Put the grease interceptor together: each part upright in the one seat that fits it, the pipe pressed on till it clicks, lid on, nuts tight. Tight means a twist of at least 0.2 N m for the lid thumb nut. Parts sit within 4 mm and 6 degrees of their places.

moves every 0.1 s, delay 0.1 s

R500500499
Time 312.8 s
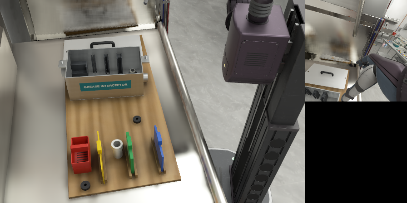C548 R496670532458590506514500599081t513490603i518589604m503590605r489590602l476588586e560604542

hold
Ri501500500r500491501l500498501
Rm501500500r500464495l502480506
Ri502500500m502500500r502447472l505455497
Rr502459456l506450473
Rr502482464l503470461
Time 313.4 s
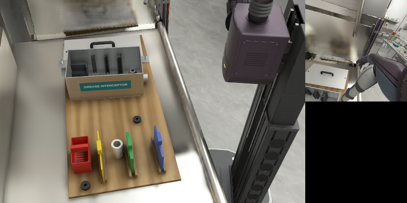C548 R496670532458590506514500599081t513490603i519589604m504590605r490551594l479563591e560604542

Rl502491470
Rl500500487
Rr500501496
Rr500501497 B500500504
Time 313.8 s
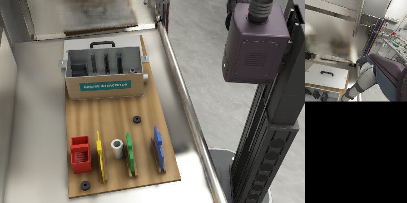C548 R496670532458590506514500599081t513489603i520589604m505590605r492533559l482532552e560604542

Rr500500498 B499499515
Rr500500499 B499498530
B499496544
B499495556
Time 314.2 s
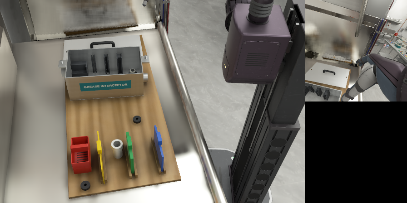C548 R494670529457590504510500599081t513489603i520589604m505590605r492534556l482532551e558604541

B498495566
B498495571
B497495574
B497494573
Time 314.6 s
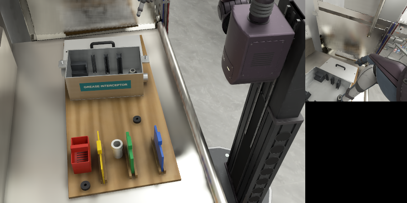C548 R487670512457590496492500600081t513489603i520589604m505590605r492534555l482532551e547604536

B498494571
B499495564
B499496554
B498497540
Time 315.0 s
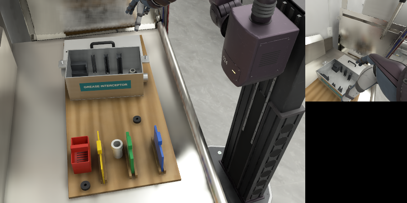C548 R483670492459590487471500596081t513489603i520589604m505590605r492534555l482532551e538604528

B499498526
B500499512
hold
hold
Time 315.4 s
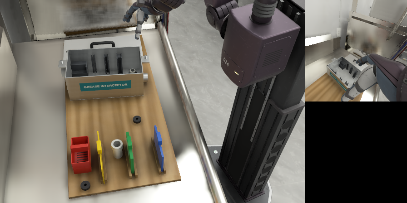C548 R483670483460590484463500593081t513489603i520589604m505590605r492534555l482532551e534604523

hold
hold
hold
R501501498500500499500
R501504496500498497500
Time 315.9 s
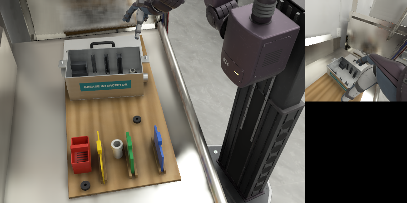C548 R483670483460590484463500593081t513489603i520589604m505590605r492534555l482532551e534604524

R502509492500496493500
R503515487499494489500
R504520483498493485500e483507494
R506524478498491481500e479509492
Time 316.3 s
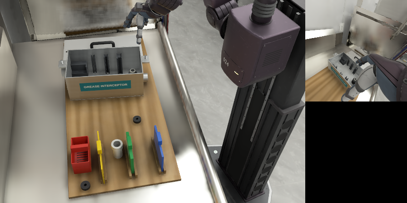C548 R484674480471594481458505591081t513489603i520589604m505590605r492534555l482532551e531605523

R509528474497488477500e475512491
R512531470494485473500e469516492
R514533466491484471500e466520492
R517533462488482469500e463525492
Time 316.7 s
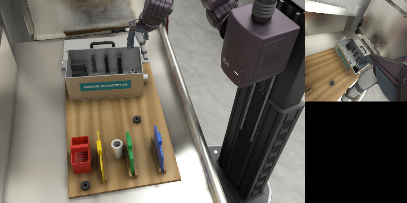C548 R489686469506596474449526582081t513489603i520589604m505590605r492534555l482532551e521609520

R518531459485481468500e461530491
R519529456481481467500e460535492
R518526455477482467500e460541492
R515523454472484468500e461547494
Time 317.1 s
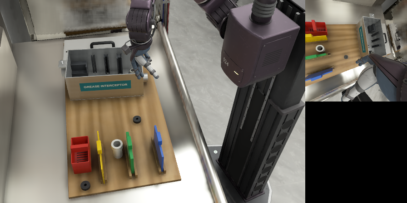C548 R497697453553576463450563559081t513489603i520589604m505590605r492534555l482532551e506620516

R509520454468487471500e463552495
R501515448462493474500e467555497
R490498435456507481500e474551499
R477475427456524488500e483538502
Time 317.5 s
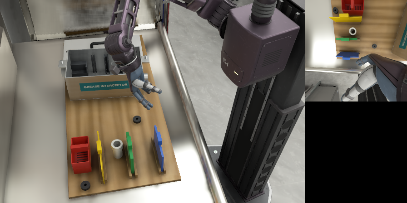C548 R500703433580530449474595516081t513489603i520589604m505590605r492534555l482532551e492640513

R465456429460537490500e489528504
R454448442464543489500e493520505
R442447457468546487500
R431452474472548486500
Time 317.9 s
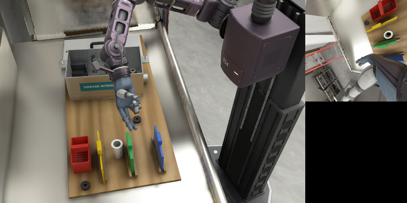C548 R484685406547483413485595473081t513489603i520589604m505590605r492534555l482532551e487652513

R425460491477549484500
R422470507480550482500e495520504
R424482521484549480500e496520504
R429497534489547478500e496521504
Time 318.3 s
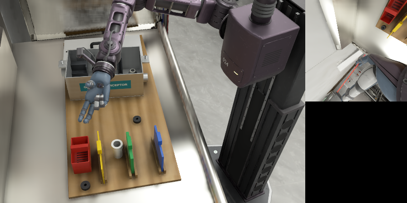C548 R452670404481453414481588457081t513489603i520589604m505590605r492534555l482532551e485659514

R436509543492545476500e497519504
R446517544489544466500e497520498
R467518524476536451500e498519487
R490513495463525443500e499515474
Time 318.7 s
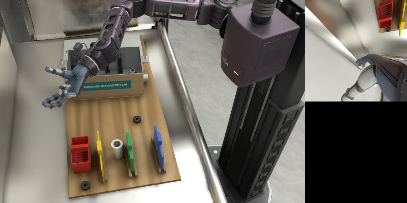C548 R426674421422464449489588454081t513489603i520589604m505590605r492534555l482532551e483667516

R505510475456518442500e500512468
R511515473459517442500
R510532484467520441500
R509549499479520443500e502525481
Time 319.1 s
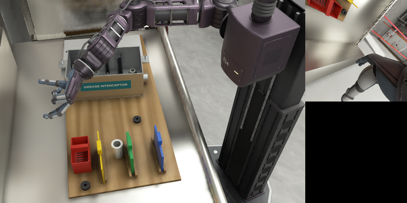C548 R426682415404518481525542413081t513489603i520589604m505590605r492534555l482532551e483672505

R511557508489518448500e503527489
R516555511494514454500e502525492
R520545509497511460500e503519494
R521537507498508466500e503518494
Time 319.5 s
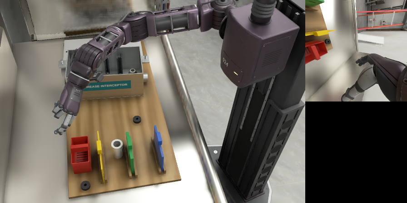C548 R431706418434574493521510403081t513489603i520589604m505590605r492534555l482532551e484682500

R519527504498506473500e503515495
R515519503498504480500
R511512502499502487500
R507505501500501493500
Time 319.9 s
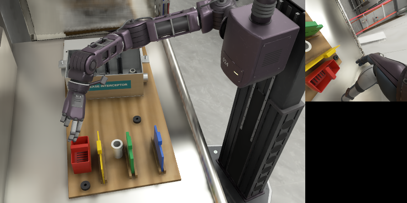C548 R439717420463593495515500401081t513489603i520589604m505590605r492534555l482532551e485688498

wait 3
R501500500
hold
hold
R502499499
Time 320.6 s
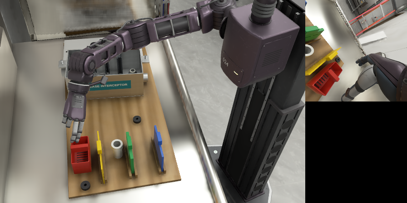C548 R440718420466594495514500401081t513489603i520589604m505590605r492534555l482532551e486689498

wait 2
R502509499t500511501i500486501m500488500
R502520499t500512501
R502532498t500513501i500488500m500488500
R501535497t500512500i500489500m500488500
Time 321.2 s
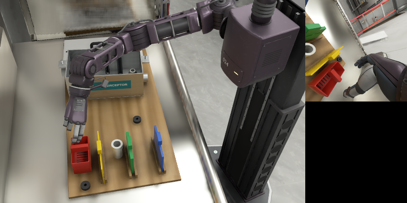C548 R440722420466594495514500401065t513500605i520576605m505579605r492534555l482532551e486691498

R502532498t500512500i500488500m500488500
R502523499t500511500i500489500m500488500
R501512500t500505500i500495500m500495500
R501504500t500503500i500497500m500495500
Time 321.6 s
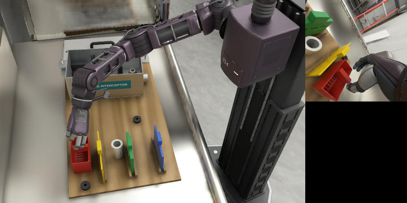C548 R440734419466594495514500401037t513514605i520562606m505564605r492534555l482532551e488697497

Rt500503500
Rt500501500m500499500
Rt501510498i500495499m500495498r500500499l501501498
Rt500502500i500500499m500499500r500500501l500500499
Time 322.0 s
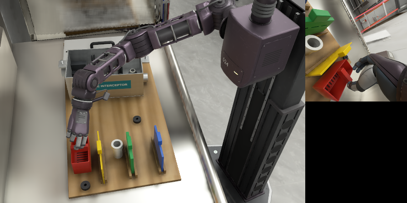C548 R440734419466594495514500401032t513516605i520560605m505561605r492534555l482532551e488697497

Ri500501500r500500501
R501498499
Rm500501500
hold
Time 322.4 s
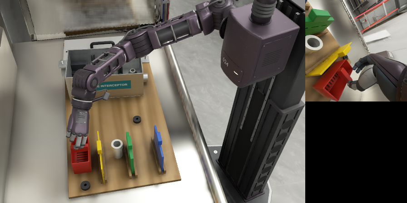C548 R440734419466594495514500401029t513518605i520560605m505560605r492534556l482532550e488697497

hold
R502508500t500506500i500495500m500495500
R501517500
R501522500500499500500t500506500i500495500m500495500
R501519500t500505500i500495500m500495500
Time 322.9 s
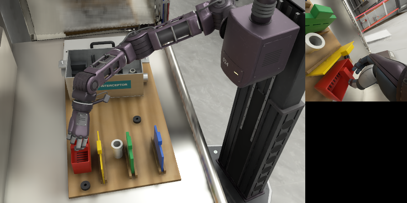C548 R440738419466594495514500401021t513523605i520556605m505556605r492534556l482532550e488699497

R502512500t500505500i500495500m500495500
Rt500505500i500495500m500495500
Rt500505500i500495500m500495500
Rt500505498i500498499m500498499r500500499
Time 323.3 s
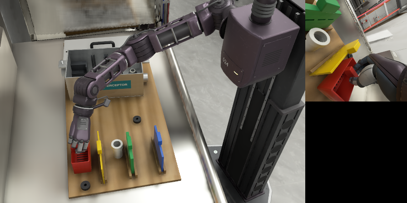C548 R440743419466594495515500401011t513527605i520551606m505551606r492534556l482532550e489701496

Rt501513495i499495498m500495497r500500498l501501499
Rt502520491i498492496m499492495r500500497l501501498
Rt502521491i498490496m499491495
Rt502520492r500500498l501500498
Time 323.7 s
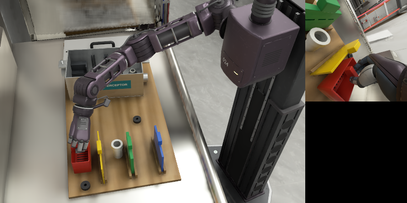C548 R440743419467594495515500401009t513529604i520551605m505551605r492534554l482533548e489701496

Rm500491496r500500498l500500498
Rr500500498
Rr500500498l500500498
hold
Rr500500498l500501498
R501493499
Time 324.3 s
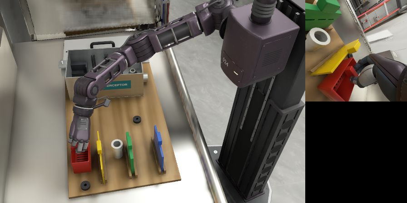C548 R440743419466594495515500401009t513529604i520551605m505550605r492534550l482533545e489701497

R501483499
R500472507r500501498l500501499
R499465520
R497463535500501500500
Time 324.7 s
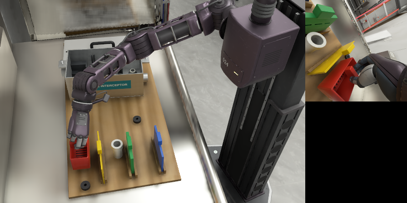C548 R440736421466594495515500401009t513529604i520551605m505550605r492534548l482535543e488699498

R495467545
R494471551500501500500e495490546
R494472553r500501499e497488546
R494472553501501500500
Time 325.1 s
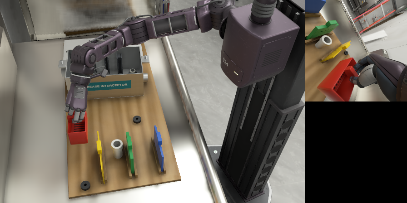C548 R437723439466594495514500401009t513529604i520551605m505550605r492535548l482535543e485695513

R494472552
R494473552500501500500
R494473552e505481539
R494475554500501500500e507479539
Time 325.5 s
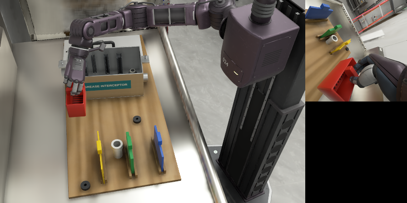C548 R435713459466594495513500401009t513529604i520551605m505550605r492535547l482535543e486691529

R494479555e509477538
R494484556e512483536
R493487558501501499500e513483533
R493490558e515488530
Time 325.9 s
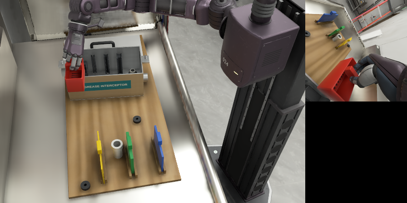C548 R432706481466594496512500401009t513529604i520551605m505550605r492535547l482535543e490683544

R493491558500502500500e513488527
R494500553e514495524
R495513547e513501520
R497528532e510507514
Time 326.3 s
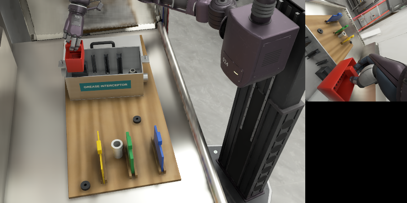C548 R429704504466594496510500401009t513529604i520551605m505550605r492535547l482535543e495679555

R499540516
R501540504
R501531499
R501518499
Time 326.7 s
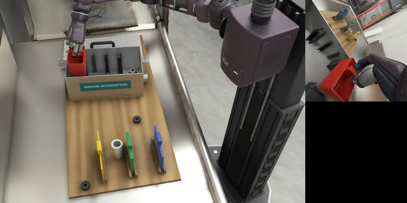C548 R428719510466594496510500401009t513529604i520551605m505550605r492535547l482535543e498683559

R502508499
hold
hold
hold
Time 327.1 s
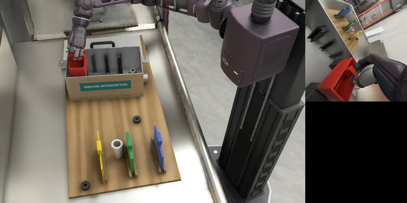C548 R428722510466594496510500401009t513529604i520551605m505550605r492535547l482535543e499684559

R497500497504500501500
R494501495507500502500
R495503493509500503500
R498503494508500503500
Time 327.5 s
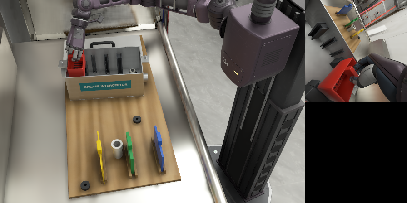C548 R426723509465594502510506401009t513529604i520551605m505550605r492535547l482535543e497684558

R500505497
R500506499
R501505498
R502503496
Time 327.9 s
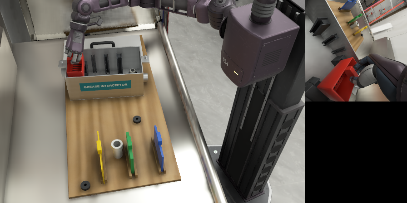C548 R426725508463593507510512401009t513529604i520551605m505551605r492535547l482535543e496684556

R502502495
R502502495
R501502497499500500500
R501503500498500500500
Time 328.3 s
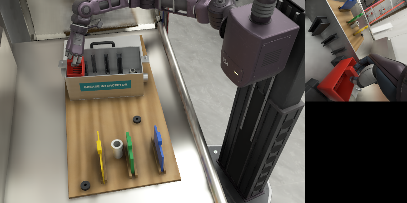C548 R426727507463593507510511401009t513529604i520550605m505551605r492535547l482535543e496685556

R501505503497500499500
R501506504496500498500
hold
R501501500
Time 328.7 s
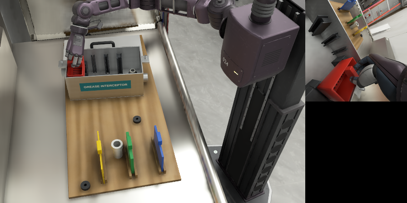C548 R426729508465593503510507401009t513529604i520551605m505551605r492535547l482535543e496686556

hold
hold
hold
R501504502497499498500
R501509505495499497500
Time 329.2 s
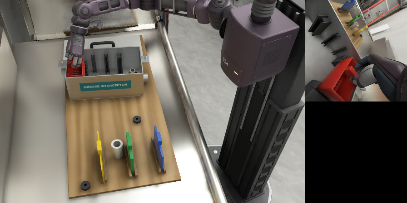C548 R426729508465594502510506401009t513529604i520551605m505551605r492535547l482535543e496687556

R501512505495500497500
R501510504496501499500
R501506502
R501502501
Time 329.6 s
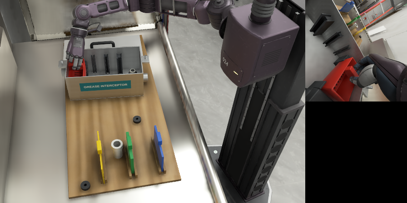C548 R426734510468595496511499401009t513529604i520551605m505551605r492535547l482535543e497689555

hold
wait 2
R501498499t501515495i499492498m500493498r500501500
R501497499t500505498i500497499m500498499r500501500
Rt500499500i500501500m500501500r500499500
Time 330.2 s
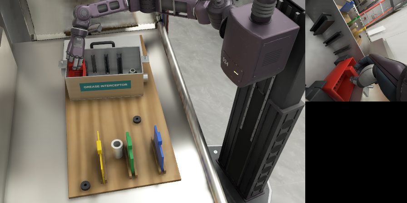C548 R425734510468595496510499401009t513529604i520551605m505551605r492536547l482535543e497690555

Rt500497500i500503500m500503500r500499500
Rt500496500i500505500m500505500
Rt500490500i500509500m500509500r500499503l501498502
Rt500492500i500507500m500507500l500499502
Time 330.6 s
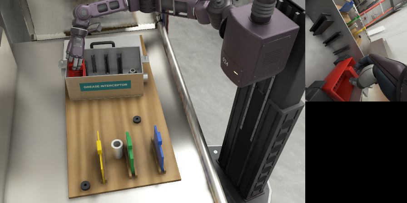C548 R425734510468595496510499401015t513526604i520554605m506554605r492535547l482535543e497689555

Rr500499506l500499505
Rl500499504
R502494500t500501500i500499500m500499500r500500502l500500503
R502483500t500501500r500500502
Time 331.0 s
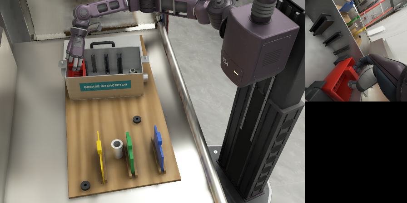C548 R425734510468595496510499401030t513518604i520561605m506561605r492534553l482533548e497689555

R502469498500500499500l500500501
R503458494499501499500r500500502l501499501e497481501
R506460485498505496500e498483500
R509472473495511493500
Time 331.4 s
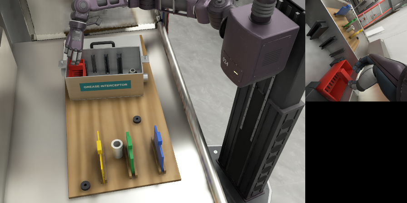C548 R426724509469595496510499401028t513519604i520559605m506560605r492534555l482533549e496685556

R512488464494515491500
R513498460493516490500
R514502460492516490500
R514502460492517490500
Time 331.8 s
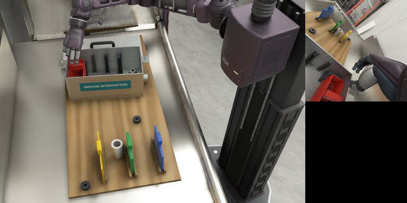C548 R430717497478597494492492401028t513519604i520559605m506560605r492534555l482532550e496683555

R514502460492517490500
R514502460492516490500
R514503459492516490500
R514504460493517490500e494499490
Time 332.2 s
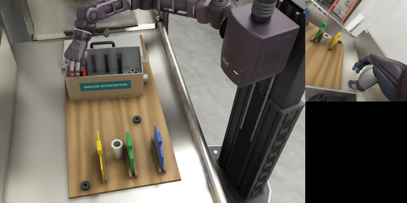C548 R435718481489599487469484406028t513519604i520559605m506560605r492534555l482532550e494685553

R514504460493517490500
R514503461492516490500
R514503460492516490500
R514504461492517490500
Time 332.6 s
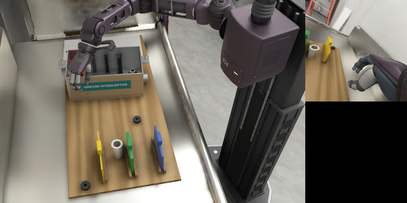C548 R440720466498598479447481418028t513519604i520559605m506560605r492534555l482532550e492685548

R514504461492517490500
R514504462492517490500
R514504462493517490500
R514504462493517490500
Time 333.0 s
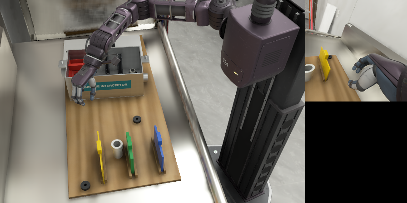C548 R445722450505595468427482434028t513519604i520559605m506560605r492534555l482532550e489688540

R514504461492517489500
R514504462492517490500
R514505462492517490500
R515504462493516490500e498511467
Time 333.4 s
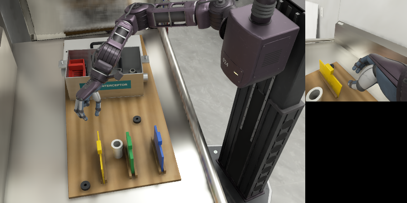C548 R450723435510590457412488454028t513519604i520559605m506560605r492534555l482532550e486693529

R515505462493516490500e499510465
R514505464493515491500
R511508472495512493500
R507510482497507496500
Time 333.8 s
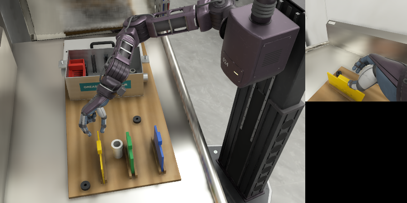C548 R455725420511584447403497474028t513519604i520559605m506560605r492534555l482532550e486697516

R504509491498504498500
R503505497
hold
R502500499
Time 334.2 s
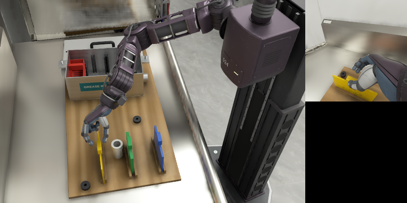C548 R457729415511581443402500482028t513519604i520559605m506560605r492534555l482532550e487701511

hold
R501501499t500504500i500495500m500495500
R502506500501500500500
R502513500t500504500i500495500m500495500
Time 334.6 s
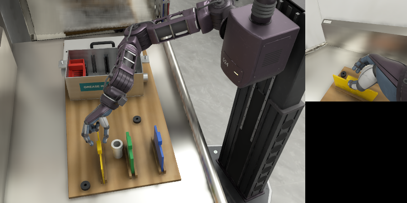C548 R457729415511581443402500482026t513520604i520558605m506559605r492534555l482532550e487701511

R502516500t500504500i500495500m500495500
R502515500i500495500m500495500
R502509500t500503500i500495500m500495500
Rt500504500i499495500m500495500
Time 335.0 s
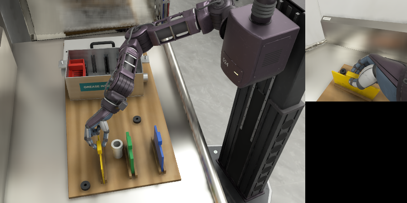C548 R457734415511582444402500482014t513525604i520551605m506552605r492534555l482532550e488704511

Rt500499500i499494500m500497500
Rt500507498i499497498m499497498
Rt501516495i499495497m499494497r500500498l500500498
Rt502523491i498493496m499492495
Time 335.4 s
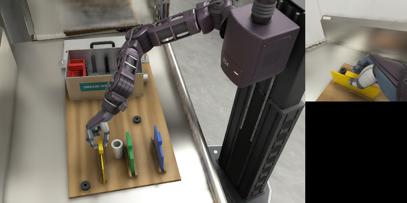C548 R457735415511582444402500482011t513524605i520547606m505548605r492534555l482532550e488704511

Rt502521492i498491497r500500497l501500498
Ri498490497m500491496l501500498
Rt502519493i498489496m500490496r500500498
Rr500500498l500500498
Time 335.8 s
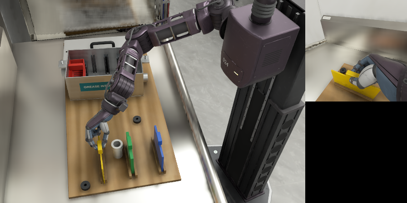C548 R457735415511582444402500482009t513527604i519548605m506549605r492533552l483533547e488704511

R501500499
Ri499490496r499500498l500500498
hold
R501495499r500501498l500501499
R501485499
R501471501
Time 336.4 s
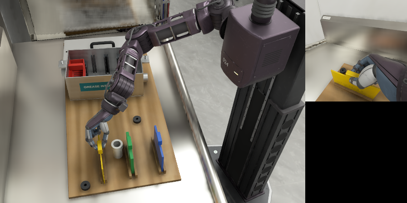C548 R457735415511582444402500482008t513527604i520548605m506548605r492533549l482533544e488704511

R501460506e492477506
R499457517r499501499l500501499
R496463532501501501500
R494470544
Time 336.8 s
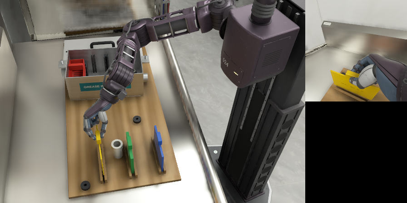C548 R457722418511582444402500482008t513527604i520548605m506549605r492534548l482534544e486697514

R493474550500501500500
R492476551
R493477551500501500500r500501499e508485546
R493477550500501500500e510483543
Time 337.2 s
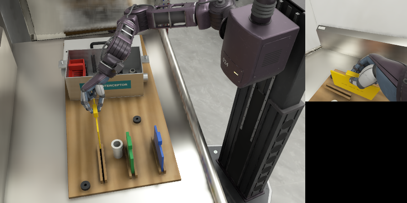C548 R453711437509582444401500483008t513527604i520548605m506549605r491535548l482535543e486692530

R493476550500502500500e513482544
R493477551
R492477551
R492482551500501500500
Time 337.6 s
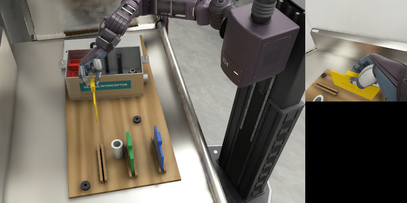C548 R450702457508582443401500485008t513527604i520548605m506549605r491536547l482535543e491685547

R492490553
R492497554501502499500
R492500555
R492502555500502500500
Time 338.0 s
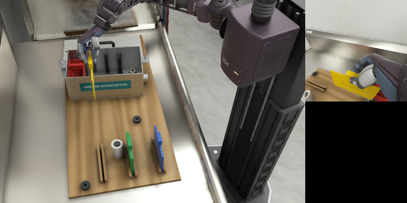C548 R447698478507582443401500487008t513527604i520548605m506549605r491536547l482535543e500682562

R491503555
R492503552500502500500
R493504547
R494505538
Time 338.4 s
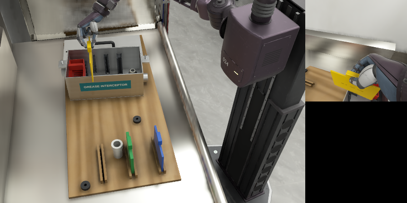C548 R443699499506582443401500489008t513527604i520548605m506549605r491536547l482535543e511679573

R496505528
R498504516
R499502506
R500500501
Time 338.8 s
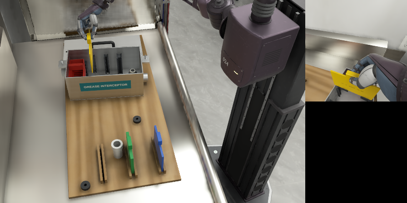C548 R441701512506582443401500490008t513527604i520548605m506549605r491536547l482535543e517677577

hold
R501499499500501500500
hold
hold
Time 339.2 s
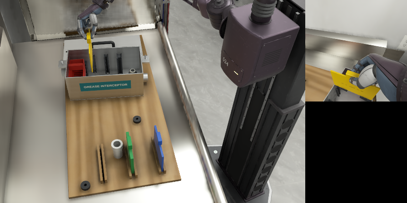C548 R441701512506582443400500490008t513527604i520548605m506549605r491536547l482535543e517677577

R500506498501502501500
R499512498501503501500
R499518498
R499519499
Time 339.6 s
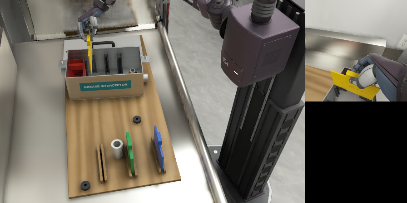C548 R441704512504582443400500493008t513527604i520548605m506549605r491536547l482535543e517677577

R500520499
R501518499
R501517499
R501514499
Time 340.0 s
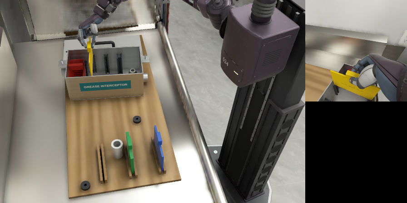C548 R441712512504582443400500493008t513527604i520548605m506549605r491536547l482535543e517678578

R501509499
hold
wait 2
Rm499490495l500501500
hold
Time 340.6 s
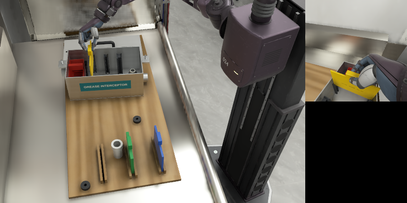C548 R441715512504582443400500493008t513527604i520548605m506548605r491536547l482535543e517679578

R500499498
hold
hold
hold
R501509499
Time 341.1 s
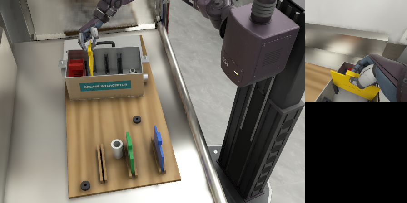C548 R440715512504582443400500493008t513527604i520548605m506548605r491536547l482535543e517679577

R501519499
R501530499
R500533499
R501533499
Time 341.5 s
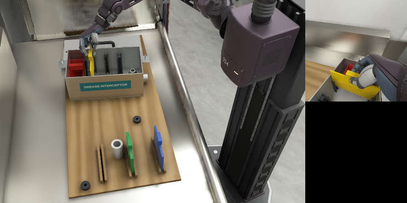C548 R440723512504582443400500493008t513527604i520548605m506548605r491536547l482535543e517680577

R501527499
R501520499
R501514499
R501508499
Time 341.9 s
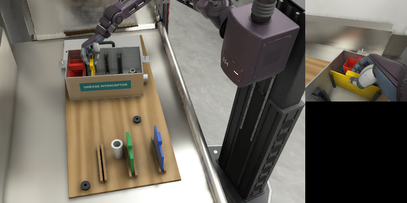C548 R440733512504582443400500493008t513527604i520548605m506548605r491536547l482535543e516683576

hold
hold
R502500499t501515495i499493498m499492496
R502499499t500505499i499498499m499497499
Rt500499500i500501500m500501500
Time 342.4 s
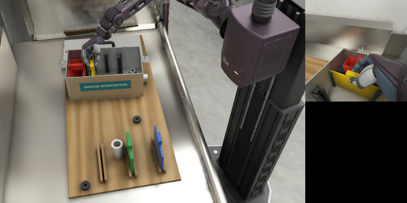C548 R441734512504582443400500493009t513527604i521548605m506548605r491536547l482535543e516683576

Rt500497500i500503500m500503500
R501499499t500495500i500505500m501505500
Rt500494500i500507500m500508500r500500503l500498502
Rt500498500m499505500r500499503l500499502
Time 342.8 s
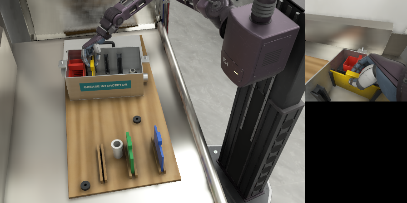C548 R441734512504582443400500493015t513524604i521551605m506552605r491536547l482535543e516683576

Rr500498506l500499503
R501494499i499501500r500499503
R501484499r500500503
R501473499r500500502l501498503
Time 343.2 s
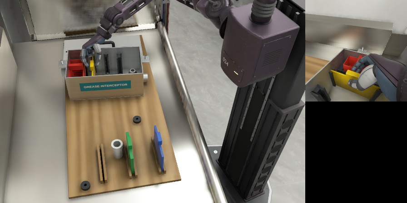C548 R441733512504582443400500493023t513521604i520557606m506557605r491534552l481534546e516683576

R501465499
R501465498r500500502l501499502
R501471499l500500501
R501481499r500500501
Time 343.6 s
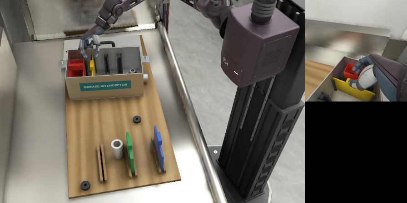C548 R441722512504582443400500493023t513522604i520557605m506557605r492534555l482532549e517680577

hold
Rl500501501
hold
hold
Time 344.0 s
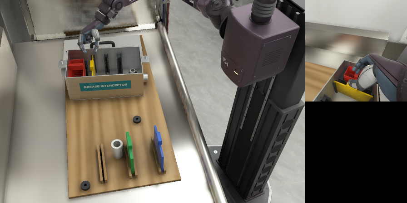C548 R441717512504582443400500493023t513522604i520557605m506557605r492534555l482532550e517679578

hold
B500501501
B497508509
B491521524
B484535540
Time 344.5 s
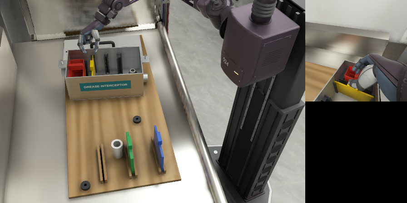C548 R441717510504582443400500492023t513522604i520557605m506557605r492534556l482533550e517679576

B479546552
B477551557
B477550557
B480544550
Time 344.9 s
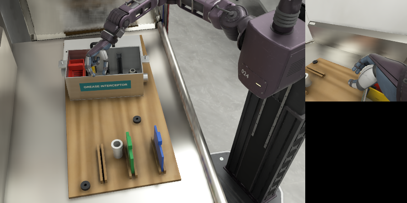C548 R455717475512582445402500478023t513522604i520557605m506557605r492534556l482533550e520679552

B486533538
B492518522
hold
hold
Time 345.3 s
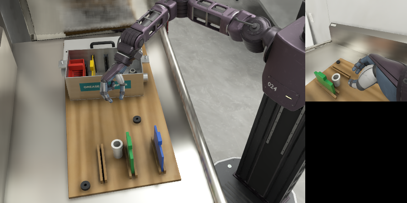C548 R470716449518583447406500467023t513522604i520557605m506557605r492534556l482533550e525679533

hold
hold
hold
hold
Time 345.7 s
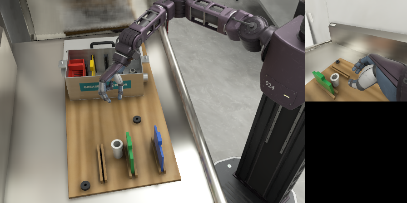C548 R468717450518582446405500467023t513522604i520557605m506557605r492534556l482533550e525679534

hold
hold
hold
hold
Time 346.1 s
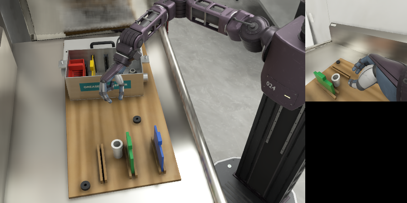C548 R468717450518582446406500467023t513522604i520557605m506557605r492534556l482533550e525679534

R509501493500501500500t500497500i500503500m500503500
R518503487500502500500
R529506480500503500500
R536507475500504500500
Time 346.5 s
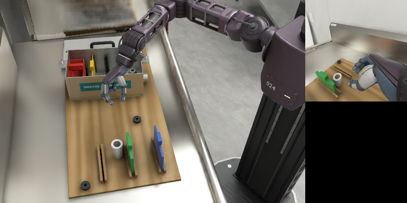C548 R471718448518582446405500468027t513520604i520559605m506559605r492534556l482533550e525679534

R542509471500505500500
R544510469500506499500
R545510468500506499500
R545510468500506500500
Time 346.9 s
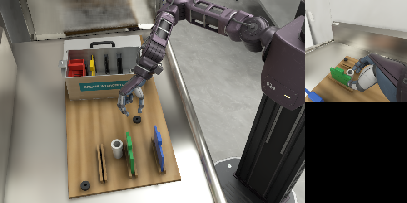C548 R486721437514582445403500475028t513519604i520560606m506560605r492534556l482533550e524682532

R541510470499505500500
R535509475499505500500
R524511483
R513512491
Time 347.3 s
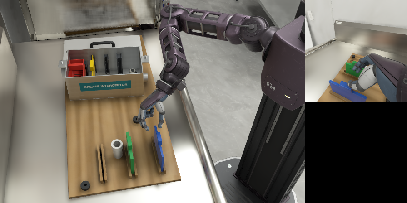C548 R502725426510582444402500482028t513519604i520560606m506560605r492534556l482533550e519690523

R506510496
hold
hold
hold
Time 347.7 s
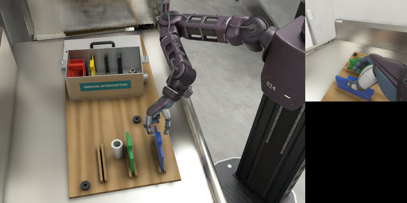C548 R505728423510582443401500483028t513519604i520560606m506560605r492534556l482533550e518694520

R500506500t500505500i500494500m500495500
R500513501
R501517502t500505500i500494500m500495500
R501515501t500504500i500494500m500494500
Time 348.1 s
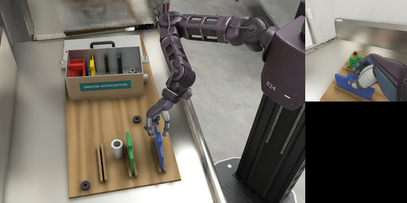C548 R505732424510582444401500483020t513523604i520555606m506555605r492534556l482533550e518695520

R501510500t500503500i500494500m500495500
Rt500504500i500494500m500494500
R501501499501500499500t499504500i500494500m500494500
Rt499500500i500498500m500498500
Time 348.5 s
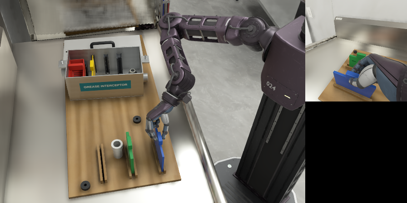C548 R505735424510582443401500483011t513525605i520549606m506549606r492534556l482533550e519696520

R501500499t500509498i499495498m499497498r500500499l500500499
Rt502518494i498493496m499494496r500500497l500500498
Rt502523491i498490495m499491495l501500498
Rr500500498l501500498
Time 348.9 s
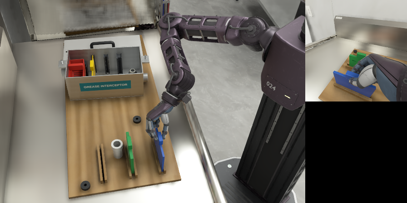C548 R505735424511582444401501483009t513526605i520548605m505548605r492534554l482533549e519696520

Ri498488496m500490495r500500498l501501498
Rr500500498
Rr500500498l500500498
hold
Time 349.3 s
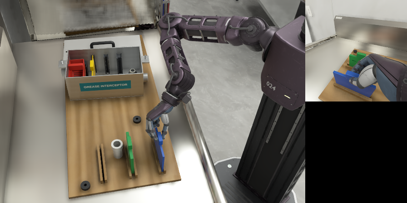C548 R505735424511582444401501483008t513527604i520547606m506548605r492534551l482534546e519696520

Rr500500498l500500498
R501494499
R501484499e497488502
R499471502r500501498l500501498e498484504
R497459506e499477509
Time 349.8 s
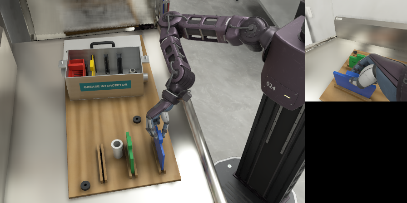C548 R505731424510582444401501483008t513527604i520547606m506548605r492534549l482534544e518695520

R491457516e506475520
R484461529e515467532
R478468540500501500500
R475472545t503521492r500501499
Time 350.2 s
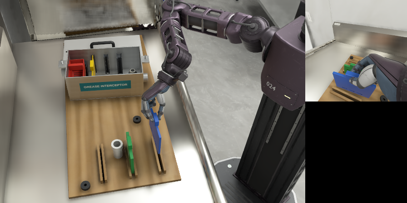C548 R500716432510582444401501483008t513527604i520547606m507548605r492535547l482535543e520685527

R474474546500502500500
R475474545
R474474545500502500500
R474475545
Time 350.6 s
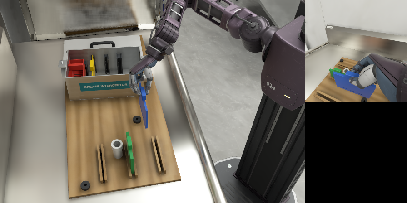C548 R490706450509582444401501485008t513527604i520547606m507548605r492536547l482535543e532672541

R474475546
R474476546500501501500
R474479546500502501500
R473486547
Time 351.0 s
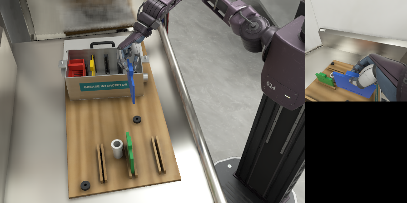C548 R480696469508582443401501487008t513527604i520547606m507548605r492536547l482535543e542665548

R472493549501502500500
R472497549
R472499549
R472500549500501500500
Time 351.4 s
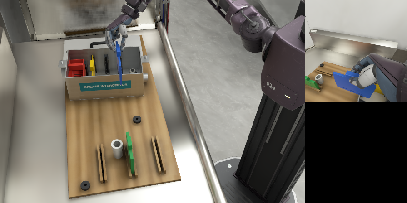C548 R469694488507582444401501489008t513527604i520547606m507548605r492536547l482535543e547663550

R472501549500502500500
R472503549501502500500t504522491i497488495
R477513541
R485526526501501500500
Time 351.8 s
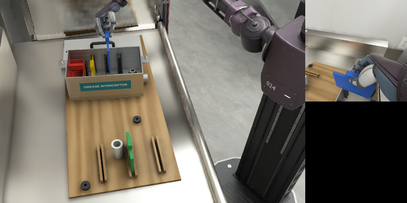C548 R458695508506582443400501491008t514527604i520547606m507548605r492536547l482535543e544667549

R493532513
R498529504
R500519500
hold
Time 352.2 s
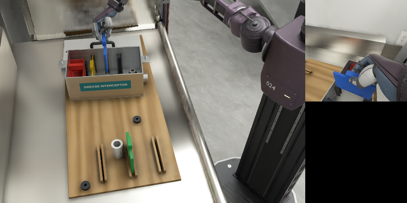C548 R454706514506582443400501491008t514527604i520548606m507548605r492536547l482535543e542669548

hold
hold
R500504498498501501500
R499510498497501502500
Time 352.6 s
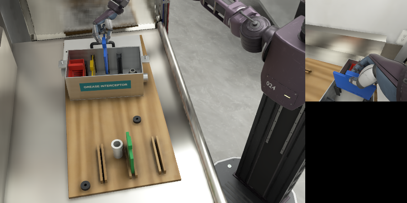C548 R454707514506582443400501491008t514527604i520548606m507548605r492536547l482535543e542669548

R499513498
R500513499
R501512499
R501511499
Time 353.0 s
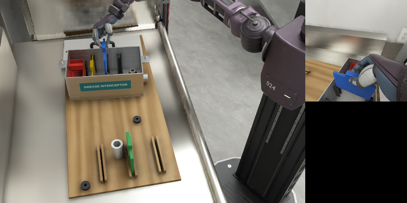C548 R454712513504581441400499492008t514527604i520548606m507548605r492536547l482535543e542670548

R501507498
hold
hold
hold
R501508499
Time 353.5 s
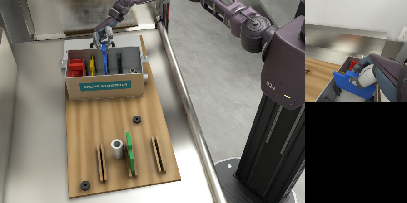C548 R454715513504581441400499492008t514527604i520548606m507548605r492536547l482535543e541671548

R501519499t502521492
R500529499
R500533499
R500532499
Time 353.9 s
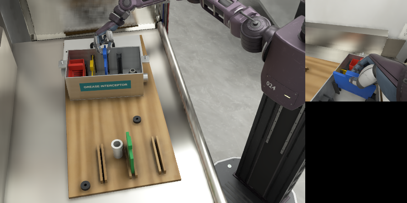C548 R454721513504581441400499492008t514527604i520548606m507548605r492536547l482535543e540672547

R501527499
R501520499
R501514500
R501507499
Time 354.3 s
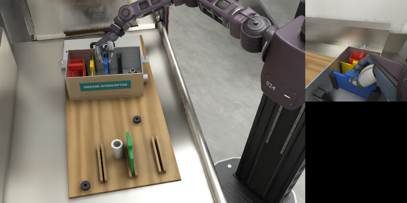C548 R454733513504581441400499492008t514527604i520548606m507548605r492536547l482535543e538675545

hold
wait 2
R500500499t502516495i498491497m498493497
R500499498t501506499i499497499m499497499
Rt500499500i500501500m500501500
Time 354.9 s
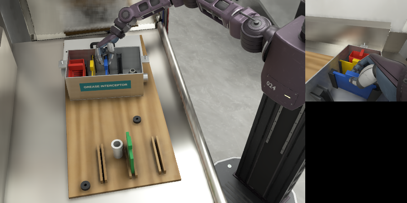C548 R454734513504581441400499492008t514527604i520548606m506548605r492536547l482535543e537676545

R501499498t500497500i500503500m501503500
Rt500496500i500505500m501505500
Rt500494499i500509499m500508499r500500503l500500502
R501499499t499498500i500507500m499506500r500499503l500499502
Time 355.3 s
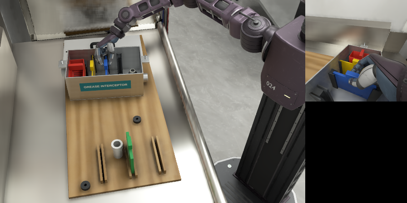C548 R454734513504581441400499492015t514524605i520551606m506551605r492536547l482535543e537676545

Ri500503500m499503500r500498506l500498505
R501494499t499498500i500503500m499503500r500500504l500499503
R501484499r500500503
R501471498t500498500m500502500r500500502l501500501
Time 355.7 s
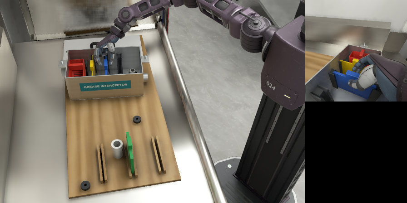C548 R454733513504581441400499492024t513521605i520558606m505558605r492534552l482533547e538675545

R501460497r500499503l501500503
R504460487r500500502l500500501
R509469470500499500500r500500501l500500502
R514483455
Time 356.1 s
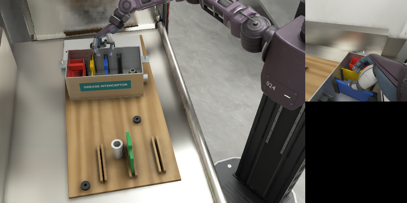C548 R454720512504581441400499492028t513519604i520560606m505559605r492534555l482533549e541672547

R515495448500498500500
R516502445
R516504444499498500500e491500494
R517505444500498500500e489505493
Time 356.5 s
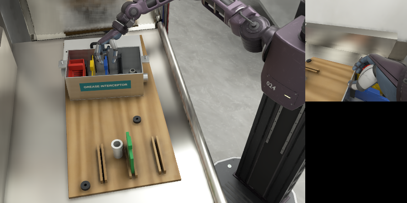C548 R459717493505581442400499490028t513519605i520560606m505559605r492534555l482533550e541668547

R517505445500498500500e487506491
R517506444500498499500e483510488
R517506444
R516506445500499500500
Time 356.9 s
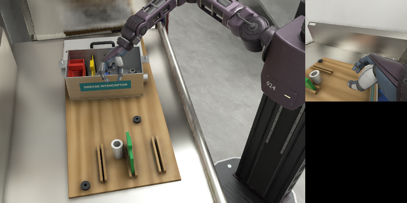C548 R466719472507581442401500487028t513519605i520560606m505559605r492534555l482533550e536671544

R516506445500498500500
R516506445500498500500
R516506445500498500500
R517506446
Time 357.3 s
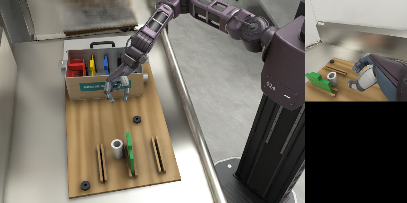C548 R472722451509581442401500485028t513519605i520560606m505559605r492534555l482533550e527678536

R517506445500499500500
R516506448500498500500
R514507453e483518467
R511508464
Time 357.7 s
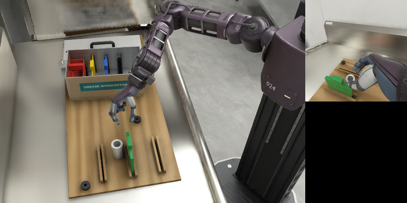C548 R478724430510581443401500483028t513519605i520560606m505559605r492534555l482533550e518687523

R508511478
R505510490
hold
R501502500
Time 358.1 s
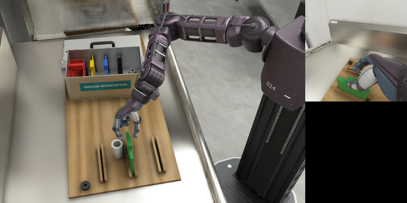C548 R481728419510581443402500483028t513519605i520560606m505559605r492534555l482533550e515692515

hold
R501500500501499500500
hold
hold
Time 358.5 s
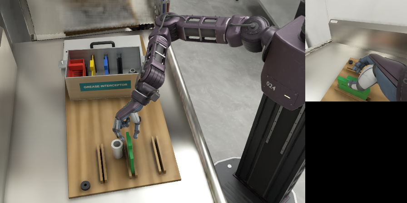C548 R481729419510582443402500482028t513519605i520560606m505559605r492534555l482533550e515692515

R501506500t500505500i500494500m500495500
R501513500
R502517500t500505500i500494500m500495500
R502515500t500504500i500494500m500495500
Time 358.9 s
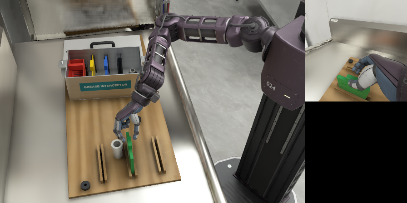C548 R481731420511582444402501482021t513522605i520555606m505556605r492534555l482533550e515693515

R502510500501500501500t500504500i500494500m500495500
Rt500504500i500493499m500495500
Ri500496499m500495500
Rt500500499i500499500m500495500
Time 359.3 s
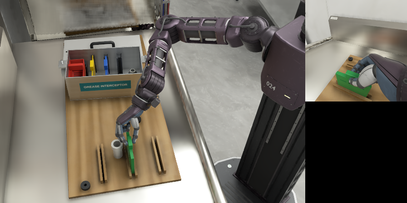C548 R481735420510582444402500482011t513526605i520549606m505550605r492534555l482533550e515695515

Rt500507498i499496499m500498499
Rt501516495i498493497m499496497r500500498l500500498
Rt502523492i498490496m499493495
Rt502522492i498489496m499491496r500500497l501500498
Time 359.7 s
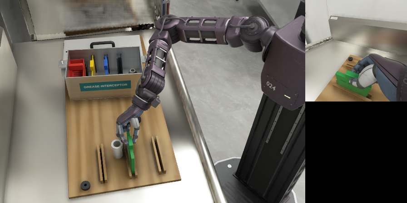C548 R481735420510582444402500482010t513526604i520548606m505548605r492534555l482533550e515695515

Rm500491496l501500498
Ri497488495r500500498
Rr500500498l500500498
Rr499500498l500500498
hold
R501494500r500500498l500500498
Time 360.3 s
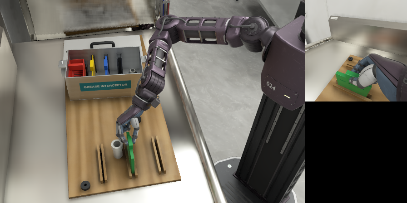C548 R481735420510582444402500482008t513527604i520548606m506548605r492534550l482533546e515695515

R501484499
R501471499
R501459500i498489496r500501499l500501499
R500453508
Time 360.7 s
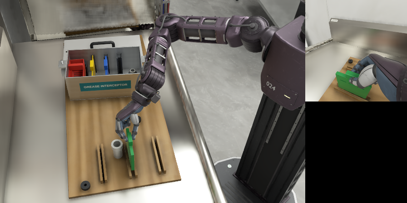C548 R481728420510582444402500482008t512527604i520548605m506548605r492534549l482533544e515693515

R498454520
R496462534500501500500m498491495r499501499l500501499
R495471545
R494478552500501500500
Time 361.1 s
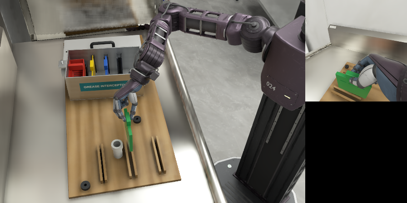C548 R480712429510582444402500483008t512527604i519548606m505548605r491535548l482535543e517685521

R493482554500501500500
R493482553
R493482553500502500500
R493482553
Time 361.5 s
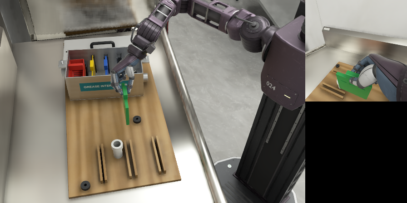C548 R477705450509582444401500484008t512527604i519548606m504548605r491535547l482535543e527676536

R493482553e531484525
R493483553500501500500
R493485554500502500500
R493489554
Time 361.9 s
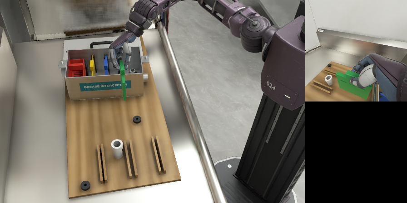C548 R474698471508582443401500486008t512527604i519548606m504548605r491535547l482535543e540669546

R493492554501501500500
R492494554501501500500
R492496556501502500500
R492498555
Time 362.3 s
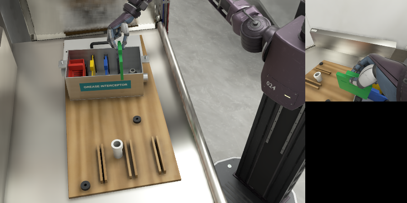C548 R471695493507582444401500488008t512527604i519548606m504548605r491535547l482535543e549666552

R493501554500501500500
R494510544500501500500
R496524527501501500500
R498531512
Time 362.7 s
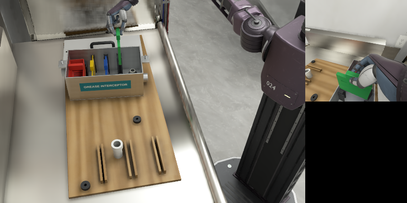C548 R468697513506582443401500490008t512527604i519548606m504548605r491535547l482535543e554667554

R500528503
R501518499
hold
hold
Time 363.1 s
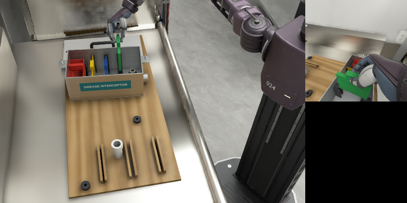C548 R468707515506582444401500490008t512527604i519548606m504548605r491535547l482535543e554669554

hold
R499504498498501499500
R498509498496501499500
R498513498496501499500
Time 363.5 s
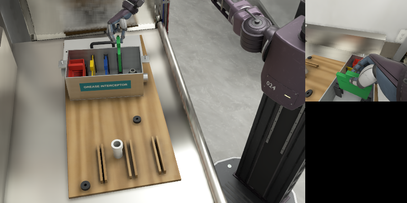C548 R467708515506581442400500491008t512527604i519548606m504548605r491535547l482535543e554670554

R500513498
R501513498
R501511498
R500507498
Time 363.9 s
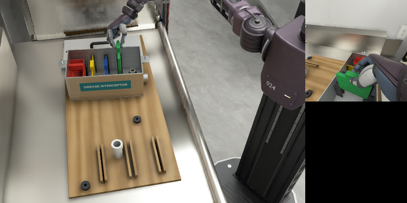C548 R467713514506580440400501491008t512527604i519548606m504548605r491535547l482535543e554672554

Rt502521492i498488495m500492496r500501499
hold
R501499499
hold
R501504499
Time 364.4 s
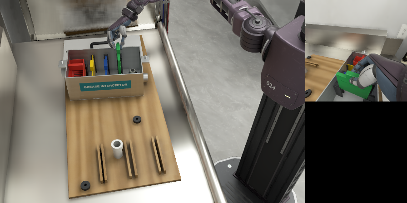C548 R467715514506580440400501491008t512527604i519548606m504548605r491536547l482535543e553672554

R501513499
R500524499
R500531499
R500533499
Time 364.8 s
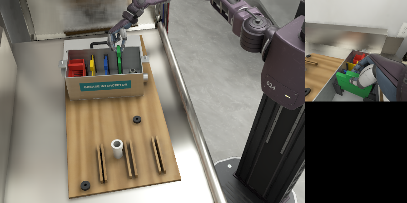C548 R467720514506580440400501491008t512527604i519548606m504548605r491536547l482535543e553673554

R501530499
R501524499
R501517499
R500510498
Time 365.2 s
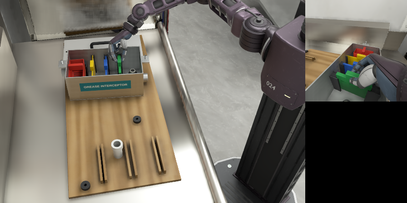C548 R467732514506580440400501491008t512527604i519548606m504548605r491536547l482535543e551677553

hold
R501501499
hold
hold
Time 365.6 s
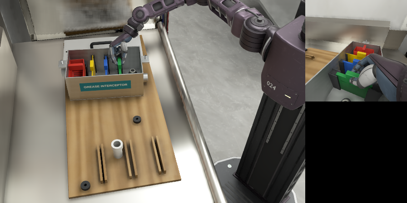C548 R467734514506580440400500491008t512527604i519548606m504548605r491536547l482535543e550678553

R500500499t501511497i499494498m500496498
R500499499t499500500i500499500m500499500
Rt500498500i500502500m500502500
R501499498t500496500i500504500m500504500
Rt500495500i500509500m500507500r500500501l500500501
Ri500507499r500497503l500498504
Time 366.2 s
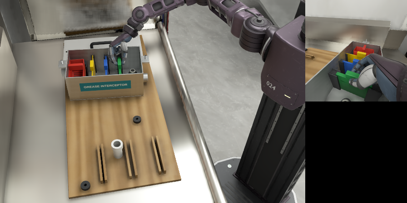C548 R467734514506580440400501491015t512523605i519551606m505552605r491536547l482535543e550678553

Rt500499499r500498505l500499503
Rt501501500i500501500m501501500r500499503l501499505
R500494499t501491500i500511500m501511500r500500502
R500484499t500485500i500516500m500516500r500500502l501499503
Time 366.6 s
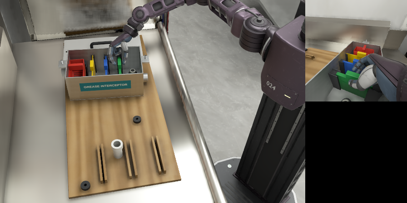C548 R467734514506580440400501491023t512521604i519558605m505557605r491534551l482533547e550678553

R501470498m500514500
R501457497t500492500r500500502l500500501
R501456486502498500500r500500502l500500501
R502467468506496501500
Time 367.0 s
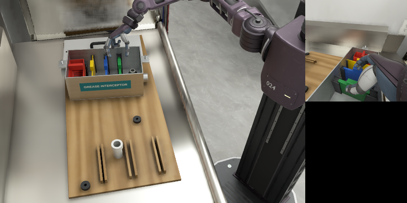C548 R467721514506580440400501491053t512507604i519573605m505572605r491534554l482533550e552674554

R502483451509495503500r500500502
R502495441511494504500r500500501e481493490
R502504437511493504500
R502508438511493503500
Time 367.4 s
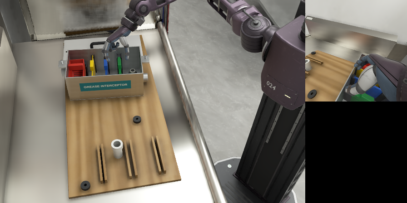C548 R468716496507587452401499484055t513506605i519573605m505573605r492534555l482533550e548669552

R503513440511494503500
R503516440512494503500
R503519441511494504500
R502520442511494504500
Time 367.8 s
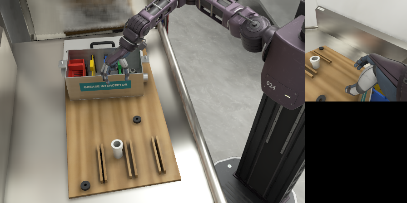C548 R468721473507594466403498475055t513506605i519573605m505573605r492534555l482533550e536672544

R503520442511494504500
R503519442511494503500
R503520442511494503500
R503520442511494504500
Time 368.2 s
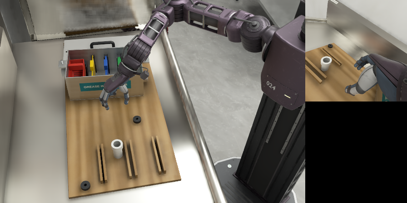C548 R469729451505598481406499467055t513506605i519573605m505573605r492534555l482533550e522681530

R503519445511494504500
R504517449510495503500
R503514458508496503500e486510456
R503510469506497502500
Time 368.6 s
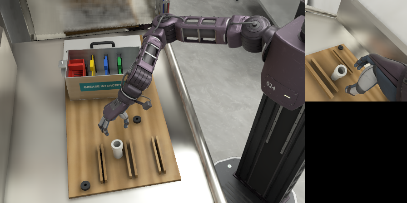C548 R470737431502600495408500460055t513506605i519573605m505573605r492534555l482533550e512690509

R502506482504498501500
R502503492
R502500498500499501500
hold
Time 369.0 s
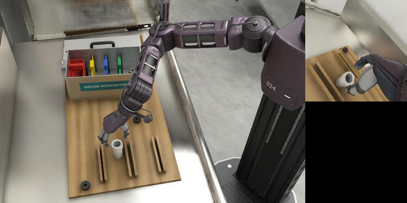C548 R470739424501600500409501458055t513506605i519573605m505573605r492534555l482533550e509691500

hold
hold
hold
R501500500
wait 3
R502506501t500505500i500494500m500495500
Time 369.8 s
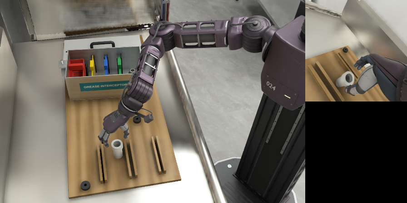C548 R470739424500600500410500457055t513506605i519573605m505573605r492534555l482533550e510691500

R502513501
R501517501i500495500m500495500
R501514500t500504500i500495500m500495500
R501509500501501500500t500504500i500495500m500495500
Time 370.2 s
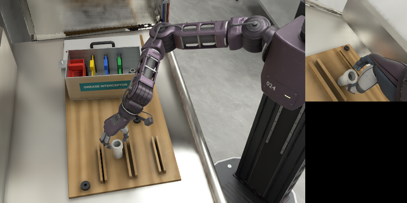C548 R470744425500600500410500457044t513510605i519567605m505567605r492534555l482533550e510693500

Rt500504500i500495500m500495500
Rt500504500i500495500m500495500
Rt500504500i500496500m500495500
Rt500499500i500501500m500495500
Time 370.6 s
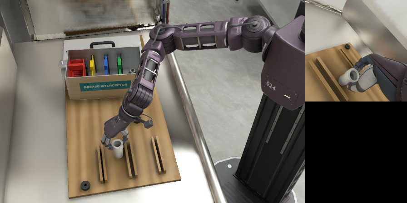C548 R470746425500600501409501458035t513514605i520561605m505561605r492534555l482533550e510694500

Rm500497500
Rt501519496i499491498m500493497r500500499l500500499
Rt503537488i499482496m499486494r500500497l501500498
Rt503532489i499485496m499487494
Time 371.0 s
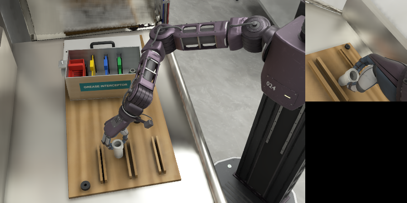C548 R470746425500600501409501458032t513515604i519560605m505558605r492534555l482533550e510694500

Rt503531489i498484495m500486494r500500498l501500498
Rt504533488i498482495m500485494r500500498l501500498
Rt504534487m500484493r500500498
Ri498482494r500500498l500500498
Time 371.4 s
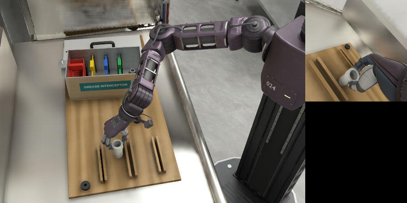C548 R470746425500600501409501458030t512517604i520560605m505558605r492534552l483533547e510694500

R502494500t504536486i497481494m499483493r500500498l500500498
R502484500t505536485i497480494r500500498
R502473506500498500500t505537484m499482492r500501498l500501498
R502466517500496500500t505538484i498479493
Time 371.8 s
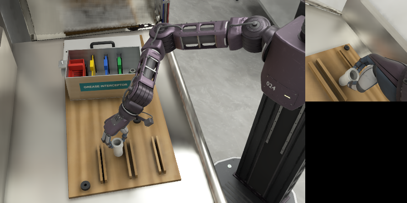C548 R470742425500600501409500458030t512517604i520560605m505558605r492533549l482533545e510693500

R504465530500493500500t505538483r500501499
R505467541500491500500t505539482i497478492m499481491r500501499l500501499
R507470547500490500500t506541480i496477491m499480490
R507471549500489500500t506543478i496475491m500479490
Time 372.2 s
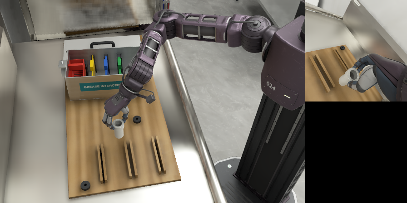C548 R471729437500600501414500449030t513517604i520560605m504558605r492535548l482534543e512687511

R507472550500489500500r499501499
R506472550500489500500m499479490l500501500
R506472550500489500500
R506472549501488499500
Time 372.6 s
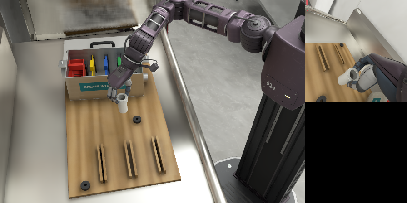C548 R474719457500600500423500437030t513517604i520561605m506559605r491536547l482535543e522679529

R506472549501489499500
R505472549500489500500
R506476550500489500500e528493524
R506480552501488500500e528496521
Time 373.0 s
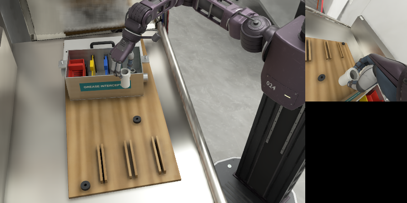C548 R476708477500600500433500426030t513518604i519561605m505559605r491536547l481535543e534672542

R506485554501487500500
R506490555501487500500
R507495555500487500500
R507498555500487499500
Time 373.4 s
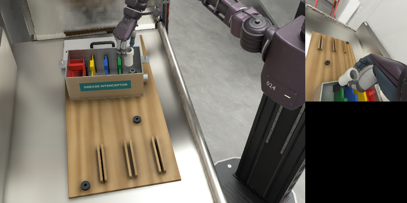C548 R478703498500600501446500416030t513518604i519561605m505559605r491536547l481535543e544671550

R505510546501489500500e515495507
R503530531501493500500
R502544515501496500500
R501546505
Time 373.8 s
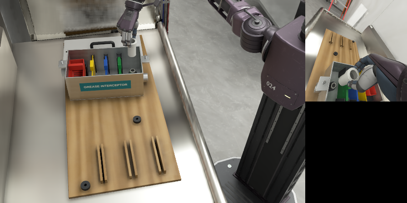C548 R480710515500600500457500410030t513518604i519561605m505559605r491536547l481535543e551669553

R500540500
R500530498
R500518498
hold
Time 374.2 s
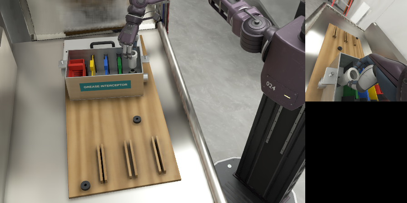C548 R480724515500600501458501409030t513518604i519561605m505559605r491536547l481535543e551671553

R501502499
Rt504542479m499478489
hold
hold
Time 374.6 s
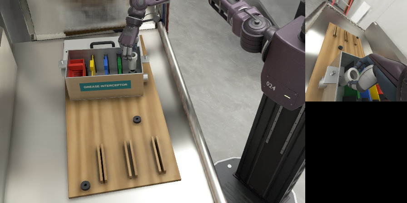C548 R480725515500600501458501409029t512517604i519561605m503558605r491536547l481535543e551671553

hold
R500499498
hold
R500499498
R500499498
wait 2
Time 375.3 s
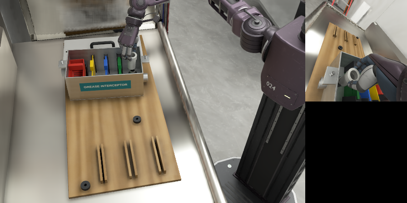C548 R480725515500600501458501409029t512517604i518561605m501557604r491536547l481535543e551671553

R500500499499500498500
R500500499498500496500
R500500498497500495500t504543479i499474490
R500500498497500496500
hold
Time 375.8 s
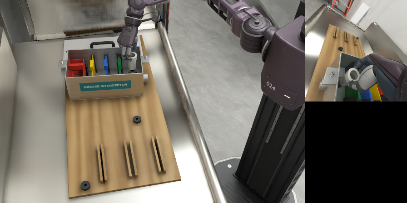C548 R480725515504600498458500409029t512517604i518561605m501558604r491536547l481535543e549672552

hold
hold
R501503499
R501507499
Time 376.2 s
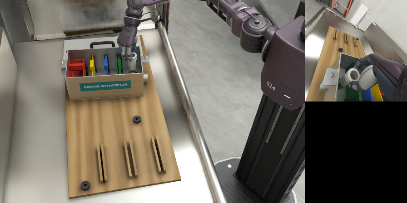C548 R480725515506600497458499409029t510517604i520560605m501558604r491536547l481535543e548672552

R501509499
R501508499
R501508499500500500500
R501508499
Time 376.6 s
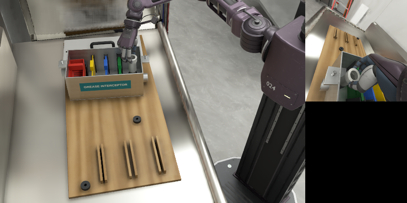C548 R480728515506600497458499409029t510517604i520560605m501558604r491536547l481535543e548672552

R500508499
R500508499
hold
R501502499
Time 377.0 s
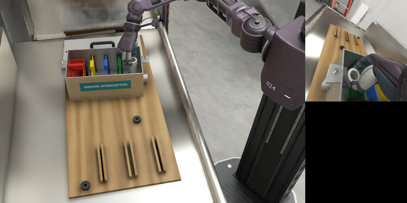C548 R480732515506600496458499409029t510517604i520560605m501558604r491536547l481535543e548673551

hold
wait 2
R500503499
R500505499
R501507499
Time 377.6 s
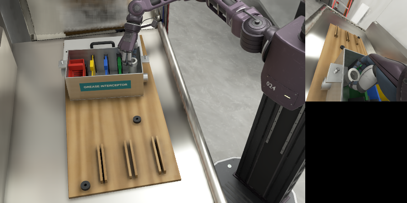C548 R480732515506600496458499409029t510518604i520560605m501558604r491536547l481535543e548673551

R500509499
R500511499
R500513499t508544478i498477492m503480491
hold
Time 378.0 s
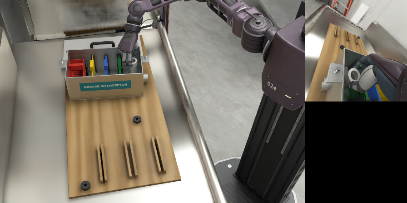C548 R480733515505600496458499409029t509517604i520559605m501557604r491536547l481535543e547673551

hold
hold
hold
R502507499
R502503499
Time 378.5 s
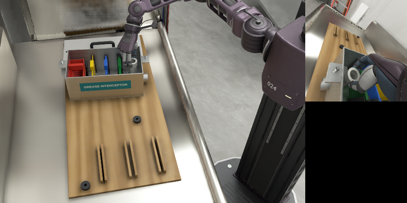C548 R480733515505600496457499410029t511517604i522559605m505558604r491536547l481535543e547673551

R502499499
R503496499
R503496498
hold
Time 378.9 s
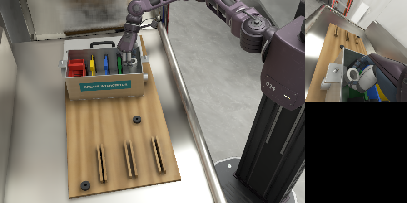C548 R480733515506600497458500409029t511517604i522560605m506559605r491536547l481535543e548673551

hold
R502496498t505535487i496482495m499483493
R502495498t501513498i499494499m500494498
Rt500499500i501501500m500501500
R502495499t500497500i501503500m500503500
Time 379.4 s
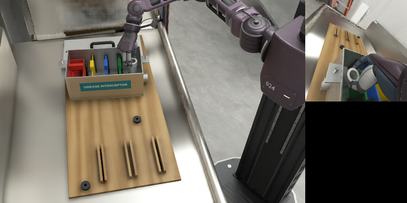C548 R480732515506600497458500409031t511517604i521561605m506559605r491536547l481535543e548673551

Rt500496499i501505500m500505500
Rt502488499i499513499m500513499r500500503l501498502
Rt502491500i498509500m500512500r500499503l500499502
Rt501495500i498504500m500506500r500498506l500498504
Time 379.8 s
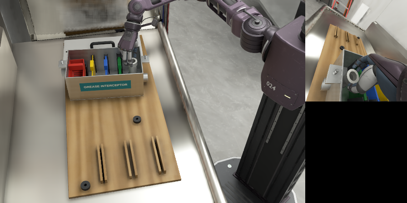C548 R480731515506600496458499409044t511510604i522568605m506566605r491536548l482535543e548673552

Rt501500500
R500501499t500502500m500498500r500500503l500500502
Rr500500502l501500501
Rl501500501
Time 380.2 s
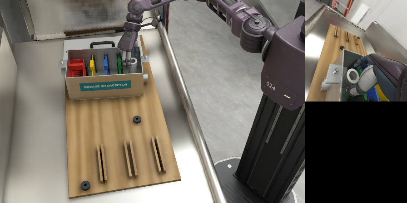C548 R480731515506600496458499409054t512506604i520572605m506572605r491534553l481533547e548673551

Rr500500502l501500501
Rl500500501
Rl500500501
R501495499l500500501
R501487499
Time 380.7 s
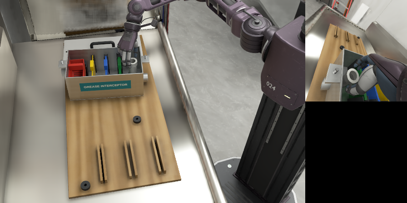C548 R480731515506600496458499409052t512507604i520572605m506571605r491534556l482533549e548673551

R501477499
R501470498
R501470498
R500476499
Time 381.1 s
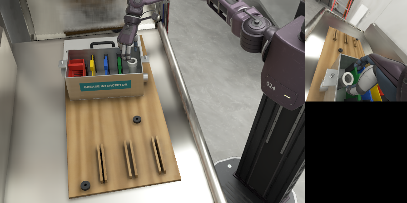C548 R480722515506600497458499409052t512507604i520572605m506571605r491534556l482533550e549672552

R500485499
hold
hold
hold
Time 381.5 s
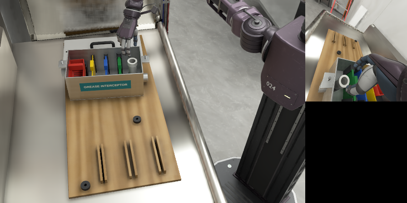C548 R480717515506600497458499409052t512507604i520572605m506571605r491534556l482533550e549671552

hold
hold
R501499498
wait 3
Ri499501500
Rt500496501i499505501m499503500r500499504l501499501
Rt500490501i499510501m499509501r500500520l501497511
Rt500485499i498512499m498514500r498521541l499508532
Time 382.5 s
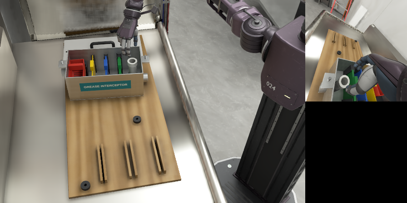C548 R480717515506600497458499409054t512506604i520574606m505572605r491534557l482533550e549671552

Rt500487499i498511498m498514500r498551540l495535539
Rt500492498r499550523l493553523
Rr500530505
Rr500513498l499521495
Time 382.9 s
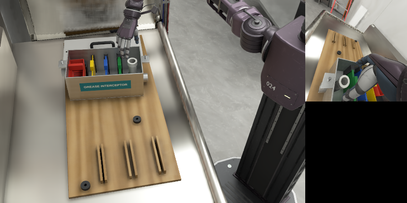C548 R480717515506600497458499409081t512491603i518589604m503588606r489576604l478564592e549671552

Rr500507499l501507497
Rr500505499l500504498 B504500504
Rl500503498 B515503515
R499500498 B530506530
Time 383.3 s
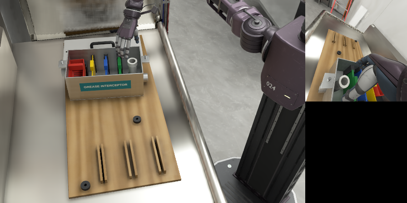C548 R480717514506600496459499409081t512489603i518589604m503589606r489589602l477586587e549671552

B540508540
Rl500499501 B540508540
B530506529
Rl500500501
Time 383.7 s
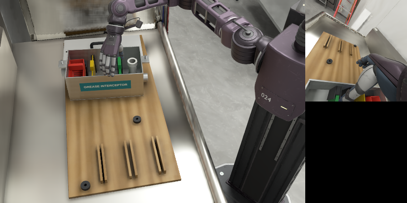C548 R465717486507600498468500405081t512489603i518589604m503589606r489590602l476587586e531671532

Rl500501499
hold
hold
hold
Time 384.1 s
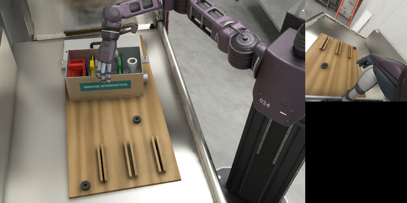C548 R465717483506600497470499405081t512489603i518589604m503589606r489590602l477585587e528671528

hold
hold
hold
hold
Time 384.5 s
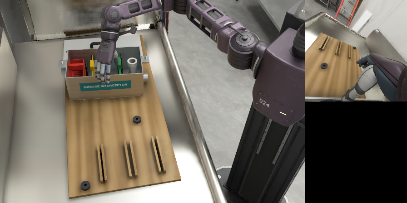C548 R464717482507600497470500405081t512489603i518589604m503589606r489590602l477585587e528671528

hold
hold
R499500504500504500500t500512502i500494501m500493500r500493500l500493503
R498501510500508500500t500518502i500488501m500489500r500488500l500489505
R497501516499513500500i500487500m500489499r500489500l500488503
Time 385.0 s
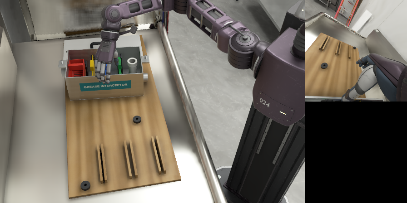C548 R464717482507600497469499405081t512492603i517587605m503587606r489588602l477583588e528671528

R496501520499517500500t500511500i500489500m500489500r500489500l500488501
R495502522499519500500t500511500i500488500m500488500r500488500l500496500
R495502523499521500500t500505500i500490500m500488500r500488500l500496500
R495502523499521500500t500504500i500495500m500495500r500495500
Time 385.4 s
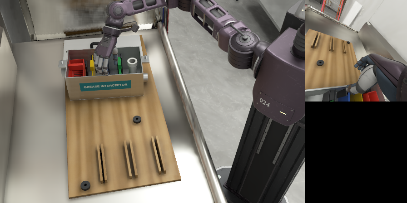C548 R462718490506600495450498414048t512510605i517570605m503572606r490572602l477568592e533669530

R495502522499521501500t501500500r500496500
R495502522499521501500t501512498i500494499m500498499
R495502521499521500500t500502500i500498500m500497500
R495502521499521500500t501513497i500492499m500495499
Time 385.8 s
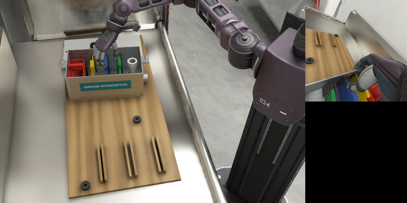C548 R460719499503600491427497431037t513516605i517564605m503566605r490565602l477566592e538667533

R495502521499521500500t500496500i500502500m500499500
R495502520499520500500
R496502520499521500500
R496502520499521500500
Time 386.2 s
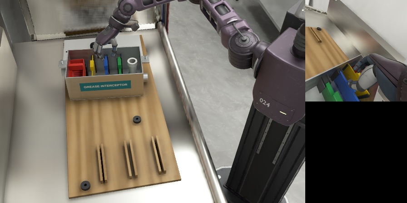C548 R458720508501599489411496455032t513518604i517562605m503563605r490564602l477566592e541664534

R496502520499521500500
R495501520499521501500
R495501520499521501500
R495502520499521500500
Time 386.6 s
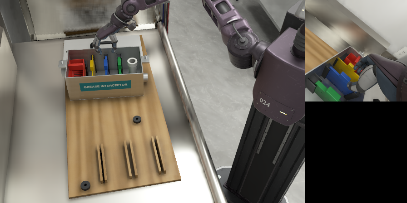C548 R456721516498599487402495482035t513515604i517564605m503563605r490564602l477566592e543659533

R495502520499521500500
R495502520499521500500
R495502520499521500500
R495502521499521500500
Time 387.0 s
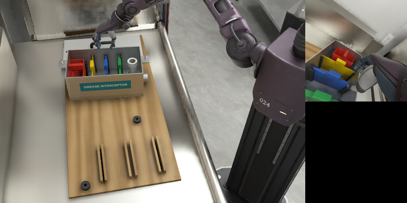C548 R454722525494599487401495510036t513515604i517564605m503563605r490564602l477566592e540651530

R495502521499521500500
R495502522499521500500
R495502522499521500500e477488479
R494503522499521500500
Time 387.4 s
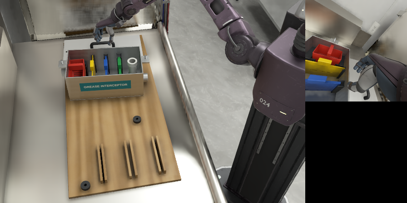C548 R451723534490599487408496538036t513515604i517564605m503563605r490564602l477566592e534645524

R494505522499521500500
R494507523499521501500
R495510523499521501500
R495513523499521500500
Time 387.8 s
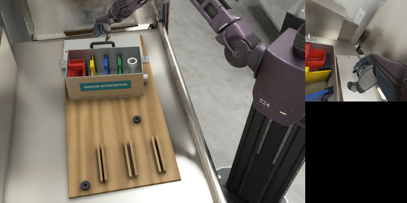C548 R449725543487599489422497563036t513515604i517564605m503563605r490564602l477566592e525643516

R495516522499521500500
R495517522499521500500
R495518521499521500500
R495518521499521500500
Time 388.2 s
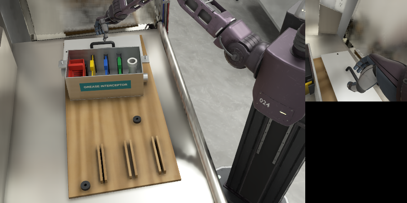C548 R447731553484598491443498582036t513515604i517564605m503563605r490564602l477566592e518649513

R495518521500520500500
R495520520500519500500
R496522517500517500500
R499522511499511501500
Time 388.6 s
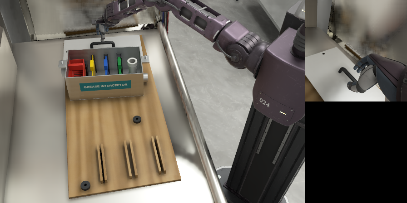C548 R444738561482598494467500594036t513515604i517564605m503563605r490564602l477566592e513663513

R501520504500505501500
R501512500
hold
hold
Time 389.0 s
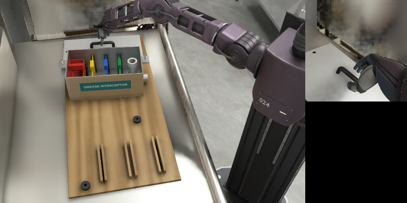C548 R444746565481598496477500597036t513515604i517564605m503563605r490564602l477566592e512674514

hold
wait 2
R502498498
hold
hold
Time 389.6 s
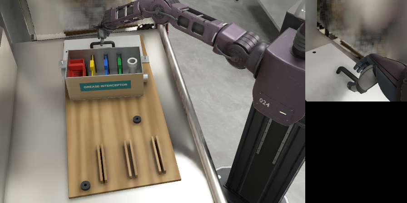C548 R444746565481598496477500597036t513515604i517564605m503563605r490564602l477566592e512674514

R501499498
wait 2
R501506499t500504500i500496500m500495500r500495500l500496500
R501513499500500499500
R501517499t500504500i500496500m500495500r500495500l500496500
R501515499t500503500i500496500m500495500r500494500l500496500
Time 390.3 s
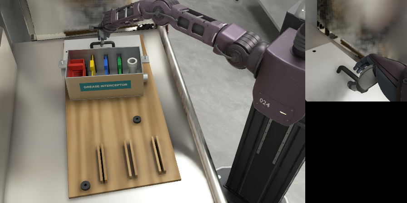C548 R444748565482598496477500597030t513518604i517561605m503560605r490560602l477563592e512676514

R501509498t500503500m500496500r500494500l500496500
R502503498t500503500i500496500m500495500r500494500l500495500
Rt500503500i500496500m500495500r500494500l500495500
Rt500503500i500496500m500495500r500494500l500495500
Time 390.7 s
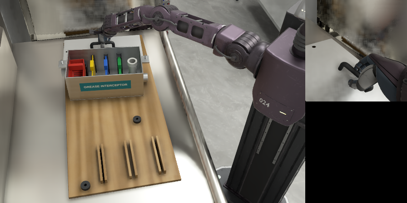C548 R444753565482598496477500597021t513521604i517556605m503554605r490553602l477558592e512681513

Rt500503500i500496500m500495500r500494500l500494500
Rt499498500i500496500m500495500r500494500l500494500
Ri500496500m500495500r500494500l500494500
Ri500496500m500495500l500494500
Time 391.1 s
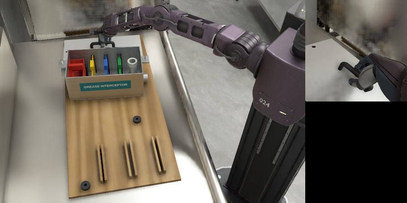C548 R444753565482598496477500597013t513524604i517551605m503548605r489546603l477550592e512681513

Rt500499500i500496500m500496500l500495500
Ri500496500m500497500l500498500
Ri500495500
Rt500503500i500498500r500498500l501498499
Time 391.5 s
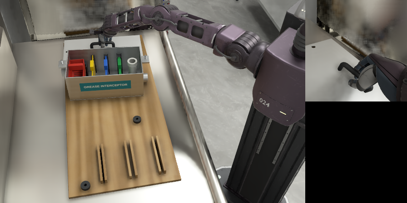C548 R444753565482598496477500597011t512521604i517547605m503542605r489542603l476545592e512681513

Rt501514497i500495497m501497498r500497500
Rt503529489i499487493m501493496
Rt505538479i499480489m501490494l501498499
Rt505533478i499480488m501491494
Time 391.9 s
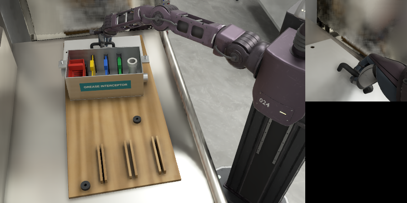C548 R444753565482598495477500597000t513532602i517543604m504539603r489539603l477543591e512681513

Rt505531480i499478487m501491495r500499500l501498499
Ri499476487
Ri498475486m501492496
R503495498t505531480
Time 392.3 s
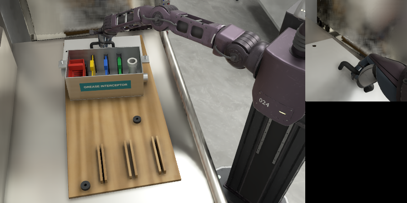C548 R444753565482598496477500597000t514536601i517543604m504535602r489538603l477543591e512681513

R503494498t505532479i498474485m501492496
hold
Rm501492495l500498500
Ri497473484
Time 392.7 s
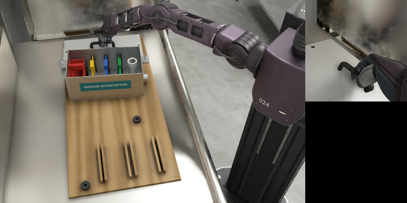C548 R444752565482598496477500597000t514535601i517543605m504534603r489538603l477543591e512680513

hold
R502495498
R502487497
R502475497
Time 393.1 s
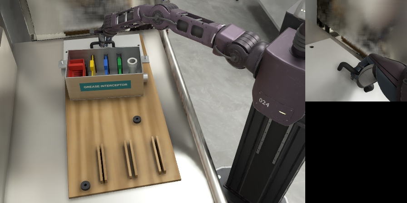C548 R444752565482598496477500597000t514535602i518542605m504534602r489538603l477542592e512680513

R503459494
R504450490t504534478m501492495l501497499
R504443487
R504443484
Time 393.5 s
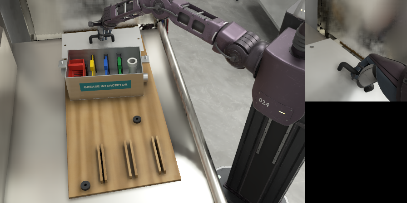C548 R444740564482598496477500597000t514534602i518542605m504533602r489538603l477542591e512666513

R505446477e507452487
R507454467
R509467454
R510479446
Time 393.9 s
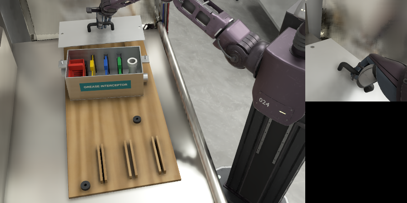C548 R446720556482598496477500597000t514534602i518542605m504533602r489538603l477541591e515646508

R511488441
R511493441
R511497445
R510499451
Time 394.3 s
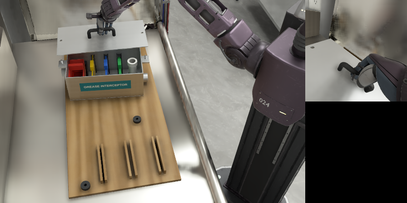C548 R449714534482598496477499597000t514534602i518542605m504533602r489538603l477541591e515631494

R508499463
R506499474
R504499486
hold
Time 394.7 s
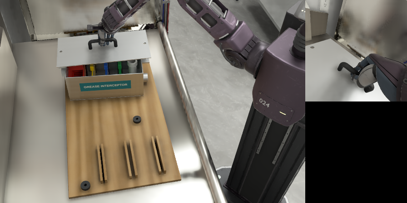C548 R452715519482598496477500597000t514534602i518542605m504533602r489538603l477541591e514626482

hold
Rt504533479i497473483l502498499
hold
R502498499500500499500
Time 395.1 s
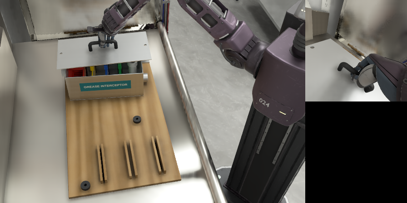C548 R452715518482598496477500597000t514534602i518542605m504533602r489538603l477541591e514626482

hold
R502502494500501500500e499503504
R502505488499502502500e498504503
R503508485499503502500e497504502
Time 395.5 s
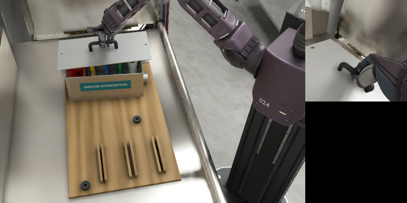C548 R452715517483598496478500597000t514534602i518542605m504533602r489538603l478541591e514626482

R503506487499503502500t503533479m501492494l501499500e496504501
R502503492e497503501
R502500496e499503502
hold
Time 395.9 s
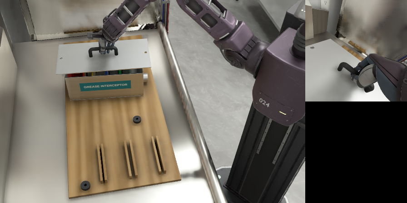C548 R452719513480598495481501598000t513534602i518542605m504533602r489538603l478542592e513627482

hold
hold
hold
hold
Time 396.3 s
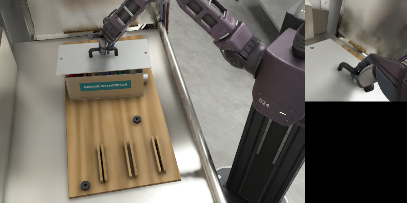C548 R452719512480598495481501598000t513534602i518542605m504533602r489538603l478542592e513627482

R501499500
R501500500
hold
hold
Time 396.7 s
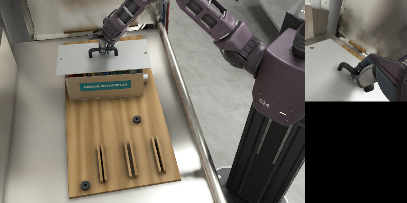C548 R452719513480598495481501598000t513534602i518542605m504533602r489538603l478542592e513628482

hold
R502499499499501500500t503533480i497472482l500498499
R503501498499502501500e500503508
R502503498499501501500e499504511
R502504499e499505510
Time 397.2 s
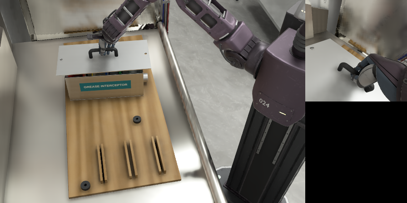C548 R452720512480598494482502598000t513534602i518542605m504533602r489538603l477541591e513628483

R502504499
R502504499
R502502499
hold
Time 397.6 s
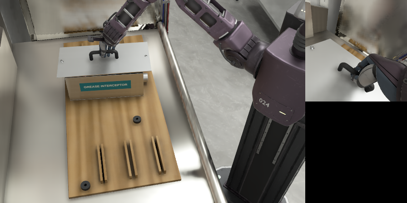C548 R452722512479598494482502598000t513534602i518541605m504533602r489538603l477541591e512630485

hold
hold
R501500499499500500500
R501502499
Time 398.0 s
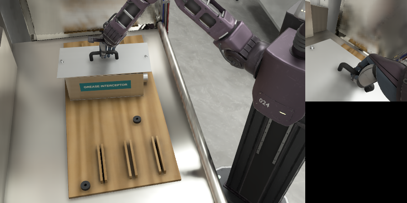C548 R452723512479598494482502598000t513534602i518541605m504533602r489538603l477541591e512630485

R501504499499501501500
R502504500499501501500
hold
R502502500
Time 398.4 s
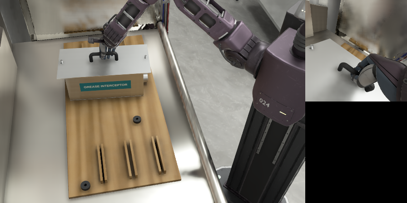C548 R452724512478597493483504598000t513534602i518541605m504533602r489538603l477541591e511631485

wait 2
R501502499t501518492i498485493m500496498
R501501499t500499500i500499500m500500501l500501500
R501500499t500498500i500502500m500502500r500502500l499502500
Rt499496500i500504500m500505500r500505500l499503500
Rt499490501i500512499m500515501r500515500l499512501
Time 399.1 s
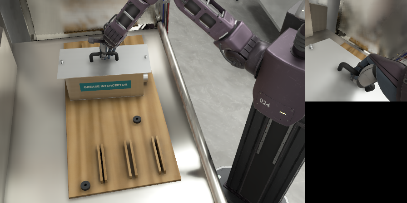C548 R452725512478597492483504598000t514533602i518543605m504533602r489538603l477542591e511631486

Rt499482502i500519500m499528505r499521500l499520501
Rt499486502i500516500m499521502r500516500l500518501
Rm499515501r501510500
Rr501506500l501506499
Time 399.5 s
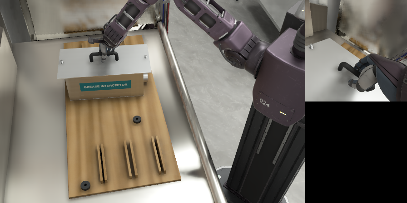C548 R452725512479597492483504598028t513518604i518560605m503557606r489558603l476560592e511631486

Rt500499500
hold
R501494499
R501486499
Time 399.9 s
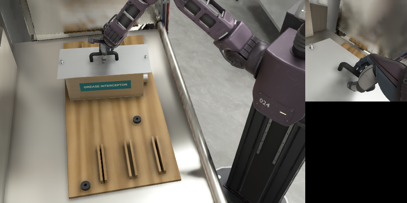C548 R452725512479597492483504598035t513516604i518563605m503563605r490564603l477566591e511631486

R501480499
R501479500
R501484500
R501492500
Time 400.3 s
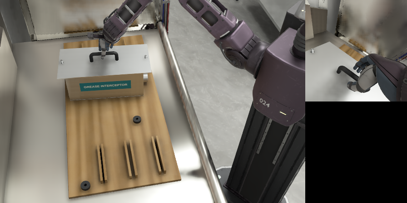C548 R452719512478597492483504598035t513515604i518563605m503563605r490564603l477566591e515628487

hold
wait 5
R501500499
hold
hold
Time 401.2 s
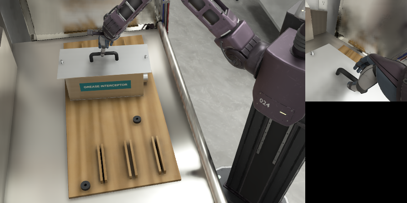C548 R452717512479597492483504598035t513515604i518563605m503563605r490564603l477566591e516627487

Rt500499501i500502501
Rt500493501i500508501m501505500r500496498l500499500
Rt500485501i501516501m501513501r500483489l502487498
Rt500479499i501518500m502521501r501470469l505470484
Rt500481498i501516498m502520500r502476463l505470469
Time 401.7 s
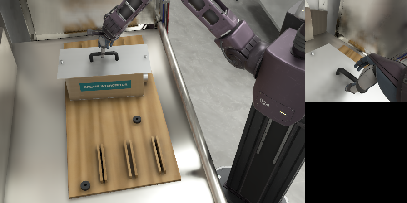C548 R452717512479597492483504598057t513505606i519576607m504573606r490551595l478557590e516627487

Ri501510498m501513499r501489470l503484465
Rr500499486l501496476
Rm500502499r500500496l500500490
Rr500500498l500500496
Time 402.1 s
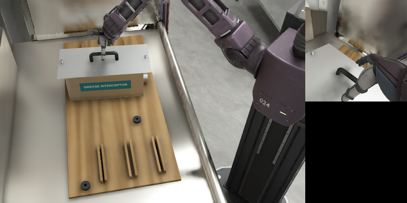C548 R452717512479597492483504598081t513490603i520589604m505589606r491533559l482533552e516627487

R501497499500499500500t500512501i500489501m500492500r500501496
R502489497t500516501i500485501m500488500e507496507
R505482494500496500500i500487501m500488500e513492512
R510484486501491499500t500505500i500496500m500494500e516490513
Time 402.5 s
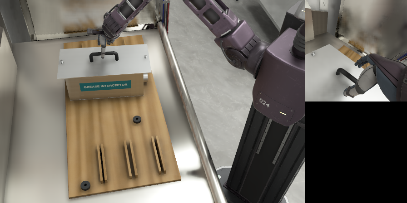C548 R453715512479597492482504598063t513502605i520577605m505580605r491534556l482533550e517626488

R515490479503486498500t500502500i500497500m500495500e516490511
R518496473503483498500t500505500i500499500m500499500e515493514
R519500471503481498500t500501500m500499500e515497518
R519503470503481497500m500498500e513503522
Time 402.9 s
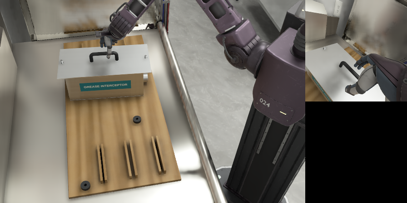C548 R458711504482598492463502593054t513507604i520573606m505575605r491534555l482533550e523622492

R520507471503481497500e510508524
R520510471503481497500e506512525
R520513470503481498500e501512518
R519516470503481498500
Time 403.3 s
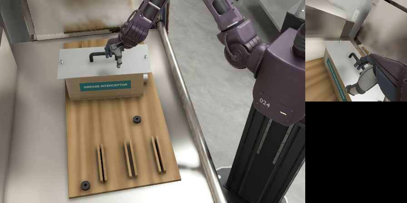C548 R466714493488599492441499580054t513506604i520573606m505573605r491534555l482533550e528624501

R519519470503481497500
R519522470503481497500
R520527470503482497500
R519534471503482497500
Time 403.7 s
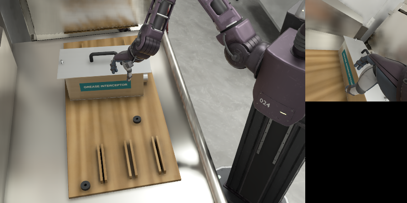C548 R473722481493600494422498563054t513506604i520573606m505573605r491534555l482533550e525628504

R518540473503482498500
R518545474503482498500e471543503
R517545474502483498500e473548503
R516542476502485498500e477547501
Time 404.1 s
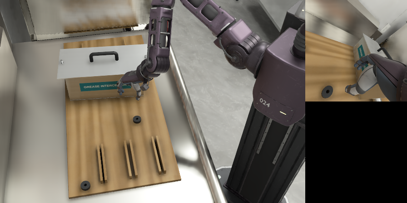C548 R480738471498600498409499542054t513506604i520573606m505573605r491534555l482533550e515641505

R514535479502488498500e483544502
R511526485502491499500e490536504
R507517490501494499500e495525503
R504509494e498513502
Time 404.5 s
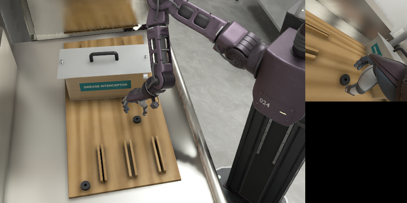C548 R485751464500600500404500527054t513506604i520573606m505573605r491534555l482533550e508658506

Re499504500
hold
hold
R501506500500499501500t500502500i500499500m500498500
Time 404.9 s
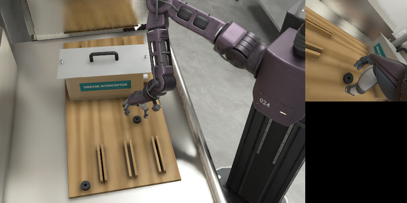C548 R486752463501600500403501526054t513506604i520573606m505573605r491534555l482533550e508662506

R501513500t500512500i500489500m500488500
R501517499m500488500
R500515499t500511500i500489500m500488500
R501509499t500510500i500488500m500489500
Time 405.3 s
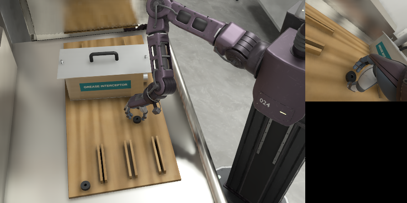C548 R486757463500600500403500525034t513516605i520563606m505562606r491534555l482533550e508668508

Rt500508500i500493500m500494500
Rt500499499i500498499m500499499
Rt501507498i499496498m500496498
Rt502515496i499492498m500493497r500500497l501500498
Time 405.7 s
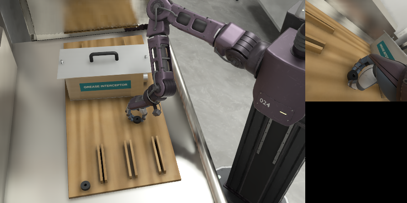C548 R486758463500600500403500525026t512519605i520557606m505557606r491534555l482533550e508671509

Rt502520494i499491497m500491496
Rm500492497l501500498
Rt502519494i499490497m500491497r500500498l501500498
Rr500500498
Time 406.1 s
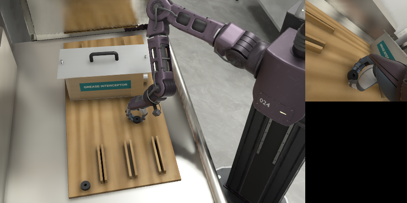C548 R486758463500600500403500525023t513521604i520557605m505556605r491534553l483533548e508671509

Rr500500498l500500498
hold
Rr500500498l500500498
hold
R500494500500499500500
R501484501500498500500r500501498l500501499
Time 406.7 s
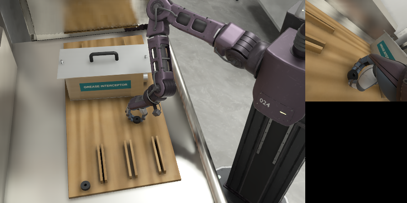C548 R486758463500600500403500525023t513521604i521557605m506556605r492533550l482533544e508671509

R501474505500494500500
R503468511500488500500
R503466518500483500500
R504465521500480500500
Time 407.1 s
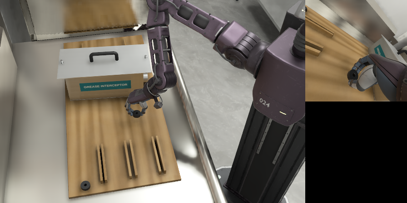C548 R486750465500600500401500517023t513521604i521557605m506556605r492534548l482534543e508654504

R504465523500479500500
R504465522501479500500
R504466522501479500500
R504467522500479500500
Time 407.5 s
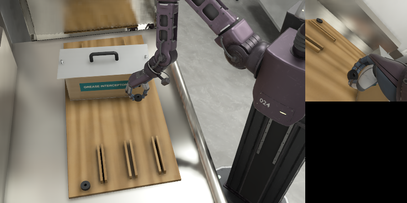C548 R487737474499600500401499489023t513521604i521557605m506556605r492534548l482534543e521633504

R504470522500479499500
R504473522500479499500
R504479522501479499500
R504486522501479500500
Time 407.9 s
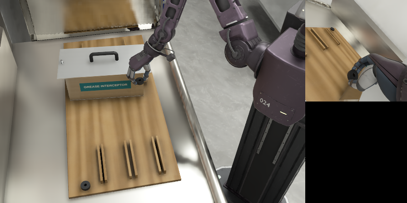C548 R488725483500600500408500461023t513521604i521557605m506556605r492534548l482534543e539625512

R504492521500479500500t503518494i498489497m499490496r500501499l500501499
R503495521500479500500
R503496521500480499500e522529527
R503496520500480499500
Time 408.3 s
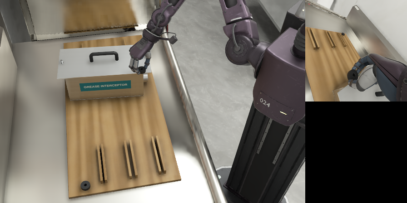C548 R490721492499600500422499437023t513521604i521557605m505556605r492535547l482535543e552631524

R504496520500479499500
R503496519501479500500
R503496519501479500500
R503496519500479500500
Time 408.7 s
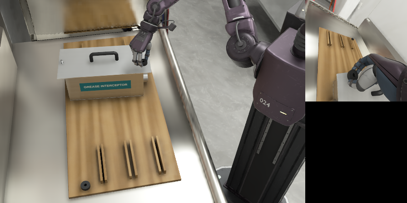C548 R491719500500600500443500418023t514521604i520557605m505555605r492535547l482535543e559642532

R503496520500479500500
R503497521500479499500
R503497520501480499500
R503497518501482500500
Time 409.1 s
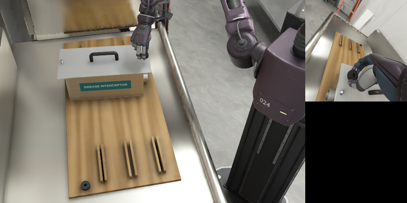C548 R492718509500600500469499405023t514521604i520557605m505555605r492535547l482535543e558649535

R503497514500485500500e493510502
R502497510500488500500e493510502
R501498506500493499500
R500499502501497500500
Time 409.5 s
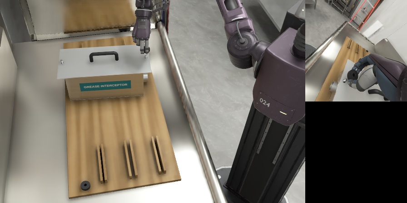C548 R493717515500600499490499401023t514521604i520557605m505555605r492535547l482535543e556653535

hold
hold
hold
hold
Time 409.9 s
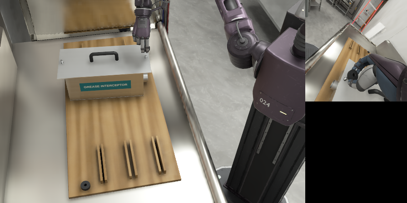C548 R493717516500600500492500400023t514521604i520557605m505555605r492535547l482535543e555653535

R500500498
R499500498
hold
Rt501519495m500491497r500501500
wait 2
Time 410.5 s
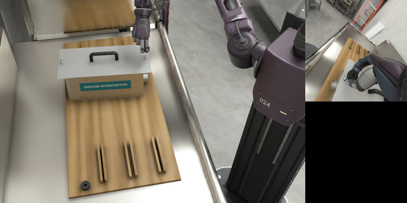C548 R493717516500600500492500400023t514521604i520557605m505555605r492535547l482535543e555653535

R500500498
R500502498
R500504498
R500506498
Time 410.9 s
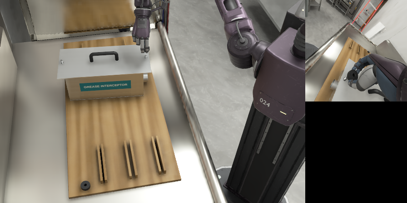C548 R493717516500600500492500400023t513521604i520556605m506555605r492536547l482535543e555653535

R500506498
R501506497
R501506497
R500506498
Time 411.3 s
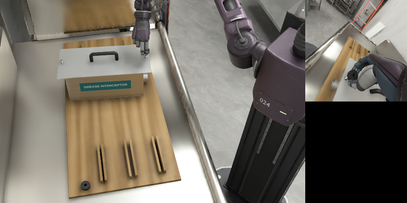C548 R493719516500600500492500400023t513521604i520556605m506555605r492536547l482535543e554654536

R500506499
R500506499
R500506498
R500505498
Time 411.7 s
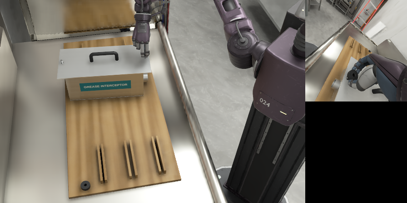C548 R493722516500600500492500400023t513521604i520556605m506555605r492536547l482535543e554655536

R500505498
R500506499
R501506499
R501506499
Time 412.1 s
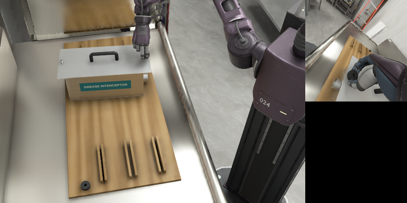C548 R493724516500600500492500400023t513521604i520557605m506556605r492536547l482535543e553656536

R500499499
Rt504519494i498490498
hold
hold
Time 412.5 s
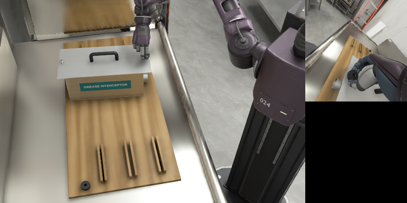C548 R493725516500600500492500400023t513521604i520557605m506556605r492536547l482535543e553656536

hold
hold
R501501499500522500500
R501501499500544500500
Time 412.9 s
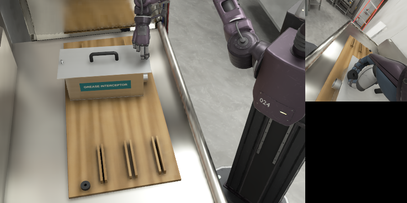C548 R493725516500600500491500400023t514521604i520557606m506555605r492536547l482535543e553656536

R501501499500558500500
R501501499500556500500
R500501498500538500500
R500501498
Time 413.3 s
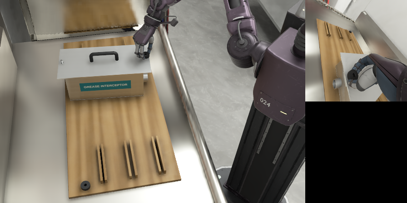C548 R493725516500600500428500431023t514521604i520557606m506555605r492536547l482535543e563646534

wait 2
R500500498500500500500t501510498i499495499m500496499
Rt499500500i500499500m500499500
R496501495t500498500i500502500m500502500
R493503491t500496500i500504500m500504500
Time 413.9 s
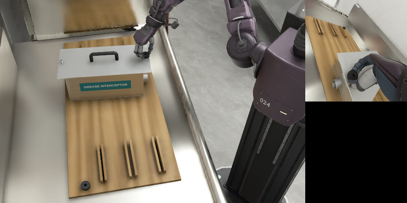C548 R493725516500600500423500436024t513519604i520557606m506556605r492536547l482535543e564643533

R494503483t500492500i500511500m500512500r500500501l500500501e491501499
R496502477t500494500r500499504l500499504
R492501476t501498500r500499503l500499503
R486501480t501504500r500498505l501498503
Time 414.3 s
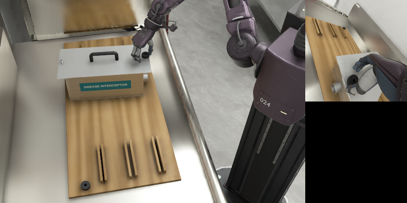C548 R491725512500600500423500436049t512505604i520566606m506565605r492536549l481534544e561642532

R480501490t499508500r500500503l501499504
R478500501t496510500r500500503
R483500513t493508500r500500502
R491501520t491504500l500500501
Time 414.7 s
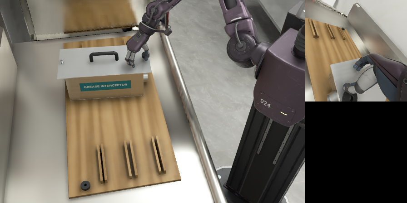C548 R485725507501600500423500436046t520509604i520568606m506568605r492535553l482533549e554642530

R504500519t493500500l500500501
R514499514r500499501
R520499504t499497500
R520500495500500500500t502496500
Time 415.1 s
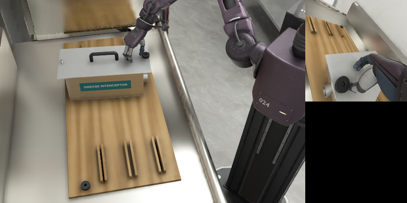C548 R485726515500600500423500436041t509514604i520568606m506568605r492534555l482533550e556644532

R515500486t505495501
R508500479t508498501
R497500477t509502501
R487500480t508508501
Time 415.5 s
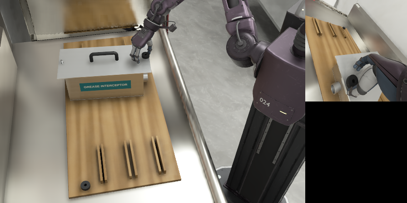C548 R491726512500600500423500436053t508502604i520568606m506568605r492533555l482533550e560642532

R479500490t504510500
R478500501t500510500
R483500512t495507499
R492500518t493503500e501513507
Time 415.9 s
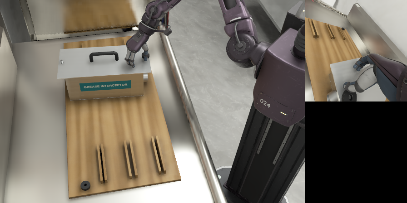C548 R485726507501600500423500436044t520512605i520568606m506568605r492533555l482533550e554642530

R504500518t493499500
R513500515t495496500
R519500506t497493500
R521500496t500492500
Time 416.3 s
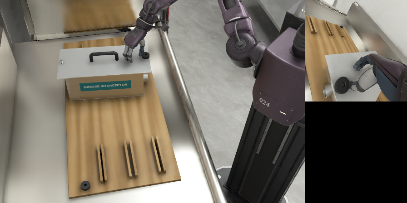C548 R485726514500600500423500436038t511518604i520568606m506568605r492533555l482533550e556645532

R516500485t503492501
R509500478t507495501
R496500476t508500501
R486500480t507505501
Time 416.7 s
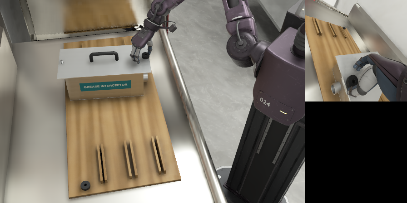C548 R491726512500600500423500436052t508503604i520568606m506568605r492533555l482533550e560642532

R480500490t503509500
R478500501t499511500
R483500512t494509500
R491500518t492505500
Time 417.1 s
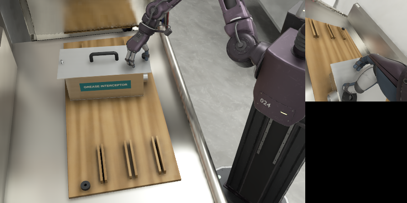C548 R485726507501600500423500436046t521509604i520568606m506568605r492533555l482533550e554642530

R503500519t492500500
R513500515t494497500
R520500505t497495500
R521499497t499494500e518499503
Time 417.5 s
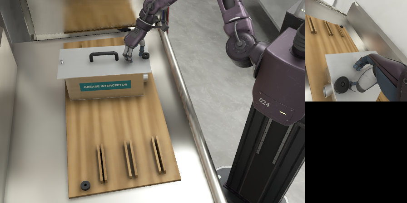C548 R485726515500600500423500436039t511516604i520568606m506568605r492533555l482533550e556644532

R518499497t503494501
R515499501t506497501
R509499503t505499501
Rt503502500
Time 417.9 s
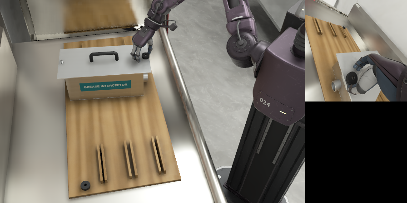C548 R492726515500600500423500436046t510509604i520568606m506568605r492533555l482533550e563644533

Rt501502500
hold
hold
R500500498500501500500t500512500i500488500m500488500
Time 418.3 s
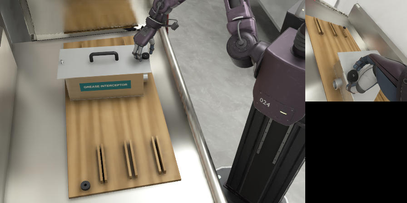C548 R493726516500600500423500436045t513510605i520568606m506568605r492533555l482533550e563644533

R500500498500502500500
R500500498500504500500t500511500i500490500m500488500
R499500498500505500500t500499500i500494500
R499500498500507500500t501507498i499496499m499498499
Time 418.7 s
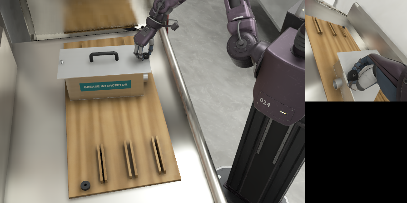C548 R493726516500600499421500438026t512518605i520557606m506556606r492533555l482533550e563643533

R500500498500509500500t502517495i499492497m499495497r500500498l500500498
R500500499500514500500t503527492i498490496m499492496l501500498
R500500498500519500500t503526492r500500497l501500498
R499499497501526500500t503526492i498488496m500491496l501500498
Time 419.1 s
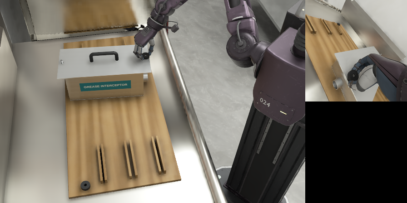C548 R493726516500600499414500449023t512519604i520555605m505554605r492533554l482533549e563640531

R499499497501533500500r500500498l500500498
R498499497500541500500t504525492r500500498l500500498
R498499497500547500500r500500498l500500498
R498499497500551500500e455473459
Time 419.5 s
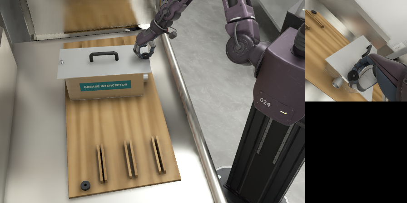C548 R493726516500600499401500489023t510519605i520554605m505554604r492533551l483533546e556630523

R498499497500552500500t506526492m500492497r500500498l500501498
R497499497500552500500e463491469
R497499497500552500500e474501483
R497499497500552500500t508526492i499490497r499501499l500501499e480508494
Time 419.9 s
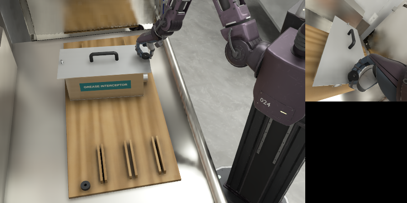C548 R493726516500600499416500555023t509519605i519554605m505554605r492533549l482534544e540621509

R497499497500551500500e483513502
R497499497500551500500
R497500497500552500500
R496500497500552500500t509526491i498489496m499491496r500501499
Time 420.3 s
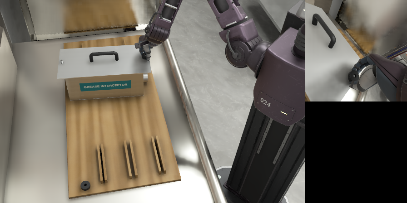C548 R493726517500600500470500595023t509519604i520554605m505554605r491534548l482535543e533625508

R496499497500552500500
R496499497499552500500e478511489
R496499498499549501500e477505479
R496499498500532501500e483502481
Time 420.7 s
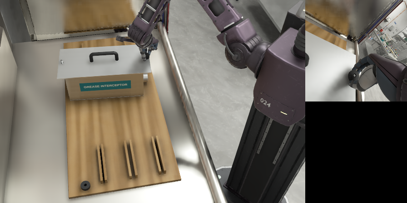C548 R494726516501600500539500592022t511520604i519556605m504555605r492535547l482535543e524630505

R496499498500514501500t507524492i499486495m501489495r500501499
hold
hold
R495499499
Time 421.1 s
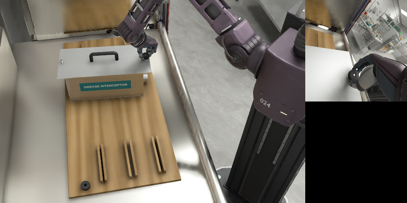C548 R494726516501600500564499577022t512521604i520556605m505555605r492535547l482535543e520631501

R499500499500500500500
hold
Rt504523493i498485496r500501500
hold
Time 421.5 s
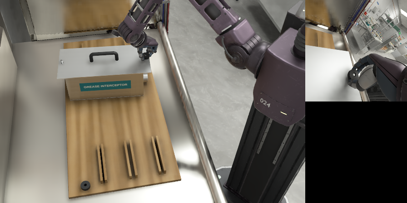C548 R494726516502600500564499577022t514521604i520556605m505555604r492536547l482535543e520631501

R501500499500500500500
hold
R500500499t503524492m499491497
hold
hold
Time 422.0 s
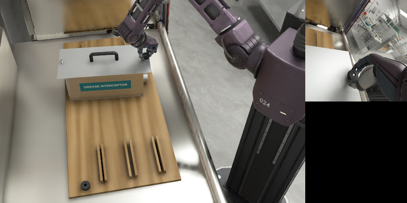C548 R494726516503600500564498577022t514520605i521556606m505554604r492536547l482535543e520630501

R498500499500500501500t501512497i499493498m500495498
R496499499500499502500t500499500i500499500m501500500
R494499499t500498500i500502500m501502500
Rt501496500i500504500m500503500
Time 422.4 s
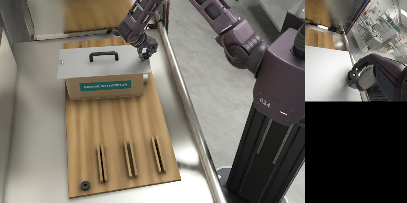C548 R494726516501600500564499577025t513519605i521557606m505556605r492536547l482535543e520630501

R496500499500500501500t501491499i500510499m500508499r500500501l500500501
Rt499494500i499508499m500508499r500497503l501498502
R500499499m500508499r500499504l500499504
Rt499500500i499500500m500503500r500498504l500499503
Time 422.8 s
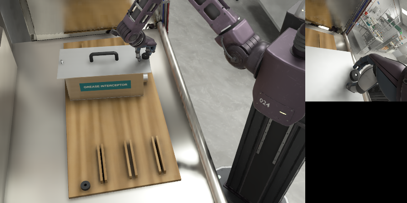C548 R492726516500600500563500577041t514512604i520566605m505565605r492534549l482533545e520631501

R501499499500499500500i500499500m500499500r500499505
R501499499500496500500l500500501
R501499499500484500500r500500503l500500501
R501499500500466500500l500500501
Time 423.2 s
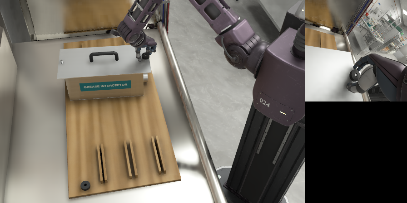C548 R492726516500600500560500580041t513512604i520566605m505566605r492533554l482533547e520630500

R501500499500451501500l500500501
R501499499500444500500l501500502e519484502
R501499499500440500500e528491520
R501499499500439500500e536497533
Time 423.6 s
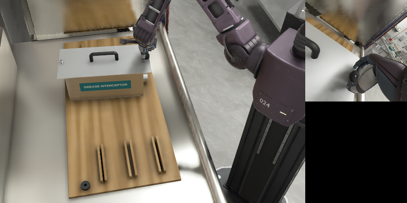C548 R492726516501600500500500600041t513512604i520566605m505566605r492534555l482533549e525625499

R500500499500439501500
R500499499500439501500
R501499498500451501500
R501499498501473500500
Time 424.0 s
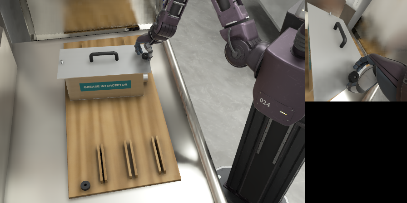C548 R492726516500600499427501568041t513512604i520566605m505566605r492534555l483533550e540624511

R500500499
hold
hold
hold
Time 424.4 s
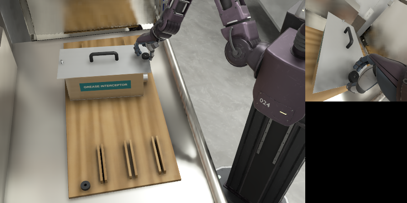C548 R493726516501600500417501556041t513512604i520566605m505566605r492534555l483533550e544624514

hold
R500499499
hold
R500499499
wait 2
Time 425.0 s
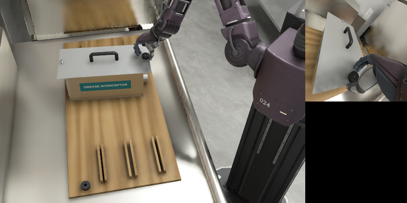C548 R492726516500600500418500557041t513512604i520566605m505566605r492534555l483533550e544624514

Rt500512500i500488500m500489500
hold
Rt500511500i500488500m500489500
Rt500503499i500502500m500502500
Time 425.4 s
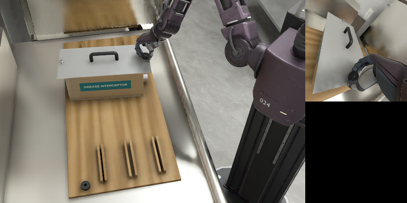C548 R493726516501600500418501557025t513518605i520555605m505556605r492534555l483533550e544624514

Rt501514496i499498498m500498498r500501498l500500499
R500500499t502526490i498492496m500492495r500500497l500500498
Rt503530488i498489496m500489495
R499499500500500501500t503531488i499487496m500487495r500500498l500500498
R499499500i499486496m499486495r500500498l500500498
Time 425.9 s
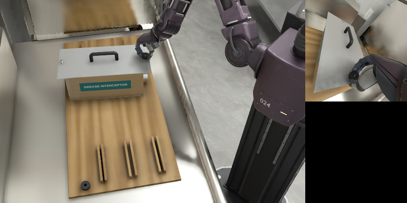C548 R493726516501600500418501557022t514521604i519555604m505556604r492534553l482533548e544624514

R500500500t502530488r500500498
R500500500500500500500i498488496m499487495r500500498l501501498
R500500500500501500500
R500500500500503500500r500500498l500500498
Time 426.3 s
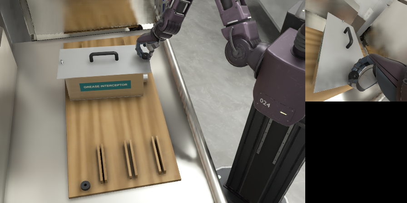C548 R493726516500600499418500557021t514521604i521553605m504555604r492534550l483534545e545624515

R500500499500506500500
R500500499500514500500
R500500500500527500500r499501499l500501499
R499500500500537500500e473499481
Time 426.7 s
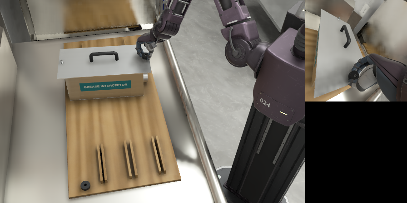C548 R493726516500600499426500567021t513521604i520553605m504556604r492534549l482534544e543624513

R499500500500541499500
R500500499501542499500
R500500499500542500500r500501499l500501499
R500500499500542500500
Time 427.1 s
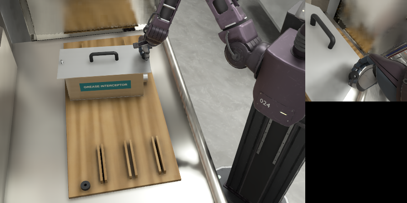C548 R493726516500600500472500596021t512521604i520553605m504556604r491534548l482535543e533624507

R500500499500542500500
R500500499500541500500
R501500499500541500500
R501500498500533500500e488510498
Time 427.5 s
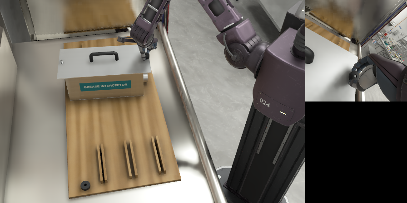C548 R493726516500600500528500596021t512522604i520553605m504556605r491535547l482535542e526628505

R501500498500518500500
hold
Rt505529488i497487495m500485494r500501500
hold
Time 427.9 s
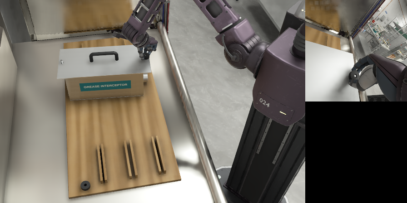C548 R493726516500600500549500587021t512522604i521554605m505557605r491535547l482535542e523630504

R500500498t503523492i498489496m500489495
Rt500508498i500496499m500496499
Rt499499500i501500500m500501500r500499500
Rt499497500i501502500m500503500
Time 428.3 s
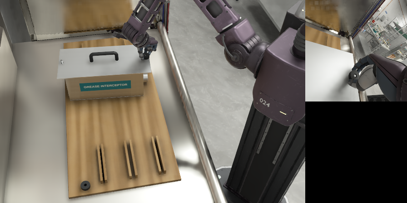C548 R493726516500600500549500587023t513521604i520556605m505557605r492536547l482535542e523630504

Rt499495500i500504500m500504500
Rt499491500i500509500m500509500r500500501l500499503
Rt500493500i499509500r500499505l501497503
R501499499t500497500i499505500m500503500r500499504l500499504
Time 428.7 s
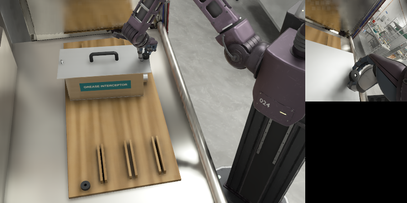C548 R493726516500600500549500587037t512514604i521563605m505565605r492535548l482535544e523630504

Rl501498503
R501499499500498500500r500500502
R501499499500492500500m501499500l501499502
R501499499500475500500r500500502
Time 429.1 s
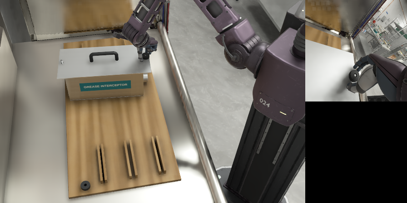C548 R493726516500600500547500588041t512513604i520566605m505566605r492534552l482532548e524630504

R501499500500458500500r500500502l500500501
R501499499500447500500l500500501
R501499499500442500500r500500502e525488511
R501500499500439500500e533494522
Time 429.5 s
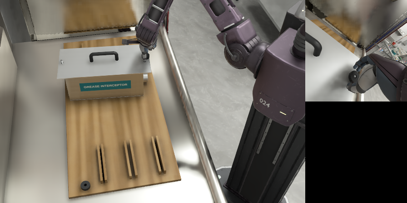C548 R493726516500600500492500600040t512513604i520566605m506565605r492534554l482532549e528626504

R500500499500438501500l500501501
R501499499500439501500
R501499499500443501500
R501500499501462500500
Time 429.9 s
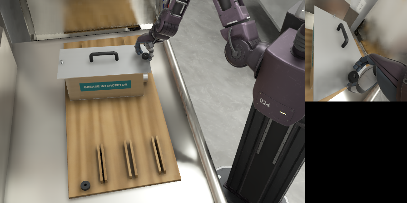C548 R493726516500600499421501562040t512513604i520566605m506565605r492534556l482533550e542624513

R501500499501483500500
hold
hold
hold
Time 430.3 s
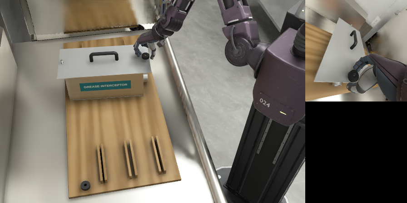C548 R493726516501600500409501541040t512513604i520566605m506565605r492534556l482533550e549625517

R499499499t500512500i500489500m500489500
Ri500488500
R498499498t500511500i500488500m500489500
R498500498t501503499i500502500m500501500r500500499
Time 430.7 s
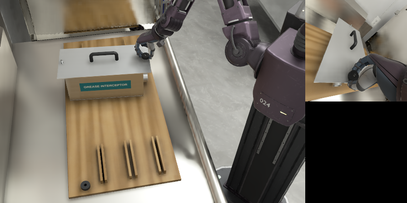C548 R493726516501600500409501541026t512518605i520556605m506557605r492534556l482533550e549625517

R498500498500501500500t502515495i499498498m499497497r500500498l500500498
R499500498500503501500t503528490i499492497m499492495r500500497
R499500498500505501500t504531488i499489496m499489495l501500498
R498499498500509500500t503532488i499487496m500487495r500500498l501500498
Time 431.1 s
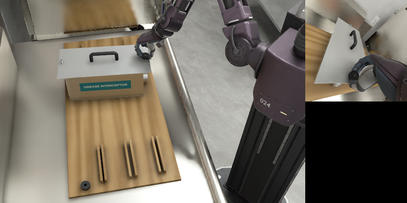C548 R493726516500600500410500543023t513520604i520555604m505556604r492534553l482533549e548625517

R497499499500520500500i498487496m500486495r500500498
R497499499500532500500r500500498l500500498e474495483
R498499499500540500500t505532487r500500498l500500498
R498500499501542500500t506532487i498489496r500500498
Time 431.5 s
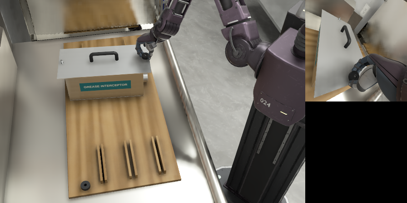C548 R493726516500600499427501568022t510520604i520553604m506556605r492534551l482533546e543624514

R499499499501543500500t507532487r500500498l500500498
R499499499500543500500
R499499499500542500500
R499500498500542500500t508532487m499485494r500501499l500501499
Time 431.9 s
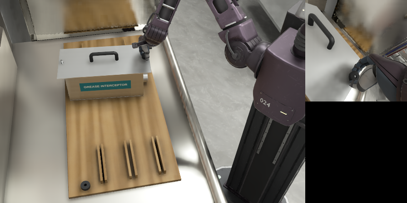C548 R493726516500600500475500597022t510521604i519554604m505556605r492534549l482533544e533625508

R499499498500543500500
R499499498500540500500
R499500498500527500500
Rt507530488i499487496m500484493r499501499l500501499
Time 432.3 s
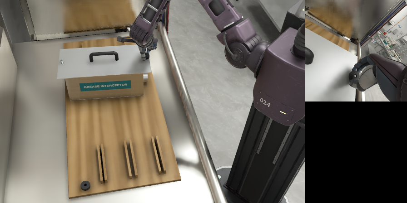C548 R493726516500600500528500596022t511522604i519555605m505557605r492535548l482534543e526629506

hold
hold
hold
R499500499500500500500
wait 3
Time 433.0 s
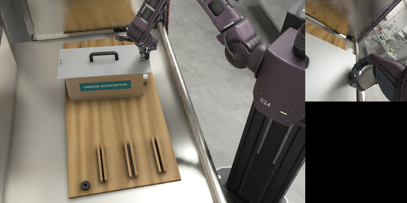C548 R493726516501600500533500594022t512522604i521555605m506557605r491535547l482535543e525630506

R499500498t504519494i498492497m499490496
Rt501503500i500499500m500498500
R498499497t500498500i500502500m500502500
Rt500497500i500503500m500503500
Rt501492500i500507500m500507500r500500501l500500501
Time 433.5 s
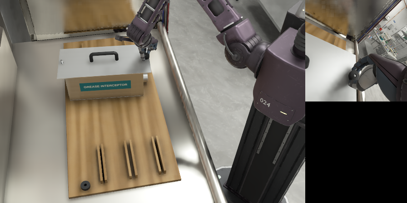C548 R493726516500600500533500594025t512520604i521557605m506559606r491535547l482535543e525630506

Ri500509500m500508499r500498503
Ri500506500r500499505l500498504
Rt500499500m500501500l500499503
R501500499500499500500i499500500r500500502l501499504
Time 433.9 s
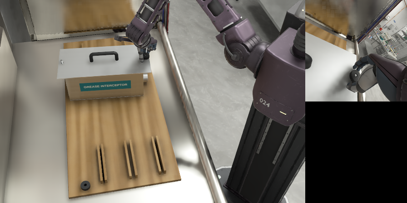C548 R492726516500600500533500594041t513513604i521565605m506567605r491534550l481534544e525630506

R501500499500496500500r500500502l501499503
R501499499500488500500
R501499500500471501500r500500502
R501499499500454501500r500500502l500500501
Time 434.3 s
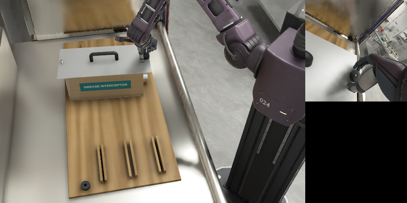C548 R492726516500600500527500596040t512513604i520565605m506566605r491534553l482533549e526629506

R501499499500444500500l500500501
R501499499500440500500
R501499499500439500500
R501499499500439501500
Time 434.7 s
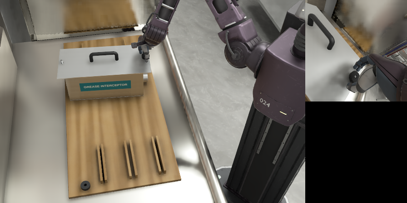C548 R492726516500600500459501591040t512513604i520565605m506566605r491534555l482533550e534624508

R500499499500439501500
R501500499501447501500
R501500499501469500500
hold
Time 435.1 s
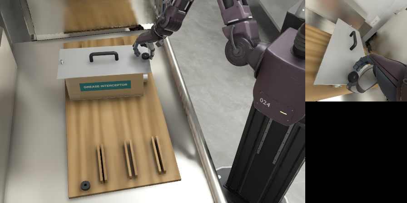C548 R493726516500600499406500534040t512513604i520565605m506566605r491534555l482533550e550626518

R499499498500499500500
hold
hold
Rt500504500i500497500m499496500
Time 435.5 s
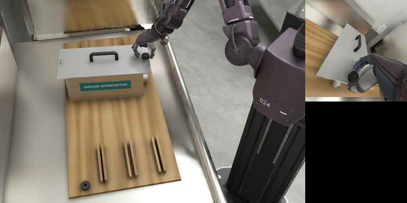C548 R493726516500600500403500525040t512513604i520565605m506566605r491534555l482533550e552626520

Rt500512500i500488500m499488500
Rt500512500m500488500
Rt500501500i500494500m500494500
R499500499t501509497i500501499m500500498r500500499l500500499
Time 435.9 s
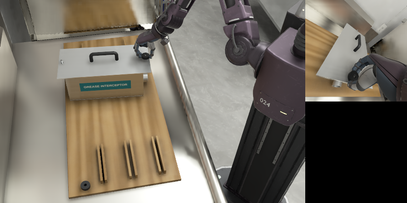C548 R493726516500600499403500525026t512518605i520556605m505556606r491534555l482533550e552626520

Rt502522493i499496498m500494496r500500497l501500498
Rt503532487i498490496m499490494
Rt503530489r500500498l501500498
Rt503531488i499487496m500487495r500500498l501500498
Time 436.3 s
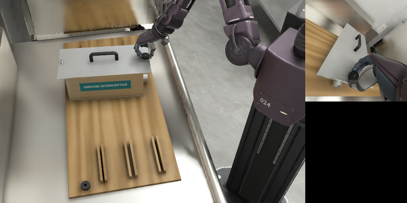C548 R493726516500600499403500525022t513521604i519555604m505556604r491534553l482533548e552626520

R499499500r500500498
R499499500500502500500r500500498l500500498
R499500499500504500500m499487495r500500498l500500498
R499500499500507500500
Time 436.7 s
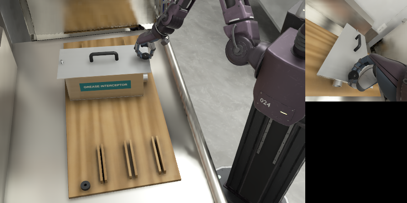C548 R493726516500600499403501526022t513521604i520554604m506556604r492534551l483533546e552626520

R499500499500517500500r500501498l500501499
R498500499501530500500e477494485
R498500499501539500500
R498500499501542500500
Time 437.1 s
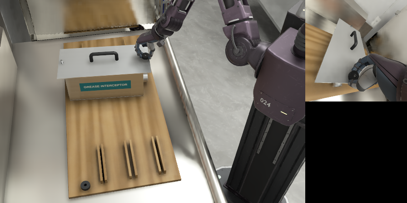C548 R493726516500600499411501546021t513520604i520554604m505555604r492534549l482534544e547625517

R499500499500543500500i498489496r500501499l500501499e470498479
R499500499500543500500
R499500499500543500500
R499500499500542500500
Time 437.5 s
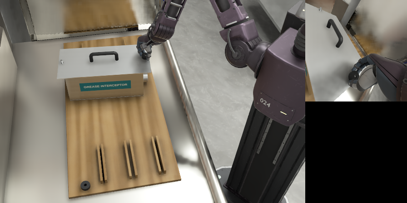C548 R493726516500600499450501587021t511521604i520553604m505556604r492535548l482534543e536624509

R500500499500542500500
R500500499500542499500
R500500498500530499500
hold
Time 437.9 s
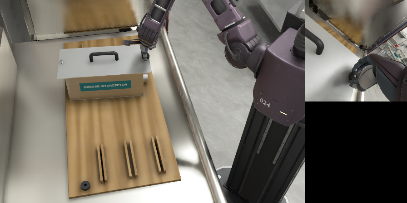C548 R493726516500600500504500600021t511521604i520553604m505556605r492535548l482535543e529627506

R501499498500504500500
hold
Rt507530488r500501499
Rt504519495i498493498m500491497
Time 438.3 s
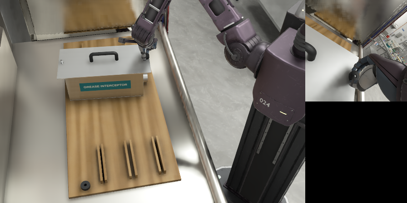C548 R493726516500600500516500599021t510522604i520554604m505557605r492535548l482535543e527628506

Rt500503500i500499500m500498500r500499500
Rt499498500i500501500m500502500r500499501
Rt499497500i500503500m500503500
Rt500492499i500507500m500507500r500500501l500500501
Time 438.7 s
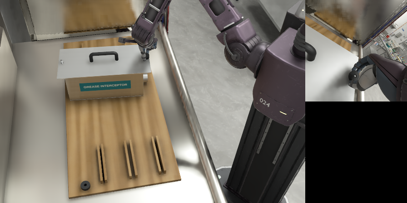C548 R493726516500600499516500599025t511520605i520556605m505558605r492535547l482535543e527628506

Rt501492500i500510500m500509500r500498502l501498502
Rt502495500i500507500m500505500r500499505l500499504
Rt502499500m500501500l500499503
R501500499500499500500r500500503
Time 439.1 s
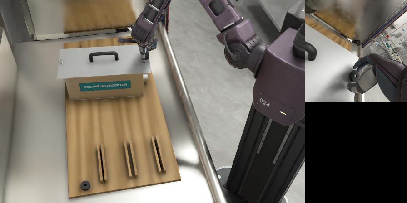C548 R493726516500600499517501599041t511512604i520565605m505567605r492534550l482533545e527628506

R501500499500496500500r500500502l500500501
R500499499500488500500l500500501
R500499499500475501500r500500502l500500501
R501499499501462501500l501500502
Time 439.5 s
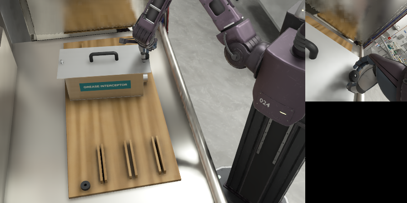C548 R493726516501600499510501599041t513513604i520566605m505566605r492534554l482533548e528628506

R501499499501454501500
R501499499500450500500
R501499499500449500500l500500501
R501499499500448500500
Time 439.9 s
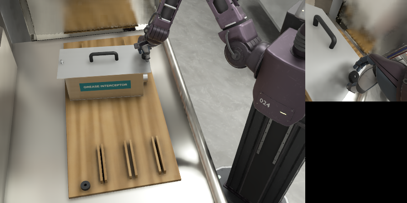C548 R492726516500600500454500589041t513513604i520566605m505566605r492534555l483533549e535624508

R501499499500448501500
R501500499500456501500
R501500500501474500500
hold
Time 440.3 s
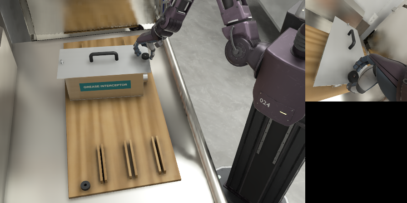C548 R493726516500600499409500541041t513513604i520566605m505566605r492534555l482533550e549625517

hold
hold
R500499498t500504500i500497500m500496500
R499499498t500512500i500488500m500488500
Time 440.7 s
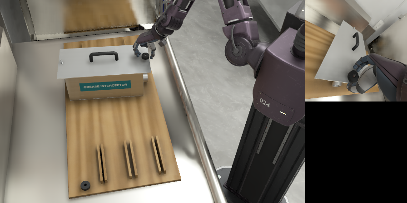C548 R493726516501600500406501533041t513513604i520566605m505566605r492534555l482533550e550626518

R499499497m500488500
R499500497t500510500i500490500m500495500
R499500498500501500500t500498500i500496501
R499500498500502500500t501507498i499499499m500495498
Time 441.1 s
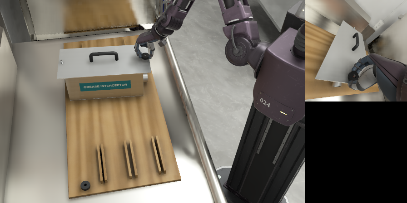C548 R493726516500600500406500533025t512519605i520555605m505557606r492534555l482533550e550625518

R499500498500504500500t503520494i498494497m500489496r500500498l500500498
R500500498500508500500t504532488i498489495m499485493
R500500498500521500500t505533487i498487496m499485493r500500497e483496489
R499500498500533500500i498487496m500484493l501500498
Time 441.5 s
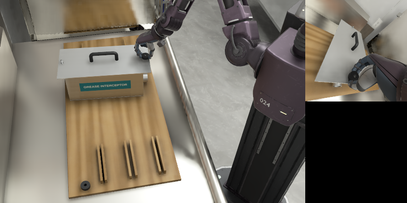C548 R493726516500600500408501539022t512520604i520554604m505555605r492534554l482533549e549625517

R499500498500540500500t504532487r500500498
R499499498500541500500r500500498l501500498e470498479
R499500498500542500500r500500498l500500498
R499500498500542500500
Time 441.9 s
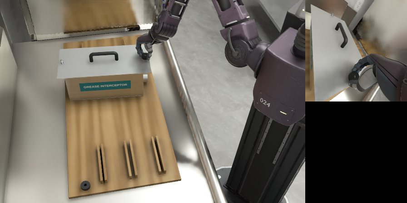C548 R492726516500600499436501577022t511520604i519553605m507556605r492534551l483533547e539624511

R500500498500542500500t507532487m498482492r499500498l500500498
R500500498500542500500
R500500498500542500500
R501500497499540500500t512531487m497480491r500501499l500501499
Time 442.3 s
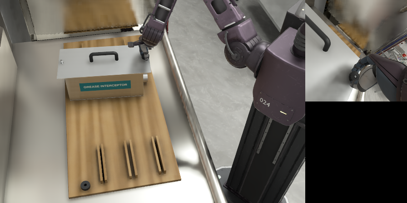C548 R492726516500600500487500599021t507521604i520553605m507557606r492533549l482533544e530625506

R501500497499527500500
R502500497499513499500t515531487m497479490
hold
R501499496500501500500
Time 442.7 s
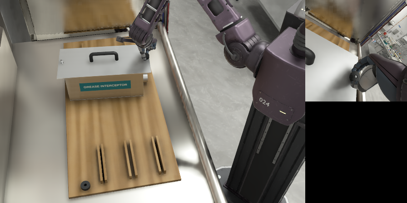C548 R492726516500600500524500597021t506522603i520552605m504558606r492534548l482534543e526628505

Rt514530488i498486495m503481492r500501499l500501499
R501499497
hold
R499500499500500500500
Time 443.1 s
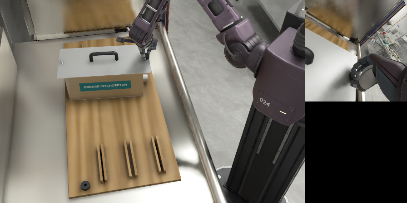C548 R493726516500600500524500597020t509522604i522554605m503557606r492535547l482535543e526628505

R499500499i495485494m501480491r500501500
hold
hold
R500500499500500500500
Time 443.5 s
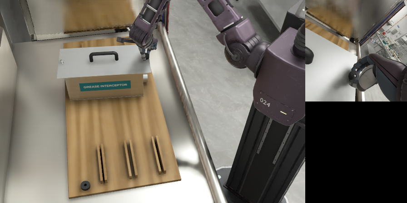C548 R493726516501600501524499597021t510522604i521554605m504557606r492536547l482535543e525628505

hold
hold
hold
Rt509522493i497489496m501486494
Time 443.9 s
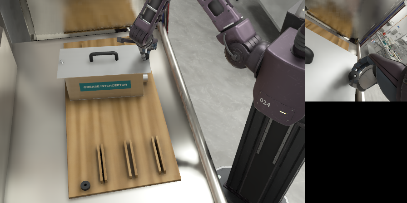C548 R493726516501600501524499597021t511522604i521554605m504557606r492536547l482535543e526628505

R499499498499501500500t503507499i499497499m500496499
R499499497t500499500i500501500m500501500
R499500497499501501500t500497500i500503500m500503500
Rt501495500i500505500m500504500
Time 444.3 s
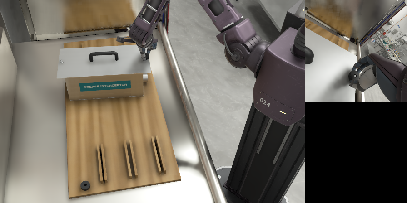C548 R493726516501600500524500597024t510521604i521556605m503559606r492536547l482535543e526628505

Rt502491500i500511500m501508499r500499504l500499501
Rt502494500i499511500m502508498r500499503l500498504
Ri499505500m502504499r500499506l500499503
Ri499500500m501500500r500499504l501499505
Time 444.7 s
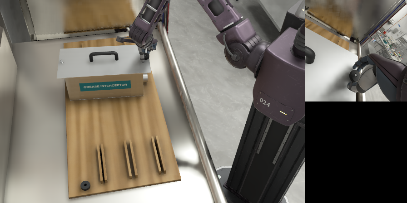C548 R492726515500600499525501597041t512513604i521566605m504567605r492535550l482534544e526628505

Rm500498500r500499504
Rm500498500l500500503
R501499499500497500500
R501499499500491500500l500500501
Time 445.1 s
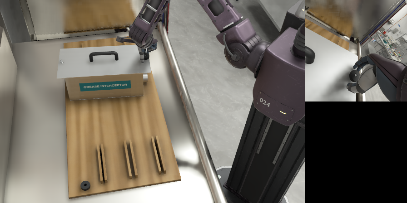C548 R492726516500600499525501597041t512512604i520566605m505566605r492534555l482533549e526628505

R501499500500475500500
R500499500501459500500
R501499499500448500500
R501499498500444500500
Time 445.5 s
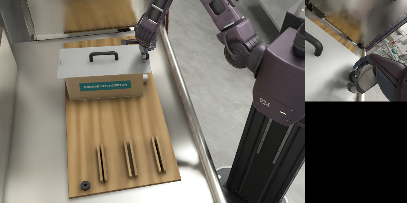C548 R492726516500600500495500600041t512512604i520566605m505566605r492534555l482533550e529626505

R501499499500442501500
R501499499500446501500
R501500499500466500500
R501500499501486500500
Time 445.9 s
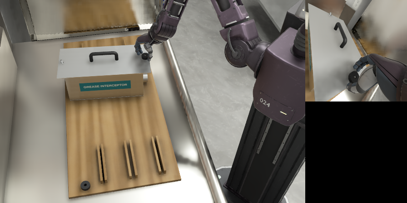C548 R492726516500600499427501569041t512512604i520566605m505566605r492534555l482533550e541623512

hold
hold
Rt500501500i500499500m500499500
R500499499t500512500i500488500m500488500
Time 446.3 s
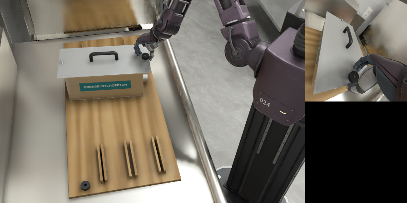C548 R493726516500600500419500559041t512512604i520566605m505566605r492534555l482533550e543624514

hold
Rt500511500i500488500m500489500
Rt500497500i500494500m500499500
Rt501508498i499497499m500496498
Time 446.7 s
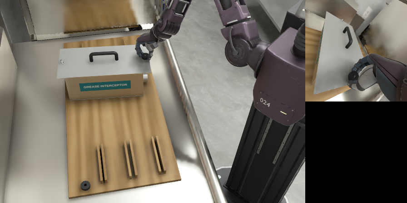C548 R493726516500600500419500559024t512519605i520555606m505557606r492534555l482533550e543624514

Rt502522494i498493497m499491496r500500498l500500498
R500500498t503533488i498488495m499486494
Rt503532487i498487495m499485493r500500497l501500498
Rt503533486i498485494m500483492l501501498
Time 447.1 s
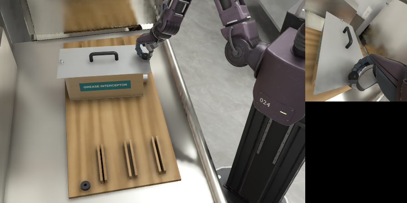C548 R493726515500600500419500559021t513520605i520553605m505556605r492534554l482533548e543624514

Rr500500498
R500500499500501500500r500500498l500500498
Rm499483493r500500498l500500498
R500500499500503500500
R499500499500506500500r500500498l500500498
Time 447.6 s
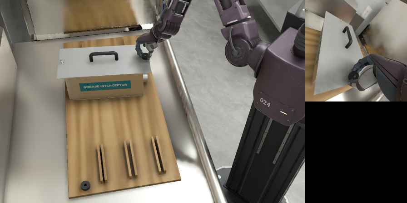C548 R493726516500600500420500560021t513521605i520553605m506556605r492534550l482534545e543624514

R499500499500515500500
R499500499500526500500
R499500499500535500500m498482492r499501499l500501499e476500483
R500500499500538500500
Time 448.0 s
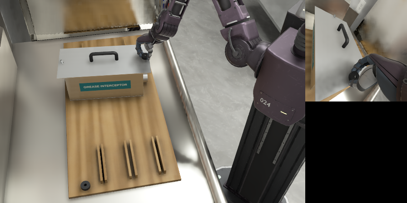C548 R492726515500600500433500574020t509521604i520552605m507556606r492534548l482534544e539624511

R501500500500539500500t511532487i498489496
R502500500500539500500t516532487m498480491r500501499
R503499500500530500500
R504499499500516499500t521532487m498479490r500501499l500501500
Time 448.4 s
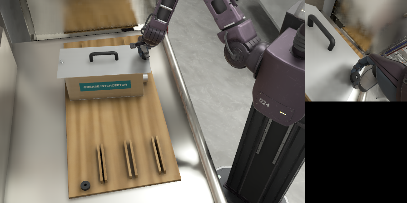C548 R491726515500600500477500597018t501522603i520548604m507557606r491535548l482535543e531625506

hold
Rt523532486m496478490r500501500
Rt523532486m493478489
Rt516523493i498493498m494482492
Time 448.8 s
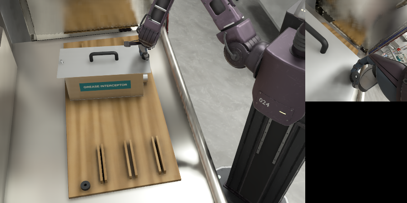C548 R492726516500600500491500600018t502523603i521549604m511557605r492536547l482535543e529626505

R503498499t505507499i499498499m498495498
R503495499t499499500i500501500m500501500
R503492499500498500500t500497500i500503500m501502500r500499500
R503490500500492500500t501495500i500506500m501504500
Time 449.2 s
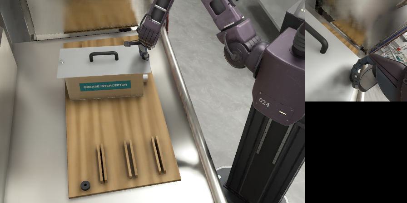C548 R492726515500600500491500600020t502522603i522550605m511559606r492536547l482535543e529625505

R503492500500480500500t506486500i499517500m499513499r500500501l500499501e517494509
R501496499500469500500t508489501i498518500m497510499r500499505l501498503e522498517
R500499499500461500500t507494501i498511500m496504499l501498505
R500500499500456500500t505499501i499502500m496499500l500500503
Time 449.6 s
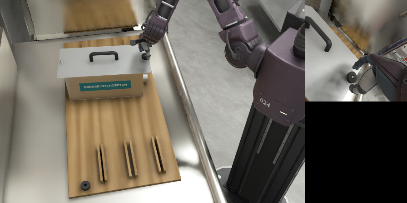C548 R493723516500600500468500595045t507511604i521566605m510570605r492535549l482534544e535623508

R501500499500455501500r500500502l500500503
R501501499500458501500m498499500r500500502
R501505499500473500500
R500508499500489500500t501500500r500500502l500500501
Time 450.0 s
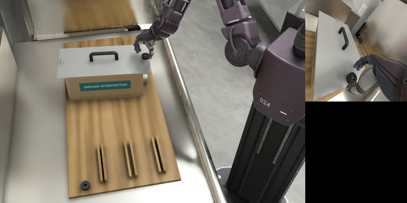C548 R492723516500600500421500561046t512510605i520568605m506569605r492534553l482534549e547623515

R499507498
hold
Rl500499501
hold
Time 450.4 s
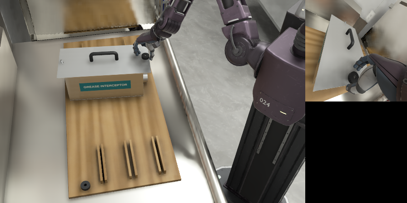C548 R492726516500600500415500553046t512510605i520568605m505569605r492534555l482533550e548626518

Rt500501500i500499500m500499500
Rt500512500i500488500m500488500
R501500499
R502500499t500511500i500488500m500488500
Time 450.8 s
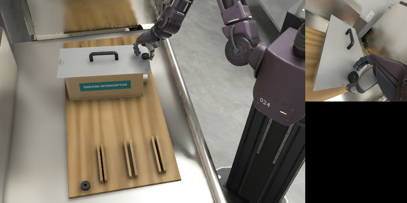C548 R492726516500600500415500553040t513513605i520565605m505565605r492534555l482533550e548626518

R502501500t500502499i499500500m500500499
R501501500500501500500t501512497i499497499m500496498r500500499l501501498
R501501499500502500500t502524492i498491497m499490496r500500497
R500500499500504500500t502529489i498487496m499487495l501500498
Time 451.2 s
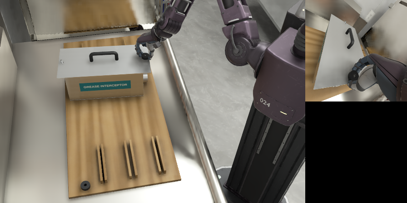C548 R493726516500600499415500553026t513519604i520557605m506558605r492534555l482533550e548626518

R500500499500506500500r500500498l500500498
R500499499500513500500t504530488i499484495m500484494r500500498l500500498
R500499500500524500500r500500498l500500498
R499500500500532500500i498485495r500500498l500500498
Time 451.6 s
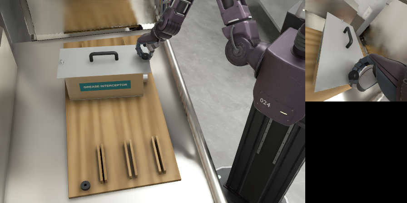C548 R493726516500600499421500561023t511521604i520556605m505557605r492534552l482533547e546626517

R500500499500536499500t508530488r500500498e474501486
R501500500501536499500
R502499500500536499500t511530488i497489496r500501498l500501498
R503499500500527500500t514530488m497483493
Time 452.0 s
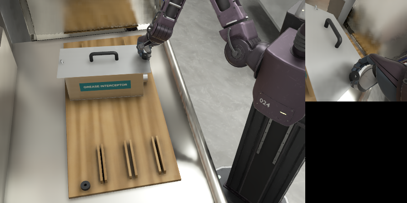C548 R492726515500600499454500589020t505522603i520552604m507558605r492534550l482533545e538626513

R504499501500515500500
Rt518530488m497481492r499501499l500501499
hold
Rt520530488
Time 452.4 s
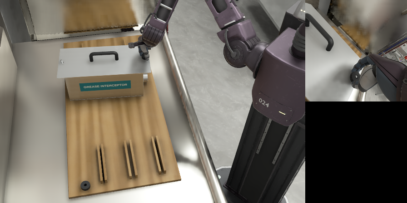C548 R492726515500600500476500597019t503523603i520551604m506558605r492535548l482535543e534628512

Rt515522493i499494498m498486495
R505498501t504507499i500498499m499496499
R505497501t498499500i500501500m500501500
Rt499497500i499503500m500503500
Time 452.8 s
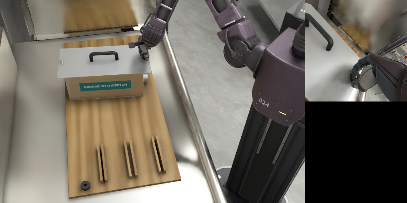C548 R492726515500600500476500597020t505522603i520551604m506559605r491536547l482535543e534628512

Rt500494499i500505500m500504499r500500501l500500501
Rt505488500i500514500m499512499r500500503l500499503
Rt507491501i500515500m499507500r500499503
Rt506495501i499511500m499503500r501497504l501498504
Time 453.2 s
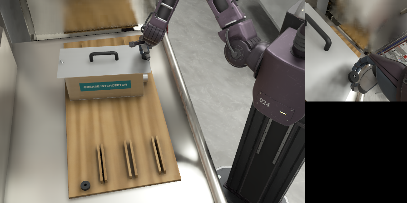C548 R493725516500600500478500597035t505515603i521559605m506565605r491535549l481535544e535627512

Rt504500501i499503501r500498503l500500502
Ri500499500m500499500r500499503l500500501
R500501498i500498500l500500501
Rt501500500
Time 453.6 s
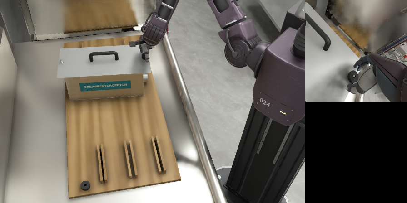C548 R493725516500600500478500597045t511511604i520569605m505568605r492533553l481534547e535627512

R500500498t501500500r500501501l500500501
Rl500500501
Rr500501501
Rr500500501l501500501
R501496499
R501490499
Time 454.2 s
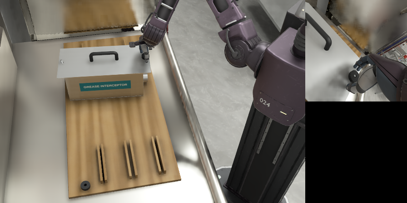C548 R493726516500600500477500597044t512511605i520568605m505568605r492534555l482533549e534628512

R500489499500488500500l500499501
R500493499500469500500
R501498499500455500500
R501499499500450501500
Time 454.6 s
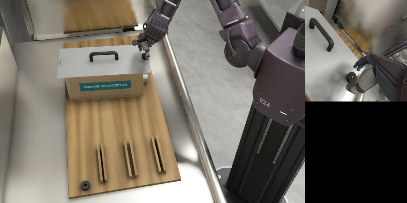C548 R492723516500600500461501592044t512511605i520568605m505568605r492534555l482533550e539625512

R501499499500449501500
R501500499500448500500
R501500499500449500500
R500500499500449500500
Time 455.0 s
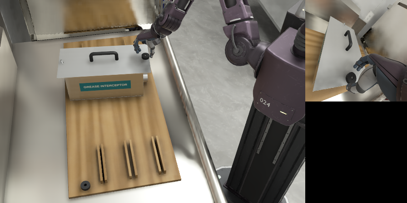C548 R493722516500600499411500546044t512511605i520568605m505568605r492534555l482533550e552625518

R501497499500459501500
R501495498500475500500
R500493498500488500500
R499495498500495500500
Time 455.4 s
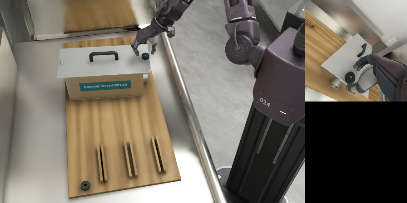C548 R493722516500600499400500493044t512511605i520568605m505568605r492534555l482533550e559627522

R499498498500498500500
hold
hold
hold
R500499498
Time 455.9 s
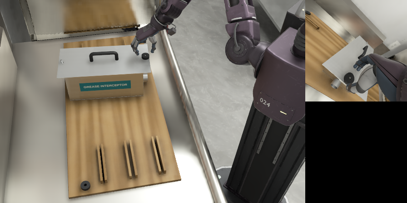C548 R493721516500600500401500488044t512511605i520568605m505568605r492534555l482533550e559626521

hold
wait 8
R504498495498499498500e480484480
R501492498500500500500e457469454
R497487500e435462430
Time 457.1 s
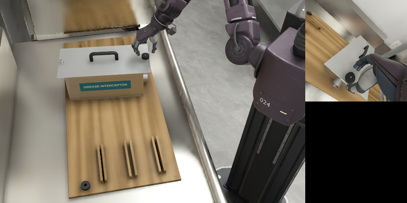C548 R494721515504600498401504487044t512511605i520568605m505568605r492534555l482533550e558626521

R490481504e416467409
R486479507505503508500e405486397
R491482505e412510406
R498485500e431527428
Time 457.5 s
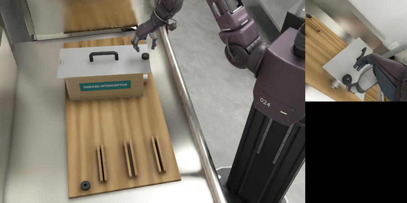C548 R493715516501600500401501488044t513511605i520568605m505568605r492534555l482533550e534615494

R502486500e451531449
R503486500e464531462
R502490499e477523477
Re489512490
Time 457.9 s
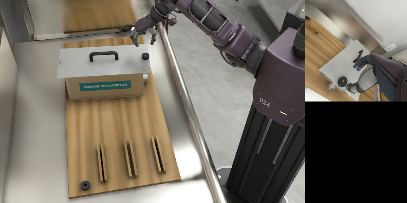C548 R493710516500600500401500488044t513511605i520568605m505568605r492534555l482533550e512625470

hold
hold
hold
R501499499
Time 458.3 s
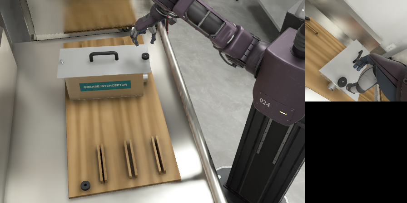C548 R493710516500600500401500488044t513511605i520568605m505568605r492534555l482533550e509628468

hold
R501499499
R502499500
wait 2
R501499499
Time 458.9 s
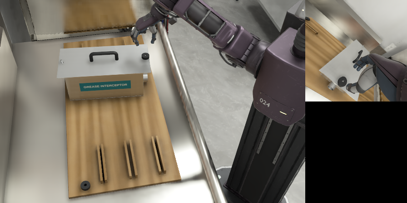C548 R493709516500600499401500488044t513511605i520568605m505568605r492534555l482533550e509628468

hold
B501499502
B506494512
B514486529
B523478546
B529473557
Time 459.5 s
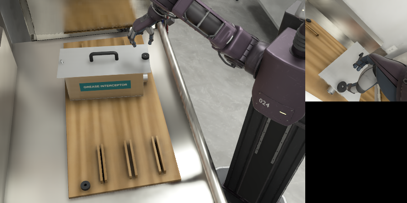C548 R488709511500600499401500484044t512511605i520568605m505568605r492534555l482533550e505628464

B531472561
B528474556
B521480544
B512488526
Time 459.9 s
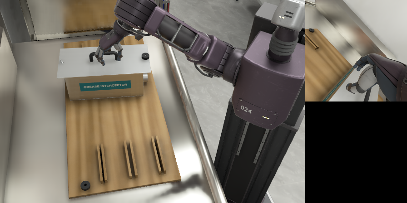C548 R460710487501600500405501468044t513511605i520568605m505568605r492534555l482533550e488628443

hold
hold
hold
hold
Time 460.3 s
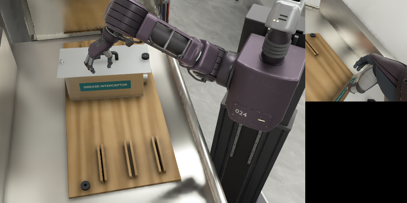C548 R456709480500600500407500463044t513511605i520568605m505568605r492534555l482533550e484628437

hold
hold
hold
hold
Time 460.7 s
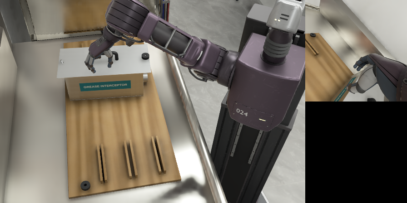C548 R455709480501600500407500463044t513511605i520568605m505568605r492534555l482533550e484628438

hold
hold
hold
R502500502 B500500502
R503499505500501500500 B500500506
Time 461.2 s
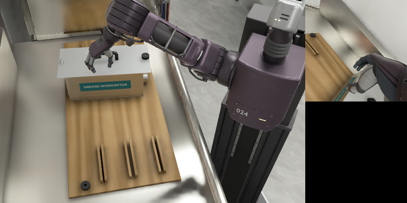C548 R455709480500600500407500463044t513511605i520568605m505568605r492534555l482533550e484628438

R504499510500502500500 B500500510
R504499513500503500500 B500500514
R505500516500504500500 B500500517
R506500518500505500500 B500500520
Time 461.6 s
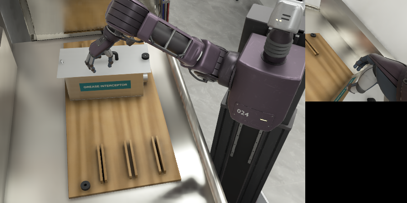C548 R456709480501600499407500463044t512511605i520568605m505568605r492534555l482533550e483628438

R507500519500505500500 B500500521
R507500520500504500500 B500500521
R506499519501504500500e494506513 B500500520
R506499518501504500500e494506510 B500500519
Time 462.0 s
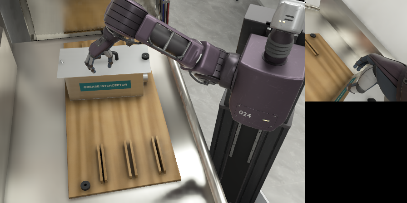C548 R455709480501600499407500463044t512511605i520568605m505568605r492534555l482533550e482629437

R505500515500504500500e495505509 B500500516
R504500511 B500500512
R503500507500502500500 B500500508
hold
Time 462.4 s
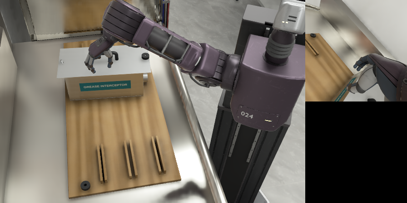C548 R455709480501600499407500463044t513511605i520568605m505568605r492534555l482533550e481631436

hold
R501499499
hold
hold
R500504490500499500500t500495500i500505500m500505500e504495500
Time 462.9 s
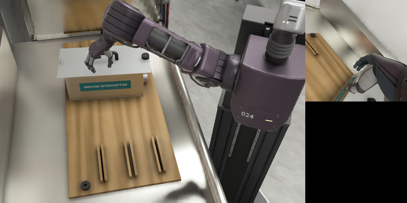C548 R455709480501600500407501464044t513511605i520568605m505568605r492534555l482533550e481631435

R500509480500497500500e507490499
R499515467500495501500
R497519458500494501500
R495523451500494500500
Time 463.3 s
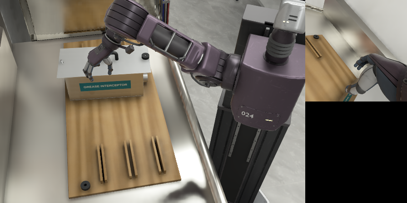C548 R455714471500600499409500459054t512506605i520572605m505572605r492534555l482533550e483628434

R495525448500493500500e502505477
R495525447500493500500e501508476
R495525447500493500500e501508478
R496525447500493500500e501501491
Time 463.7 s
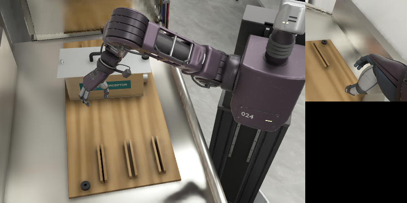C548 R452723451501600500413500451054t512506605i520573605m505573605r492534555l482533550e484629425

R496525448500493501500e500497506
R496525448500493501500e497498514
R495524449499493500500e493504514
R495524447499492500500e490510512
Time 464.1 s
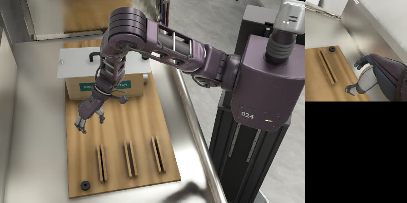C548 R450734431500600501418500443054t512506605i520573605m505573605r492534555l482533550e484629425

R495524447500492500500e488515506
R495524447500493501500e489520492
R496524448500493501500
R496523452499494500500e491524483
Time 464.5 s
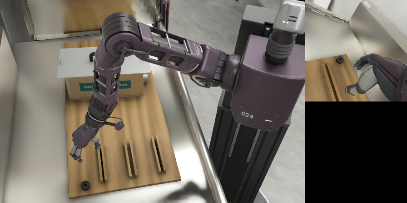C548 R447744411500600500424500435054t512506605i520573605m505573605r492534555l482533550e480634426

R497520457499494500500e491523488
R497515469499495500500
R499510479
R500505488
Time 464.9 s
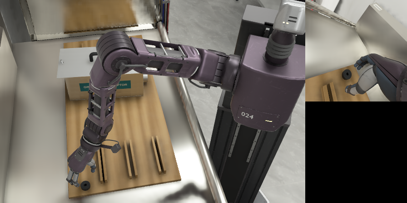C548 R446751395501600500429501430054t512506605i520573605m505573605r492534555l482533550e477643419

R501501495500499501500
hold
hold
hold
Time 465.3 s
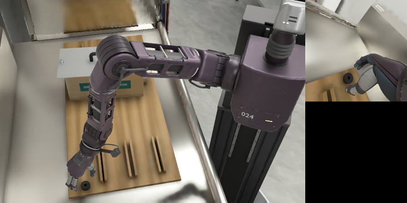C548 R446752393500600500430500429054t512506605i520573605m505573605r492534555l482533550e477644417

hold
hold
R501499501
hold
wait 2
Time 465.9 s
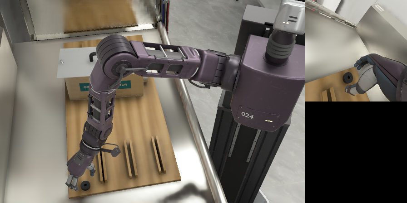C548 R446752394500600500430500429054t512506605i520573605m505573605r492534555l482533550e477644417

R501507500t500506500i500493500m500494500
R501514500t500512500i500487500m500488500
R501517500t500512500i500487500m500488500
R501515500t500511500i500488500m500488500e493514503
R502509500t500510500i500496500
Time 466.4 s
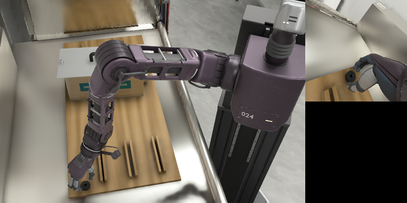C548 R446756393500600500430500429033t512516605i520561605m505562605r492534555l482533550e476648416

Rt500498500i500501500m500495500
Rt501502499i499497499m500499499
Rt502510497i499493499m500496498r500500498l500501498
Rt501516496i499492499m500495498l501500498
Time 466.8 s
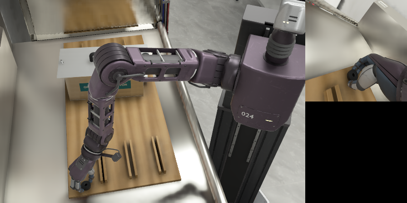C548 R446759394500600500430500429026t512518605i520558605m505556605r492534555l482533550e475650417

Rt501514497r500500497l501500498
Ri499492498m499495499l501500498
Rt501513497r500500498
Rr500500498l500500498
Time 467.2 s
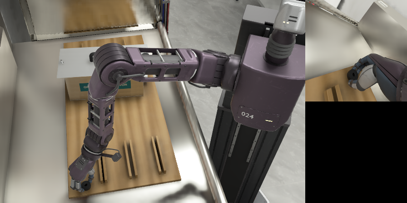C548 R446759394500600500430500429023t512521604i520557606m505555605r492533553l483533548e475650417

hold
Rr500500498l500500498
hold
Rr500500498l500501498
hold
R500498500
R500490500r500501499l500501499
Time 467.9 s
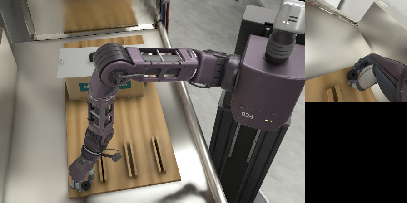C548 R446759393500600500430500429023t512521604i520557605m505555605r492533549l482534544e475650417

R501479500
R502466500
R502456500
R501448500r500501499
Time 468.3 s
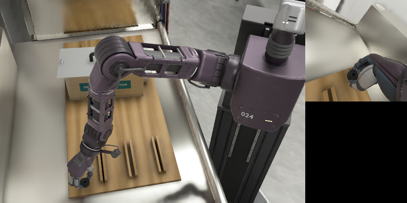C548 R446752393500600500430500429023t512521604i520557605m505555605r492534548l482535543e477644419

R501445500t501514496
R501444500t501516496i499491498m500494498
R501445500t501518495i499490497m500493497r499501500
R501449501t501519495i498489497
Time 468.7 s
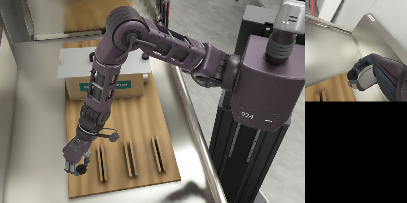C548 R446731393500600500430500429022t512521604i520557605m505555605r492535547l482535543e485627427

R501455500
R501466500
R501476499
R501487499
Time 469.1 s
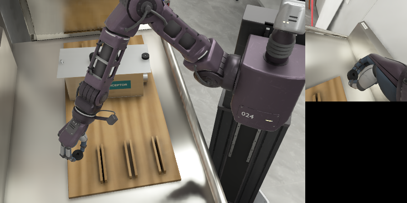C548 R446713394500600500430500429022t511521604i519557605m505555605r491536547l482535543e493617438

hold
hold
hold
hold
hold
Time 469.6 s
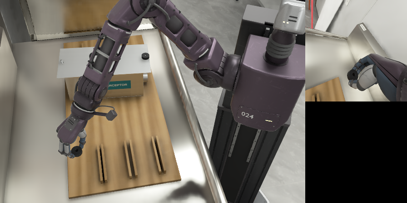C548 R446710393500600500430500429022t511521604i519557605m505555605r491536547l482535543e494616440

R502501499
hold
hold
R501499500
hold
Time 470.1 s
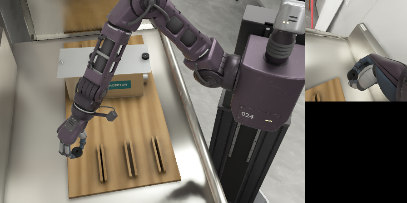C548 R446711393500600500430500429022t511521604i519557605m505555605r491536547l482535543e494616440

hold
B500500495
B500500482
B499501464
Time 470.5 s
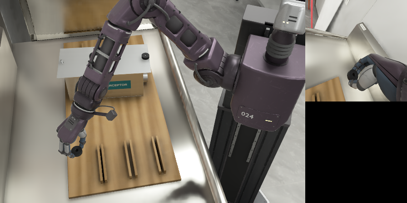C548 R445710395500600500429500430022t511521604i519557605m505555605r491536547l482535543e494616440

B499501448
B499502440
B499502441
B499501448
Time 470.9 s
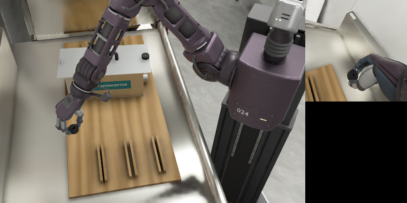C548 R440710417500600500419500441022t511521604i519557605m505555605r491536547l482535543e495616453

B500500464
B500500483
hold
hold
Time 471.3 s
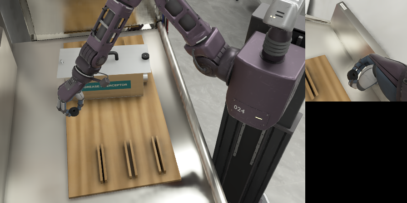C548 R438710431500600500414500449022t511521604i519557605m505555605r491536547l482535543e497616464

R501499499500501500500
hold
R501500500
hold
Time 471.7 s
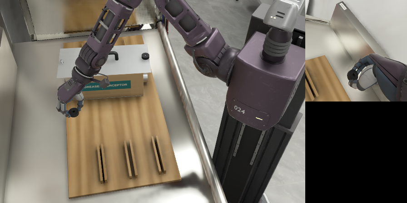C548 R438710430500600500414500449022t511521604i519557605m505555605r491536547l482535543e497616463

Rt502518495i499488497m500493498
hold
hold
R500491503500501500500
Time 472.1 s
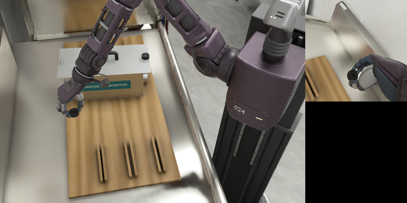C548 R438710430500600500414500449022t511521604i520557606m505555605r491536547l482535543e497616463

R498485510500502500500
R493488525500506500500
R488498540500509500500
R484505550500511500500
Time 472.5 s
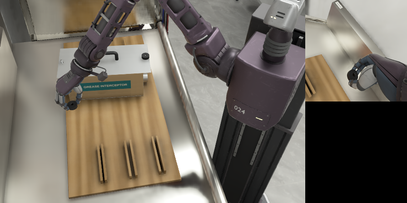C548 R436707436500600500411500454022t511521604i520557606m505555605r491536547l482535543e499615468

R483507554500512500500
R483508556501513500500
R484508555501513500500
R484507555501513501500
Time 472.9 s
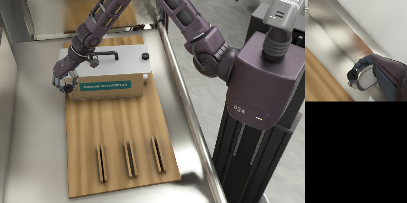C548 R429710458500600500405500469022t511521604i520557606m505555605r491536547l482535543e498620479

R483507555501513501500
R483507555501513500500
R483508555501513500500
R483508554501512500500
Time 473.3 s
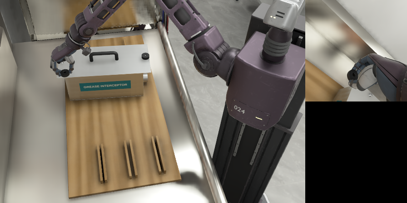C548 R423713480501600500401501486022t511521604i520557606m505555605r491536547l482535543e498627490

R483508554501512501500
R484507550500512501500e494524517
R486506544500511500500
R489504533501508500500t503518495i498488496
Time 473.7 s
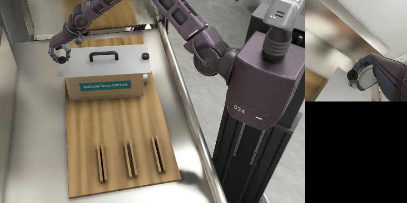C548 R416716501500600499400500502022t511521604i520557606m505555605r491536547l482535543e497636499

R493503523501505500500
R497501512501503501500
hold
hold
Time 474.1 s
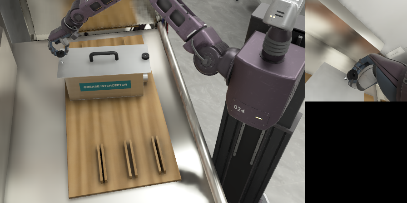C548 R414717509500600500400500508022t512521604i520556605m505555605r491536547l482535543e496642502

hold
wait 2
R500498498
hold
hold
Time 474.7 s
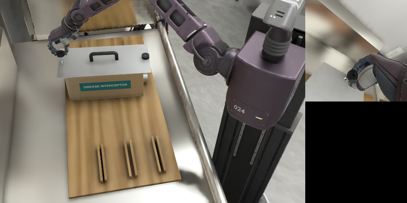C548 R413717509500600500400500508022t512521604i520556605m505555605r491536547l482535543e496641502

R500499499
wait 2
R501501498
R500503498
R500505499
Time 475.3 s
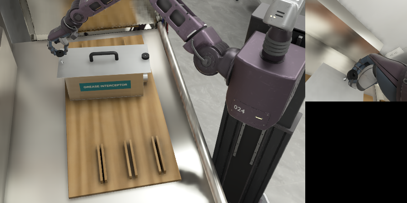C548 R413717509500600500400500508022t512521604i520556605m505555605r491536547l482535543e495641502

R499506499
R499506499501500501500
R499506498
R500506498t501518495m500494498
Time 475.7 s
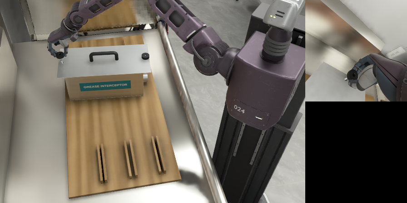C548 R413719509499600501400499508022t512521604i520556605m505555605r491536547l482535543e494643502

R501506498
R501505499
R501505499
R501506499
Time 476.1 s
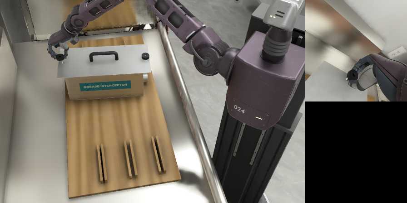C548 R412722509499600501400499508022t511521604i520556605m505555605r491536547l482535543e493644501

R501506499
R501506499
R500499499
hold
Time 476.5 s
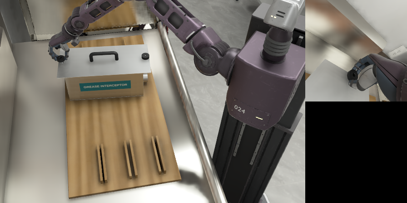C548 R413724509499600501400499508022t511521604i520556605m505555605r491536547l482535543e493645501

hold
hold
hold
hold
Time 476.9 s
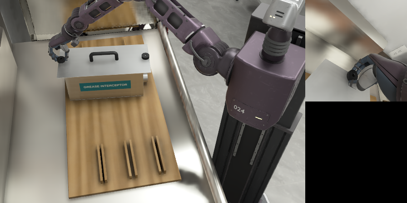C548 R412724509499600501400499508022t512520605i520556605m505554605r491536547l482535543e493645501

R500499499500514500500
R501500499500528500500e478480456
R501500497500537500500
R500501496500542501500e471492437
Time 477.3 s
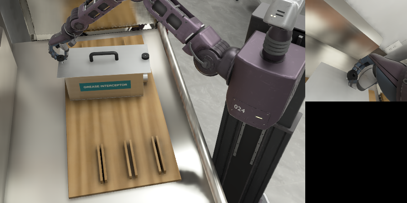C548 R413723510499600501403499526022t511520605i520556605m505554605r491536547l482535543e489640494

R500501498499548501500e472504437
R501501499500540501500
R501501498500522501500
Rt504519495
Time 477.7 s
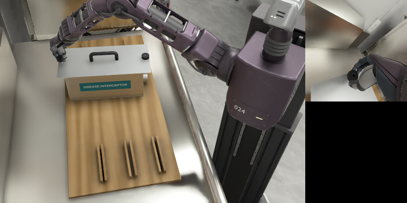C548 R413723509499600501432498573022t510520605i520556605m505554605r491536547l482535543e479639470

hold
hold
R500500499
R500502499
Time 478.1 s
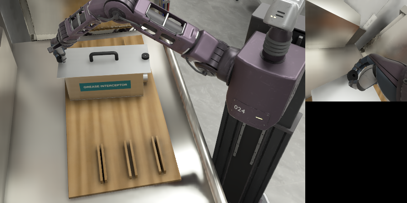C548 R413723509499600502437498578022t511520605i520556605m505554605r491536547l482535543e478640468

R500504499
R500506500
R500507500
R500497499t505519495
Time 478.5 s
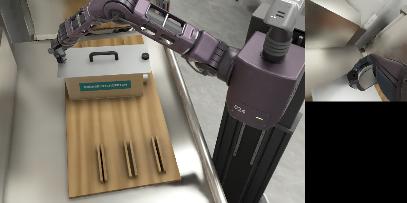C548 R413725509499600502437498578022t510520605i519555605m505554605r491536547l482535543e478640468

hold
hold
hold
hold
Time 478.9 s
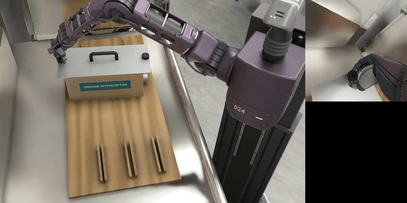C548 R413725509499600501437498578022t511520605i519555605m505554605r491536547l482535543e478640468

hold
R500499498499522500500e494510495
R499499498499545501500e489521494
R499500498500558501500e486533502
R499500498500556501500t506520494e486543514
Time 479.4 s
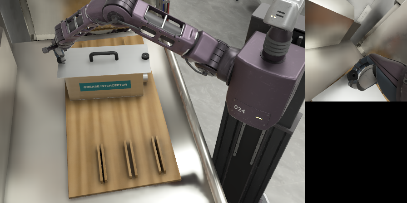C548 R413725509499600501460499591022t511520605i519555605m505554605r491536547l482535543e476643467

R500499499500538501500
R500499499500518501500
hold
hold
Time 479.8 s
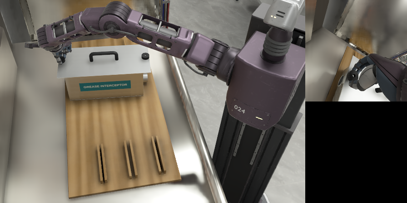C548 R413725509499600502511498599022t510520605i519556605m505555605r491536547l482535543e473654470

hold
R501500499500500500500
hold
hold
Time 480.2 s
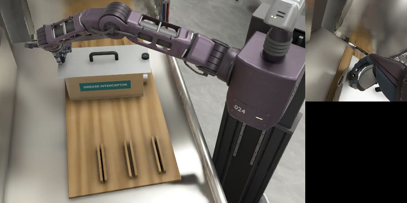C548 R413725508499600502512498599022t511521605i519556605m505555605r491536547l482535543e473654470

hold
R500499500t503511498i499492498m500496499
R499498500t500502500i500499500m500499500
Rt500498500i500502500m500502500
Rt500497500i500504500m500504500
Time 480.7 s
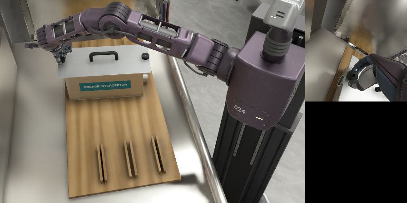C548 R413725509500600502512498599024t511519605i520556605m505555605r491536547l482535543e473654470

Rt501494500i500508500m500509500r500500501l500500501
R500499499t502491499i500509500m500512499r500499504l500499503
Rt502494500m500509500r500499503l500499502
Rm501504500r500499505l501499504
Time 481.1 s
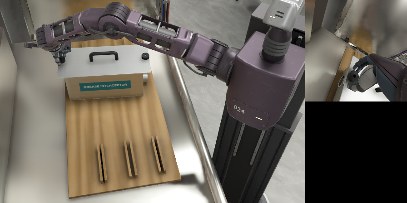C548 R412724509499600502512498599038t512513605i520564605m505564605r491535549l481534544e473655470

Rl500500503
Rt500501500r500499504
R502499501499500500500r500500502l500500501
R502500505
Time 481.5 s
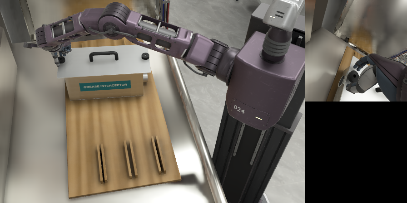C548 R412724509499600502512498599045t513510605i520567605m506568605r491534554l481534548e472655470

R499501510499500499500r500500501l501500501
R492501513
R490500517499500500500
R495499520l500499501
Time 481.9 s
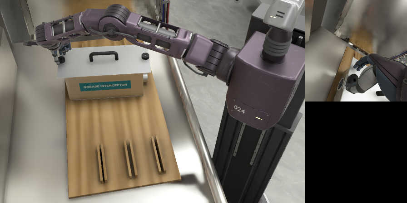C548 R411725512500600500512500599045t513510605i520567605m506568605r491534555l482534549e472659472

R504499521t500503500
R514499516t500504500
R520499507e509474512
R523499497t496503499
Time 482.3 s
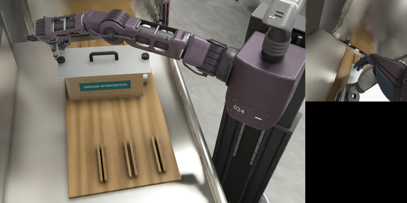C548 R410725519500600500512500599045t516510605i520567605m506568605r491534556l482533550e473663477

R520499488
R512500480t494496500
R500500477t496493500
R488500480t498491501
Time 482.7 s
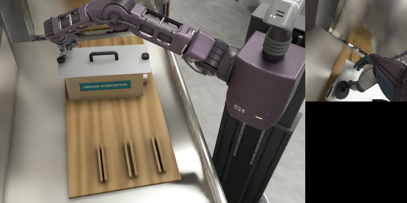C548 R417725517500600500512500599036t512519603i520567605m506568605r491534556l482533550e475652477

R481500488t502490501
R479500499t507492501
R483500510t511498501
R493500518t509501501
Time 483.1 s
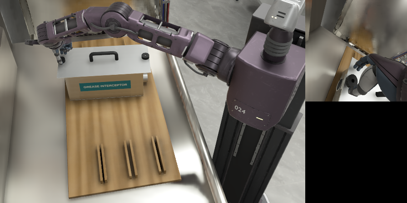C548 R411725512500600500512500599049t507506604i520567605m506568605r491534556l482533550e473659475

R504499519t506504500
R514498514t502505500
R520499506t499505500
R522499497t495504500
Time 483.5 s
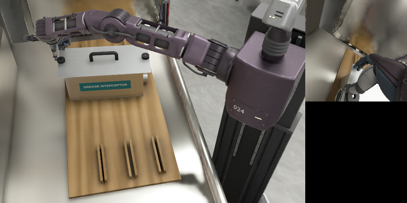C548 R410725519500600500512500599047t518508604i520567605m506568605r491534556l482533550e473663479

R520500488t492501500
R512500480t490496500
R501500477t492491501e497496487
R489500480t496489501
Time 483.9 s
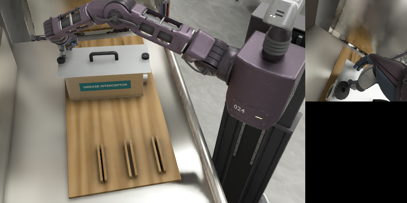C548 R417725517500600500512500599035t512520604i520567605m506568605r491534556l482533550e476653479

R481500487t500489501
R479500498t506491501
R484500510t509497500
R494500519t508500500
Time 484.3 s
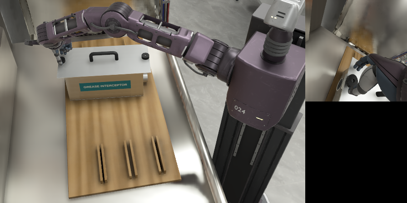C548 R411725512500600500512500599049t506506604i520567605m506568605r491534556l482533550e473659475

R504499520t506504500
R513499515t504506500
R520499507t501508500
R523499497t497507500
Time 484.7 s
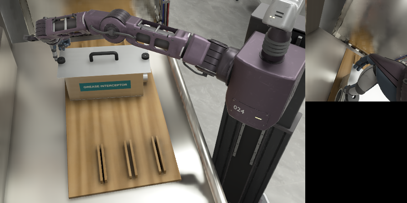C548 R410725519500600500512500599050t517505604i520567605m506568605r491534556l482533550e473664479

R521499489t493504500
R513500480t491498500
R501500477t491493501
R488500479t495490501
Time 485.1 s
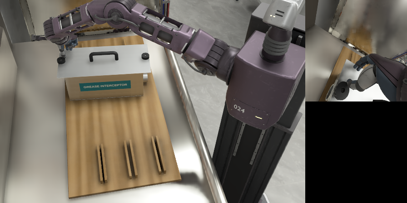C548 R417725517500600500513500599035t515520603i520567605m506568605r491534556l482533550e476653479

R483500483t499488501e490518487
R487500484t506489501
R493500485t511495501
Rt507499501
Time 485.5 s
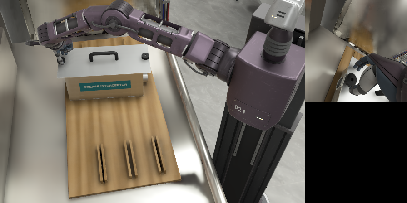C548 R413725510500600500512500599046t507509604i520567605m506568605r491534556l482533550e473656475

Rt503503500
R503498499
hold
Rt499502500
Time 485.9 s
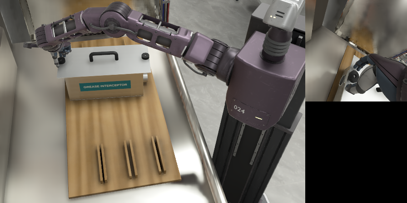C548 R412725508500600500512500599046t513509604i520567605m506568605r491534556l482533550e473656474

R503500503
R505501508501499500500
R498501512500494500500
R489500515500487500500
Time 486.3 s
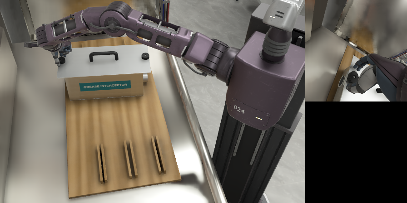C548 R413725510500600500512500599044t512511604i520567605m506568605r491534556l482533550e473656475

R487500518500483500500t501501500
R492500521501481500500
R502500519501481500500t500507500
R512500514501481500500t497508500
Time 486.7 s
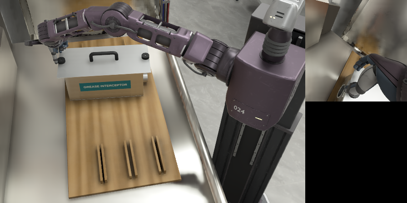C548 R408726516500600500492500600050t516505604i520567605m506568605r491534556l482533550e474658479

R518499504500481500500t494507500
R519499494500481500500t491502500
R513500484500481500500t493497500
R504500478500481500500t495494500e504484492
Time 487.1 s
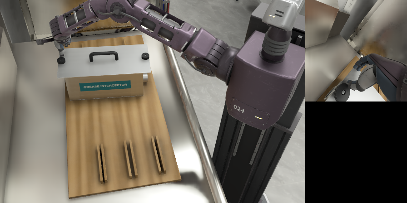C548 R412726519500600500468500595037t513518604i520567605m506568605r491534556l482533550e479648482

R493500478500481500500t498493500e500495495
R484500481500481500500t501493500
R478500489500481501500t505494501
R476500499500482501500t508499501
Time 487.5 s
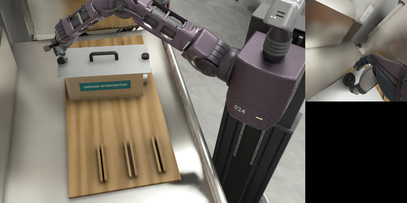C548 R411726512500600500444500583045t504510604i520567605m506568605r491534556l482533550e480644481

R481500508500482500500t509505501
R488500515500482500500t506510500
R500500517501481500500t501512500
R510499515501481501500t496511500
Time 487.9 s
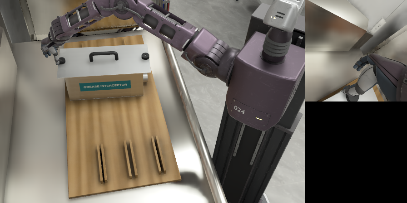C548 R403726512500600500425500567051t519504604i520567605m506568605r491534556l482533550e481650488

R518500506501481500500t493506500
R521500496500481500500t491500500
R517501485500481500500t493495500
R511501477500482500500t496491501
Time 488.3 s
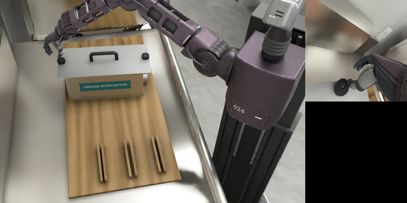C548 R407726516500600500411500546034t514521603i520567605m506568605r491534556l482533550e487648495

R510500478500487499500t499490501
R513500484t504489502
R511499490t508490501
R507499496t505497500
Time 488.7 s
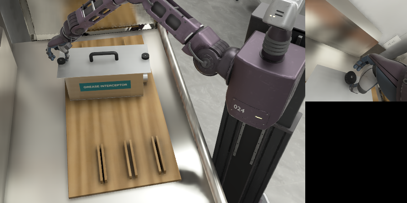C548 R412726509500600500404500529043t508512604i520567605m506568605r491534556l482533550e490644498

R502500499500500500500t503501500
hold
Rt500502500
hold
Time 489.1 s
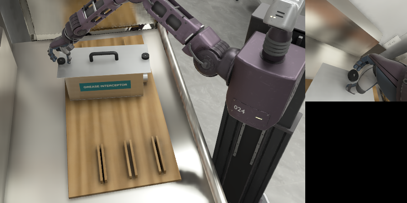C548 R413726508500600500404500529045t513510604i520567605m506568605r491534556l482533550e490643497

Rt500504500i500497500m500496500
R501499499500501500500t500512500i500488500m500488500
R500500499500502500500t500512500m500488500
R499500499500503500500t500511500
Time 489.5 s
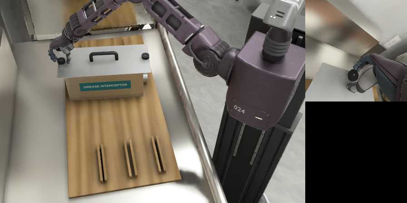C548 R413726508500600500404500529035t513515605i520563605m506563605r491534556l482533550e490643497

R499500498500504500500t500499500i500498500m500499500
R500500498500507500500t501508498i500496499m500497499r500500499l501500499
R500500499500509501500t502517495i499491498m499493497r500500497l501500498
R500500499500513500500t503525491i498488496m499489495
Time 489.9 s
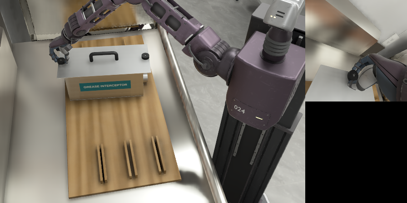C548 R413726509500600500406500535026t512519605i520557606m506557606r491534556l482533550e489642494

R500499499500517500500t503524492l501500498e485495469
R500499499500525500500t504523493m500489496r500500498l501500498
R500499499501531500500i499489497r500500498
R500499499501539500500t506525492r500500498l500500498
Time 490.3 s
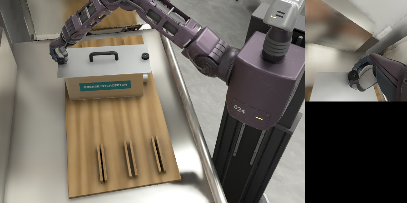C548 R413726508500600499417500555023t510520604i520555605m505556605r492533553l483533547e483640482

R501499500500546500500m499488496r500500498l500500498
R501499500500551501500t509525492r500500498
R501499500500552500500
R501500499500550500500t513525492m499487495r500501498l500501499e486540501
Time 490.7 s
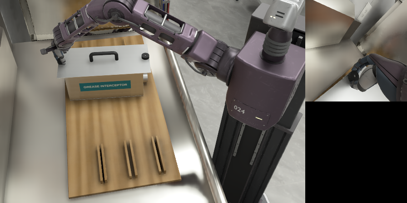C548 R412726508500600500461500592022t506521604i521554605m506557605r492533550l482533545e476644470

R502500499499549500500
R504499500499538500500t517524492i497491497m499485494l500501499
R503499500499520500500t519524492i497490497r500501499l500501499
R502499499500506500500t521523492
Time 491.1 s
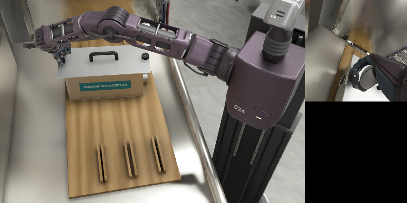C548 R412726509500600500522500598019t503523603i521554605m506556605r492534548l482534544e471660470

hold
hold
R501498499t514517495i498492497m498490496r500501499
R501497499t505505499i499498499m499497499r500501500
Rt500499500i500501500m500501500r500499500
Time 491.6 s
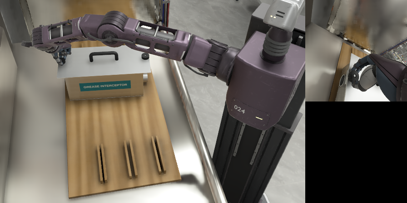C548 R412726509500600500527500596019t503523603i521554605m506556605r492535548l482535543e471662470

R502497499t501497500i500504500m501503500r500499500
R502497499t502495500i500506500m501505500r500499501
Rt507487501i499513500m500512499r500500502l500499503
Rt508490501i499510500m499508499r500499505
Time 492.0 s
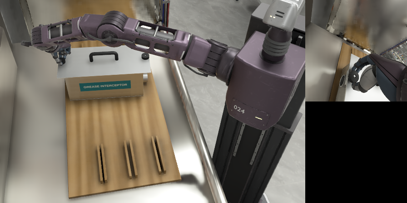C548 R412726509500600500527500596027t502520603i521558605m506560606r492534548l482535543e471662470

Rt507494501i499506500m499504500r500500504l501498503
Rt504499500r500500502l501499504
R502495499t502490500i500511500m500510500r500500502
R502486499t501488500i500513500m500513500
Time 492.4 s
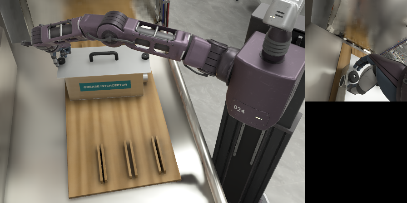C548 R412725509500600500527500596045t511510604i520567605m506568605r492534552l482533547e471662470

R505476497t501490500r500500502l500500501
R511469495l500500501
R520465492r500500502
R528464489
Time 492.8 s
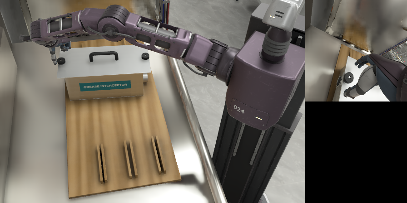C548 R413718508500600500527500596069t512499604i520580605m506580605r492534554l482533550e473655470

R531466488
R530471489
R524477491
R517483493
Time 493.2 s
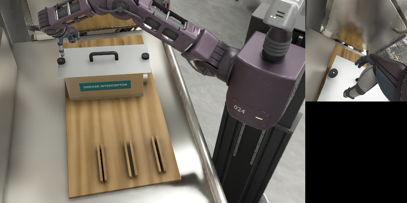C548 R424705504499600500527500596070t512498604i520580605m506581605r492534556l482533550e481635469

R511489495
hold
hold
hold
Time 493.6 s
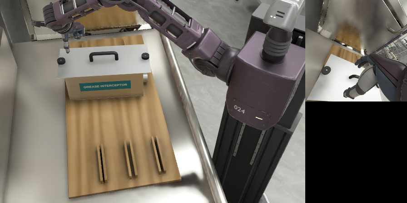C548 R429700502500600500527500596070t512498604i520580605m506581605r492534556l482533550e485629468

hold
hold
hold
hold
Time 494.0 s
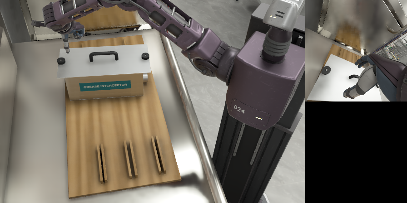C548 R429700502500600500527500596070t512498604i520580605m506581605r492534556l482533550e485629468

hold
hold
hold
hold
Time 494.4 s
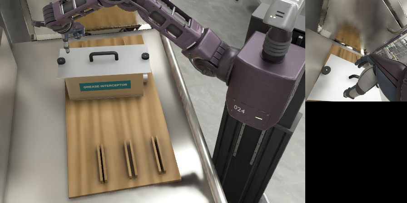C548 R429700502500600500527500596070t512498604i520580605m506581605r492534556l482533550e485629468

done
